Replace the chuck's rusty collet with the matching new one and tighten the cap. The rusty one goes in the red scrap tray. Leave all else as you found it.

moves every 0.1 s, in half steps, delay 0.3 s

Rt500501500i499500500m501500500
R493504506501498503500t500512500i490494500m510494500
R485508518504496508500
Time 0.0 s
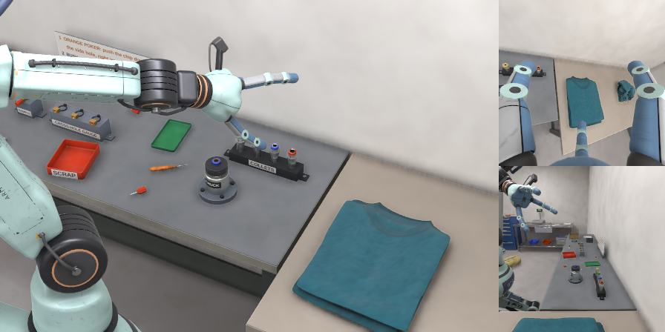C541 R506707538572550549556499417142t500418647i571541647m429541647e382658476

R471516532505492515500t500511499i491495499m509495499
R457524548508488520500t500507499i491495499m509495499
R445530556507488526500t500506500i490495500m510495500
R440532559507488533500t500505500i490494500m510494500
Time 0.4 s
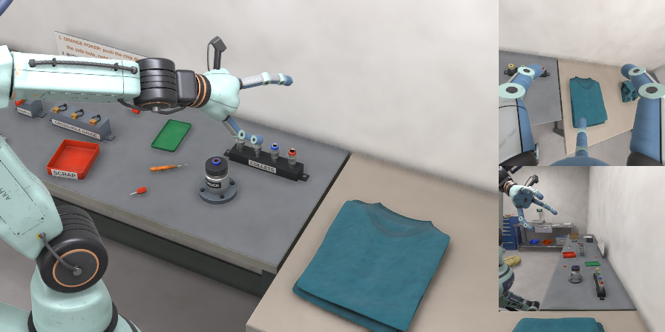C541 R503709542568552552559504419124t500430647i561535647m439535647e383657475

R438536558504488536500t500506500i489494500m511494500
R441538555501492537500t500507500i490494500m510494500
R445538550499496538500t500508500i490494500m510494500
R448538547497500537500t500508500i496497500m504497500
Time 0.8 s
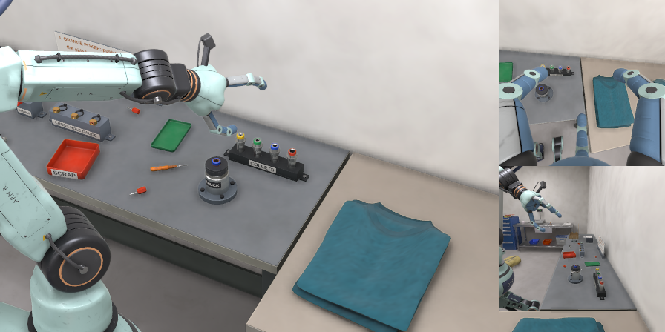C541 R490716554550563559563521425102t500437647i549529647m451529647e389656469

R454540543494502538500t500508500i496497500m504497500
R462540539491506535500t500509500i497498500m503498500
R469542538488510534500t500509500
R476542536486514533500t500502500i494497499m506497499
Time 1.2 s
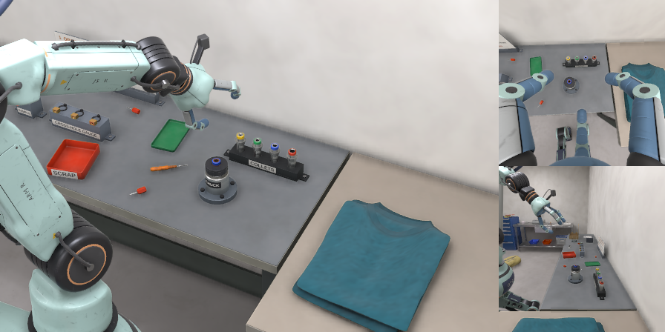C541 R479725564531576558555535424083t500447646i541524647m459524647e400653469

R483542534484516530500t500509499i485491497m515491497
R488544532484518526500t500505499i494497499m506497499
R495546532483522523500t500502500i504502501m496502501
R502548530482524521500
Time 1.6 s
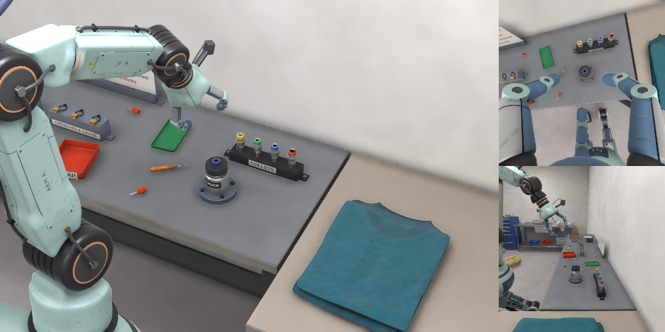C541 R473735572516587546538538416067t500454646i534520646m466520646e412651478

R506552530480524518500
R509552529479526516500
R513554528480528514500i501501500m499501500
R516558527481528512500
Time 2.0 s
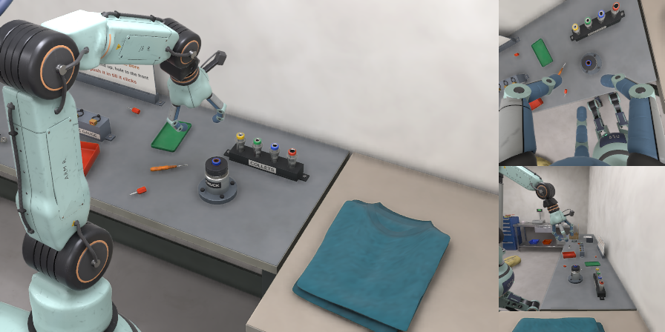C541 R472746578509595531517530406070t500457646i537521647m463521647e423651492

R518560526481528510500
R519562524481530510500
R520560520482528508500
R519556518483526505500
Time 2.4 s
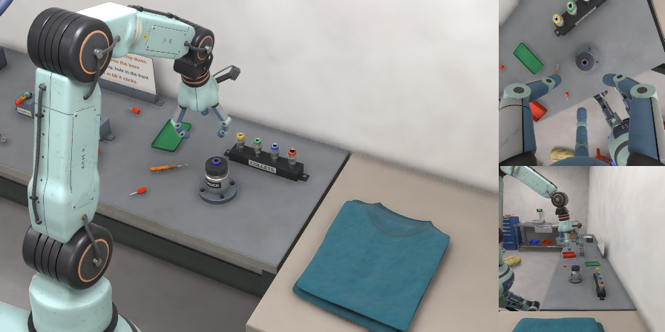C541 R476758583504599515494515401071t500457646i538522647m462522647e433656508

R514546514488522504500
R508534507492516504500
R505520504496510500500
R503510503498504499500
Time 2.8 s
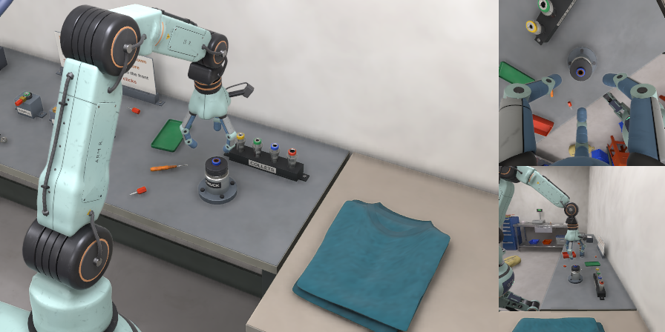C541 R479770587501600502474502403072t500457646i538522647m462522647e440663521

R501504503500502500500
R500502500
hold
hold
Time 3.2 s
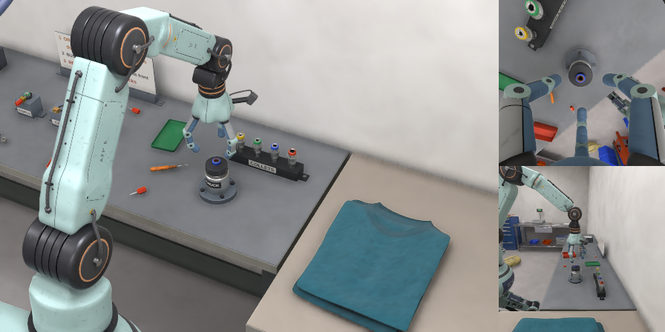C541 R480773588500600500469500405072t500457646i538522647m462522647e442665524

hold
R500514500
R499530502500502500500
R500546504500504500500
R500554504500506500500
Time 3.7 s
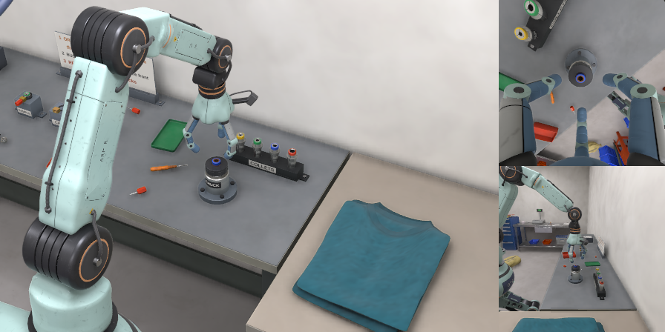C541 R480774587500600500469500405072t500457646i538522647m462522647e442665524

R499550502
R500536500500504500500
R500520500
R500510500
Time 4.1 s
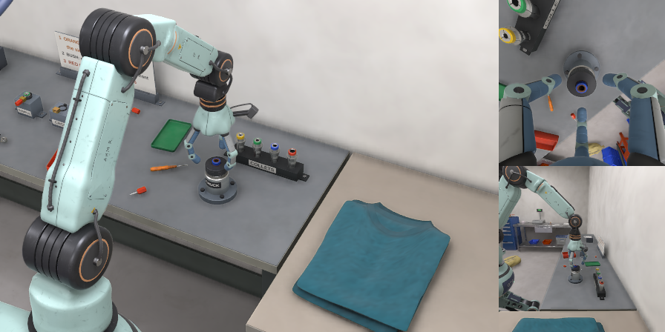C541 R480785588500600500466500406072t500457646i538522647m462522647e445669529

hold
hold
R500500500
hold
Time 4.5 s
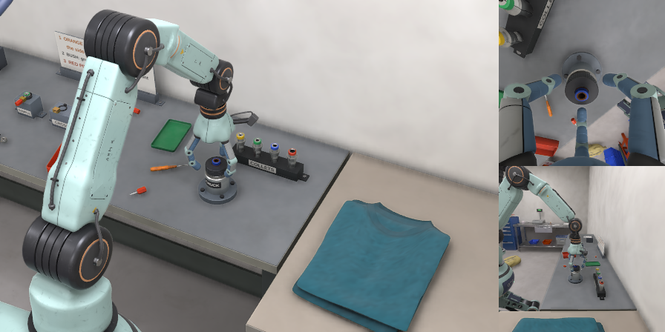C541 R480788588500600500465500406072t500457646i538522647m462522647e445670530

hold
R499502502t500512500i490494500m510494500
R499504502
R499504502t500512500i489494500m511494500
Rt500503499i495497499m505497499
Rt500513495i483490493m516491493
Rt500524489i469482483m529483484
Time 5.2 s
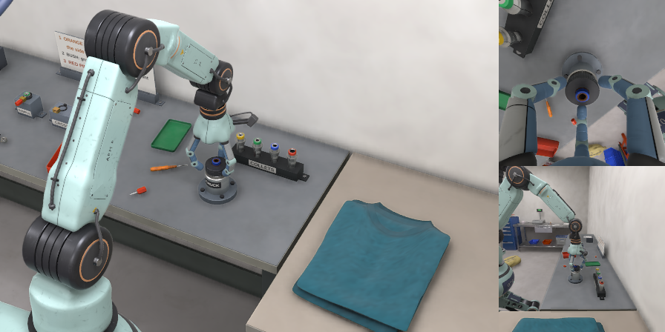C541 R480789588500600500465500406051t500467647i530517647m471517647e445670531

Rt500531485i462478476m536479477
hold
Rm534480479
hold
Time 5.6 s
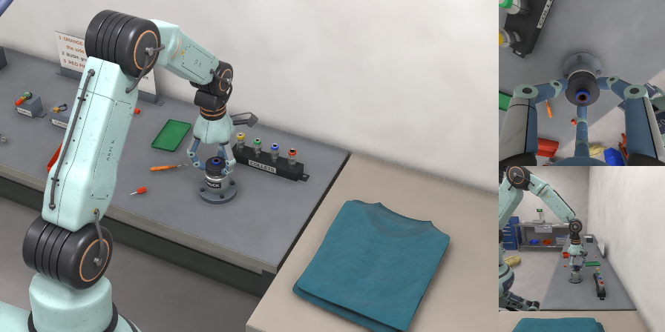C541 R480789588500600500465500406045t500470645i528516646m474515645e445671531

hold
R500498500500498500500
R500498500500490500500
R500498500500476500500
R500498500500454500500
R500498500500434500500
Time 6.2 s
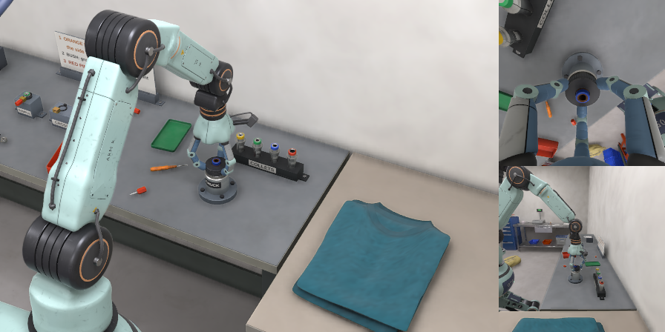C541 R480789588500600500468500405045t500470645i527516646m474515645e446671531

R500496500500414500500
R500496500500400500500
R500496500500392500500i465477477m535481478
R499494502500390500500
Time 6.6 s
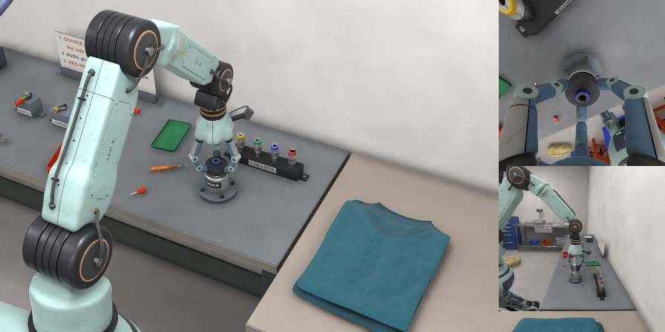C541 R480789588500600500514500401045t500470645i527517646m473514645e445671531

R499494502500392500500
R499494502500392500500
R499494502500392500500
R499494502500392500500
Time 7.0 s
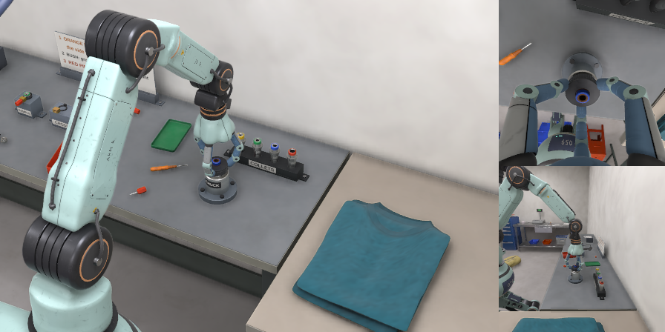C541 R480789588500600500581500442045t500470645i527517646m473515645e445671531

R499494502502392501500i466476477m536482478
R499494502502392501500
R499494502500392500500
R499494504500390500500
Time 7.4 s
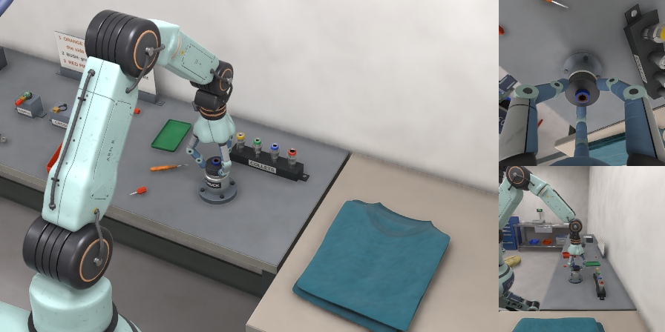C541 R480789588500600500598500518045t500470645i526517646m473515646e446670530

R499494504500392500500
R499494504500392500500
R497494503500390500500
R497494503502392501500
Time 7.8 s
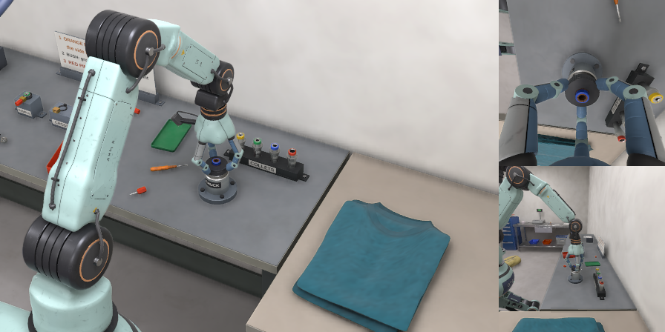C541 R480789588500600500555500583045t500470645i527516646m473515646e446671531

R497494503502392501500
R497494503500392500500
R497494503501392498500
R497494501500392500500
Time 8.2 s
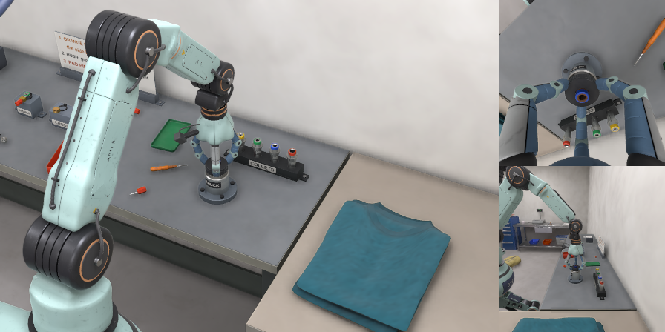C541 R480789588500600500477500597045t500470645i527516646m473515646e446670530

R497494501500392500500
R497494501500392500500
R496494500500392500500
R496494500500392500500
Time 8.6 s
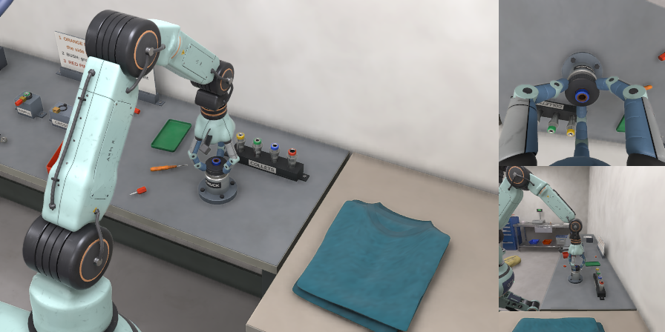C541 R480789588500600500414500551045t500470645i527516646m474515645e446670531

R497494501500392500500
R498494499500394500500
R498494499500402500500i466476477
R498494499500418500500
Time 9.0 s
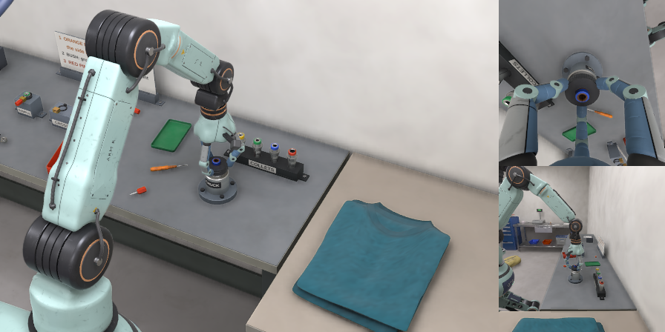C541 R480788589500600500403500474045t500470645i527516646m474515645e446670531

R498494499500452500500
R498494499500484500500
hold
hold
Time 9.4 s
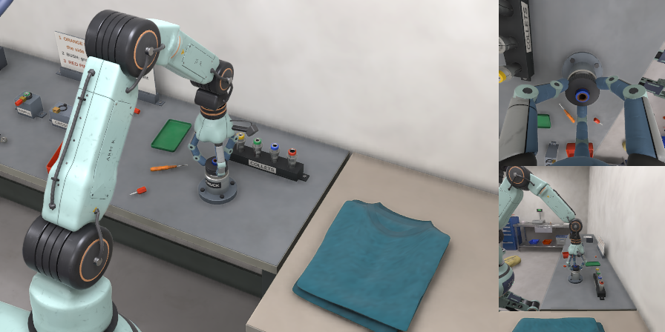C541 R480788589500600500433500426045t500470645i528515646m474515645e445670531

Rt500516494i480487491m519490491
R500496500t500501500i499500500m500499500
Rt500498500i502501500m498501500
R500498500500502500500t500496500i503501500m497502500
R498500499500512500500t500493500i505502500m494504500
R498500499500530500500t500493500i505503499m493504500
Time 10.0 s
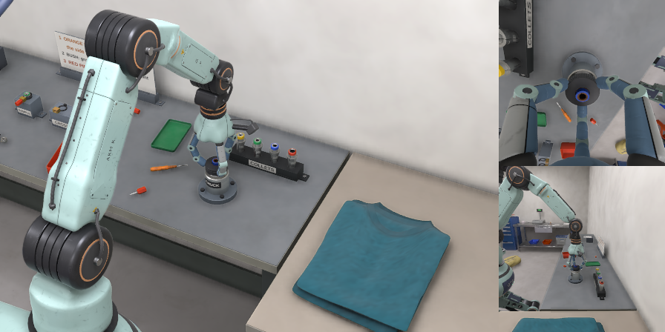C541 R480788589500600500434500425047t500469646i529516646m474516646e445670531

R501500498500562500500t500495501i503503500m495503501
R501500498500588500500
R502500501500600500500
R502500501500604500500
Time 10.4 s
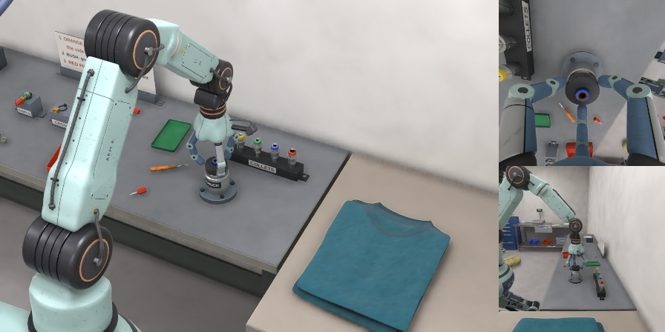C541 R480788589500600500422500437061t500461646i534518646m467520646e445670530

R502500501500606500500
R500500500500604500500
R500500500500604500500
R500500500500604500500
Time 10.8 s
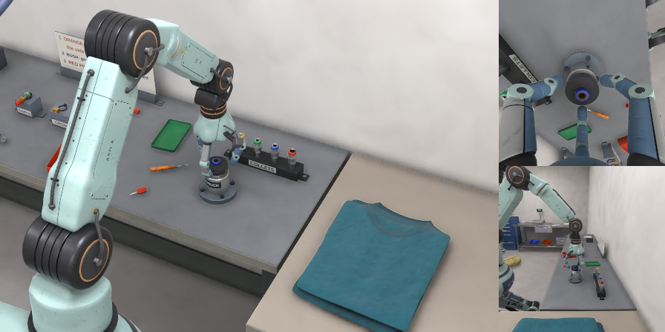C541 R480788588500600500400500507064t500460647i535520646m466520647e445670530

R500500500500604500500
R500500500502604501500
R500500500502604501500
R500500500500604500500
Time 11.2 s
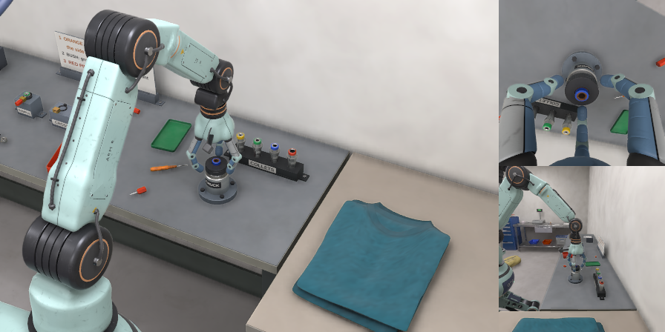C541 R480788589500600500433500575064t500460647i535520646m466520647e445670530

R500500500499606502500
R500500500499604502500
R500500500500602500500
R500500500500604500500
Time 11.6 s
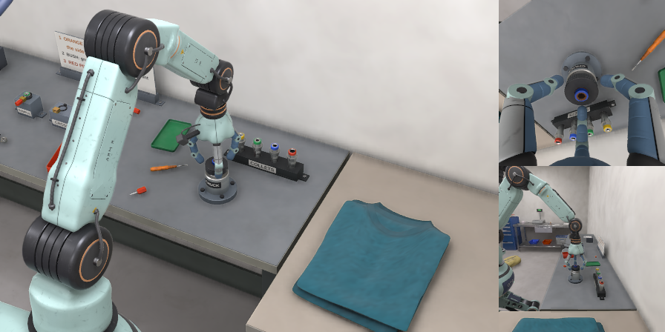C541 R480788589500600500506500600064t500460647i535520646m466520647e445670530

R500500500500604500500
R500500500500604500500
R500500500500604500500
R500500500500604500500
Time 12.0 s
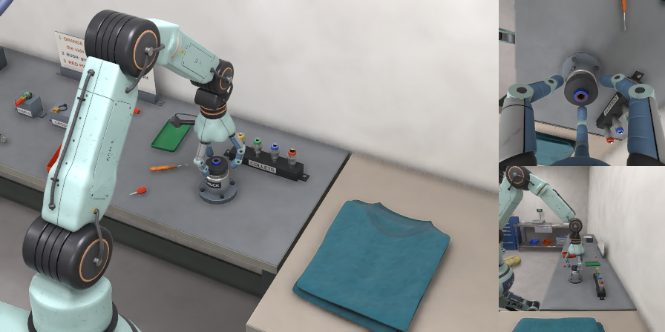C541 R480788589500600500574500567064t500460647i535520646m466520647e445670530

R500500500500604500500
R500500500500604500500
R500500500500604500500
R500500500500604500500
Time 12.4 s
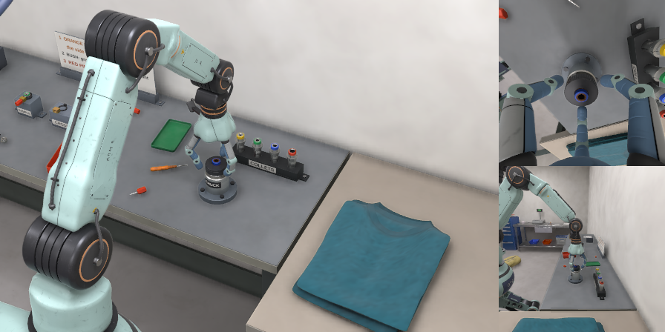C541 R480788589500600500600500496064t500460647i535520646m466520647e446670531

R500500500500604500500
R500500500500604500500
R498500499500604500500
R498500499501602498500
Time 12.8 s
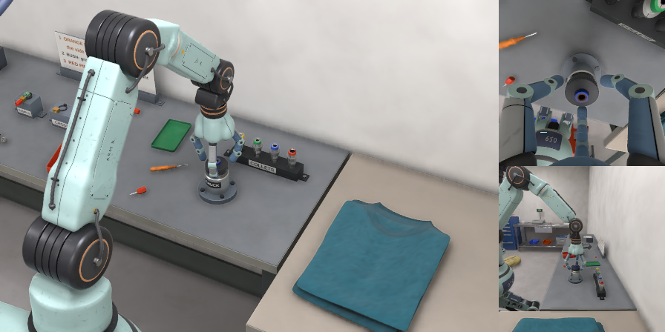C541 R480788589500600500575500434064t500460647i535520646m466520647e446671531

R500500500501600498500
R500500500500590500500
R502500501500554500500
R500500500500520500500
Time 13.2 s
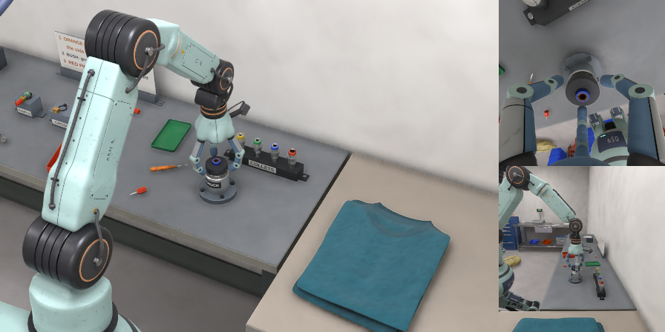C541 R480788588500600500498500400064t500460647i535520646m466520647e445670530

hold
hold
R500500500500496500500t500506500i495497500m505496500
R500500500500494500500t500512500i490494500m510493500
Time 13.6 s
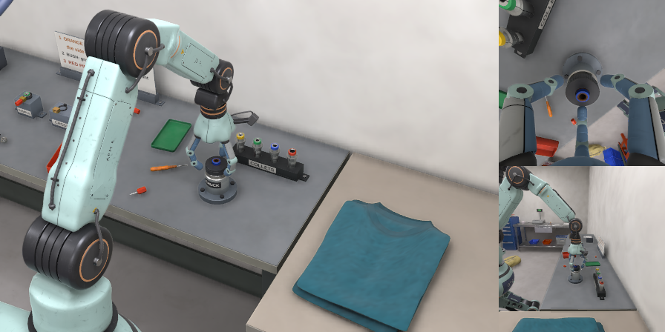C541 R480788588500600500465500406064t500460647i535520646m466520647e445670530

R500500500500492500500t500512500i490494500m510494500
R500500500500490500500t500503499i496498499m505497499
R500498500500478500500t500510496i487493495m513493494
R500498500500462500500t500518492i477486489m523487488
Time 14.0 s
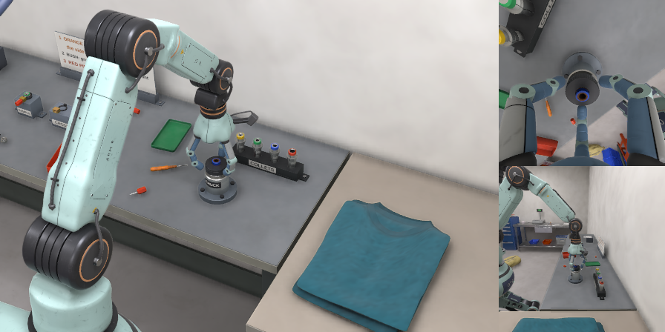C541 R480788588500600500468500405051t500467647i530517647m471517647e445670530

R502498501500432500500t500521491i473484487m527486486
R502496501500406500500i474484487
R500494500500392500500
R500494500500388500500m528488487
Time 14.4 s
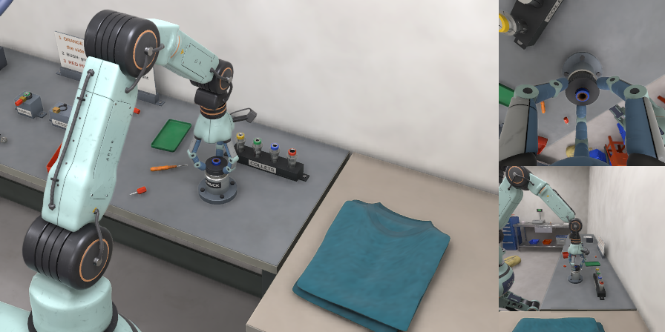C541 R480788588500600500489500401047t500469646i528517646m472514646e445670530

R502494501500386500500
R502494501500386500500
R502494501502388501500
R501494503502388501500
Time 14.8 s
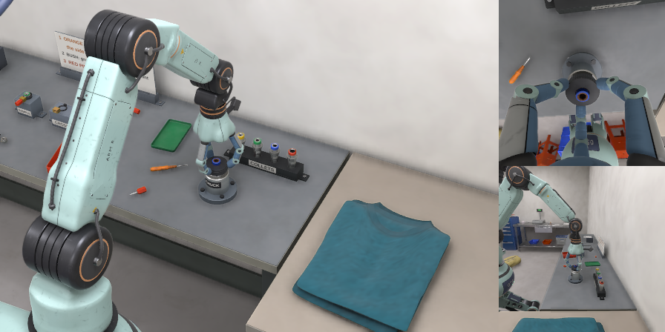C541 R480788588500600500564500423047t500470646i527517646m472514646e445670530

R501494503500388500500i476483488m528488487
R501494503500388500500
R501494503500388500500
R501494503501388498500
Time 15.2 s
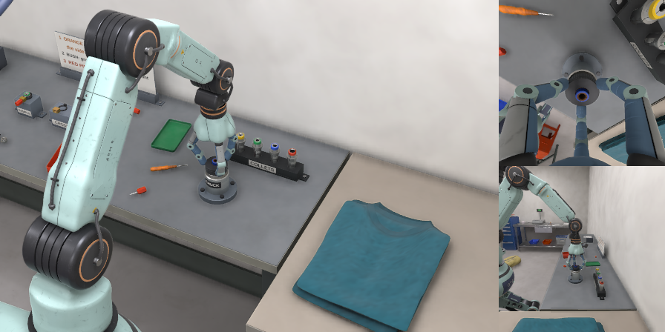C541 R480788588500600500600500496046t500469646i527517646m472515646e445670530

R499494502500388500500
R499494502500388500500
R499494502500390500500
R499494502500388500500
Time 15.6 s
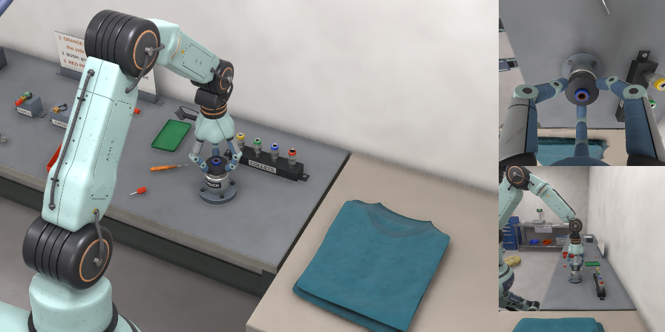C541 R480788588500600500570500572046t500469646i527516646m473515646e445670530

R499494502500388500500
R499494502500388500500
R499494502500388500500
R499494502500390500500
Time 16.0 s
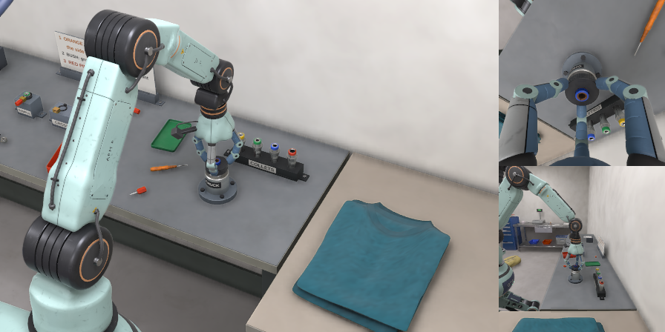C541 R480788588500600500494500600046t500469646i528516646m473515646e445670530

R497494501500388500500
R497494501500388500500
R497494501500388500500
R498494499500388500500
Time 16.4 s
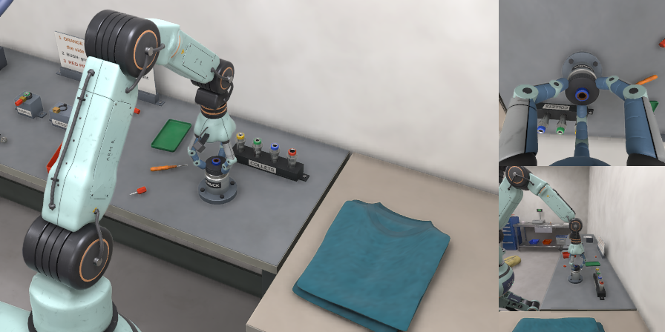C541 R480788588500600500422500563046t500469646i528515646m473515646e445670530

R500494500501388498500
R500494500501390498500
R500494500500402500500
R500494500500420500500
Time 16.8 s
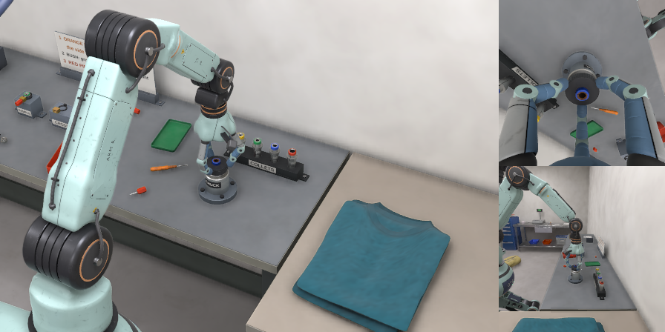C541 R480788589500600500401500485046t500469646i528515646m474516646e445670530

R500494500500452500500
R500494500502482501500i474484486m525487487
hold
hold
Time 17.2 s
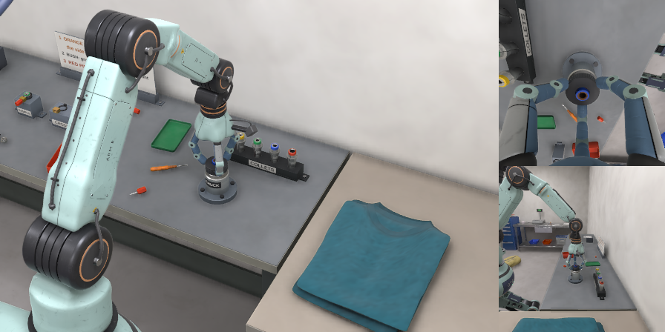C541 R480788589500600500432500427047t500469646i528515646m474516646e445670530

R500496500t500515495i480488491m520490491
R500498500t500505499i493496498m507496498
Rt500499500i501500500m499501500
R500498500500502500500t500497500i503501500m498502500
R500498500500512500500t500495500i504502500m496503500
R500500500500530500500t500492500i505503500m494504500
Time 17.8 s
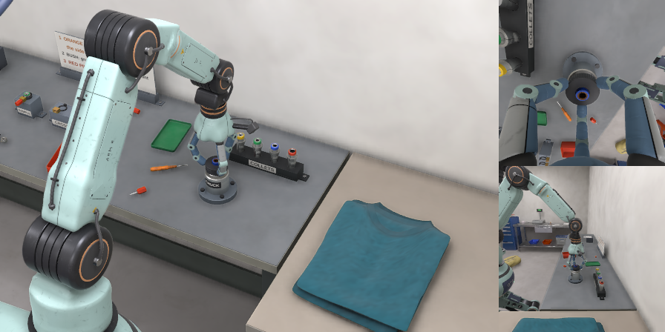C541 R480788589500600500434500425049t500468646i529516647m472516647e445670530

R501500498500562500500t500495500
R501502498500588500500i502502500m496502500
R500502500500600500500
R500502500500604500500t500499501
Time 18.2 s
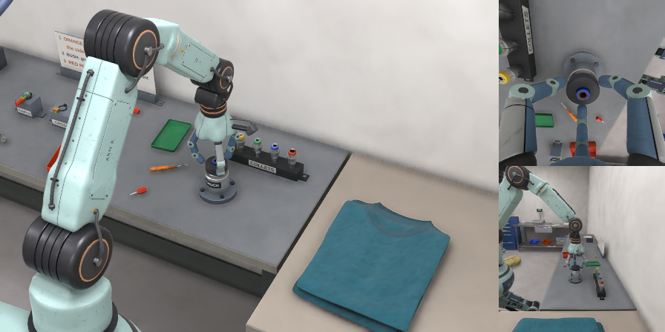C541 R480787589500600500417500444062t500461646i534519647m467520647e445670530

R500502500499604502500
R500500500499604502500
R500500500500604500500
R500500500500604500500
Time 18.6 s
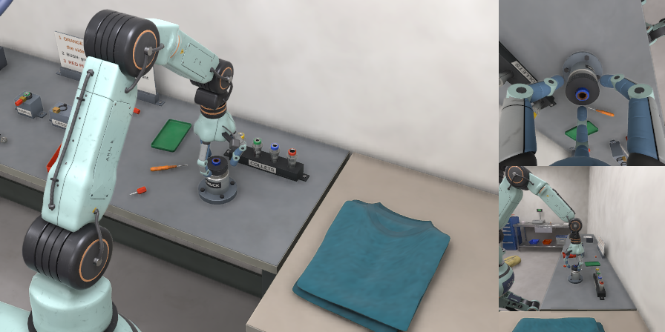C541 R480788588500600500401500516064t500460647i535520647m465520647e445670530

R500500500500604500500
R500500500500604500500
R500500500500604500500
R500500500500604500500
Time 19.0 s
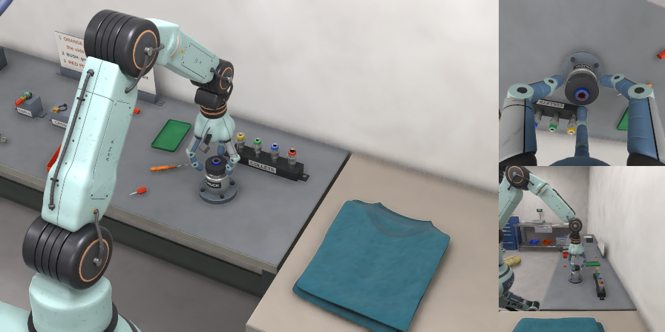C541 R480788588500600500441500581064t500460647i535520647m465520647e445670530

R500500500500604500500
R500500500502604501500
R500500500502604501500
R500500500499604502500
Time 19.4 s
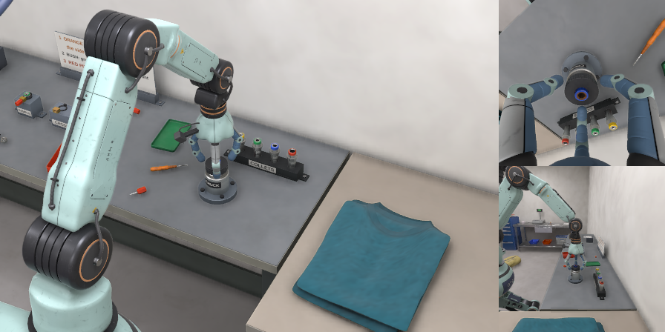C541 R480788588501600500515500599064t500460647i535520647m465520647e445670530

R500500500499604502500
R500500500500604500500
R500500500500604500500
R500500500500604500500
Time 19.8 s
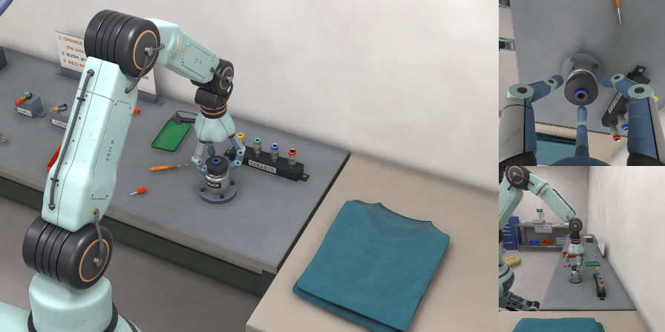C541 R480788589500600500580500560064t500460647i535520647m465520647e446670530

R500500500500604500500
R498500499500604500500
R498500499500604500500
R500500500500604500500
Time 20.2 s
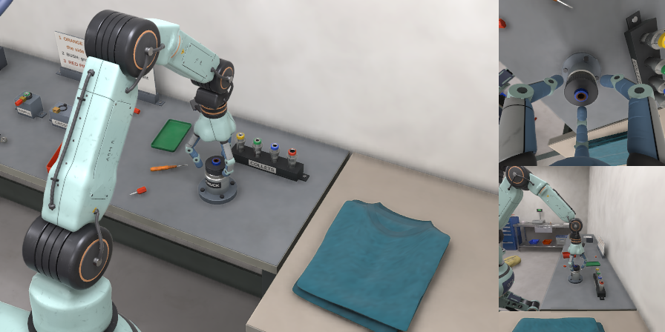C541 R480788589500600500599500487064t500460647i535520647m465520647e445670530

R500500500500604500500
R500500500500606500500
R500500500500606500500
R500500500500604500500
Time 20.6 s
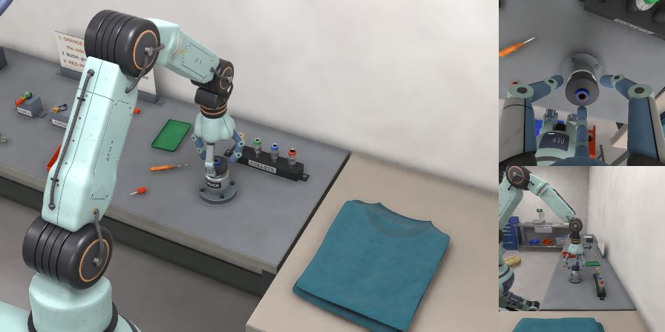C541 R480788588500600500561500421064t500460647i535520647m465520647e445670530

R500500500500598500500
R500500500500590500500
R500500500500556500500
hold
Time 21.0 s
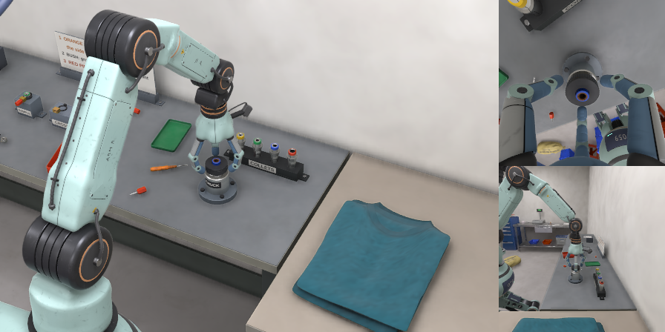C541 R480788588500600500489500401064t500460647i535520647m465520647e445670530

hold
R500500500500500500500
hold
Rt500507500i495497500m505497500
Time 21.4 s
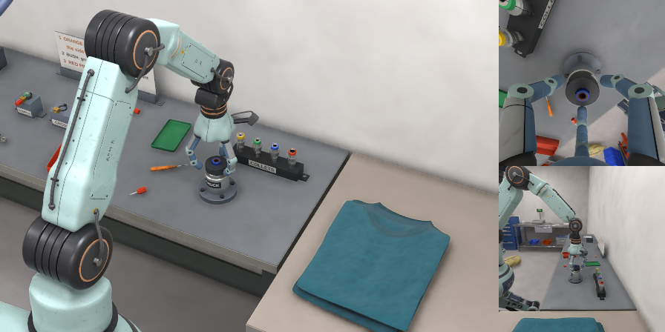C541 R480788588500600500465500406064t500460647i535520647m465520647e445670530

R500500500500498500500t500513500i489494500m510494500
R500500500500494500500m510494500
R500500500500492500500t500504499i495498499m504497499
R500500500500488500500t500510495i487492494m512493495
R500500500500478500500t500519492i477486489m522488490
R500498500500464500500t500522491i474483487m526486487
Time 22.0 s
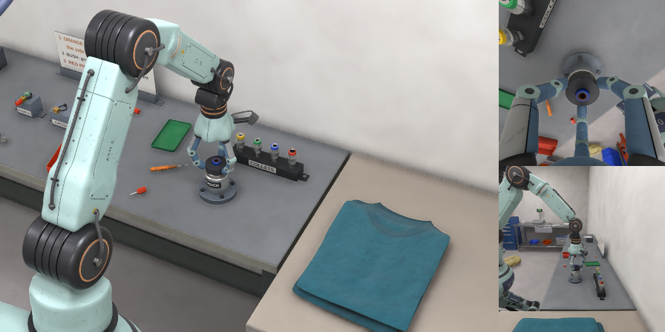C541 R480788588500600500468500405049t500468648i528517647m471516647e445670530

R500496500501434498500
R500494500501404498500
R500494500500390500500
R500494500500390500500
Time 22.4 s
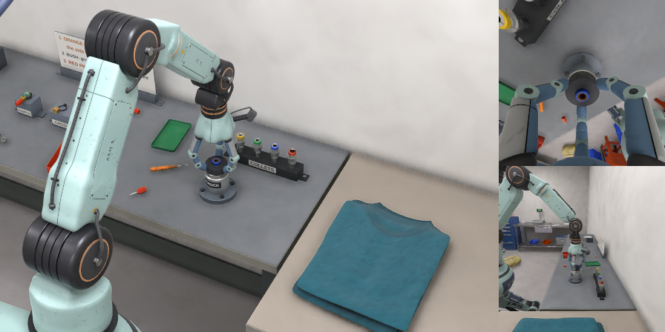C541 R480788588500600500498500400046t500470646i527516646m473516646e445670530

R500494500500388500500
R500494500500388500500
R500494500500388500500
R502494501500388500500
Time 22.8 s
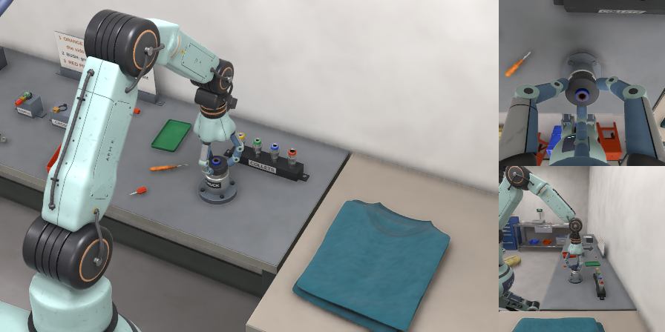C541 R480788588500600500564500423046t500470646i527516646m473516646e445670530

R502494501500388500500
R500494500500388500500
R500494500500388500500
R501494503500386500500i476483487
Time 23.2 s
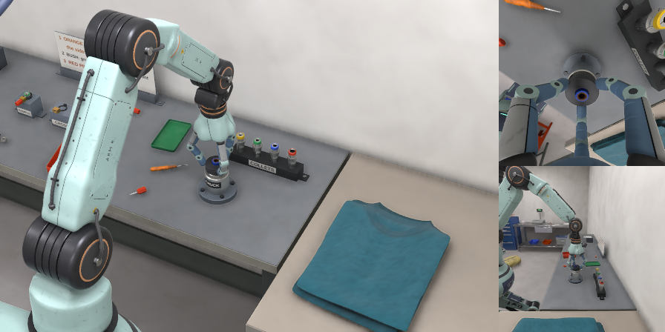C541 R480788588500600500600500506046t500469646i527516646m472515646e445670530

R501494503500388500500
R501494503502390501500
R499494502502388501500
R499494502501388498500
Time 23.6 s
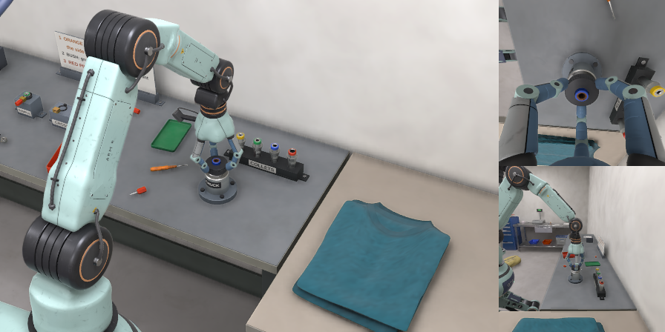C541 R480788588500600499562501578046t500469646i527515646m473515646e445670530

R499494502501388498500
R499494502500388500500
R499494502500390500500
R499494502500390500500
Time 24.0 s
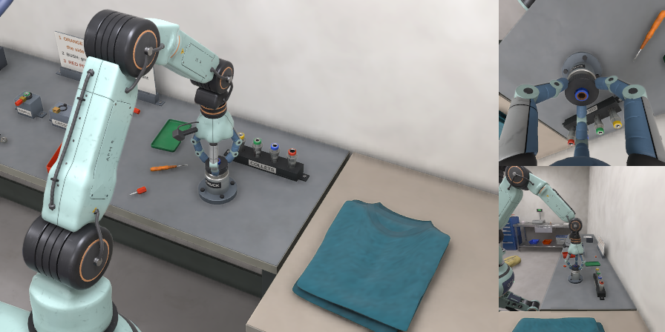C541 R480788588500600500483500599046t500469646i527515646m473515646e445670530

R499494502500388500500
R499494502500388500500
R499494502500386500500
R499494502500388500500
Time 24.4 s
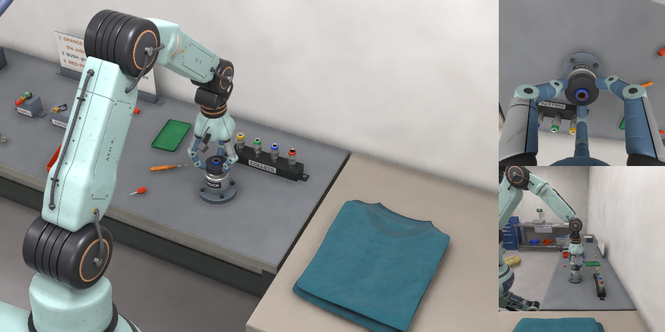C541 R480787588500600500416500555046t500469646i528515646m473515646e445670530

R500494500502388501500
R500494500502390501500
R500494500501400498500
R499494502501420498500
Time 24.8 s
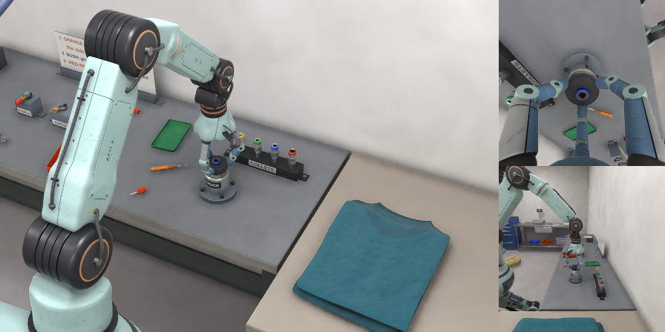C541 R480787588500600500403500475046t500469646i528515646m474516646e445670530

R500494500500452500500
hold
hold
hold
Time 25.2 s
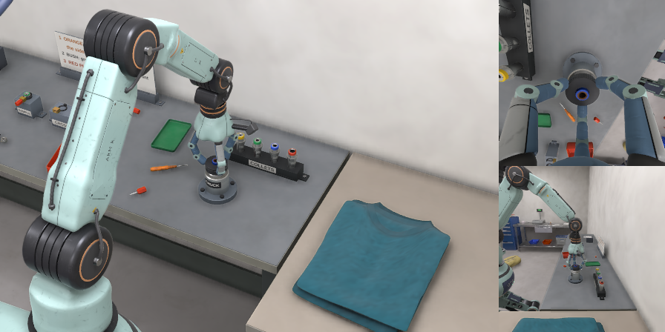C541 R480787588500600500433500425046t500469646i528515646m474516646e445670530

R500496500t500511496i486492494m512492495
Rt500501500i499500500m501500500
Rt500498500i502501500m498501500
R500498500500502500500t500496500i503502500m497502500
R500500500500514500500t500492500i506503500m494503500
R500500500500530500500i505504500m493503500
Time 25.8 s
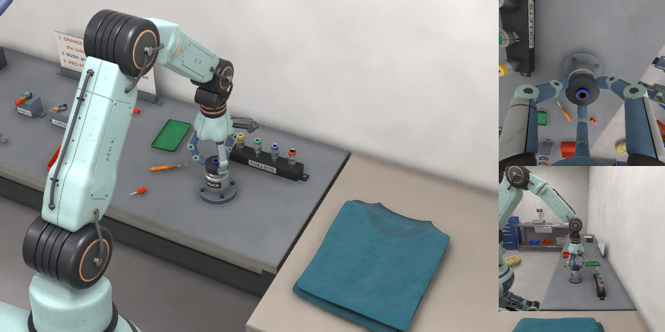C541 R480787589500600500434500425050t500468647i530516647m472517646e445670530

R500500500500560500500i503503500m495502500
R498500499500588500500
R498502499499602502500
R500502500499604502500
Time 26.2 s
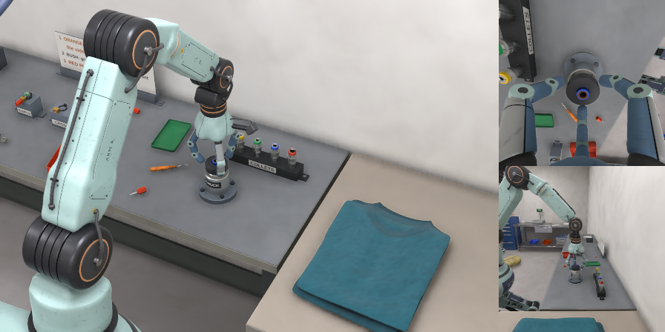C541 R480787589500600500418500443063t500461647i535520647m466520646e445670530

R502502501500604500500
R501502498500604500500
R498500499500604500500
R500500500500604500500
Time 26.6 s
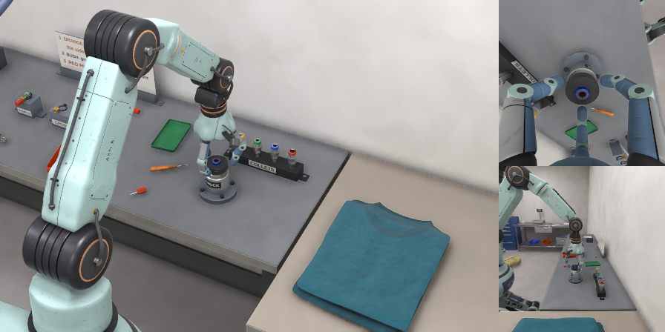C541 R480787589500600500401500516064t500460647i535520647m466520646e445670530

R500500500500604500500
R500500500500604500500
R500500500500604500500
R500500500500604500500
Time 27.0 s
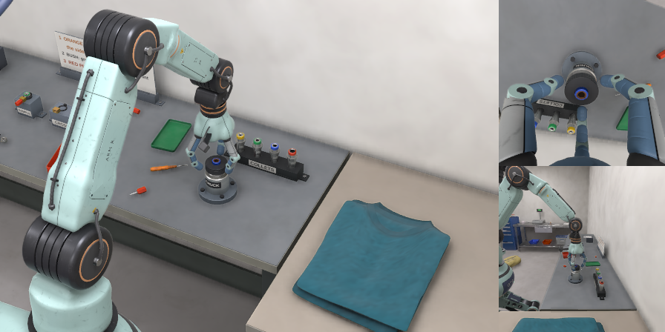C541 R480787588500600500441500581064t500460647i535520647m465520646e445670530

R500500500502606501500
R500500500502604501500
R500500500499604502500
R500500500499604502500
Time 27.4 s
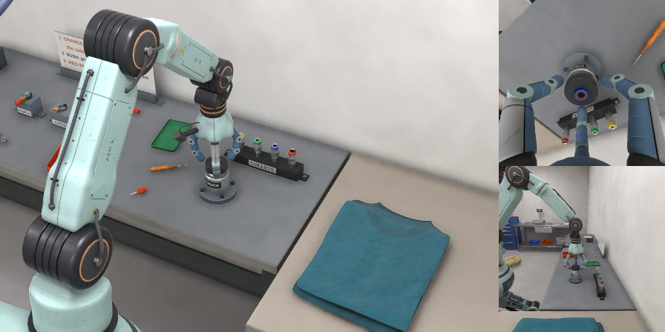C541 R480787589500600500515500599064t500460647i535520647m465520646e445670530

R500500500500604500500
R500500500500604500500
R500500500500604500500
R500500500500604500500
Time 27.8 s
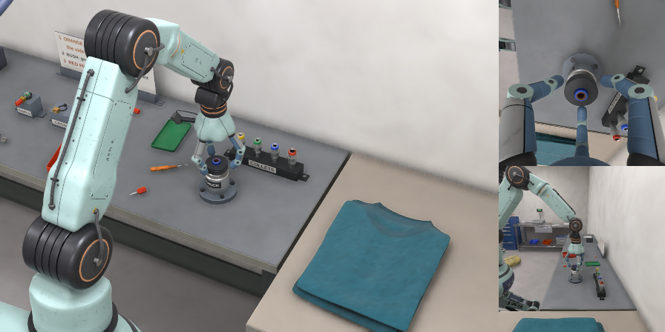C541 R480787589500600500580500560064t500460647i535520647m465520646e445670530

R500500500500604500500
R500500500500604500500
R500500500500606500500
R500500500500604500500
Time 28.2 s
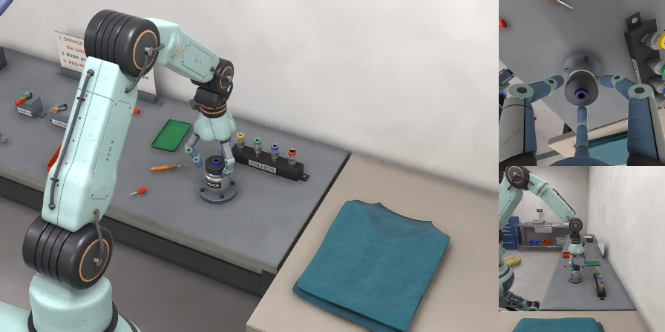C541 R480787589500600500599500487064t500460647i535520647m465520646e445670530

R500500500500604500500
R500500500500604500500
R500500500500606500500
R500500500500604500500
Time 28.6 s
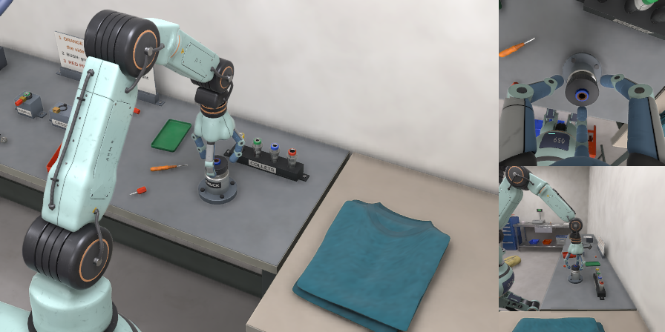C541 R480787589500600500561500421064t500460647i535520647m465520646e445670530

R500500500500598500500
R500500500500588500500
R500500500500556500500
hold
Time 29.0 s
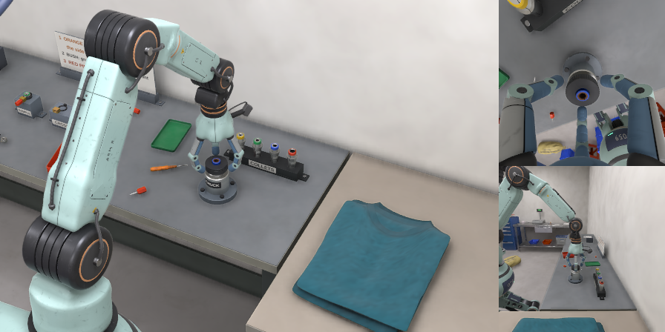C541 R480787589500600500489500401064t500460647i535520647m465520646e445670530

hold
hold
R500500500500498500500t500512500i490494500m510494500
R500500500500496500500
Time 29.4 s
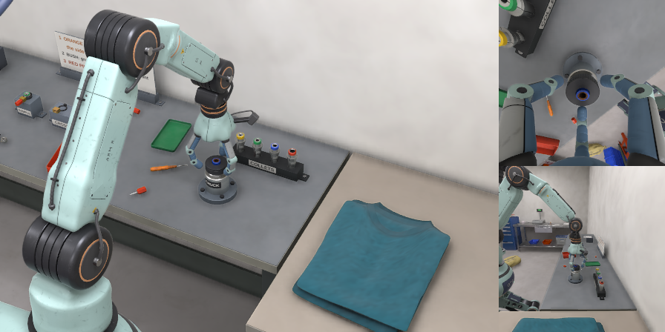C541 R480787589500600500465500406064t500460647i535520647m465520646e445670530

R500500500500492500500t500511500i490494500m510494500
R500500500500488500500t500504498i493496497m505496498
R500498500500478500500t500512495i484490493m515491494
R500498500500464500500t500520491i475485487m525486487
R500496500501432498500t500521491i474484486m527486486
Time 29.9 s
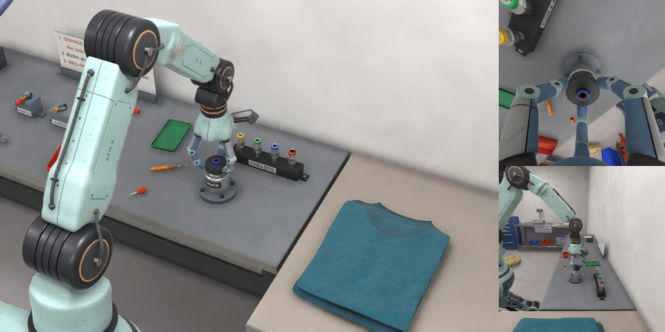C541 R480787589500600500468500405048t500469647i529517647m472516647e445670530

R500496500501404498500
R500494500500392500500i475484487m526487487
R500494500500390500500
R500494500500386500500
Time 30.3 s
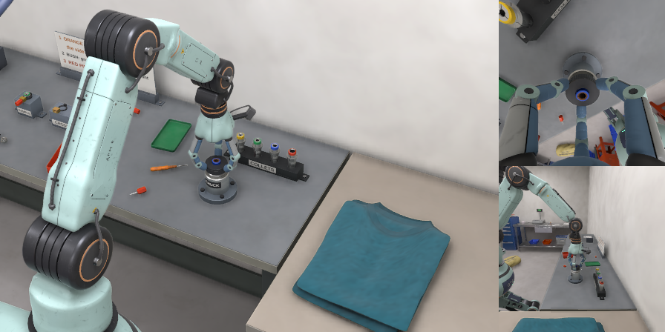C541 R480787589500600500508500400045t500470646i527516646m473515646e445670530

R500494500500386500500
R502494501500388500500
R502494501500388500500
R502494501500388500500
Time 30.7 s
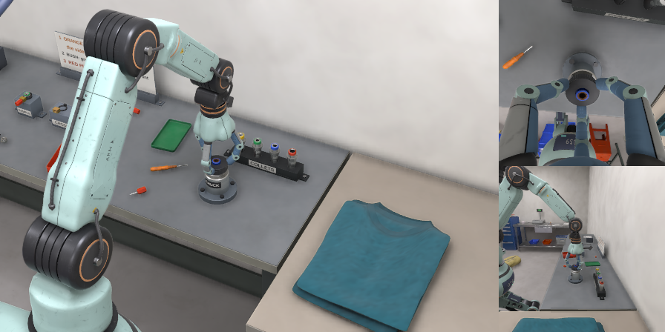C541 R480787588500600500579500438045t500470646i527516646m473515646e445670530

R502494501501388498500
R502494501503388499500
R501494503500388500500
R501494503500388500500
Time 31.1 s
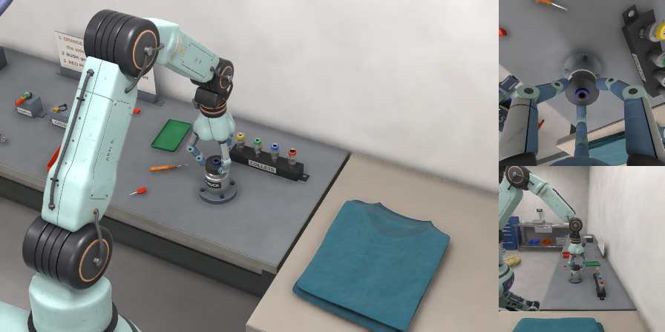C541 R480787588500600499600500507045t500470646i527516646m472515646e445670530

R501494503500388500500i476484487m527488487
R501494503500388500500
R501494503500388500500
R501494503502388501500
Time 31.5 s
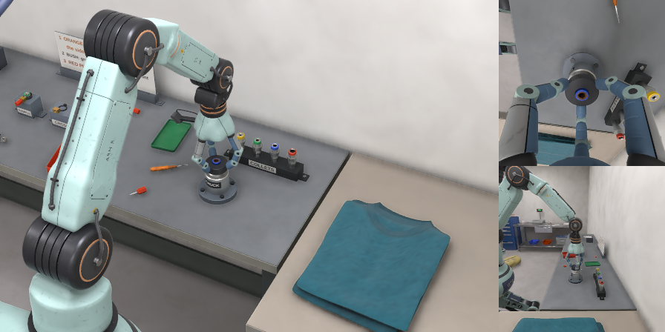C541 R480787588500600500563500578045t500470646i526516646m472515646e445670530

R499494502502388501500
R499494502501388498500
R499494502501388498500
R499494502500388500500
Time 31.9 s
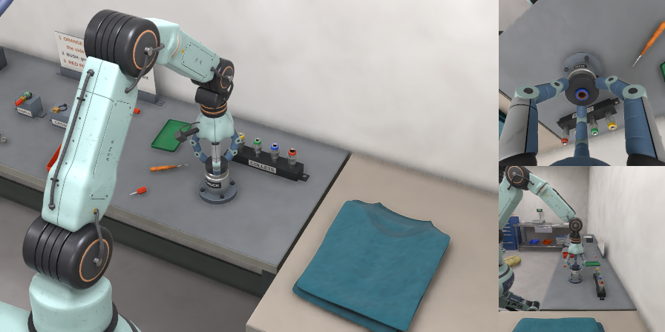C541 R480787588499600500474500597045t500470646i527515646m473515646e445670530

R499494502500388500500
R499494502500388500500
R499494502500388500500
R500494500500388500500
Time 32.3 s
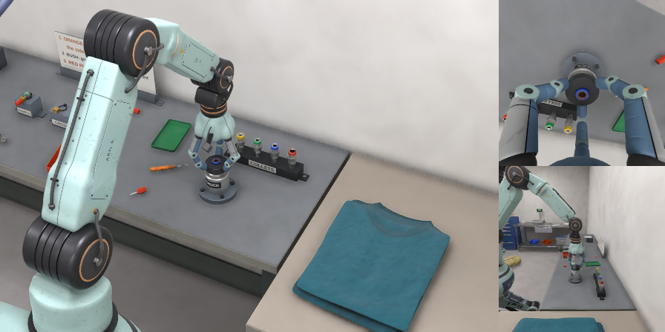C541 R480787588500600500411500546045t500470646i528515646m474515646e445670530

R498494499500390500500i473486487m524486488
R498498499500400500500
R500500500500418500500
R501500498500452500500
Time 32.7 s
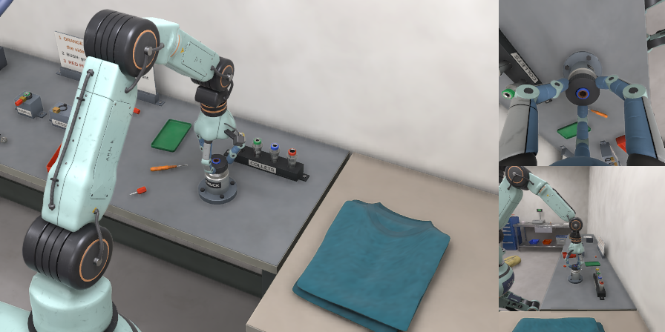C541 R480786589500600500406500465045t500470646i528514646m475516646e445670530

hold
hold
hold
R500484500
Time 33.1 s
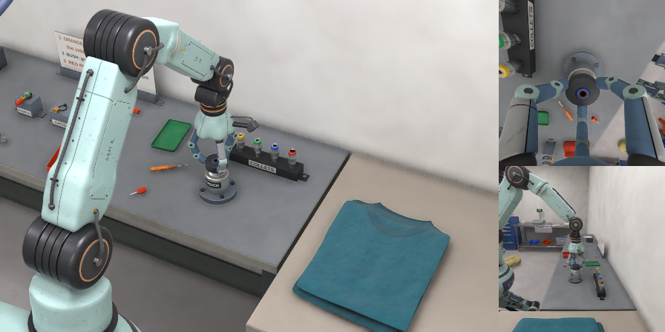C541 R480786588500600500434500425045t500470646i528515646m474516646e445670530

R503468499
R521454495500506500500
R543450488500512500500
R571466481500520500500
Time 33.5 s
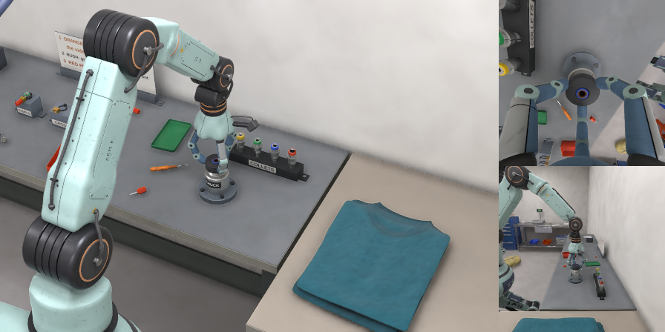C541 R480784588500600500434500425045t500470646i528515646m474516646e444669528

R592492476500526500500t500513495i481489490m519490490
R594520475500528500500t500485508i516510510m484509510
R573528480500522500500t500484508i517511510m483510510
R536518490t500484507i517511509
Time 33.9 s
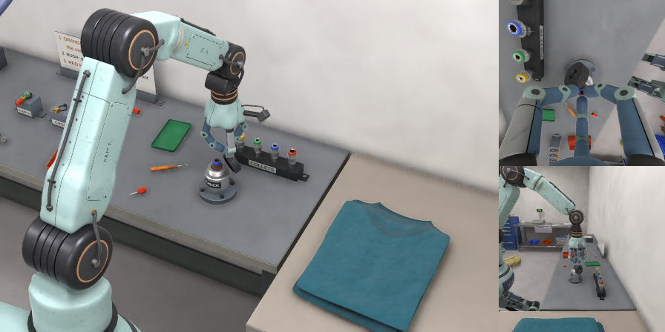C541 R489776586500600500428500431002t500488639i506503636m493504637e446668526

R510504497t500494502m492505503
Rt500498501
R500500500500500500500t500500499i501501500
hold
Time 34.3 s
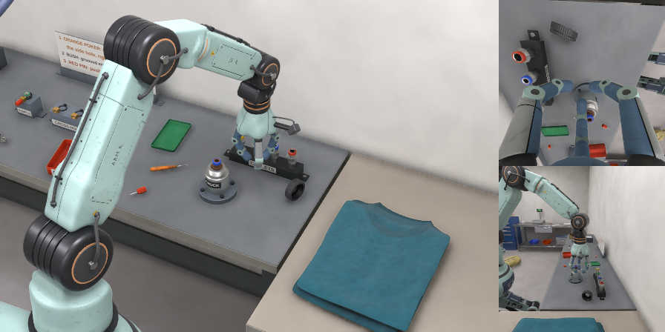C541 R504780582499600500418500443034t500474647i522512646m479512646e454672527

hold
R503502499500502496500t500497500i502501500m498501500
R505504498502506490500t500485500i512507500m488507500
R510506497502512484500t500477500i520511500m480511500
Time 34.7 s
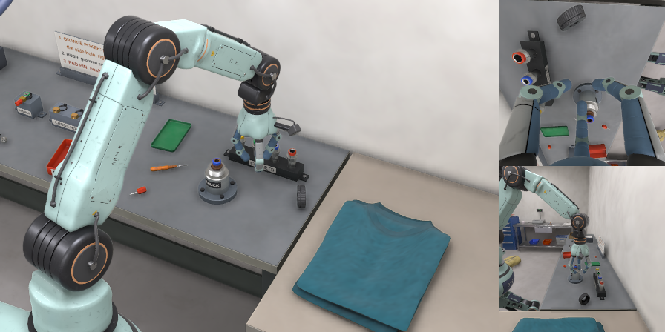C541 R504780582499600500418500443038t500474646i523513647m477513647e454672527

R514510492501516479500
R518512492503518475500t500489500
R520514492504520472500
R520514492507520470500
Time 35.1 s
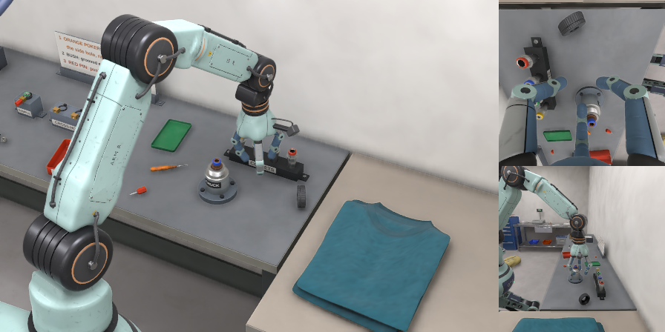C541 R506781581508600501415507448068t500457646i536521647m464521647e452671527

R518514492507520470500
R518514492507520470500
R518514492509520471500
R521516491510518472500
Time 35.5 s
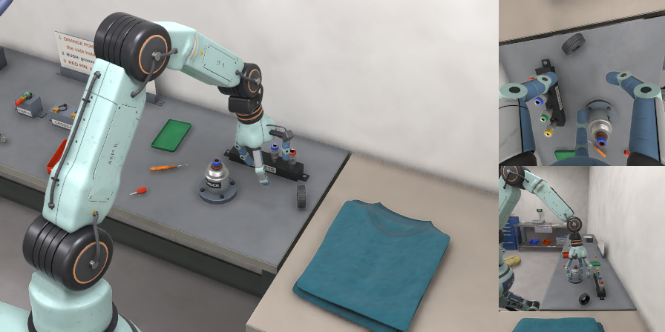C541 R511784580526596501412525460083t500450646i543524646m457524647e450669526

R521516491511518470500
R520516492513518471500
R520514492513518471500
R518512492512516473500
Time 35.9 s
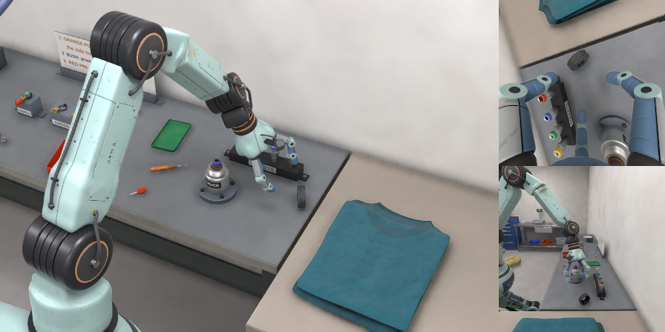C541 R516787578549587502415548476084t500450646i543525646m457525647e449670528

R517512495513514477500
R514508497511510483500
R510506497507506488500
R505504498
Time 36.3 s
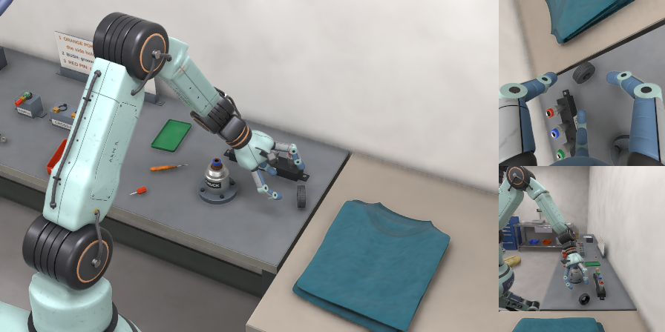C541 R521790576566575503425566491084t500450646i543525646m457525647e449673532

R504502500
R503500499501500498500
hold
R500500500
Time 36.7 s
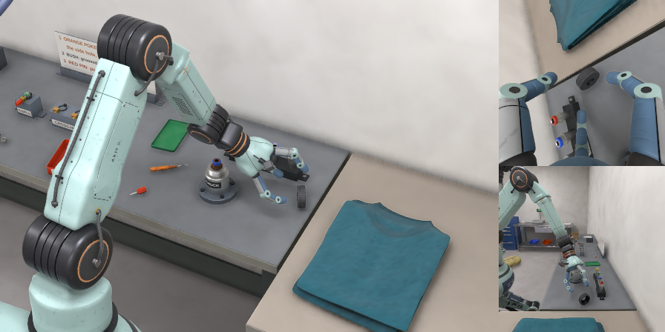C541 R523791576571570503430571497084t500450646i543525646m457525647e450675534

hold
hold
R511508500500502500500
R521518501500504500500
R532528501499508497500
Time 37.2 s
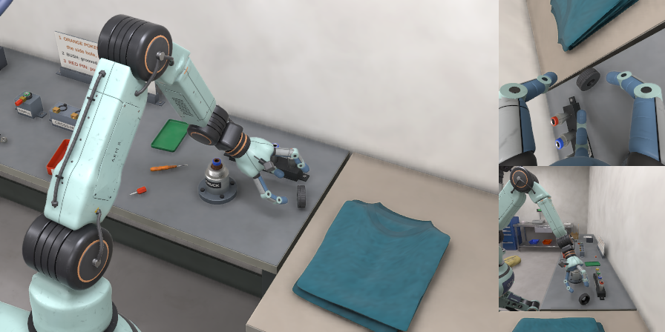C541 R523791575572569503431572497084t500450646i543525646m457525647e450675534

R536532501499508497500
R532530501501506498500
R523522502501506498500
R513512500
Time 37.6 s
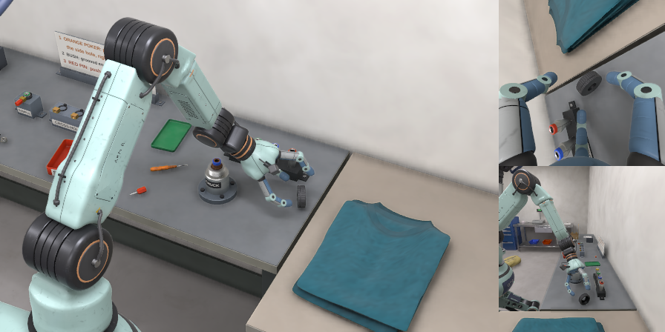C541 R528795575573569500431573500084t500450646i543525646m457525647e454680538

R506504500
hold
R502500501
hold
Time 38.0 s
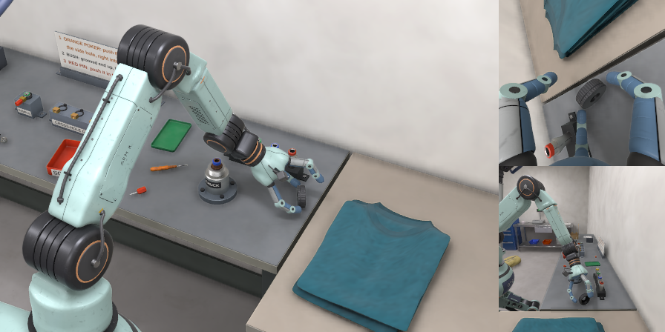C541 R532800576573568498432573502084t500450646i543525646m457525647e457684540

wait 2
Ri490495500m510495500
Ri495497503m505497503
Ri495497503m505497503
Ri495497502m505497502
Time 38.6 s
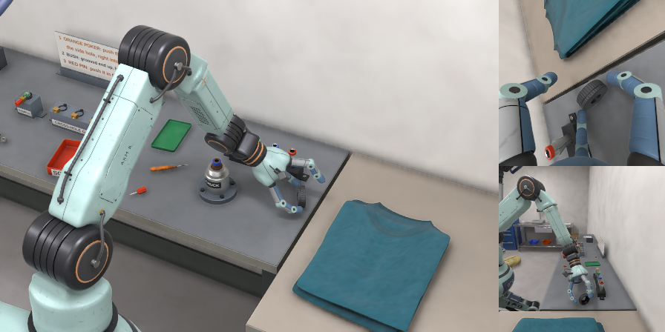C541 R533799576573568498432573502082t500450646i542524647m458524647e457684540

Ri494497502m506497502
Ri493496501m507496501
Ri494497502m508496501
Ri494497502m509495500
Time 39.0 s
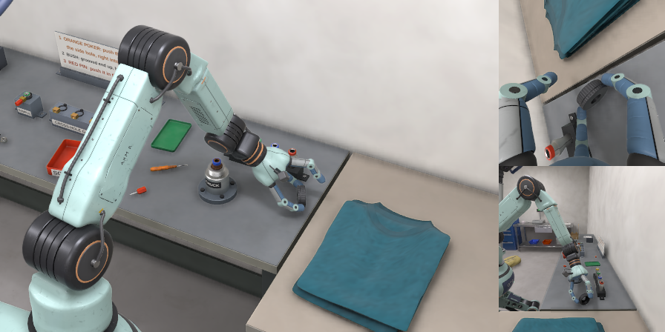C541 R533799576573568498432573502071t500450646i536520650m465520650e457684540

Ri493498501m509495499
Ri490496500m511495499
Rm509497499
R500500500m509499499
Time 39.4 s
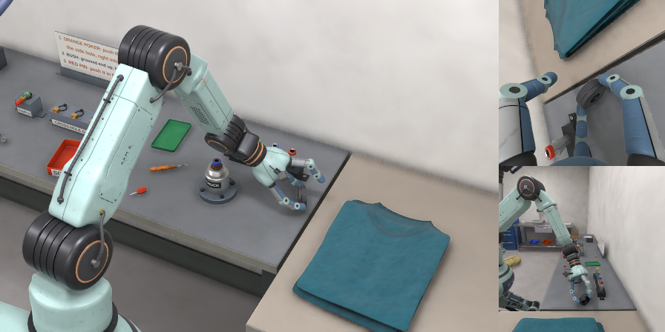C541 R533800576573568498432573502066t500450647i534519652m470516651e457684540

hold
R500490500500500506500
R498480499500500513500
R494472500501500522500
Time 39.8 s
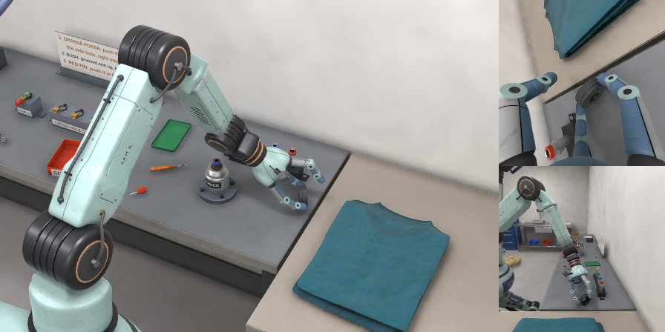C541 R533800576573568498432573502065t500450647i533517653m470515652e457684540

R486474503502500529500
R476480508503500533500
R468492512501500537500
R462500511501500539500
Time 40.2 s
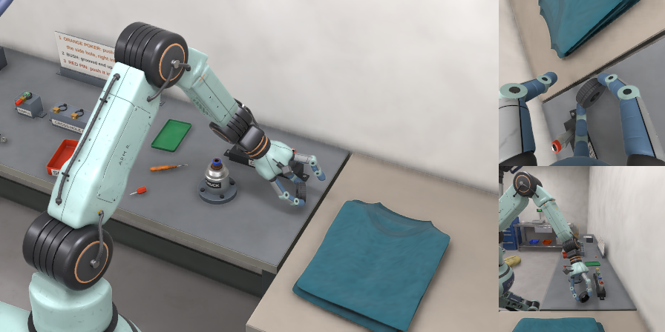C541 R531795576562578498422562502065t500450647i534518653m470516652e456679535

R460502511501500539500
R460504511501500539500
R460504511501500539500
R462504510501498537500
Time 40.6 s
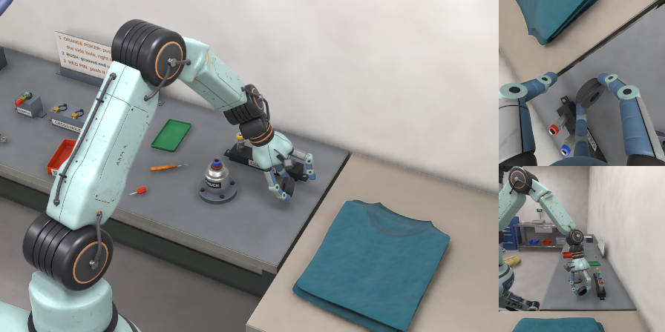C541 R522795578539592498408539503065t500450647i534518653m470516652e456677532

R467504507503498533500
R475504505501500526500
R482502504500500517500
R489500502499500508500
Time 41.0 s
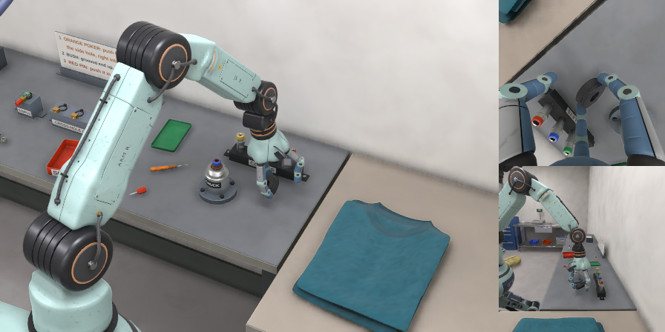C541 R514796580513599500401513502065t500450647i534517653m470516652e459678532

R494500500
R496500500501500503500
hold
hold
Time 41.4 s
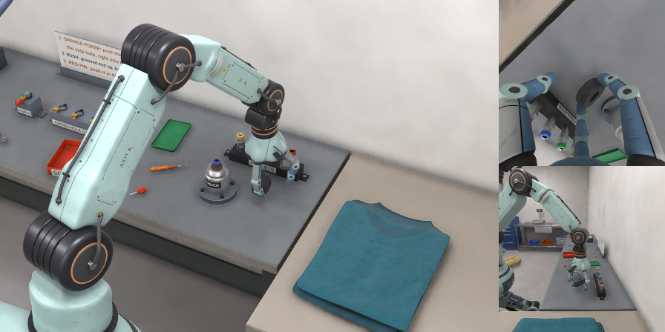C541 R511797581506600500400506502065t500450647i534517653m470516652e460679533

hold
hold
R502508501
R503518499
R503522499
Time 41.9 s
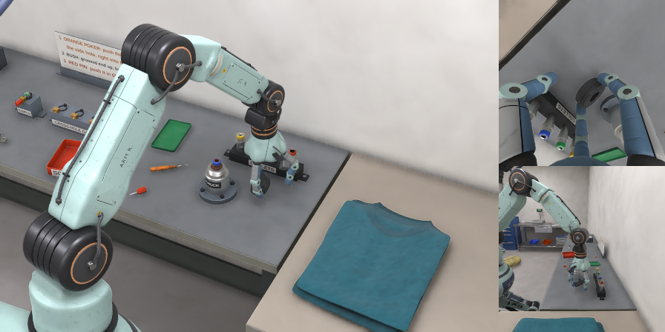C541 R510797581505600500400505502065t500450647i534517653m470516652e460679533

R504516500
R508512501
R510510502
R513510500
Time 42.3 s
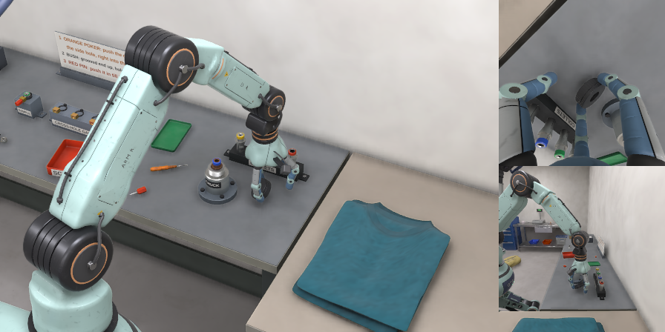C541 R511801581505600500400505502065t500450647i534517653m470516652e461681534

R513512500
R508514501
R506514500
hold
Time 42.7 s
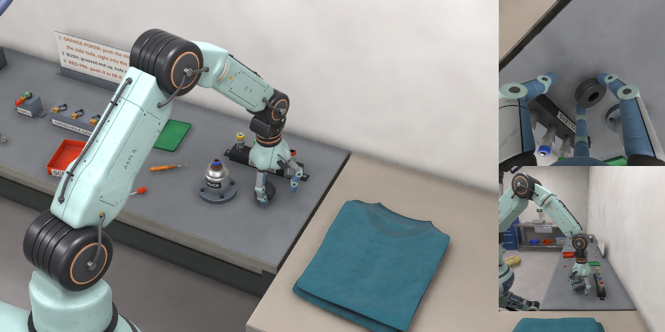C541 R514803581505600500400505503065t500450647i533517653m470516652e464684535

R502502501
hold
hold
hold
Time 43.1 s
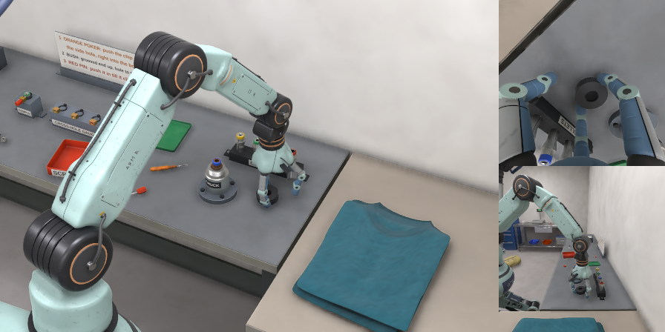C541 R515805581505600500400505503065t500450647i533517653m470516652e465685536

Ri495499499m505499499
Ri499500500m501500500
R500498500t500498500i502501500m498501500
Rt500495500i504502499m496502499
R500496500t500490500i508506496m491506497
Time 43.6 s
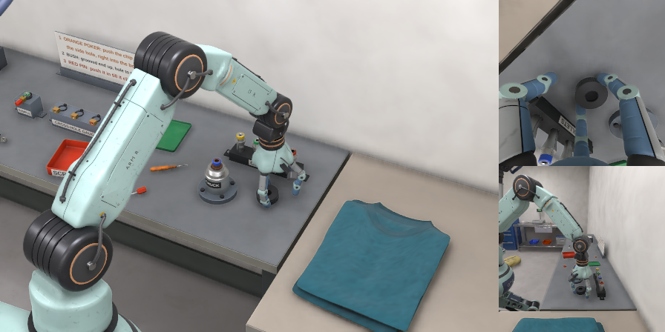C541 R515805581505600500400505502065t500450647i533517653m469515652e465685536

R500490500t500495500i511508494m488509495
R500474500t500501500i505505495m493506496
R500454500499500502500t500507500i500502497m499502497
R500430500499500504500t500509500i496499499
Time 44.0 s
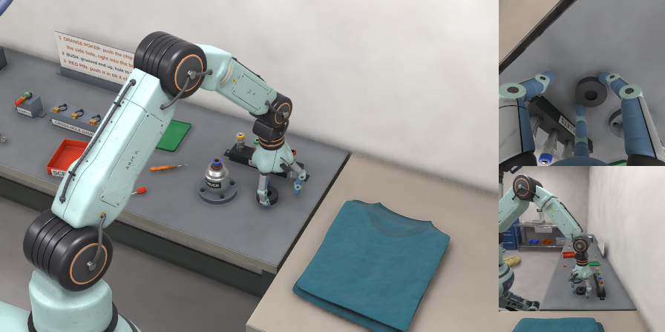C541 R515805581505600500400505502077t500443647i538520651m464519650e464684535

R497410501500498504500t500509500m503499499
R480406503500488506500t500508500i497499500m502499500
R461414507498478506500
R447442510499468504500t500503500
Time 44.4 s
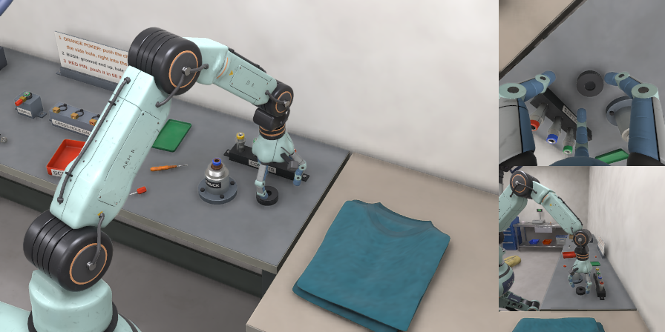C541 R515793581503600500400503502078t500450647i540523647m461522647e461678531

R438468513499462502500
R436488512499462502500
R435496514500462500500
R435500514500460500500
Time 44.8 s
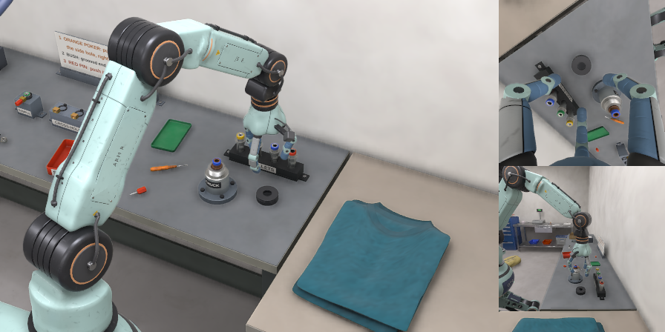C541 R505777583500600500401500484071t500456647i538522647m462522647e453671527

R435502514500460500500
R438510513499464502500
R443520511499466502500
R459534508500476500500
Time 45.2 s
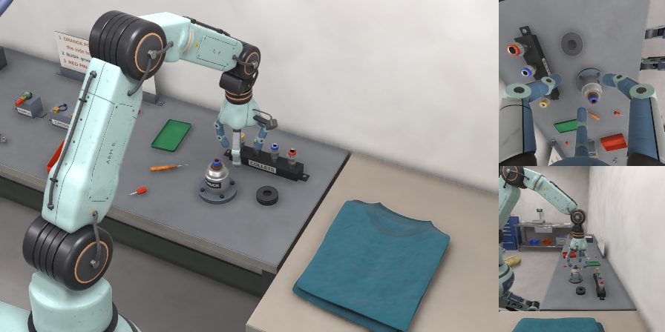C541 R491776586501600500410501456071t500457647i538522647m462522647e446668526

R479542505500488500500
R493538502
R498526499502498501500
R498514499
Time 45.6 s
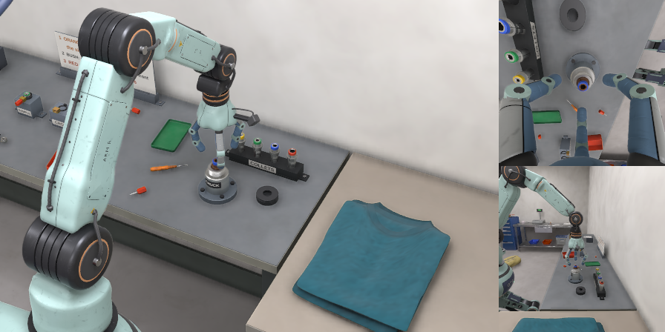C541 R481781588501600500422500438071t500457647i538522647m462522647e444668528

R500504500500500500500
hold
hold
Rt500506500i494496500m505497500
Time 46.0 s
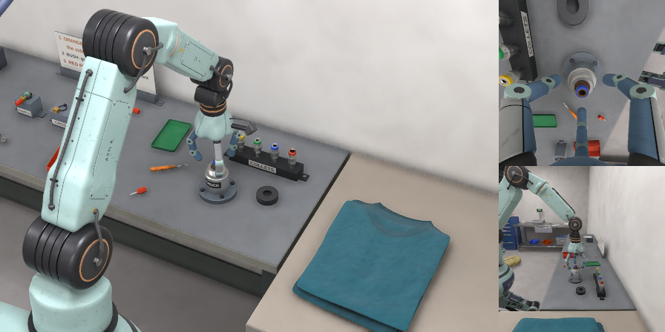C541 R480786588500600500423500436071t500457647i538522647m462522647e445670529

Rt500512500i489493500m511494500
Rt500512500i489493499
Rt500512500i488493499m511494500
Rt500512500i488493500m511494500
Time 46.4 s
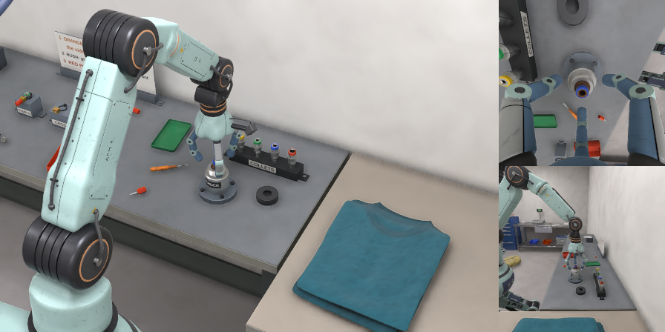C541 R480786588500600500423500437061t500462647i534519647m466520647e445670530

Rt500512500i489494500m511494500
Rt500512500i489494500m511493500
Rt500506499i497499499m506496499
Rt500508497i490494495m510494495
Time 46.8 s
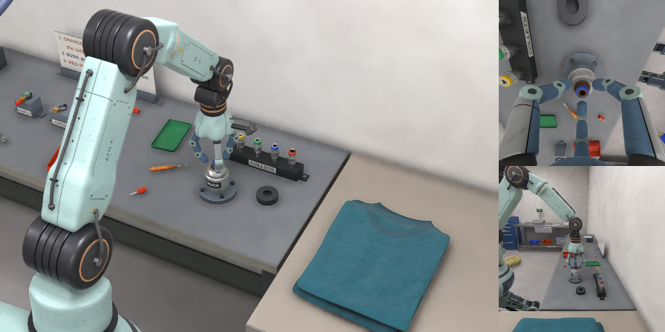C541 R480786588500600500423500437031t500477647i520511647m479512647e445670530

Rt500515492i480488488m519489488
Rt500515492i479488487m518490488
Rt500515492i479488487m518490489
R500496500t500516491i478488486m518489488
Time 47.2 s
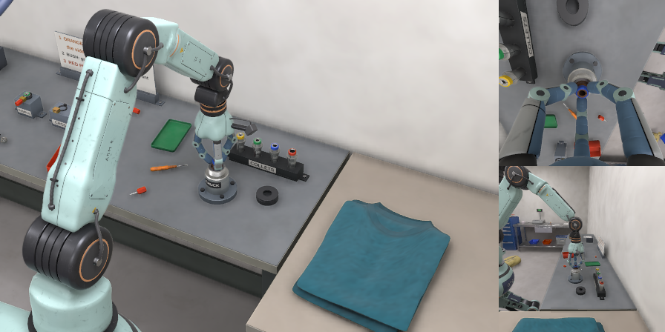C541 R480786588500600500423500437015t500484646i514508646m487507645e445670530

R500486500
R500470500
R500448500t500519489i477486484m522489485
R497432501t500521487i476483481m526488482
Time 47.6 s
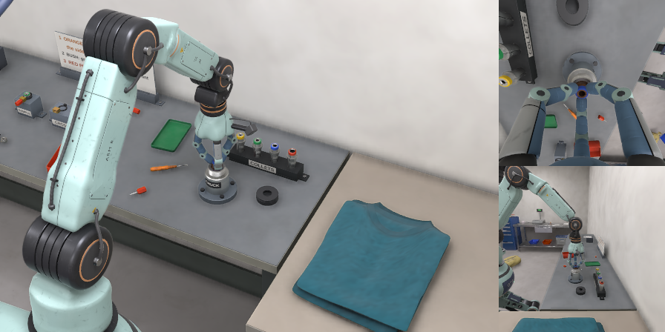C541 R480786588500600500423500437014t500485645i512508645m487506645e445669529

R481422506504494501500t500524485i473482478m529487479
R459414513506486502500t500523486
R431440519508476501500
R410484524511470500500i473481478m528486479
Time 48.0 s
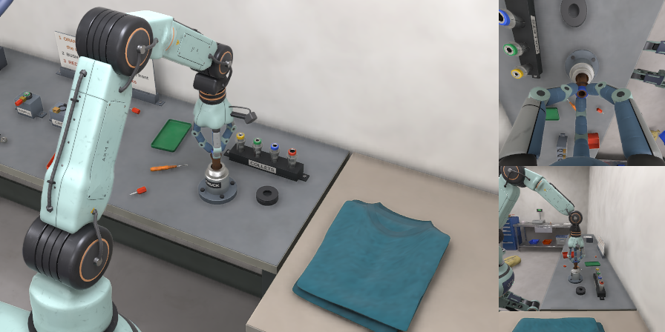C541 R479774589500600501424500435013t500485645i512508645m487506645e442665524

R400508529513466500500
R399516531513466500500
R400516529513466500500
R400512529515466501500
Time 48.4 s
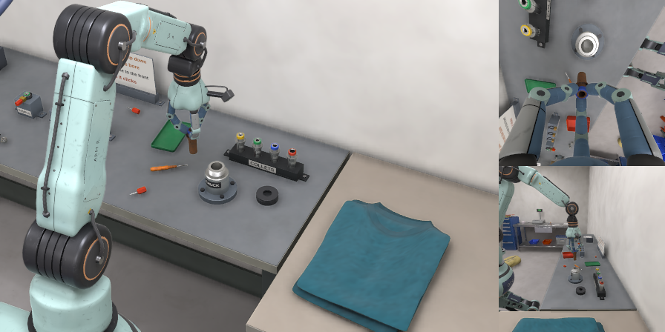C541 R461767594499600508439506421013t500486645i512508645m487506645e434661519

R400508529515466499500
R400506529514466497500
R400508529514468497500
R399508531516468497500
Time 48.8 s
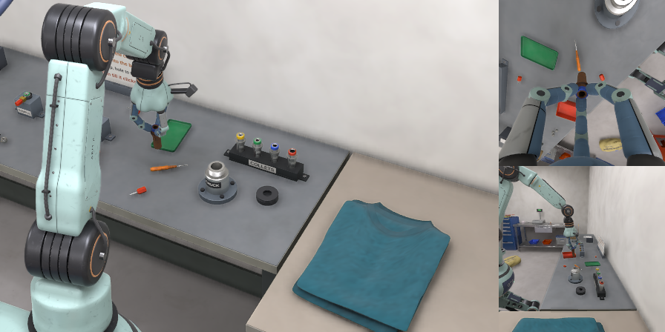C541 R439770601497598518461515409013t500486645i512508645m487506645e429660518

R399508531516466497500i474480478
R400510529515466495500
R402516530513472494500
R404520529512476496500
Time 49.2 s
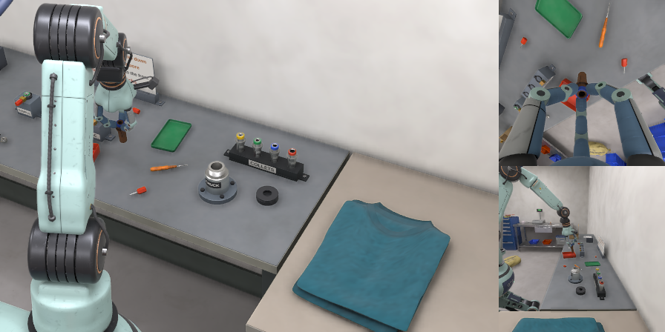C541 R417771608495596527485526405013t500486645i512508645m487506645e425660520

R414528526508484496500
R428530520504490500500
R450526515
R471518509
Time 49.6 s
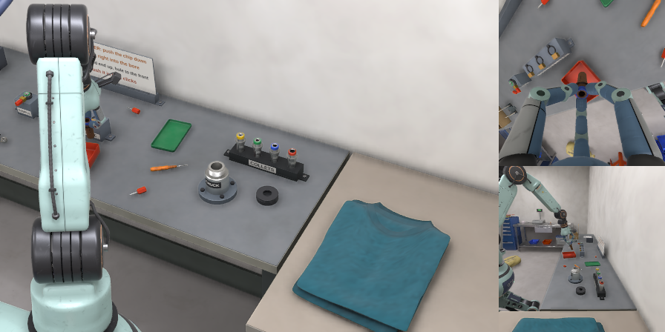C541 R397776615494594534503534406013t500485645i513508645m488506645e419663527

R486508503
R496502500
hold
hold
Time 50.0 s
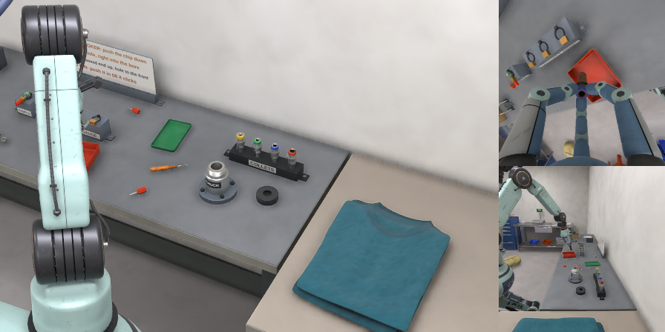C541 R389780617493594534505534406013t500485645i513508645m488506645e416666531

R500510500
R497524501
R495538502
R495544502
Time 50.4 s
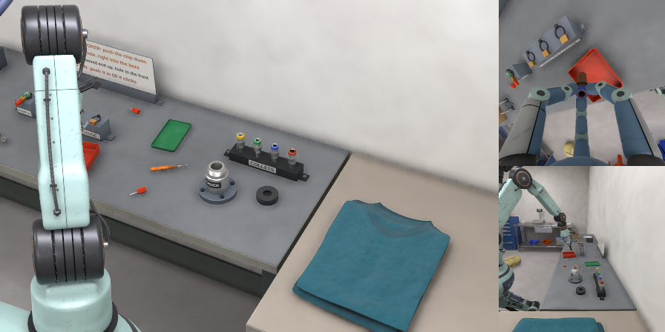C541 R389781617493594534505535406013t500485645i513508645m488506645e415666531

R495536502
R496526500
R497518501
R497514501
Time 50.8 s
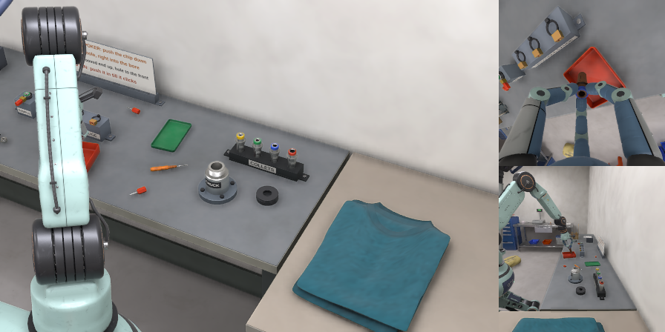C541 R388790618493594534505535406013t500485645i513508645m488506645e414670537

hold
R500502500
hold
hold
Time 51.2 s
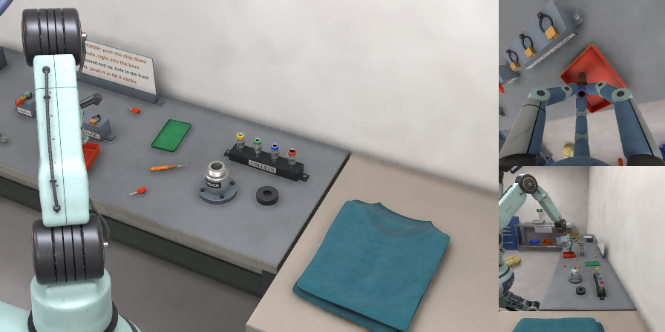C541 R387793618493594534505535406013t500485645i513508645m488506645e413672539

Rt499517491i479485485m522490486
R501498498t500506497i493494496m508496496
Rt500499500i501500500m499500500
R500496500t500497500i502501500m497501500
R500494500t500496500i504502500m496502500
R501490498t500490500i509505500m491506500
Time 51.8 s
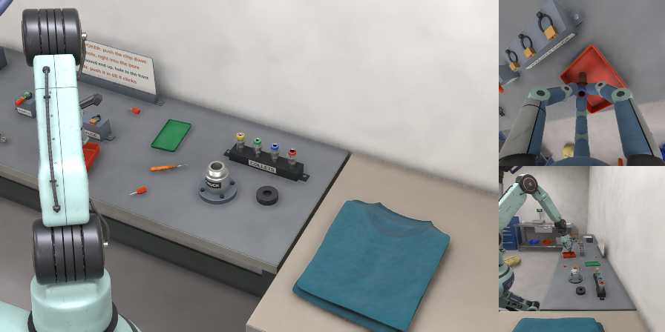C541 R388793618493594534505535406014t500484645i513508646m487506645e413672539

R501476496i509505500m491506501
R505458493t500493501i507504501
R521436489500506500500
R543428486500514500500m499501501
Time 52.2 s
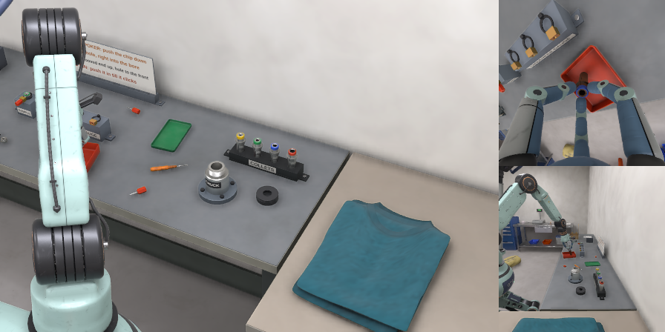C541 R388791617493594534504535406028t500477646i519511646m481510645e414670537

R573444488499522502500
R595470492501530503500
R608488495501534503500
R611496494501536503500
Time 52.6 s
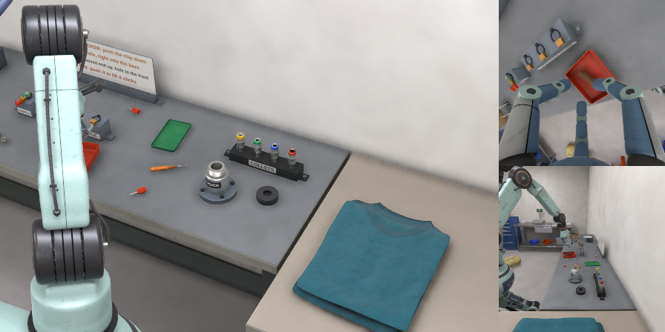C541 R394778615495593535498535406039t500472646i524514647m476513646e418664527

R610498496501536503500
R610498496503536503500
R611500494503536503500
R611500494504534501500
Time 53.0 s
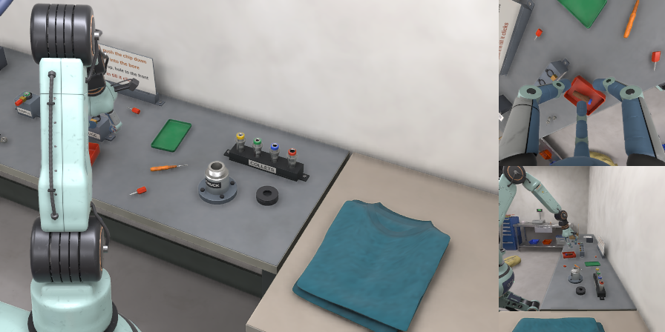C541 R418775614501593537473536410039t500472647i524514647m476513647e424662523

R612498497506534502500
R610498496508536503500
R612500497508536503500
R610500496505534504500
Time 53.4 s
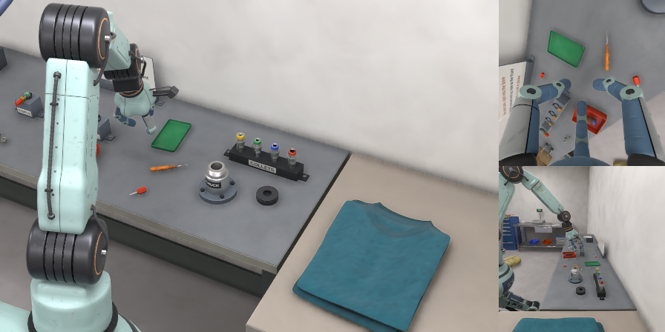C541 R442775613508592538450537421039t500472647i524514647m476513647e430661522

R611500494505534504500
R611500494507536505500
R606502497501536509500
R597506497495534513500
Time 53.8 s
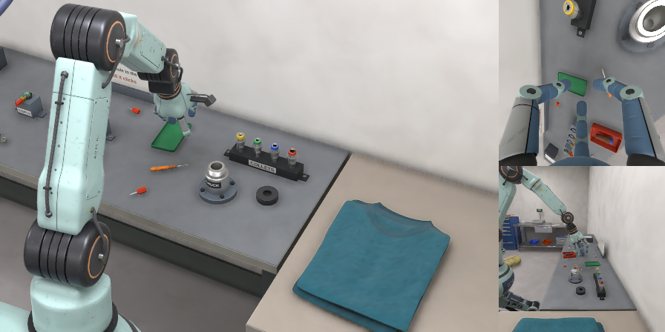C541 R466775612515591539430538439039t500472647i524514647m476513647e436663523

R586510498490532515500
R575512498487530517500
R569512498483530517500
R562512500481528516500
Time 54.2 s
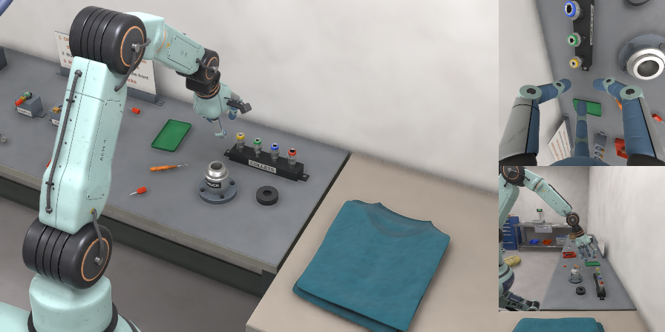C541 R488776611517592535414531459039t500472647i524514647m476513647e444668528

R558514500479528516500
R556516499479528516500
R551514500480526514500
R545512500481522512500
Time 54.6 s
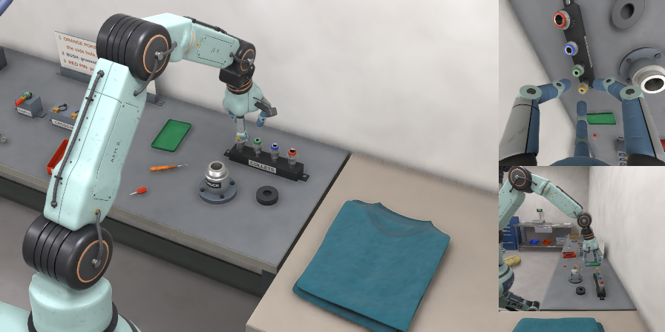C541 R503778610510598519404515476039t500472647i524514647m476513647e453678535

R533510502484516509500
R523508500490510505500
R513504499495506502500
hold
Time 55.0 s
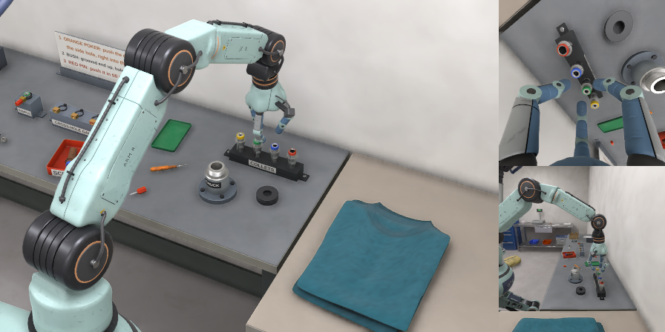C541 R513781609502600503400502493039t500472647i524514647m476513647e462690542

R502500501
hold
hold
hold
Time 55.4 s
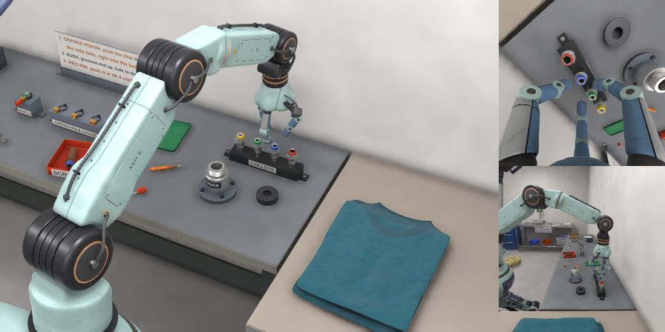C541 R515782609500600500400500496039t500472647i524514647m476513647e464693544

R500510500
R500520500
R502532501
R501536503
R501532503
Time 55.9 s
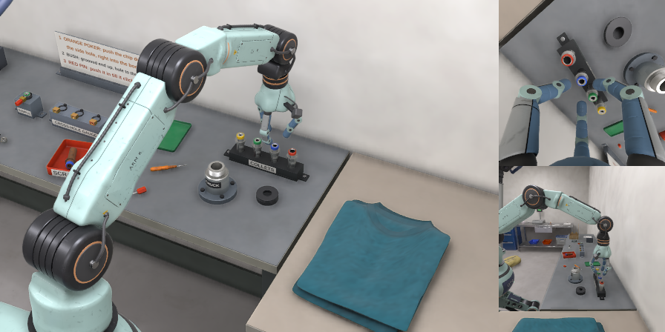C541 R515784609500600500400500496039t500472647i524514647m476513647e464694544

R502524501
R500516500
R500508500
hold
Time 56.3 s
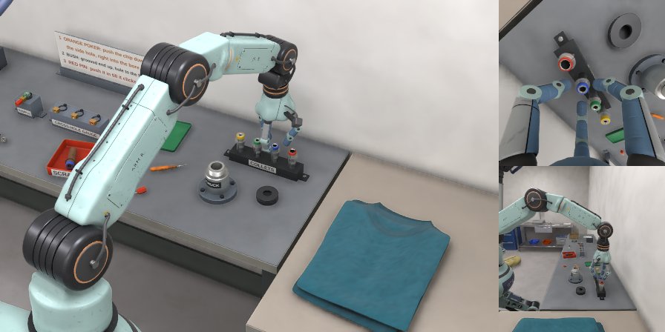C541 R516790609500600500400500496039t500472647i524514647m476513647e465696545

hold
R500500500
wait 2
Rt500506500i495497500m505497500
R499500497t500512500i490494500m511494500
Rt500512500i489494500
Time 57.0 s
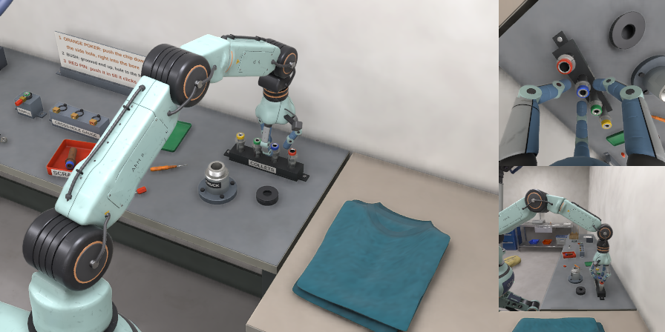C541 R516792609500600500400500496039t500472647i524514647m476513647e465697546

Rt500506500i495497500m505497500
Rt500506497i492495496m508496496
Rt500511494i485491491m515492491
Rt500516491i480488487m520489487
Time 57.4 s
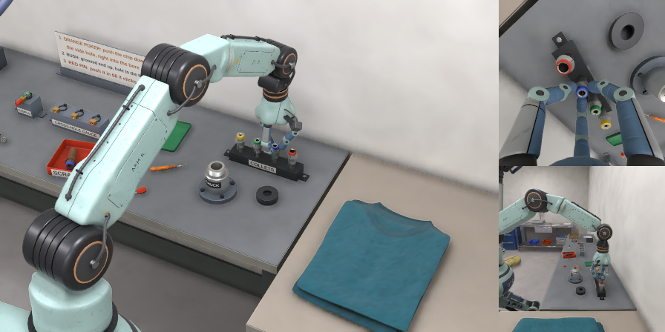C541 R516792609500600500400500496018t500483647i515509647m485508647e465697545

hold
Rt500512494i484491490m514491491
Rt500511495i484491491m513492492
Ri484492491m513491492
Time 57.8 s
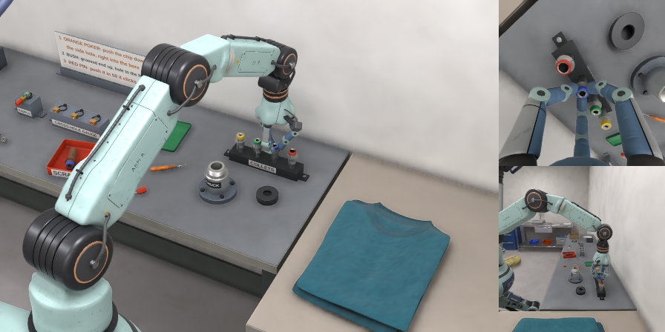C541 R516792609500600500400500496014t500485645i514508646m488508645e465697545

R500496500
R500486500
R500472500
R500456500503500499500
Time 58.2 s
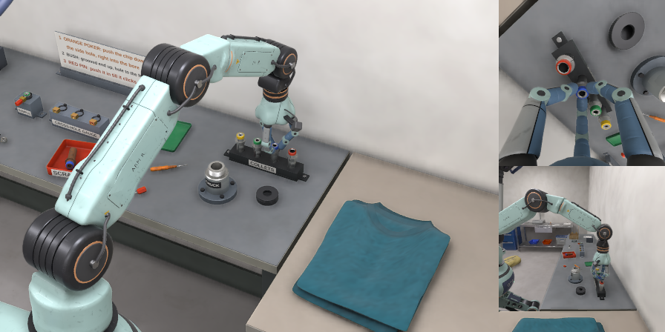C541 R516792609500600500400500496014t500485646i514508646m488507645e465697545

R501442498506500496500t500512494i483491491m514491492
R497430497515500488500t500514493i481490489m516490490
R490428492523500483500t500516491i479488487m519489488
R474440484526498482500t500517491i478488486m520488487
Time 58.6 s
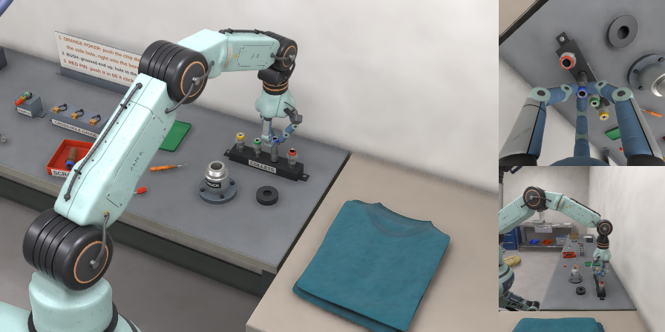C541 R516783609502600502400502496014t500485646i514508646m487507645e464692543

R455454473526494482500
R434470459523492483500
R419482449516492487500
R414496449499492497500
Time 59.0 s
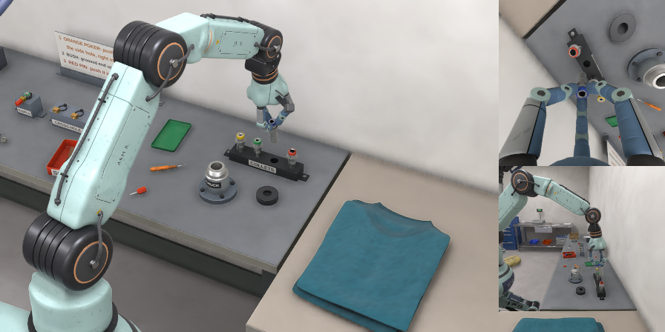C541 R511771606514597520401515496014t500485645i513508646m488507645e453674531

R419504455484492509500
R431508462475492516500
R442508468472494519500
R455506477472496517500
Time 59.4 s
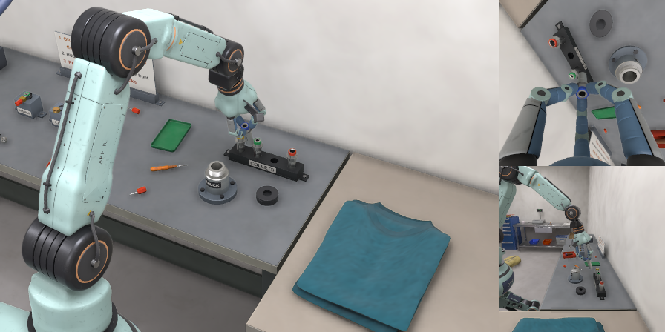C541 R493769596516596524402519491014t500485645i513508646m488507645e441663520

R464506482475496516500
R475506487482496513500
R484504492488498508500
R493500495
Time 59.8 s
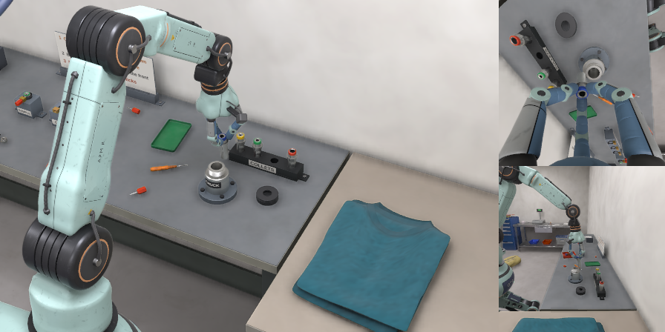C541 R482770590504600505401505484014t500485645i513508646m488507645e441664522

hold
Rm519487487
R500500500
hold
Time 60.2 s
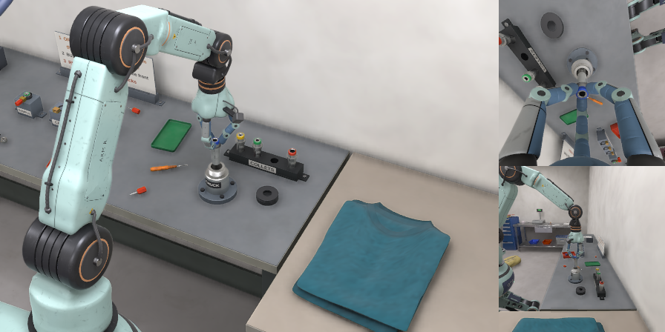C541 R480771588500600500401500483014t500485645i513508646m488507645e441665523

R501508498
R501516498
R501522498
R501526498
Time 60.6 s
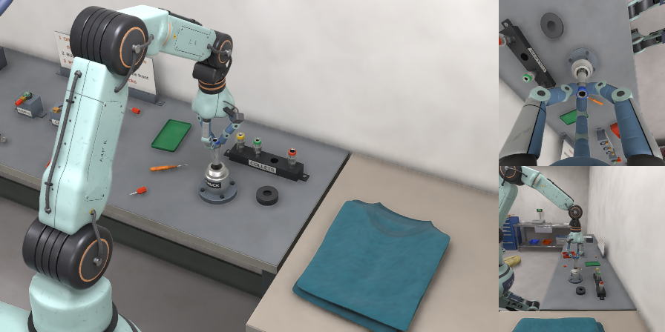C541 R480772588500600500401500483013t500485645i513508646m487507645e442665523

R500526500
R500526500
R500528500
R500528500
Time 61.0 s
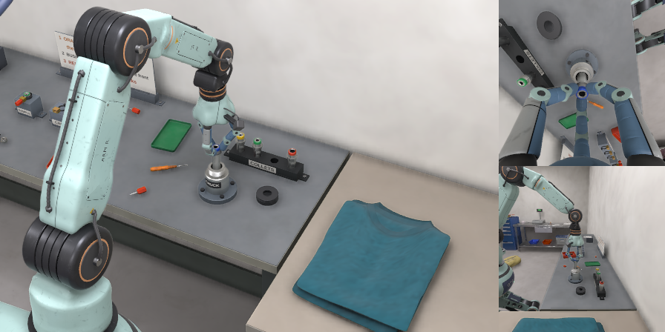C541 R480777588500600500401500483013t500485645i513508646m487507645e443666525

R500528500
R500526500
R500522500
R500518500
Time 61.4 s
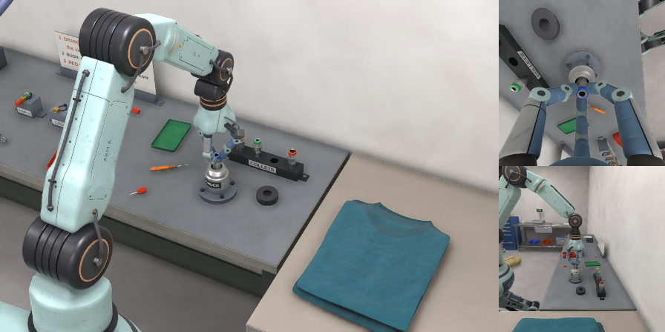C541 R480783588500600500401500483013t500485645i513508646m487507645e444668528

hold
hold
Rt500513493i484491490m515490491
Rt500504498i494497497m505497497
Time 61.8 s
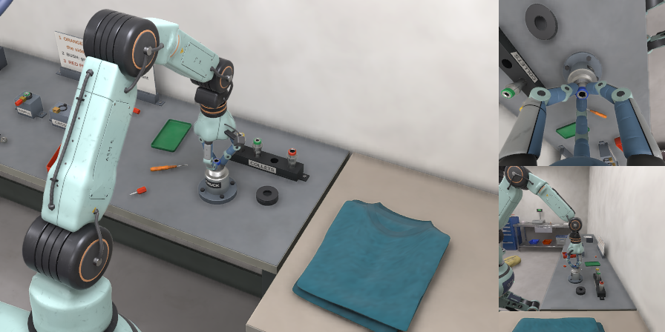C541 R480787588500600500401500483013t500485645i513508646m487507645e445670530

Rt500499500i501500500m499500500
R501502498t500497500i503501500m497501500
R500498500t500495500i504502500m496502500
R500492500t500482500i516509500m485509500
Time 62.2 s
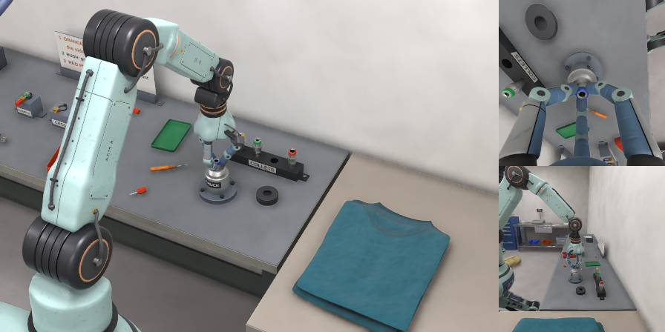C541 R480787588500600500401500483016t500484646i514508646m486507645e445670530

R500476500t500475501i521512501m477514501
R505462498500498500500t500480501m482511501
R531458492500488500500
R559464485500478500500
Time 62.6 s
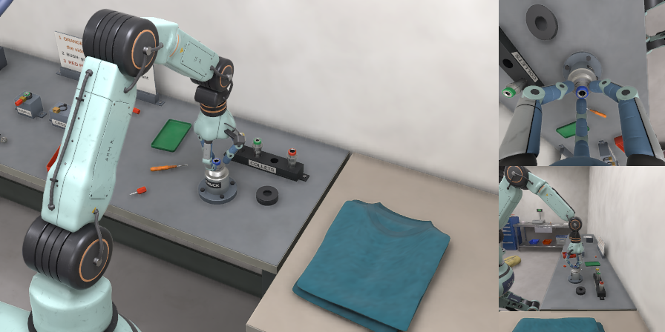C541 R480784588500600500401500483045t500468646i526515646m474514646e445669528

R583478482500470500500
R598496479498466499500
R598522479498466499500
R585544483500470500500
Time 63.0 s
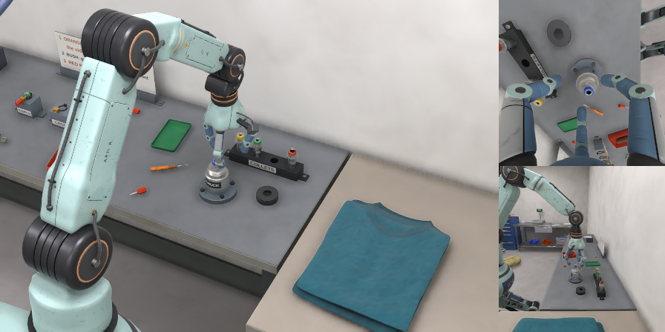C541 R492777585500600501405500469067t500458647i536521647m464520646e447668526

R558564487501478498500
R531574492501488498500
R510562497
R500544500
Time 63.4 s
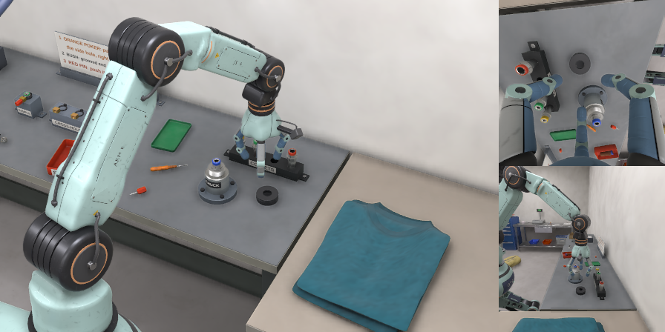C541 R509786581499600500414500449068t500458647i536521647m464521646e458675529

R497524501
hold
R500502500
hold
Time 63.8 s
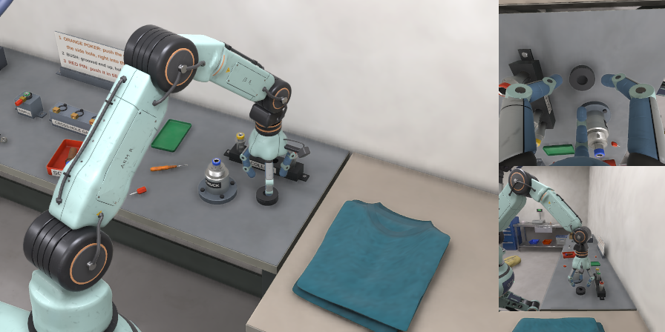C541 R511796581500600500415500448068t500458647i536521647m464521646e461680532

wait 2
R500510500
R500520500
R500530500
R500536500
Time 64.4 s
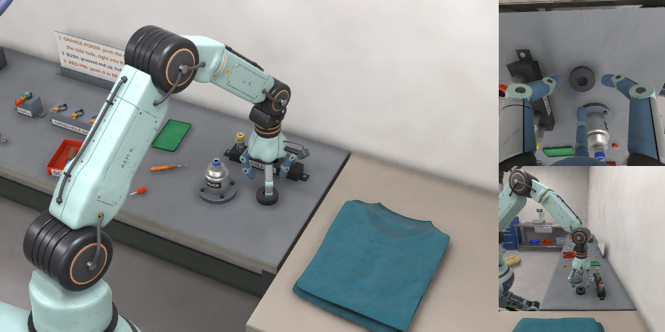C541 R511796581500600500415500448068t500458647i536521647m464521646e462680533

R502534501
R502524501
R500514500
R500508500
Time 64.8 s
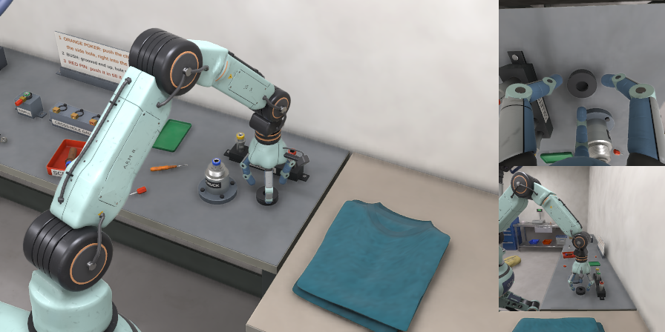C541 R511803581500600500415500448068t500458647i536521647m464521646e464684535

hold
hold
hold
Rt500512500i490494500m510494500
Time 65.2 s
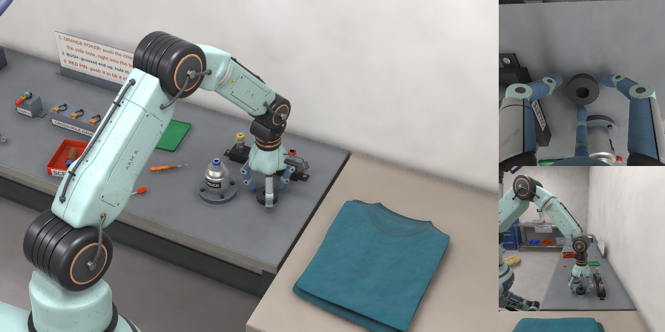C541 R511806581500600500415500448068t500458647i536521647m464521646e464685536

hold
Rt500512500i489494500m511494500
Rt500503499i496498499m504498499
Rt500508497i489494496m511494496
Rt500515494i480489491m520489491
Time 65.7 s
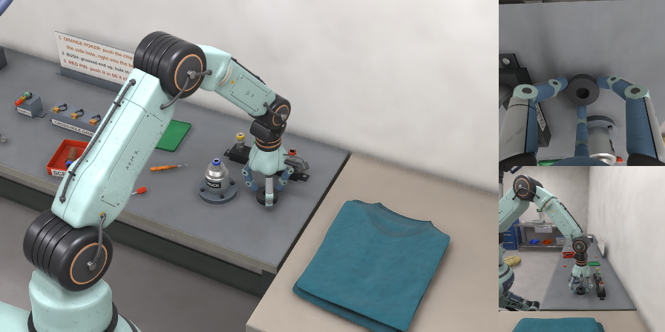C541 R511806581500600500415500448049t500469647i529516647m471516647e464685536

Rt500519492i476486488m525486488
Rm524487489
Ri477487489
hold
R500492500
R500480500
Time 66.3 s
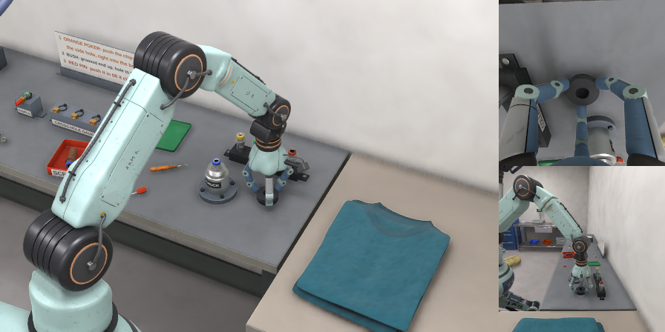C541 R511806581500600500415500448046t500470646i527515646m473516646e464685536

R500460500
R500438500
R496420500
R490408503500498500500
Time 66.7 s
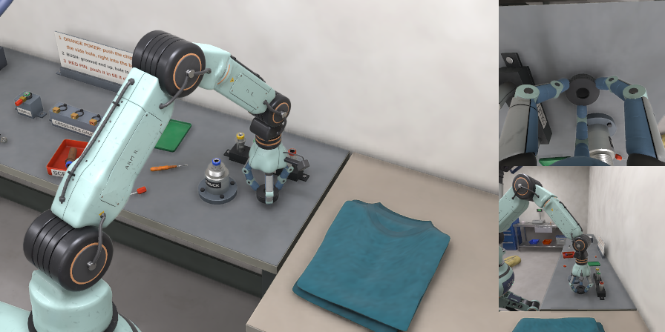C541 R511802581500600500415500448046t500470646i527515646m473516646e463683534

R472412507500492500500
R446426512499484502500
R424450516497478501500
R409476522498474499500
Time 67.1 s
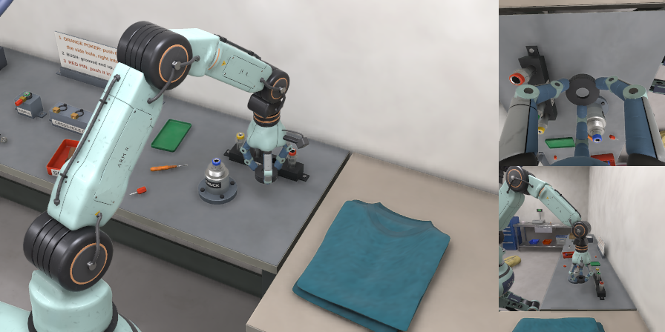C541 R508784582501600501416501446046t500470646i527515646m473516646e456674529

R406494523500474500500
R413506521499476502500
R435516514499480502500
R463528508
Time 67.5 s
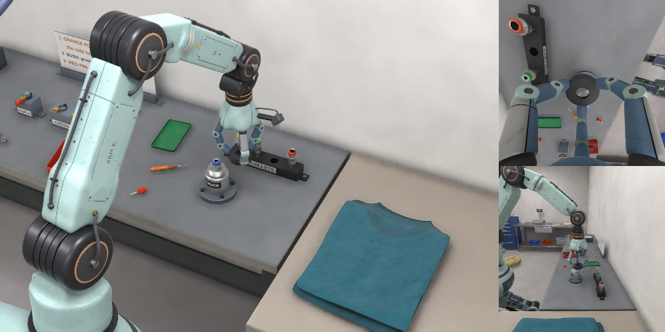C541 R490777586501600500427500432046t500470646i527515646m473516646e446668526

R486530503502496501500
R497524501
R500516500
hold
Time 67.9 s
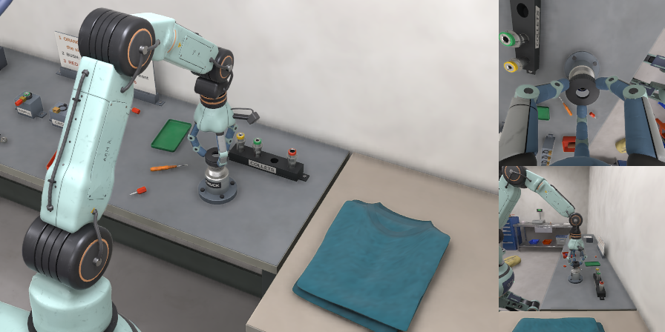C541 R480782589500600500434500425045t500470646i527515646m473516646e444668528

hold
Rt500517494i476488489m523486489
hold
R500500500
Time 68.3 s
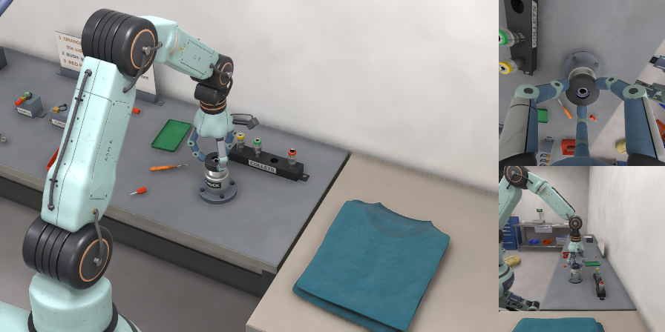C541 R480785589500600500434500425045t500470646i527515646m473516646e445669529

R501504498
R501506498
R500506500
R500506500
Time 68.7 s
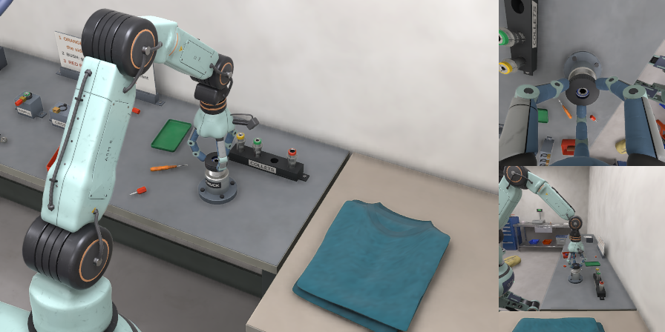C541 R480785588500600500434500425046t500470646i527516646m472515646e445669529

R500506500
R500506500
R500506500
hold
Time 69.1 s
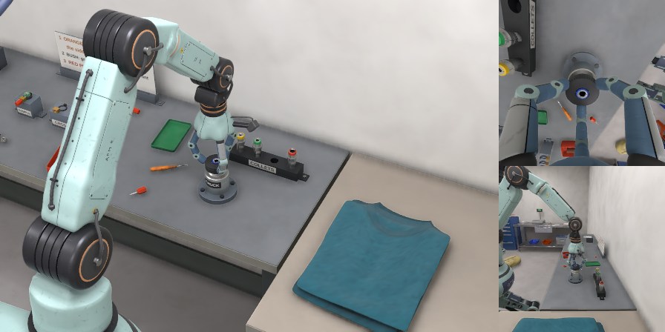C541 R480787588500600500434500425046t500470646i527516646m472515646e445670530

R500504500
R500500500
hold
R500500500
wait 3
R500500500500512500500t500519492i476485488m526486487
R500500500500526500500i475485488
R500500500500548500500m526486487
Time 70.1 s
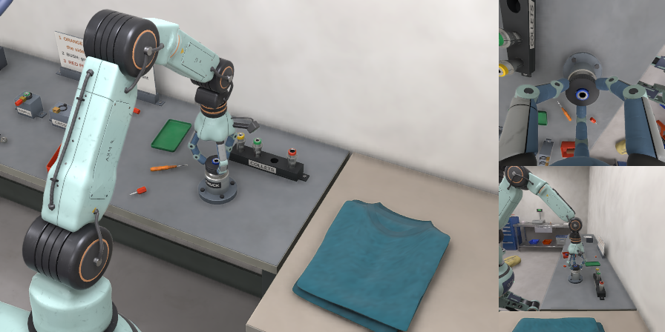C541 R480787588500600500434500425045t500470646i527516646m472515646e445670530

R500500500500570500500
R500500500500590500500
R499502502499602502500
R497502501499606502500
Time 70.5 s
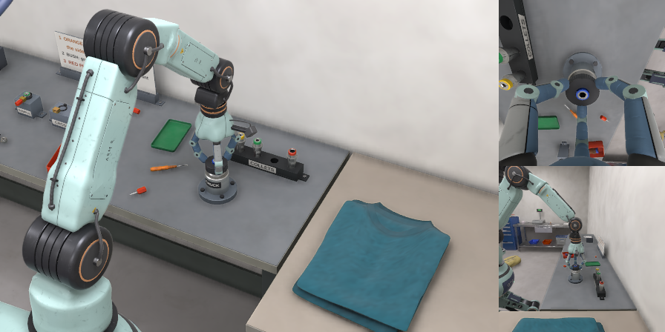C541 R480787588500600500412500452045t500470646i528515646m473516646e445670530

R497502501500606500500i473487487
R499502502500608500500m524484488
R499502502500608500500
R499502502500608500500
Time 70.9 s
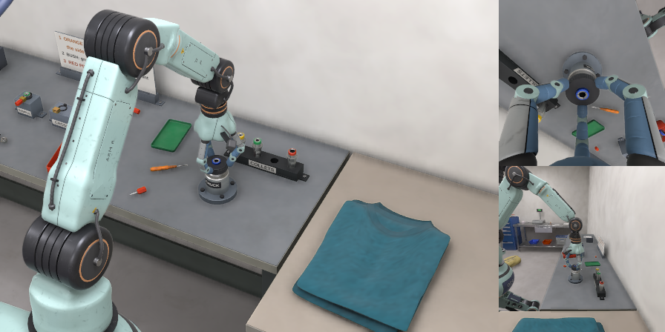C541 R480787588500600500401500517045t500470646i528514646m474516646e445670530

R499502502502608501500
R499502502502608501500t500520492i473489487
R499502502502608501500
R499502502500608500500
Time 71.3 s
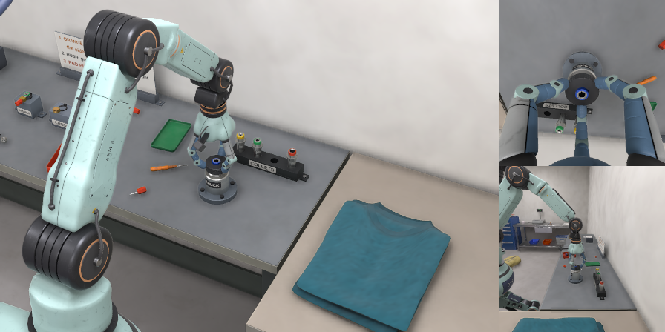C541 R480787588500600500452500588045t500469646i528514646m473515646e445670530

R499502502500608500500
R501502503502608501500
R501502503502608501500
R501502503502608501500i475488488
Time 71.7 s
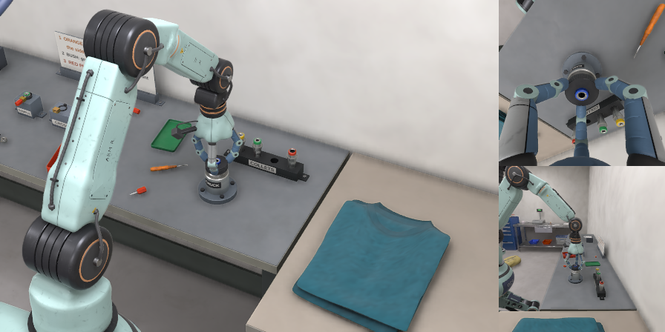C541 R480787588500600499530500595045t500469646i527515645m473514646e445670530

R501502503500608500500
R501502503500608500500
R499502502502608501500
R499502502502608501500
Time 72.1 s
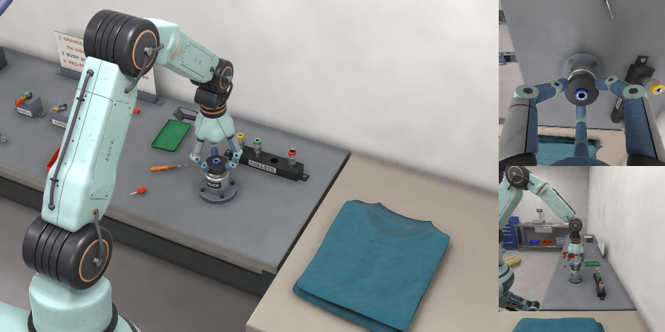C541 R480787588500600500590500545045t500469646i527515645m472514646e445670530

R501502503500608500500
R502502501500608500500
R500502500501608498500i476486488m526486487
R500502500501608498500
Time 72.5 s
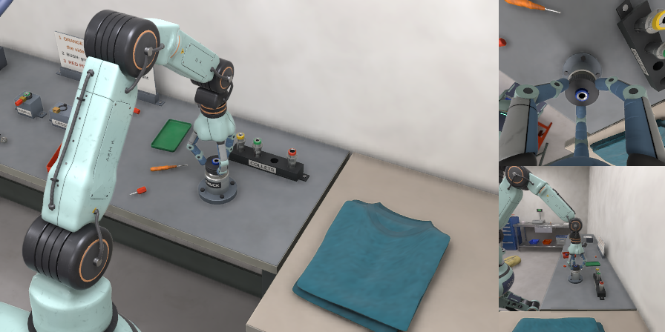C541 R480787588500600500594500466045t500470646i526515645m472514646e445670530

R499502502500608500500
R499502502500608500500
R500502500500606500500
R500502500500596500500
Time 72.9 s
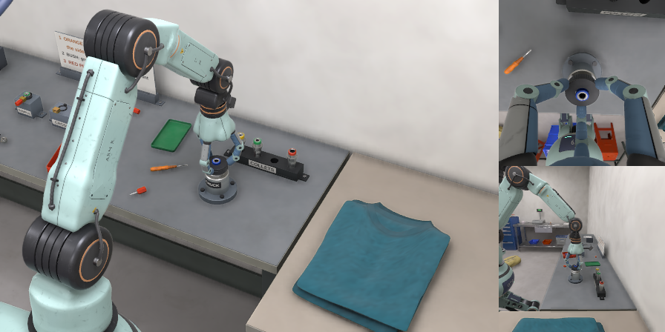C541 R480787588500600500541500409045t500470646i527515645m473515646e445670530

R500502500500580500500
R499500502500548500500
R499500502500518500500
hold
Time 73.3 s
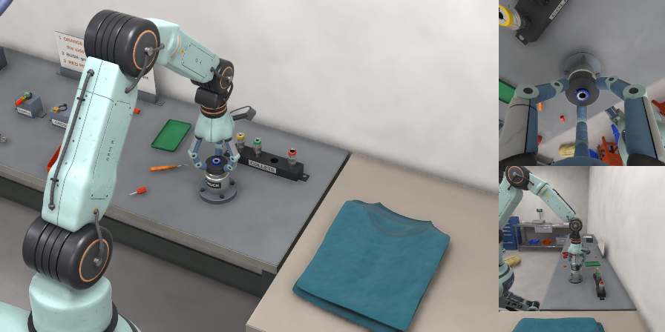C541 R480787588500600500472500404045t500470646i527515645m473515646e445670530

hold
Rt500515495i480490492m519488492
Rt500505499i493496498m507496498
Rt500499500i501500500m499500500
R500500500500496500500t500497500i502501500m497501500
R500500500500486500500t500495500i504502500m496502500
R500500500500470500500t500492500i505504500m494504500
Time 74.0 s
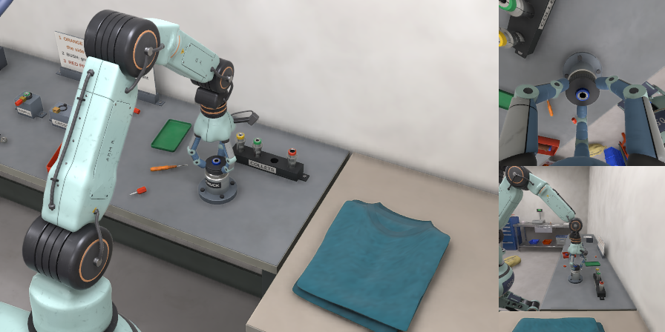C541 R480787589500600500465500406046t500470646i528515646m473516646e445670530

R500500500500440500500i505504500
R500500500500412500500i503503500
R500500500500398500500m498501500
R500502500500396500500t500500501
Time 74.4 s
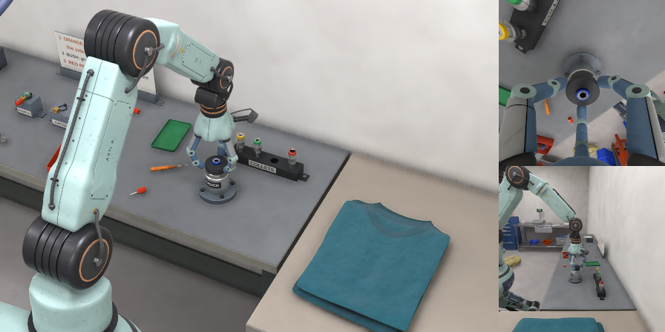C541 R480787589500600500481500402058t500463646i533518646m468519646e445670530

R500502500500396500500
R500500500500396500500
R500500500500396500500
R500500500500396500500
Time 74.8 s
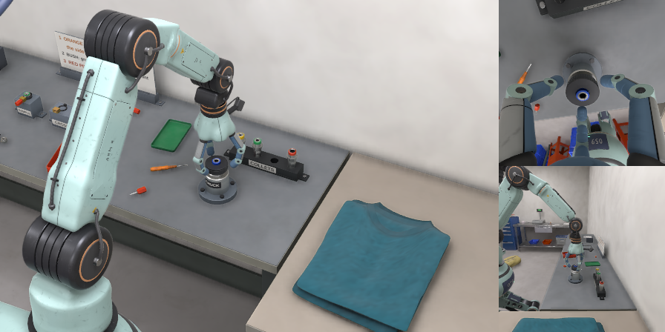C541 R480787589500600500553500415064t500460646i535520646m465520646e445670530

R500500500500396500500
R500500500500396500500
R500500500500396500500
R500500500500396500500
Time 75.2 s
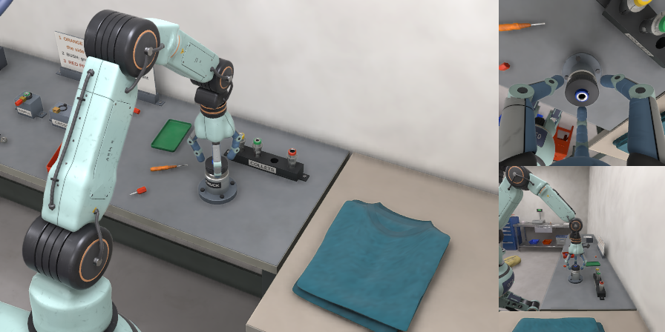C541 R480787589500600500597500477064t500461647i535520646m465520646e445670530

R500500500500396500500
R500500500500396500500
R500500500500396500500
R500500500500396500500
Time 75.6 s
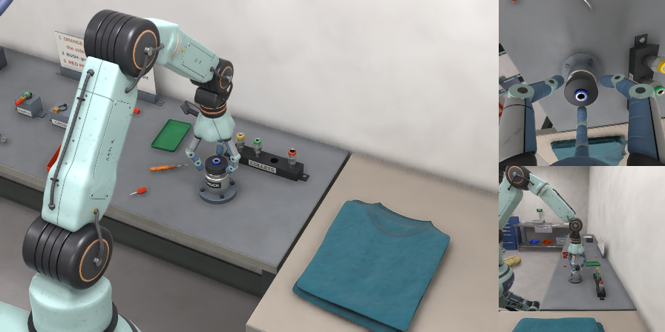C541 R480787589500600500585500552064t500461647i535520646m465520646e445670530

R500500500500396500500
R500500500500396500500
R500500500500396500500
R500500500500396500500
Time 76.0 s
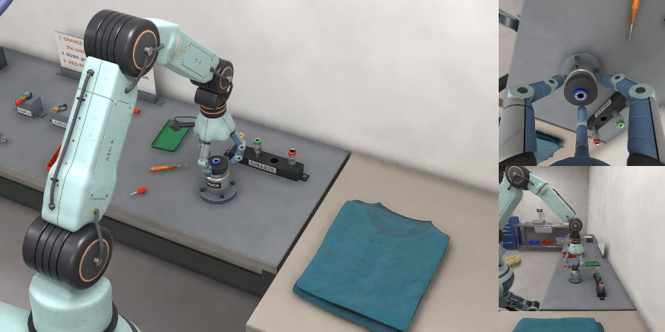C541 R480787589500600500524500597064t500461647i535520646m465520646e445670530

R500500500500396500500
R500500500501396498500
R500500500501396498500
R500500500500396500500
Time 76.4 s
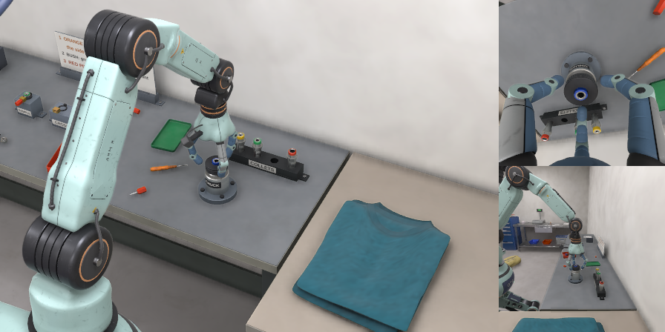C541 R480787589500600500449500586064t500461647i535520646m465520646e445670530

R500500500498394499500
R500500500500396500500
R500500500500396500500
R500500500501396498500
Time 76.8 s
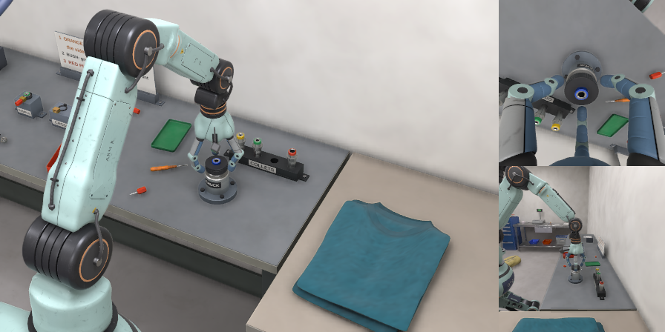C541 R480787589500600500403500526064t500461647i535520646m465520646e445670530

R500500500501400498500
R500500500500410500500
R500500500500444500500
hold
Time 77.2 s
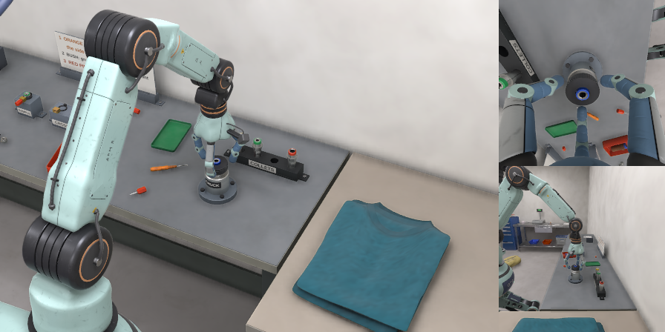C541 R480787589500600500413500451064t500461647i535520646m465520646e445670530

hold
hold
R500500500500502500500t500512500i490494501m510494501
R500500500500504500500
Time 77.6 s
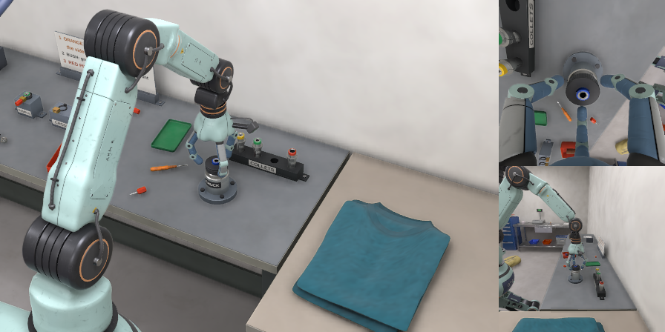C541 R480787589500600500434500425064t500461647i535520646m465520646e445670530

R500500500500508500500t500506499i490494500m510494500
R500500500500512500500t500500499i500500499
R500500500500522500500t500507497i492496497m506496497
R502500501500538500500t500517495i482490493m516490493
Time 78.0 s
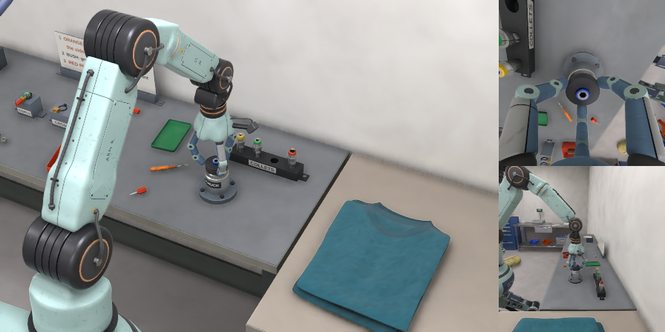C541 R480787589500600500432500427049t500468647i529517648m472516647e445670530

R502500501500568500500t500524491i472485487m525485487
R500500500500596500500t500524490i470484485m527483485
R498500499500608500500t500523491
R498498499500612500500m526483486
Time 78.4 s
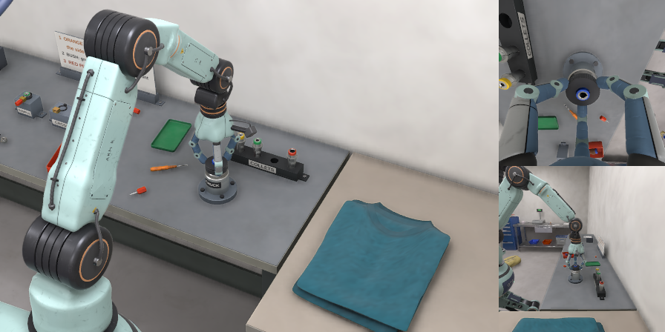C541 R480788589500600500413500451046t500470646i529516647m474516646e445670530

R498498499501612503500i471485486
R498500499501612503500
R497500501500612500500
R497498501500612500500
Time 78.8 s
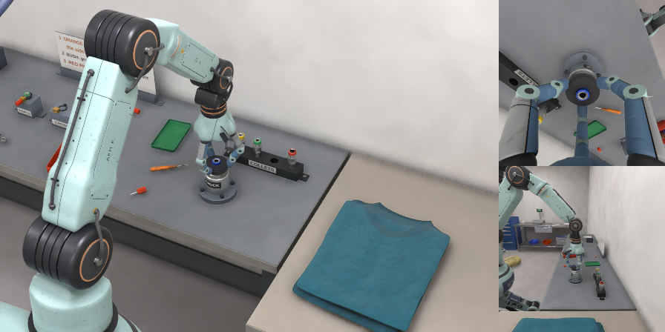C541 R480788589500600500405500530045t500470646i528515646m474515646e445670530

R497498501500612500500
R499500502502612501500
R499500502502610501500
R499498504502612501500
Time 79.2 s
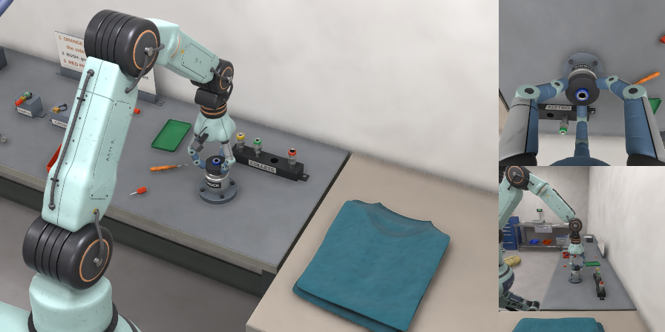C541 R480788588501600500459501591045t500470647i528515646m474515646e445670530

R499498504502612501500
R499498504502612501500
R499500504502612501500
R499500504500612500500
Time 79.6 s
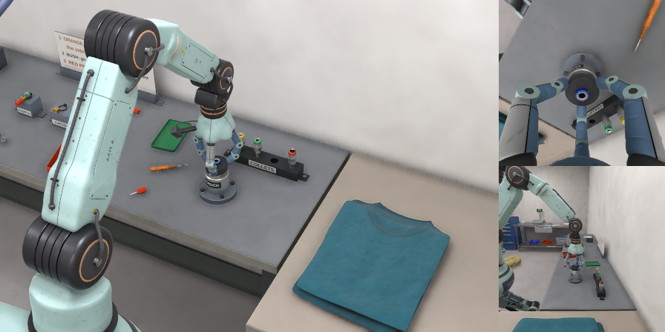C541 R480788588500600500539500592045t500470647i528515646m474515646e445670530

R500498504500612500500
R500498504502612501500
R501500503503612499500
R501500503501612498500
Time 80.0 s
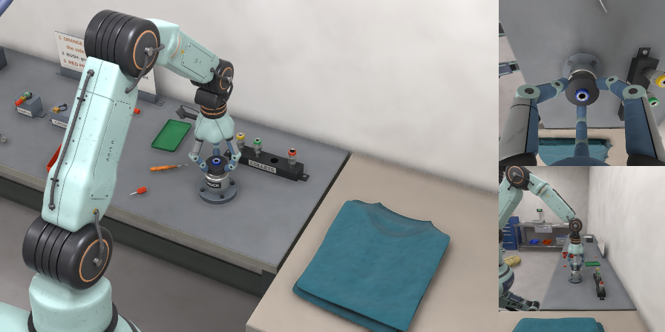C541 R480788588500600499594500533045t500470647i527516646m473515646e445670530

R501498503500614500500
R501498503500612500500
R501500503501612498500
R501500503501612498500i474484486
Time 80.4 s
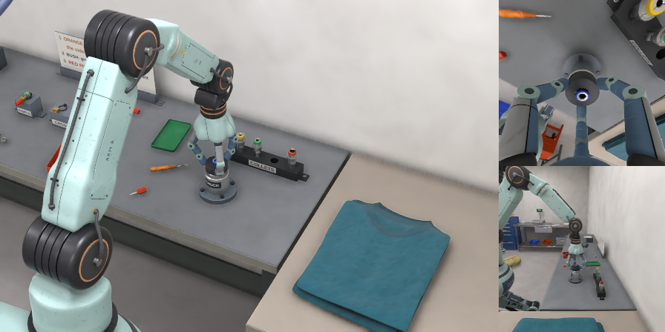C541 R480788588500600500588500452045t500470647i527516646m473515646e445670530

R501498503500612500500
R502500501500610500500
R502500501500598500500
R500498500500582500500
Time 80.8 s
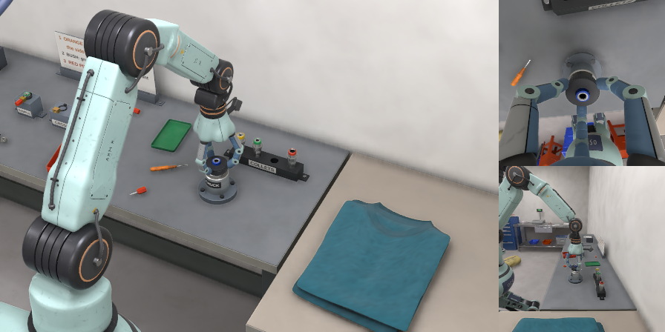C541 R480788589500600500523500403045t500470647i527516646m473515646e445670530

R500498500500548500500
R500500500500516500500
hold
hold
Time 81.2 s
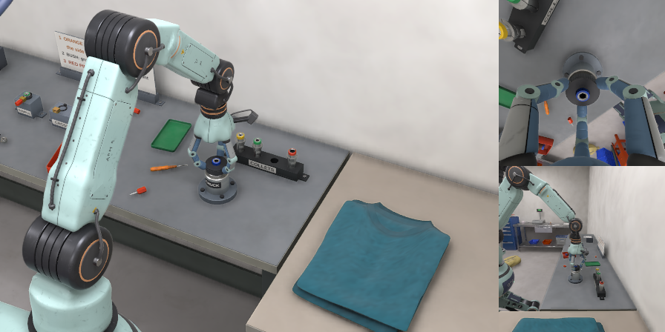C541 R480788589500600500466500406045t500470647i528516646m474516646e445670530

R500498500t500512496i485492495m514491494
R500496500t500501500i499500500m501500500
Rt500498500i502501500m498501500
Rt500496500i503502500m497502500
R500498500500488500500t500491499i507504499m493504499
R500500500500470500500t500491500m493503500
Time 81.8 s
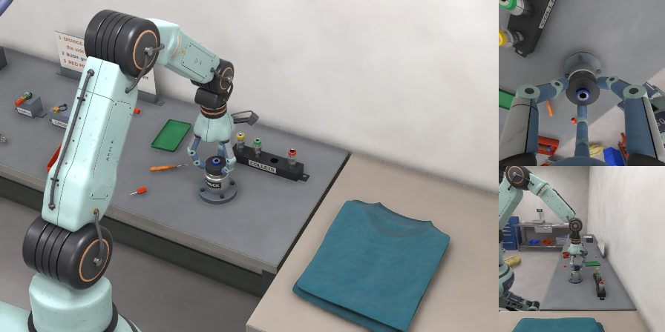C541 R480788589500600500465500406049t500469647i530517647m472517647e445670530

R500500500500438500500t500494500i503502500m495502500
R500500500501412498500t500499500
R500500500501400498500
R500502500500396500500
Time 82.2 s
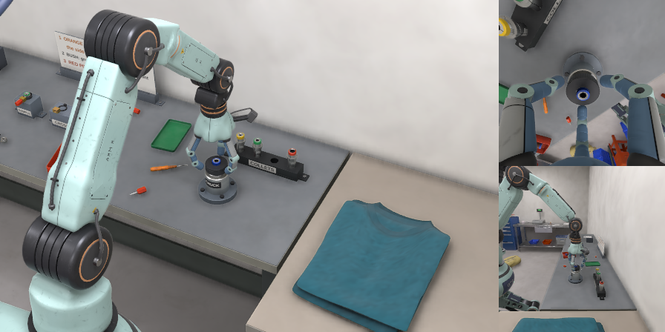C541 R480787589500600500489500401064t500460647i536520646m466520647e445670530

R500502500500394500500
R500502500500396500500
R500500500500396500500
R500500500500396500500
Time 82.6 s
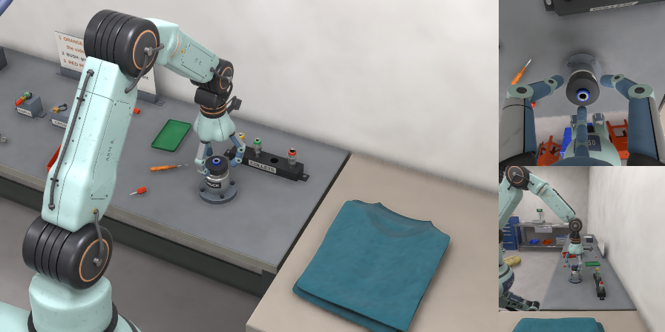C541 R480788589500600500561500421064t500460647i535520647m466520647e445670530

R500500500500396500500
R500500500500396500500
R500500500501396498500
R500500500501394498500
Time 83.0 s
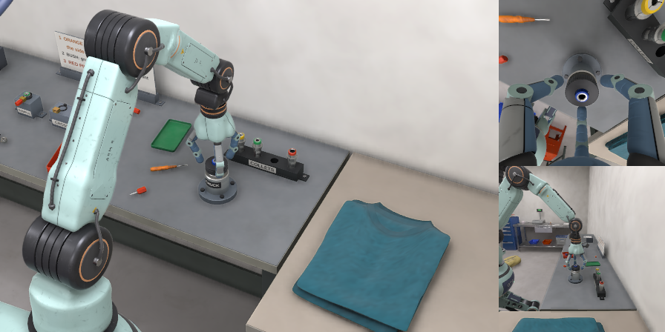C541 R480788589500600500599500486064t500460647i535520647m466520647e445670530

R500500500498396499500
R502500501498396499500
R500500500500396500500
R500500500500396500500
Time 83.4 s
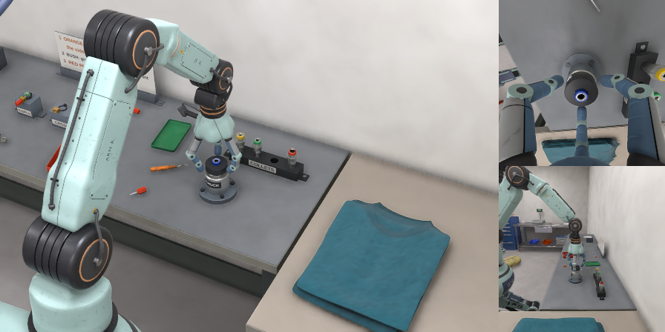C541 R480788589500600500580500560064t500460647i535520647m466520647e445670530

R500500500500396500500
R500500500500398500500
R500500500500396500500
R500500500500394500500
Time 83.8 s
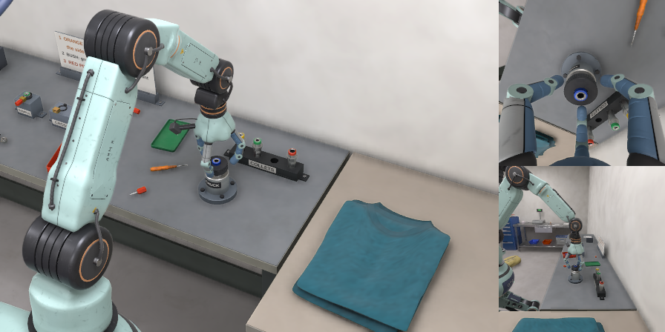C541 R480788589500600500515500599064t500460647i535520647m466520647e445670530

R500500500500396500500
R500500500500396500500
R500500500501394498500
R500500500501394498500
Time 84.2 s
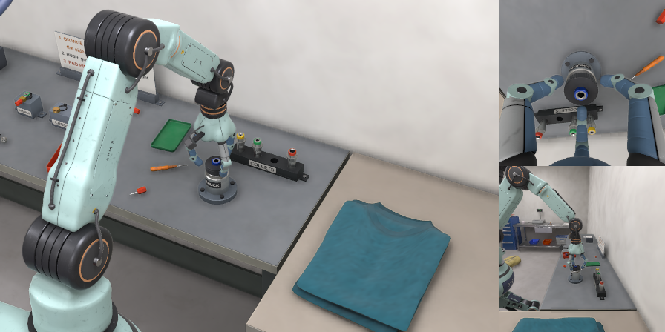C541 R480788589500600500441499581064t500460647i535520647m466520647e445670530

R500500500498396499500
R500500500498396499500
R500502500500396500500
R500500500500396500500
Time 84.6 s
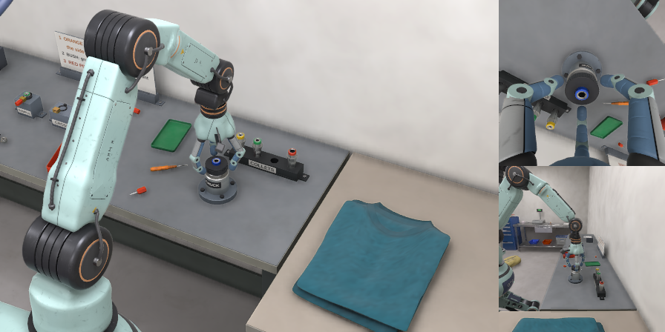C541 R480788589500600500401500516064t500460647i535520647m466520647e445670530

R501500498500402500500
R500500500500412500500
R500500500500446500500
R500500500500480500500
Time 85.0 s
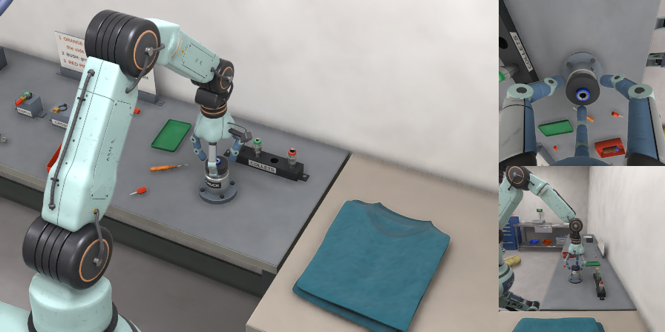C541 R480788589500600500418500443064t500460647i535520647m466520647e445670530

hold
hold
R500500500500504500500t500506500i495497500m505497500
R498500499500506500500t500512500i489494500m510494500
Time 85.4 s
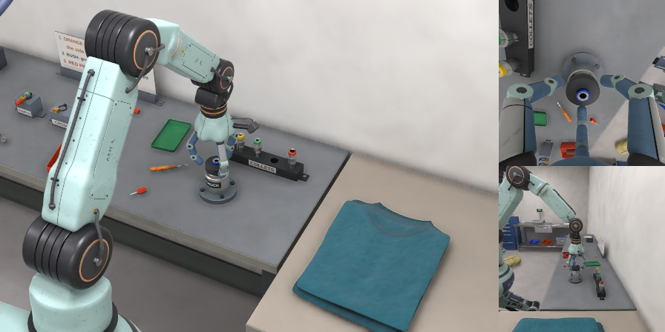C541 R480788589500600500434500425064t500460647i535520647m466520647e445670530

R498500499500508500500t500512500m510494500
R500500500500510500500t500505499i493496498m507496498
R500500500500520500500t500511495i484491493m514492494
R500500500500538500500t500519492i474485487m524486488
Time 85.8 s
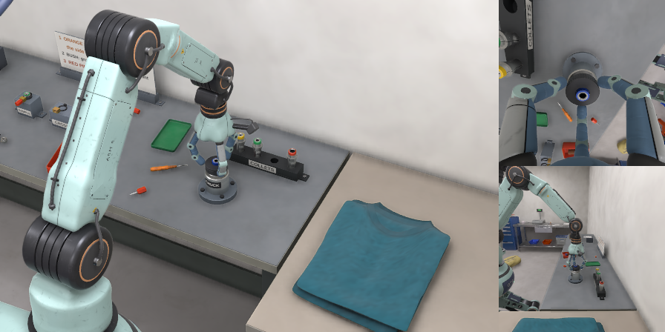C541 R480788589500600500431500427050t500468647i529517647m472516647e445670530

R500500500500568500500t500521491i473485486m525485487
R500498500500596500500t500520492m524485488
R500498500500610500500i473487487m523485488
R500498500500612500500
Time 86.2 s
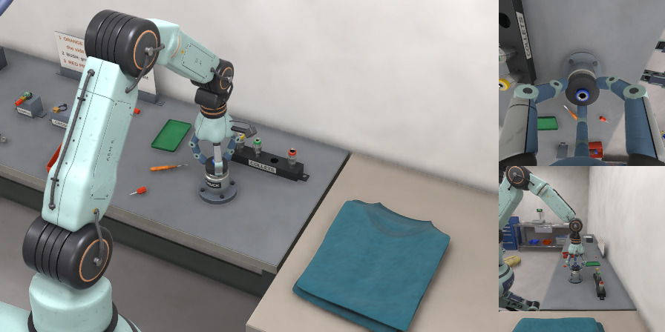C541 R480788589500600500413500451046t500469646i528515646m474516646e445670530

R500498500500610500500
R499498502500612500500
R499498502500612500500
R499498502500612500500
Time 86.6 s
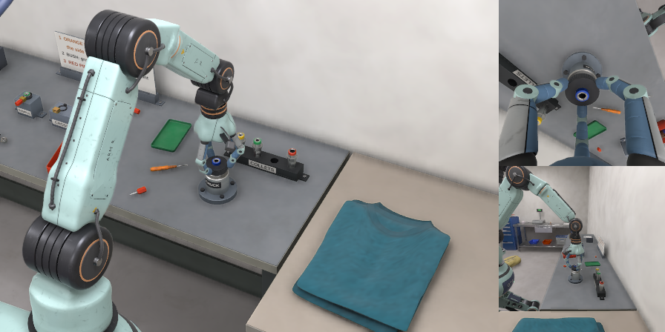C541 R480788588500600500405500530046t500469646i528515646m474515646e446670530

R499498502502612501500
R499498502502612501500
R499498502500612500500
R499498502500612500500
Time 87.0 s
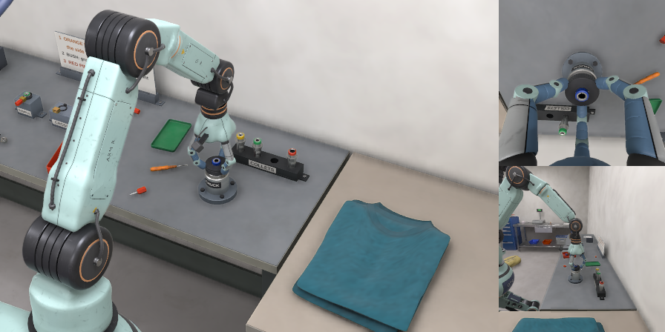C541 R480788588500600500458500591046t500469646i528515646m474515646e446670530

R499498502500612500500
R499498502502612501500
R499498504502612501500
R499498502500612500500
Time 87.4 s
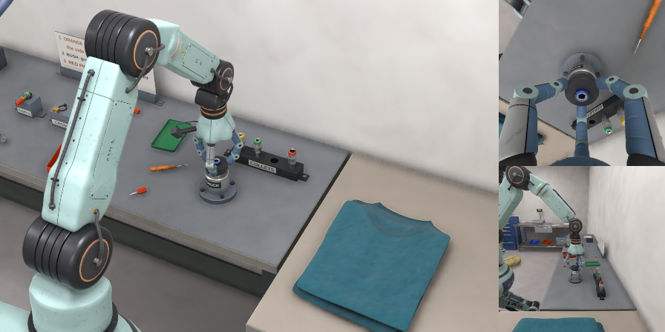C541 R480788588500600500539500592046t500469646i528515646m473515646e445670530

R499498502500612500500
R499498502500612500500i475486488
R501498503502612501500
R501498503502612501500
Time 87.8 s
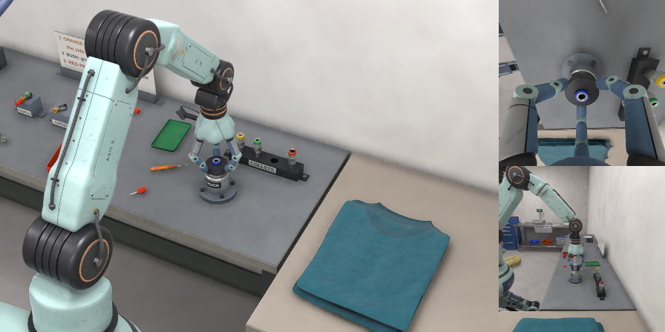C541 R480788588500600500594500533046t500469646i527516646m473515646e445670530

R499498502500612500500
R499498502500612500500
R501498503501610498500
R501498503500610500500
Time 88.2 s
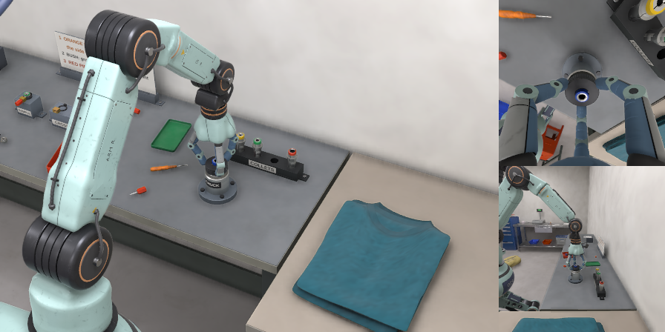C541 R480788588499600500587500451046t500469646i527515646m473515646e446670530

R501498503500612500500
R501498503500610500500
R499498502500600500500
R499498502500582500500
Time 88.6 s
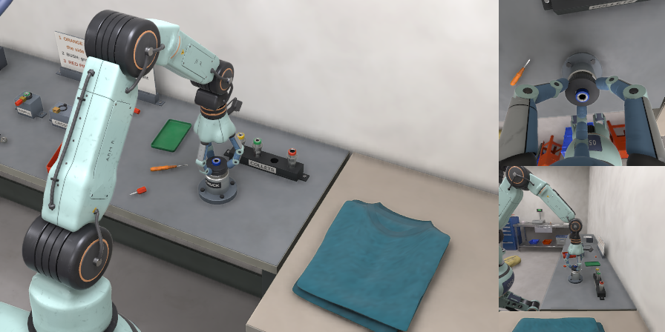C541 R480788588500600500524500403046t500469646i527516646m473515646e446670530

R502498501501548498500
R500498500501518498500
hold
hold
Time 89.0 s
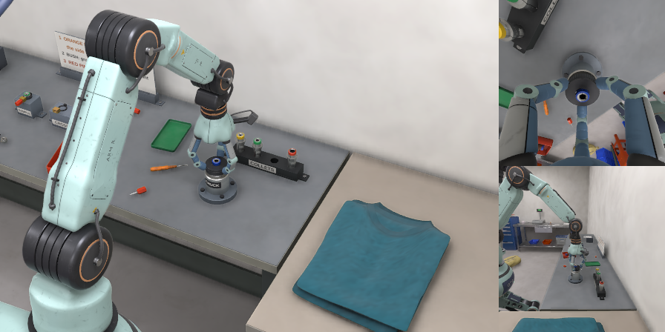C541 R480788588500600500466500406046t500469646i528516646m473516646e445670530

hold
hold
R501498503
R501496503
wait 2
Rt500514495i480489492m518488492
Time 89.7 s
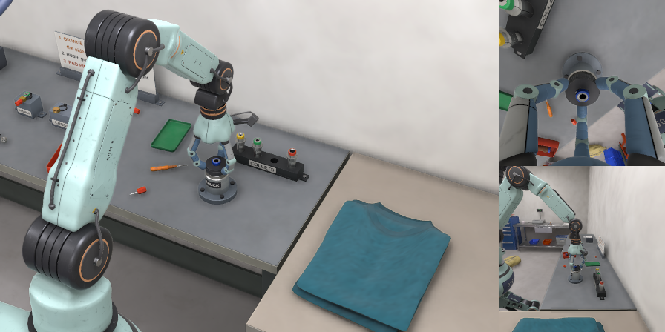C541 R480788588500600500465500406046t500469646i528516646m473516646e445670530

R500494500t500505499i493496498m506496498
Rt500499500i501500500m499500500
R501496503500498500500t500497500i502502500m497502500
R502496501500486500500t500495500i504502500m496502500
R500498500500470500500t500493500i505503500m494503500
R498500499500440500500
R498500499500412500500
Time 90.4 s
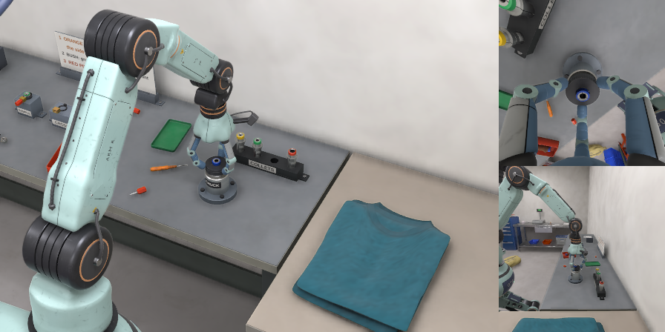C541 R480788589500600500467500406052t500467646i530518647m471517646e445670530

R500502500500398500500
R500502500500396500500
R500502500500396500500
R501502498500396500500
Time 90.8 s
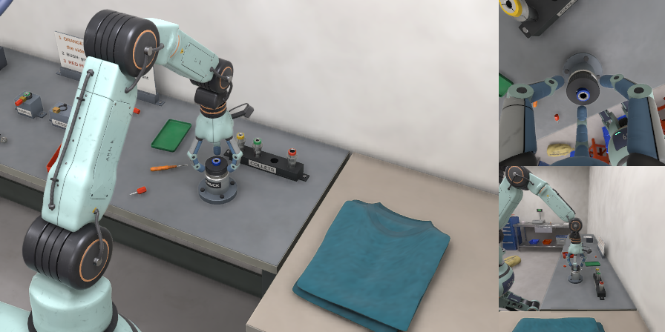C541 R480787589500600500517500401063t500461646i535520647m466520646e445670530

R501502498500396500500
R500500500500396500500
R500500500500396500500
R500500500500394500500
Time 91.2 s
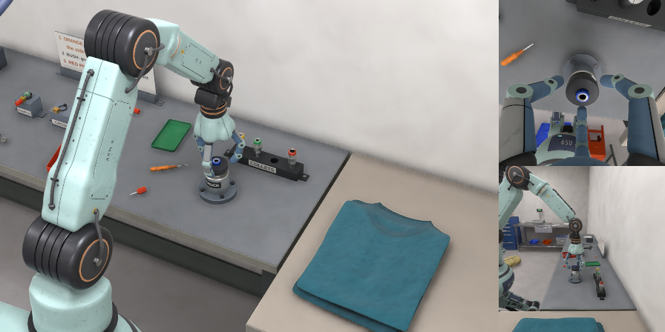C541 R480788589500600500581500442063t500461646i535520647m465520646e445670530

R500500500501396498500
R500500500501396498500
R500500500498396499500
R500500500498396499500
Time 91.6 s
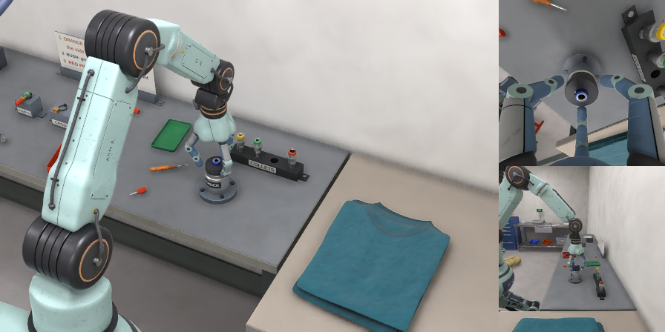C541 R480788589500600500599500516063t500461646i535520647m465520646e445670530

R499500502500398500500
R500498500500396500500
R500500500500394500500
R500500500500396500500
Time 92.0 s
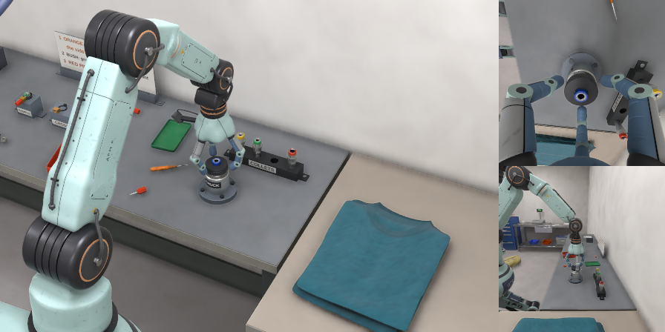C541 R480788589500600500559500580063t500461646i535520647m465520646e445670530

R500500500500396500500
R500500500500396500500
R500500500500398500500
R500500500501396498500
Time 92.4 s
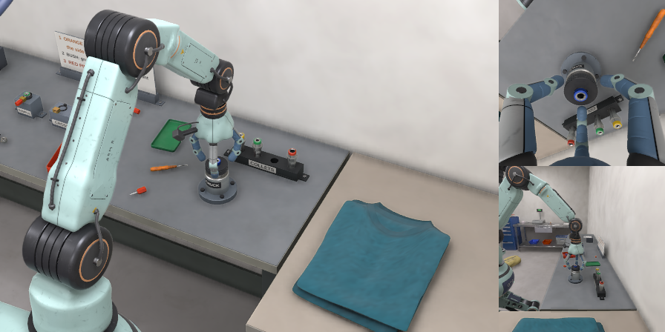C541 R480788589500600500485500599063t500461646i535520647m465520646e445670530

R500500500501394498500
R500500500498394499500
R500500500498396499500
R500500500500398500500
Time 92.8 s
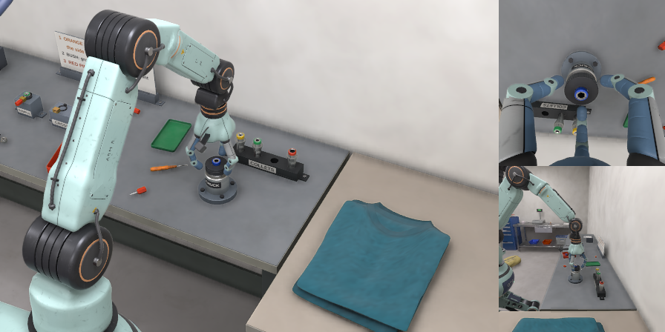C541 R480788589500600501420500561063t500461646i535520647m465520646e445670530

R500500500500396500500
R500500500500396500500
R500500500500400500500
R500500500500412500500
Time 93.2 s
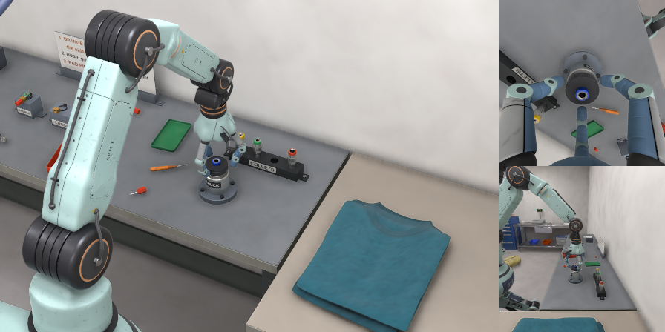C541 R480788589500600500401500487063t500461646i535520647m465520646e445670530

R500500500500446500500
R500500500500480500500
hold
hold
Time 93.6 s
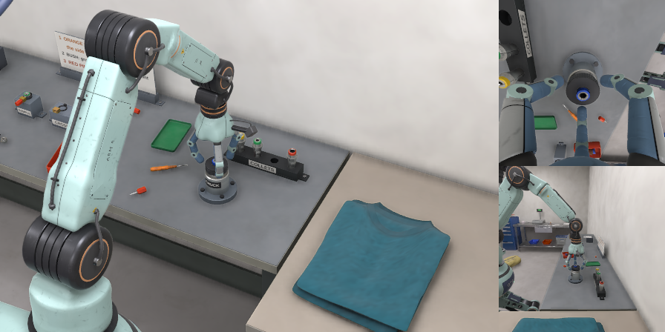C541 R480788589500600500431500427063t500461646i535520647m465520646e445670530

hold
hold
R500502500
hold
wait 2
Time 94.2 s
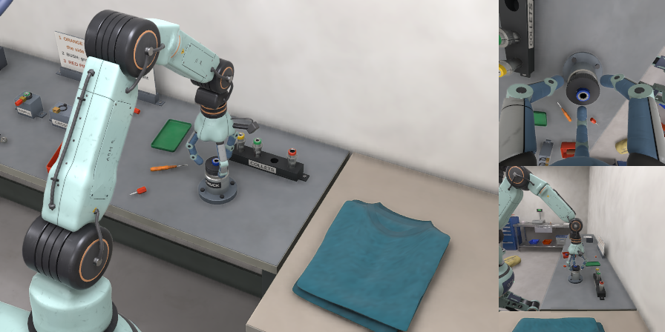C541 R480788589500600500434500425063t500461646i535520647m465520646e446670531

R500500500500502500500t500511500i490494500m510494500
R500500500500504500500
R500500500500508500500t500510500i490494500m510494500
R500500500500512500500t500504499i491495497m507496498
R500500500500522500500t500516493i476487488m521488489
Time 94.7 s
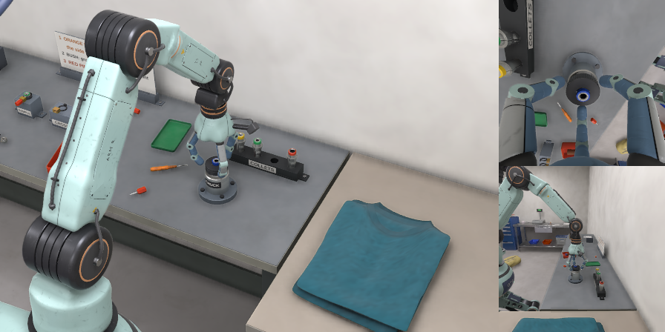C541 R480788589500600500433500426050t500468646i530517647m471517647e446671531

R500500500500536500500t500527487i464480478m534481479
R500500500500566500500t500527486i463480477m534481478
R500500500500596500500t500527486i462480476m535482478
R498498499500610500500
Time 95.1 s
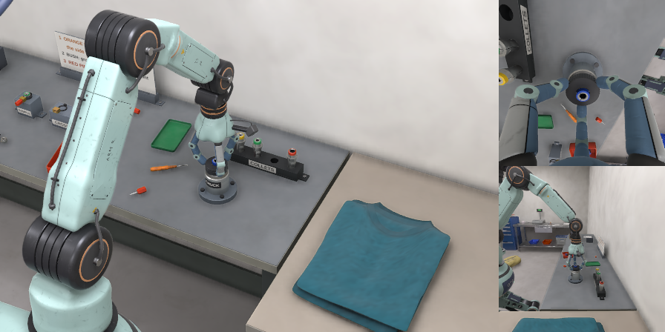C541 R480788589500600500421500438046t500470646i529515646m473515646e446671531

R498498499500612500500
R498498499500612500500
R498498499502612501500
R497498501502612501500
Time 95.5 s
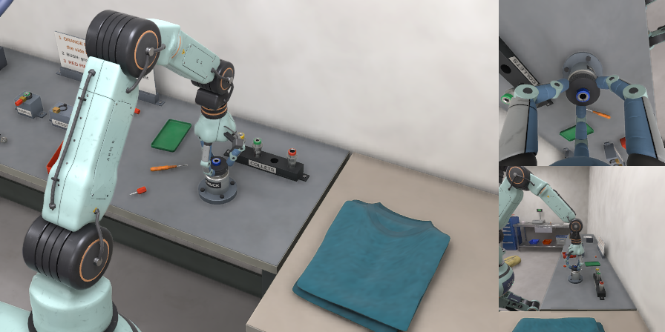C541 R481788589500600500400500509046t500470645i529515646m473514645e446671531

R497498501500612500500
R497498501500612500500i462481477m536484479
R497498503500612500500
R497498503500612500500
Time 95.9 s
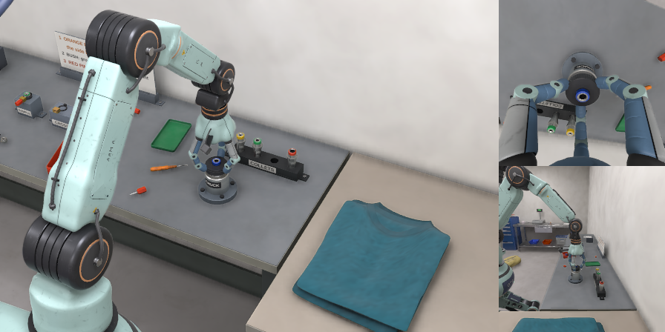C541 R481788588500600500440500580046t500470645i528515646m473513645e446670530

R499498504500612500500
R499498504500612500500
R499498504502612501500
R499498504503612499500
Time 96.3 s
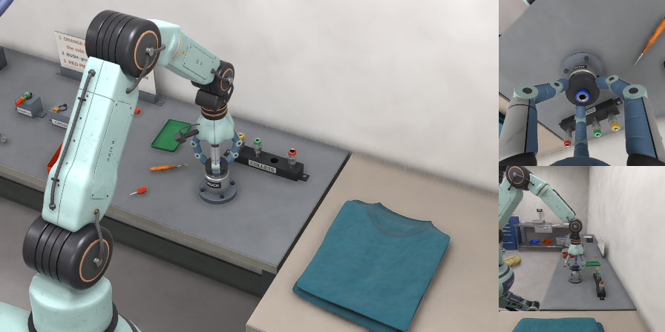C541 R480788588500600500519501598046t500470645i528515646m473513645e446671531

R500496504500612500500i463481477m537485479
R500496506500612500500
R500498504500612500500
R500496504500612500500
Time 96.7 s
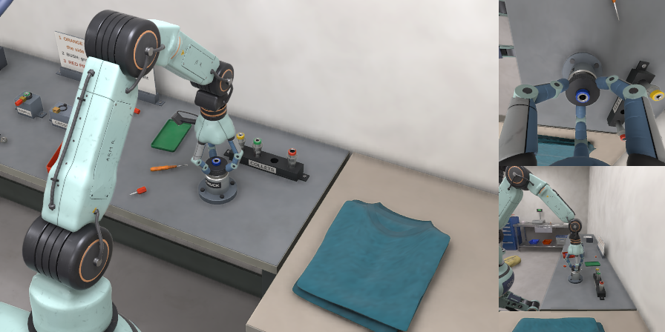C541 R480788588500600500585500552046t500470645i528515646m473514645e446670530

R502496505500614500500
R503498503501612498500
R503496503503610499500
R503496503502612501500m537486478
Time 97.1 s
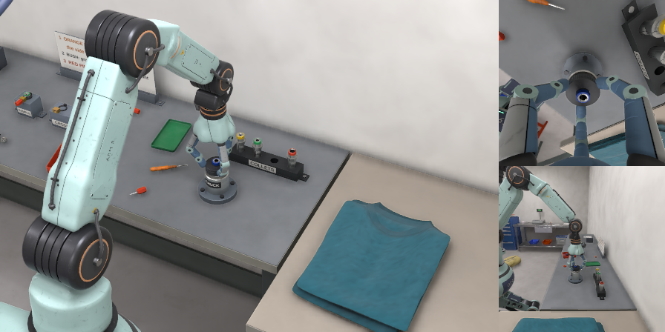C541 R480789588500600499596500471046t500470645i528515646m473514645e446671531

R503496503500612500500
R504496501500614500500
R502496501502610501500
R503496499502598501500
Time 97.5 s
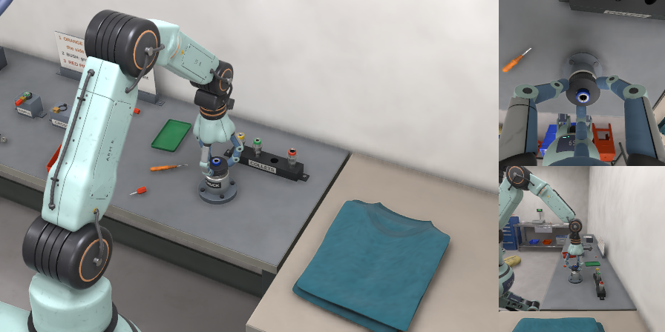C541 R480789589500600500543500410046t500471645i529515646m473515645e445671531

R503496499500582500500
R503496499500548500500t500526488i460483476m535483479
R503496499500518500500
hold
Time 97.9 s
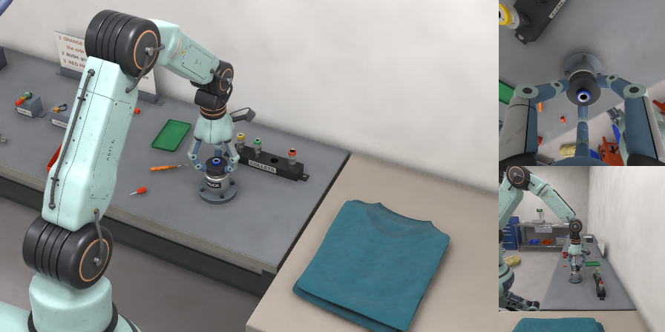C541 R480789589500600500472500404046t500471645i530513646m475517645e446671531

hold
Rt500520492i468485484m528487486
Rt500507498i488495497m510495497
R501494498t500499500i501500500m499501500
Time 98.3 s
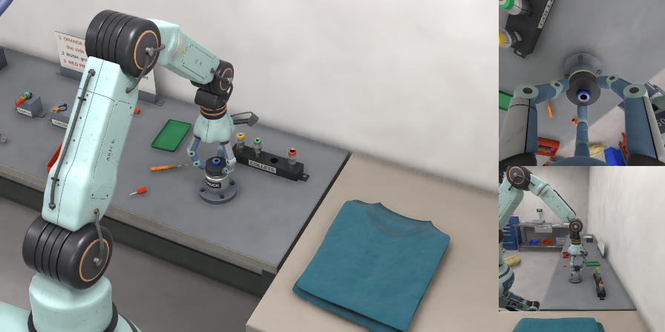C541 R480789589500600500465500406046t500471645i530515646m474516645e446671531

R501494498501496498500t500497500i503501500m498502500
R503496499500486500500t500496500i504502500m497503500
R502498501500470500500t500493500i504504500m495504500
R500500500500440500500t500494501m494503500
R498500499500410500500i501503500
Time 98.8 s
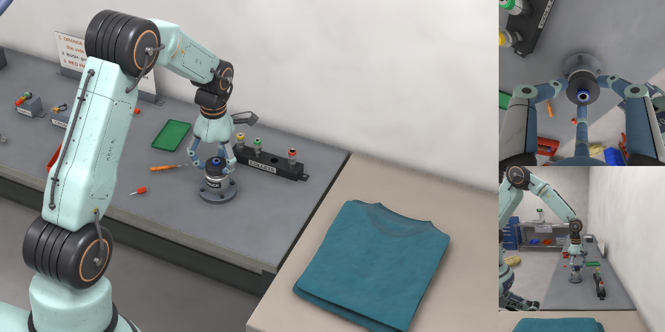C541 R480788589500600500467500406052t500467645i532516647m471517646e445670530

R500502500500398500500t500498501m498500500
R500502500500398500500
R500502500500396500500
R500502500500396500500
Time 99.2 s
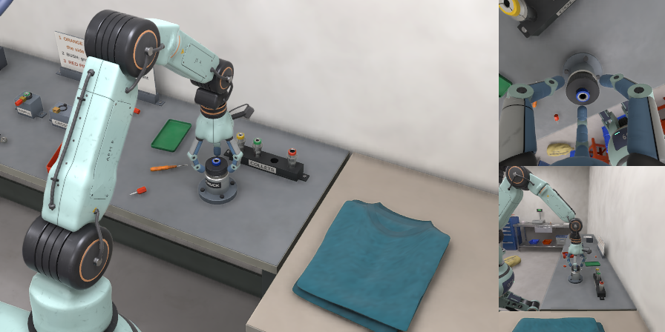C541 R480788589500600500517500402063t500461646i535519647m465520646e445670530

R500502500500396500500
R500500500500396500500
R500500500500396500500
R500500500500396500500
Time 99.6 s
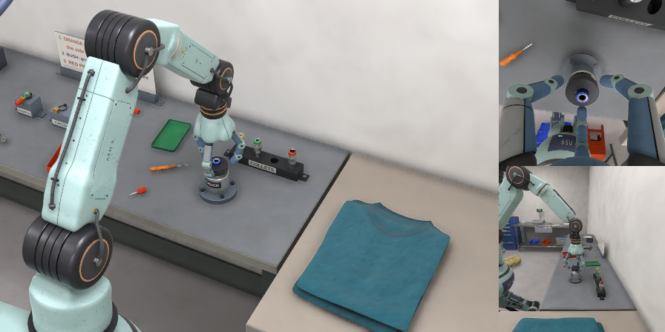C541 R480788589500600500581500442063t500460647i534520647m465520646e446671531

R500500500500396500500
R500500500500396500500
R500500500500400500500
R500500500500410500500
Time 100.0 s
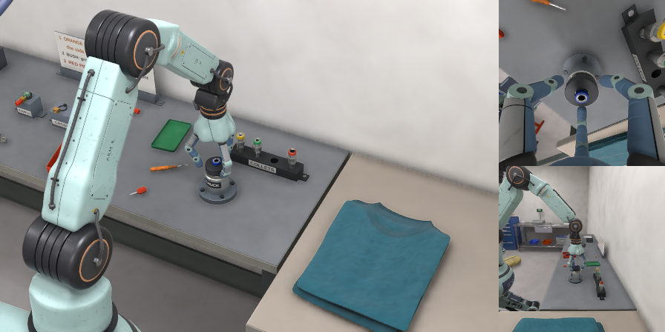C541 R480788589500600500599500515063t500460647i534520647m465520646e445670531

R500500500500446500500
R500500500500480500500
hold
hold
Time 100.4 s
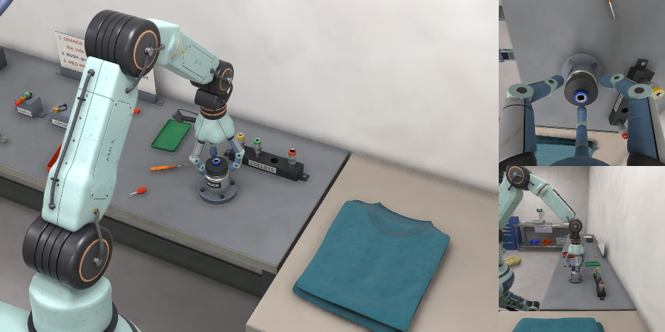C541 R480788589500600500567500574063t500460647i534520647m465520646e446670530

R500500500500504500500t500506500i495497500m504497501
R500500500500506500500t500512500i490494500m510494501
R500500500500508500500i490494500
R500500500500512500500t500503499i495497499m505497499
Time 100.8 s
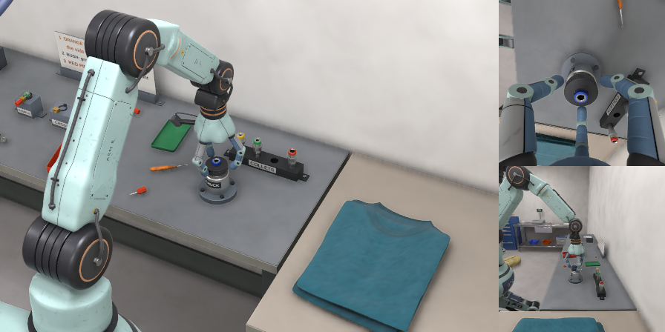C541 R480788589500600500564500577063t500461647i534520647m465520646e446670530

R502500501500522500500t500512495i485492493m516491493
R502500501500536500500t500524489i472484484m529483483
R500500500500564500500t500530485i465481478m534479478
R499498502500588500500t500530485i465482478m533478478
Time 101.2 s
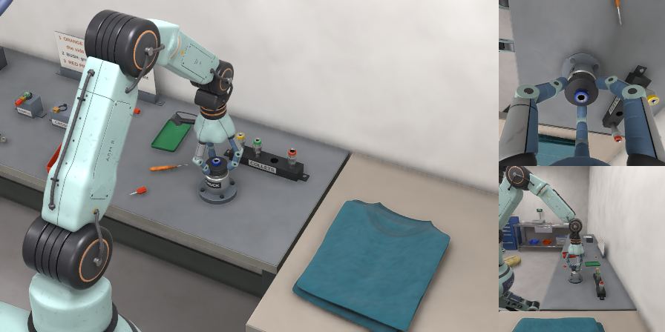C541 R480788588500600500570500571049t500467647i528515647m472517647e446670530

R499498502500600500500i464483478
R501498503500600500500i462485478m530474479
R500500500500474500500i461488478m528471479
Ri461491478m527468478
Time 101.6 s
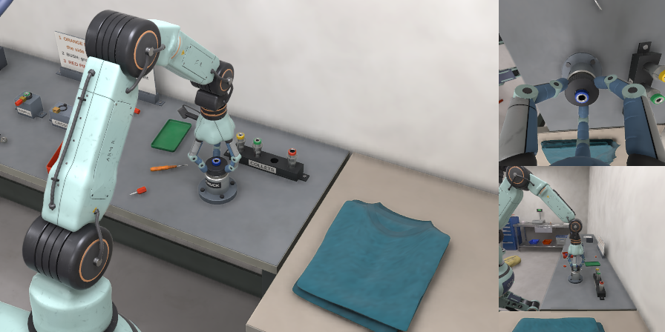C541 R480789588500600500596500528046t500469646i529511645m476520645e446671531

Ri464488479
Ri467486480m533473477
hold
R502500494500504500500
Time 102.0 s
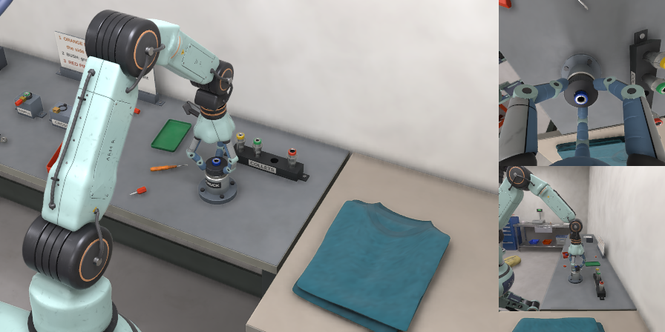C541 R480789589500600500596500529045t500469645i524513645m472518646e446671531

R502500494500516500500
R500500494500528500500
R500500494500534500500i466487480m533471476
R500500494499536502500
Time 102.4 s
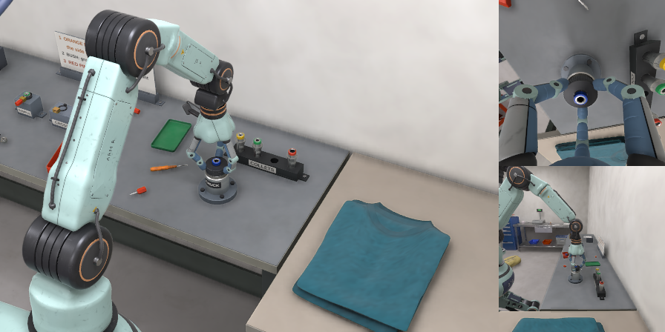C541 R480789589500600500597500524045t500469645i525513645m472518646e446671531

R500500494499536502500
R500500494500536500500i466488480m532470477
R500500494500534500500
R498500493500534500500
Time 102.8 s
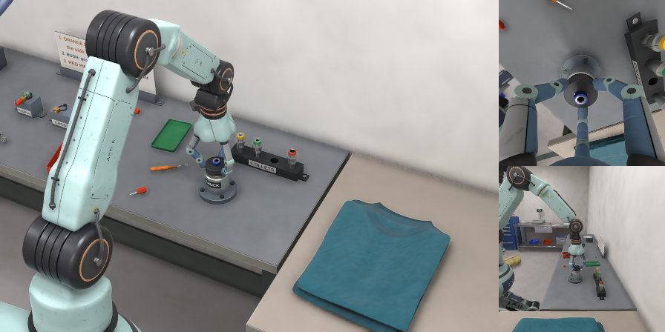C541 R480789589500600500600500499045t500469645i525513645m472518646e446671531

R498500493500536500500
R498500493500536500500i466489481m532470477
R498500493499536502500
R498500495499536502500
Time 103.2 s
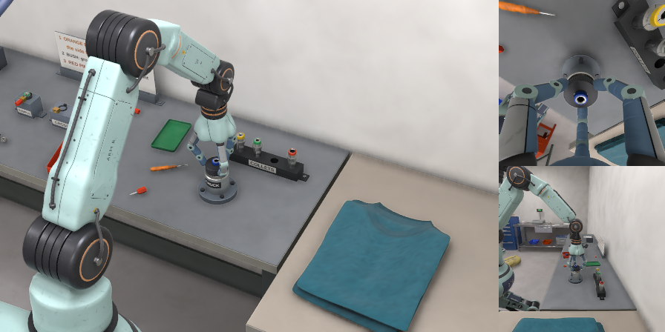C541 R480789589500600500596500473045t500469645i524513645m472518646e446671531

R498500495500536500500i464492481m531466475
R497498497500534500500i463495481
R500500500500498500500t500529486i462498481m526463476
Ri461500481m524461476
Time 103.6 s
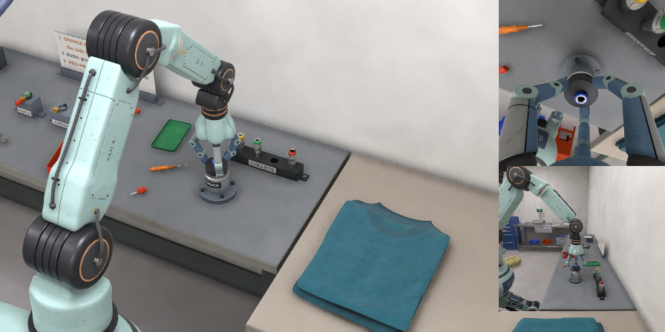C541 R480789589500600500587500451045t500470645i528508645m476521645e446671531

hold
Ri462499482m526461476
hold
Ri463500482m525460475
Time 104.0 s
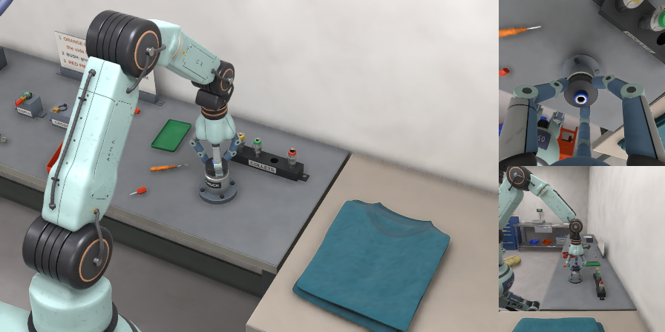C541 R481789589500600500589500454045t500470645i526510645m475521645e446671531

R499500497500512500500
R499500497500520500500i462501482m525459475
R499500497500520500500
Ri462503482m524458475
hold
Ri461505481
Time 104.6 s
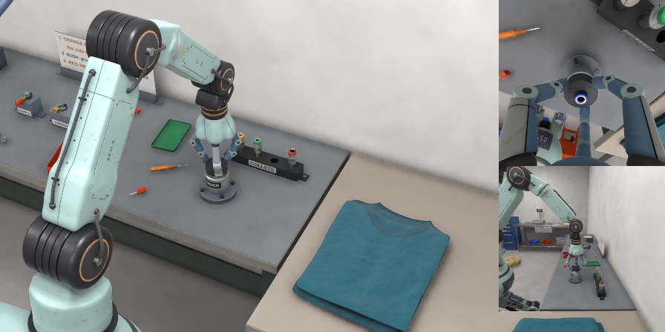C541 R481789589500600500586500449045t500470645i527510645m475521645e446671531

Rt501525489i465500484m525462477
Rt500511497i486497496m515484493
R498498499t500499500i501500500m499500500
Rt500497500i502502500m497501500
R500498500t500496500i502504500m494501500
R500496500t500485501i513512501m485504501
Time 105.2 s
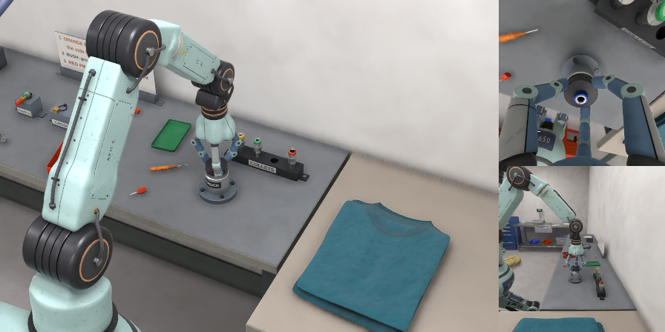C541 R481789589500600500585500448046t500469645i528508645m476523645e446671531

R501492498t500481501i521517500m478508500
R500482500i515515501m483503501
R500468500i507509500m491500500
R496452492505500498500t500497500m498497500
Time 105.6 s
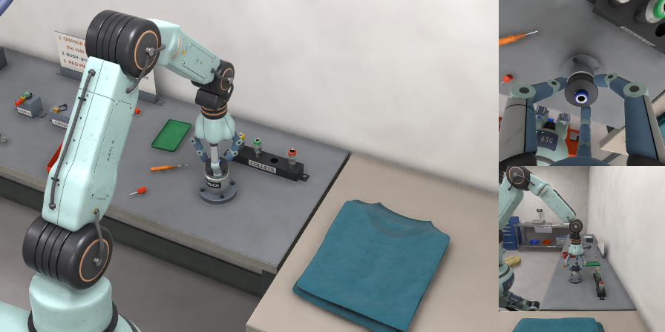C541 R480788589500600500584500445064t500460646i535515646m467526646e446670530

R491440484511500493500
R484444473519500488500
R480456467525500484500
R478464462527500484500
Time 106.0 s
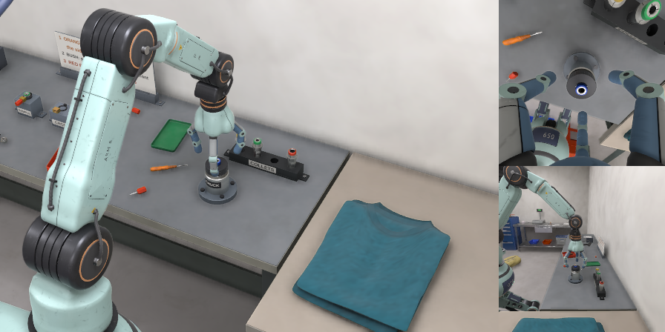C541 R480780588501600503583500445090t500448646i546527646m454527646e442665524

R478468462529500485500
R482472468525500486500
R484476473520500486500
R488484481516500491500
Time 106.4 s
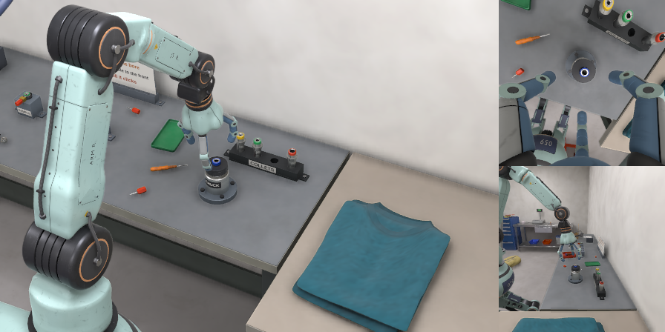C541 R476770581512597522584501445090t500447646i546527646m454527646e431655506

R492490486510500495500
R496494492505500498500
hold
hold
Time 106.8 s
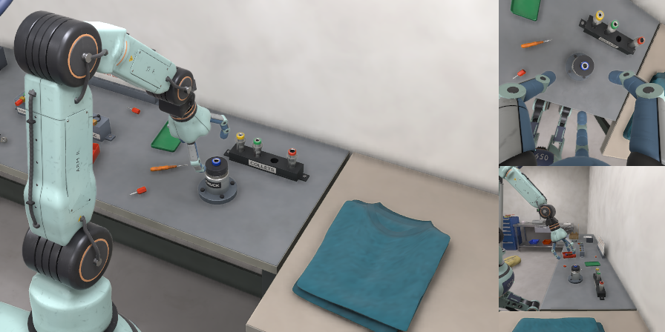C541 R473766576521591535584502445090t500447646i546527646m454527646e426652496

hold
hold
hold
hold
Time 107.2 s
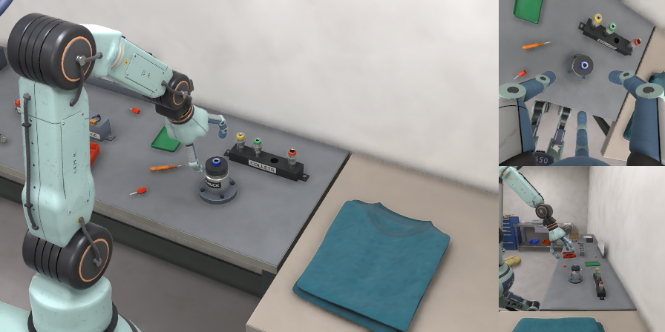C541 R473765576521590537584503445090t500447646i546527646m454527646e425652495

hold
hold
hold
hold
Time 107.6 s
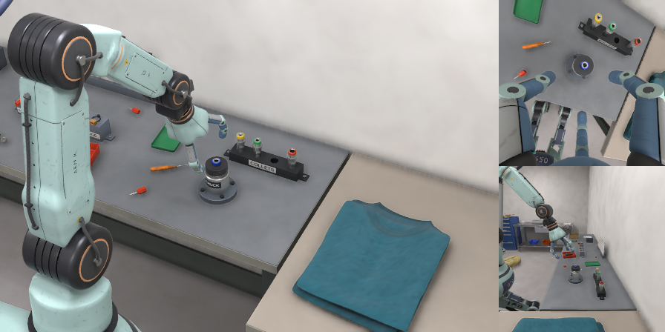C541 R473765576521591537584503445090t500447646i546527646m454527646e425652495

hold
hold
hold
hold
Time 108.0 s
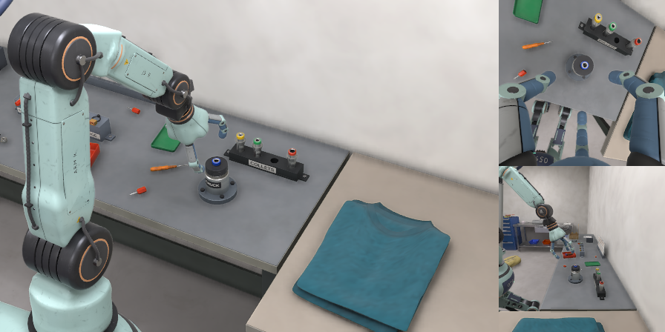C541 R473765576521591537584503445090t500447646i546527646m454527646e425652495

done
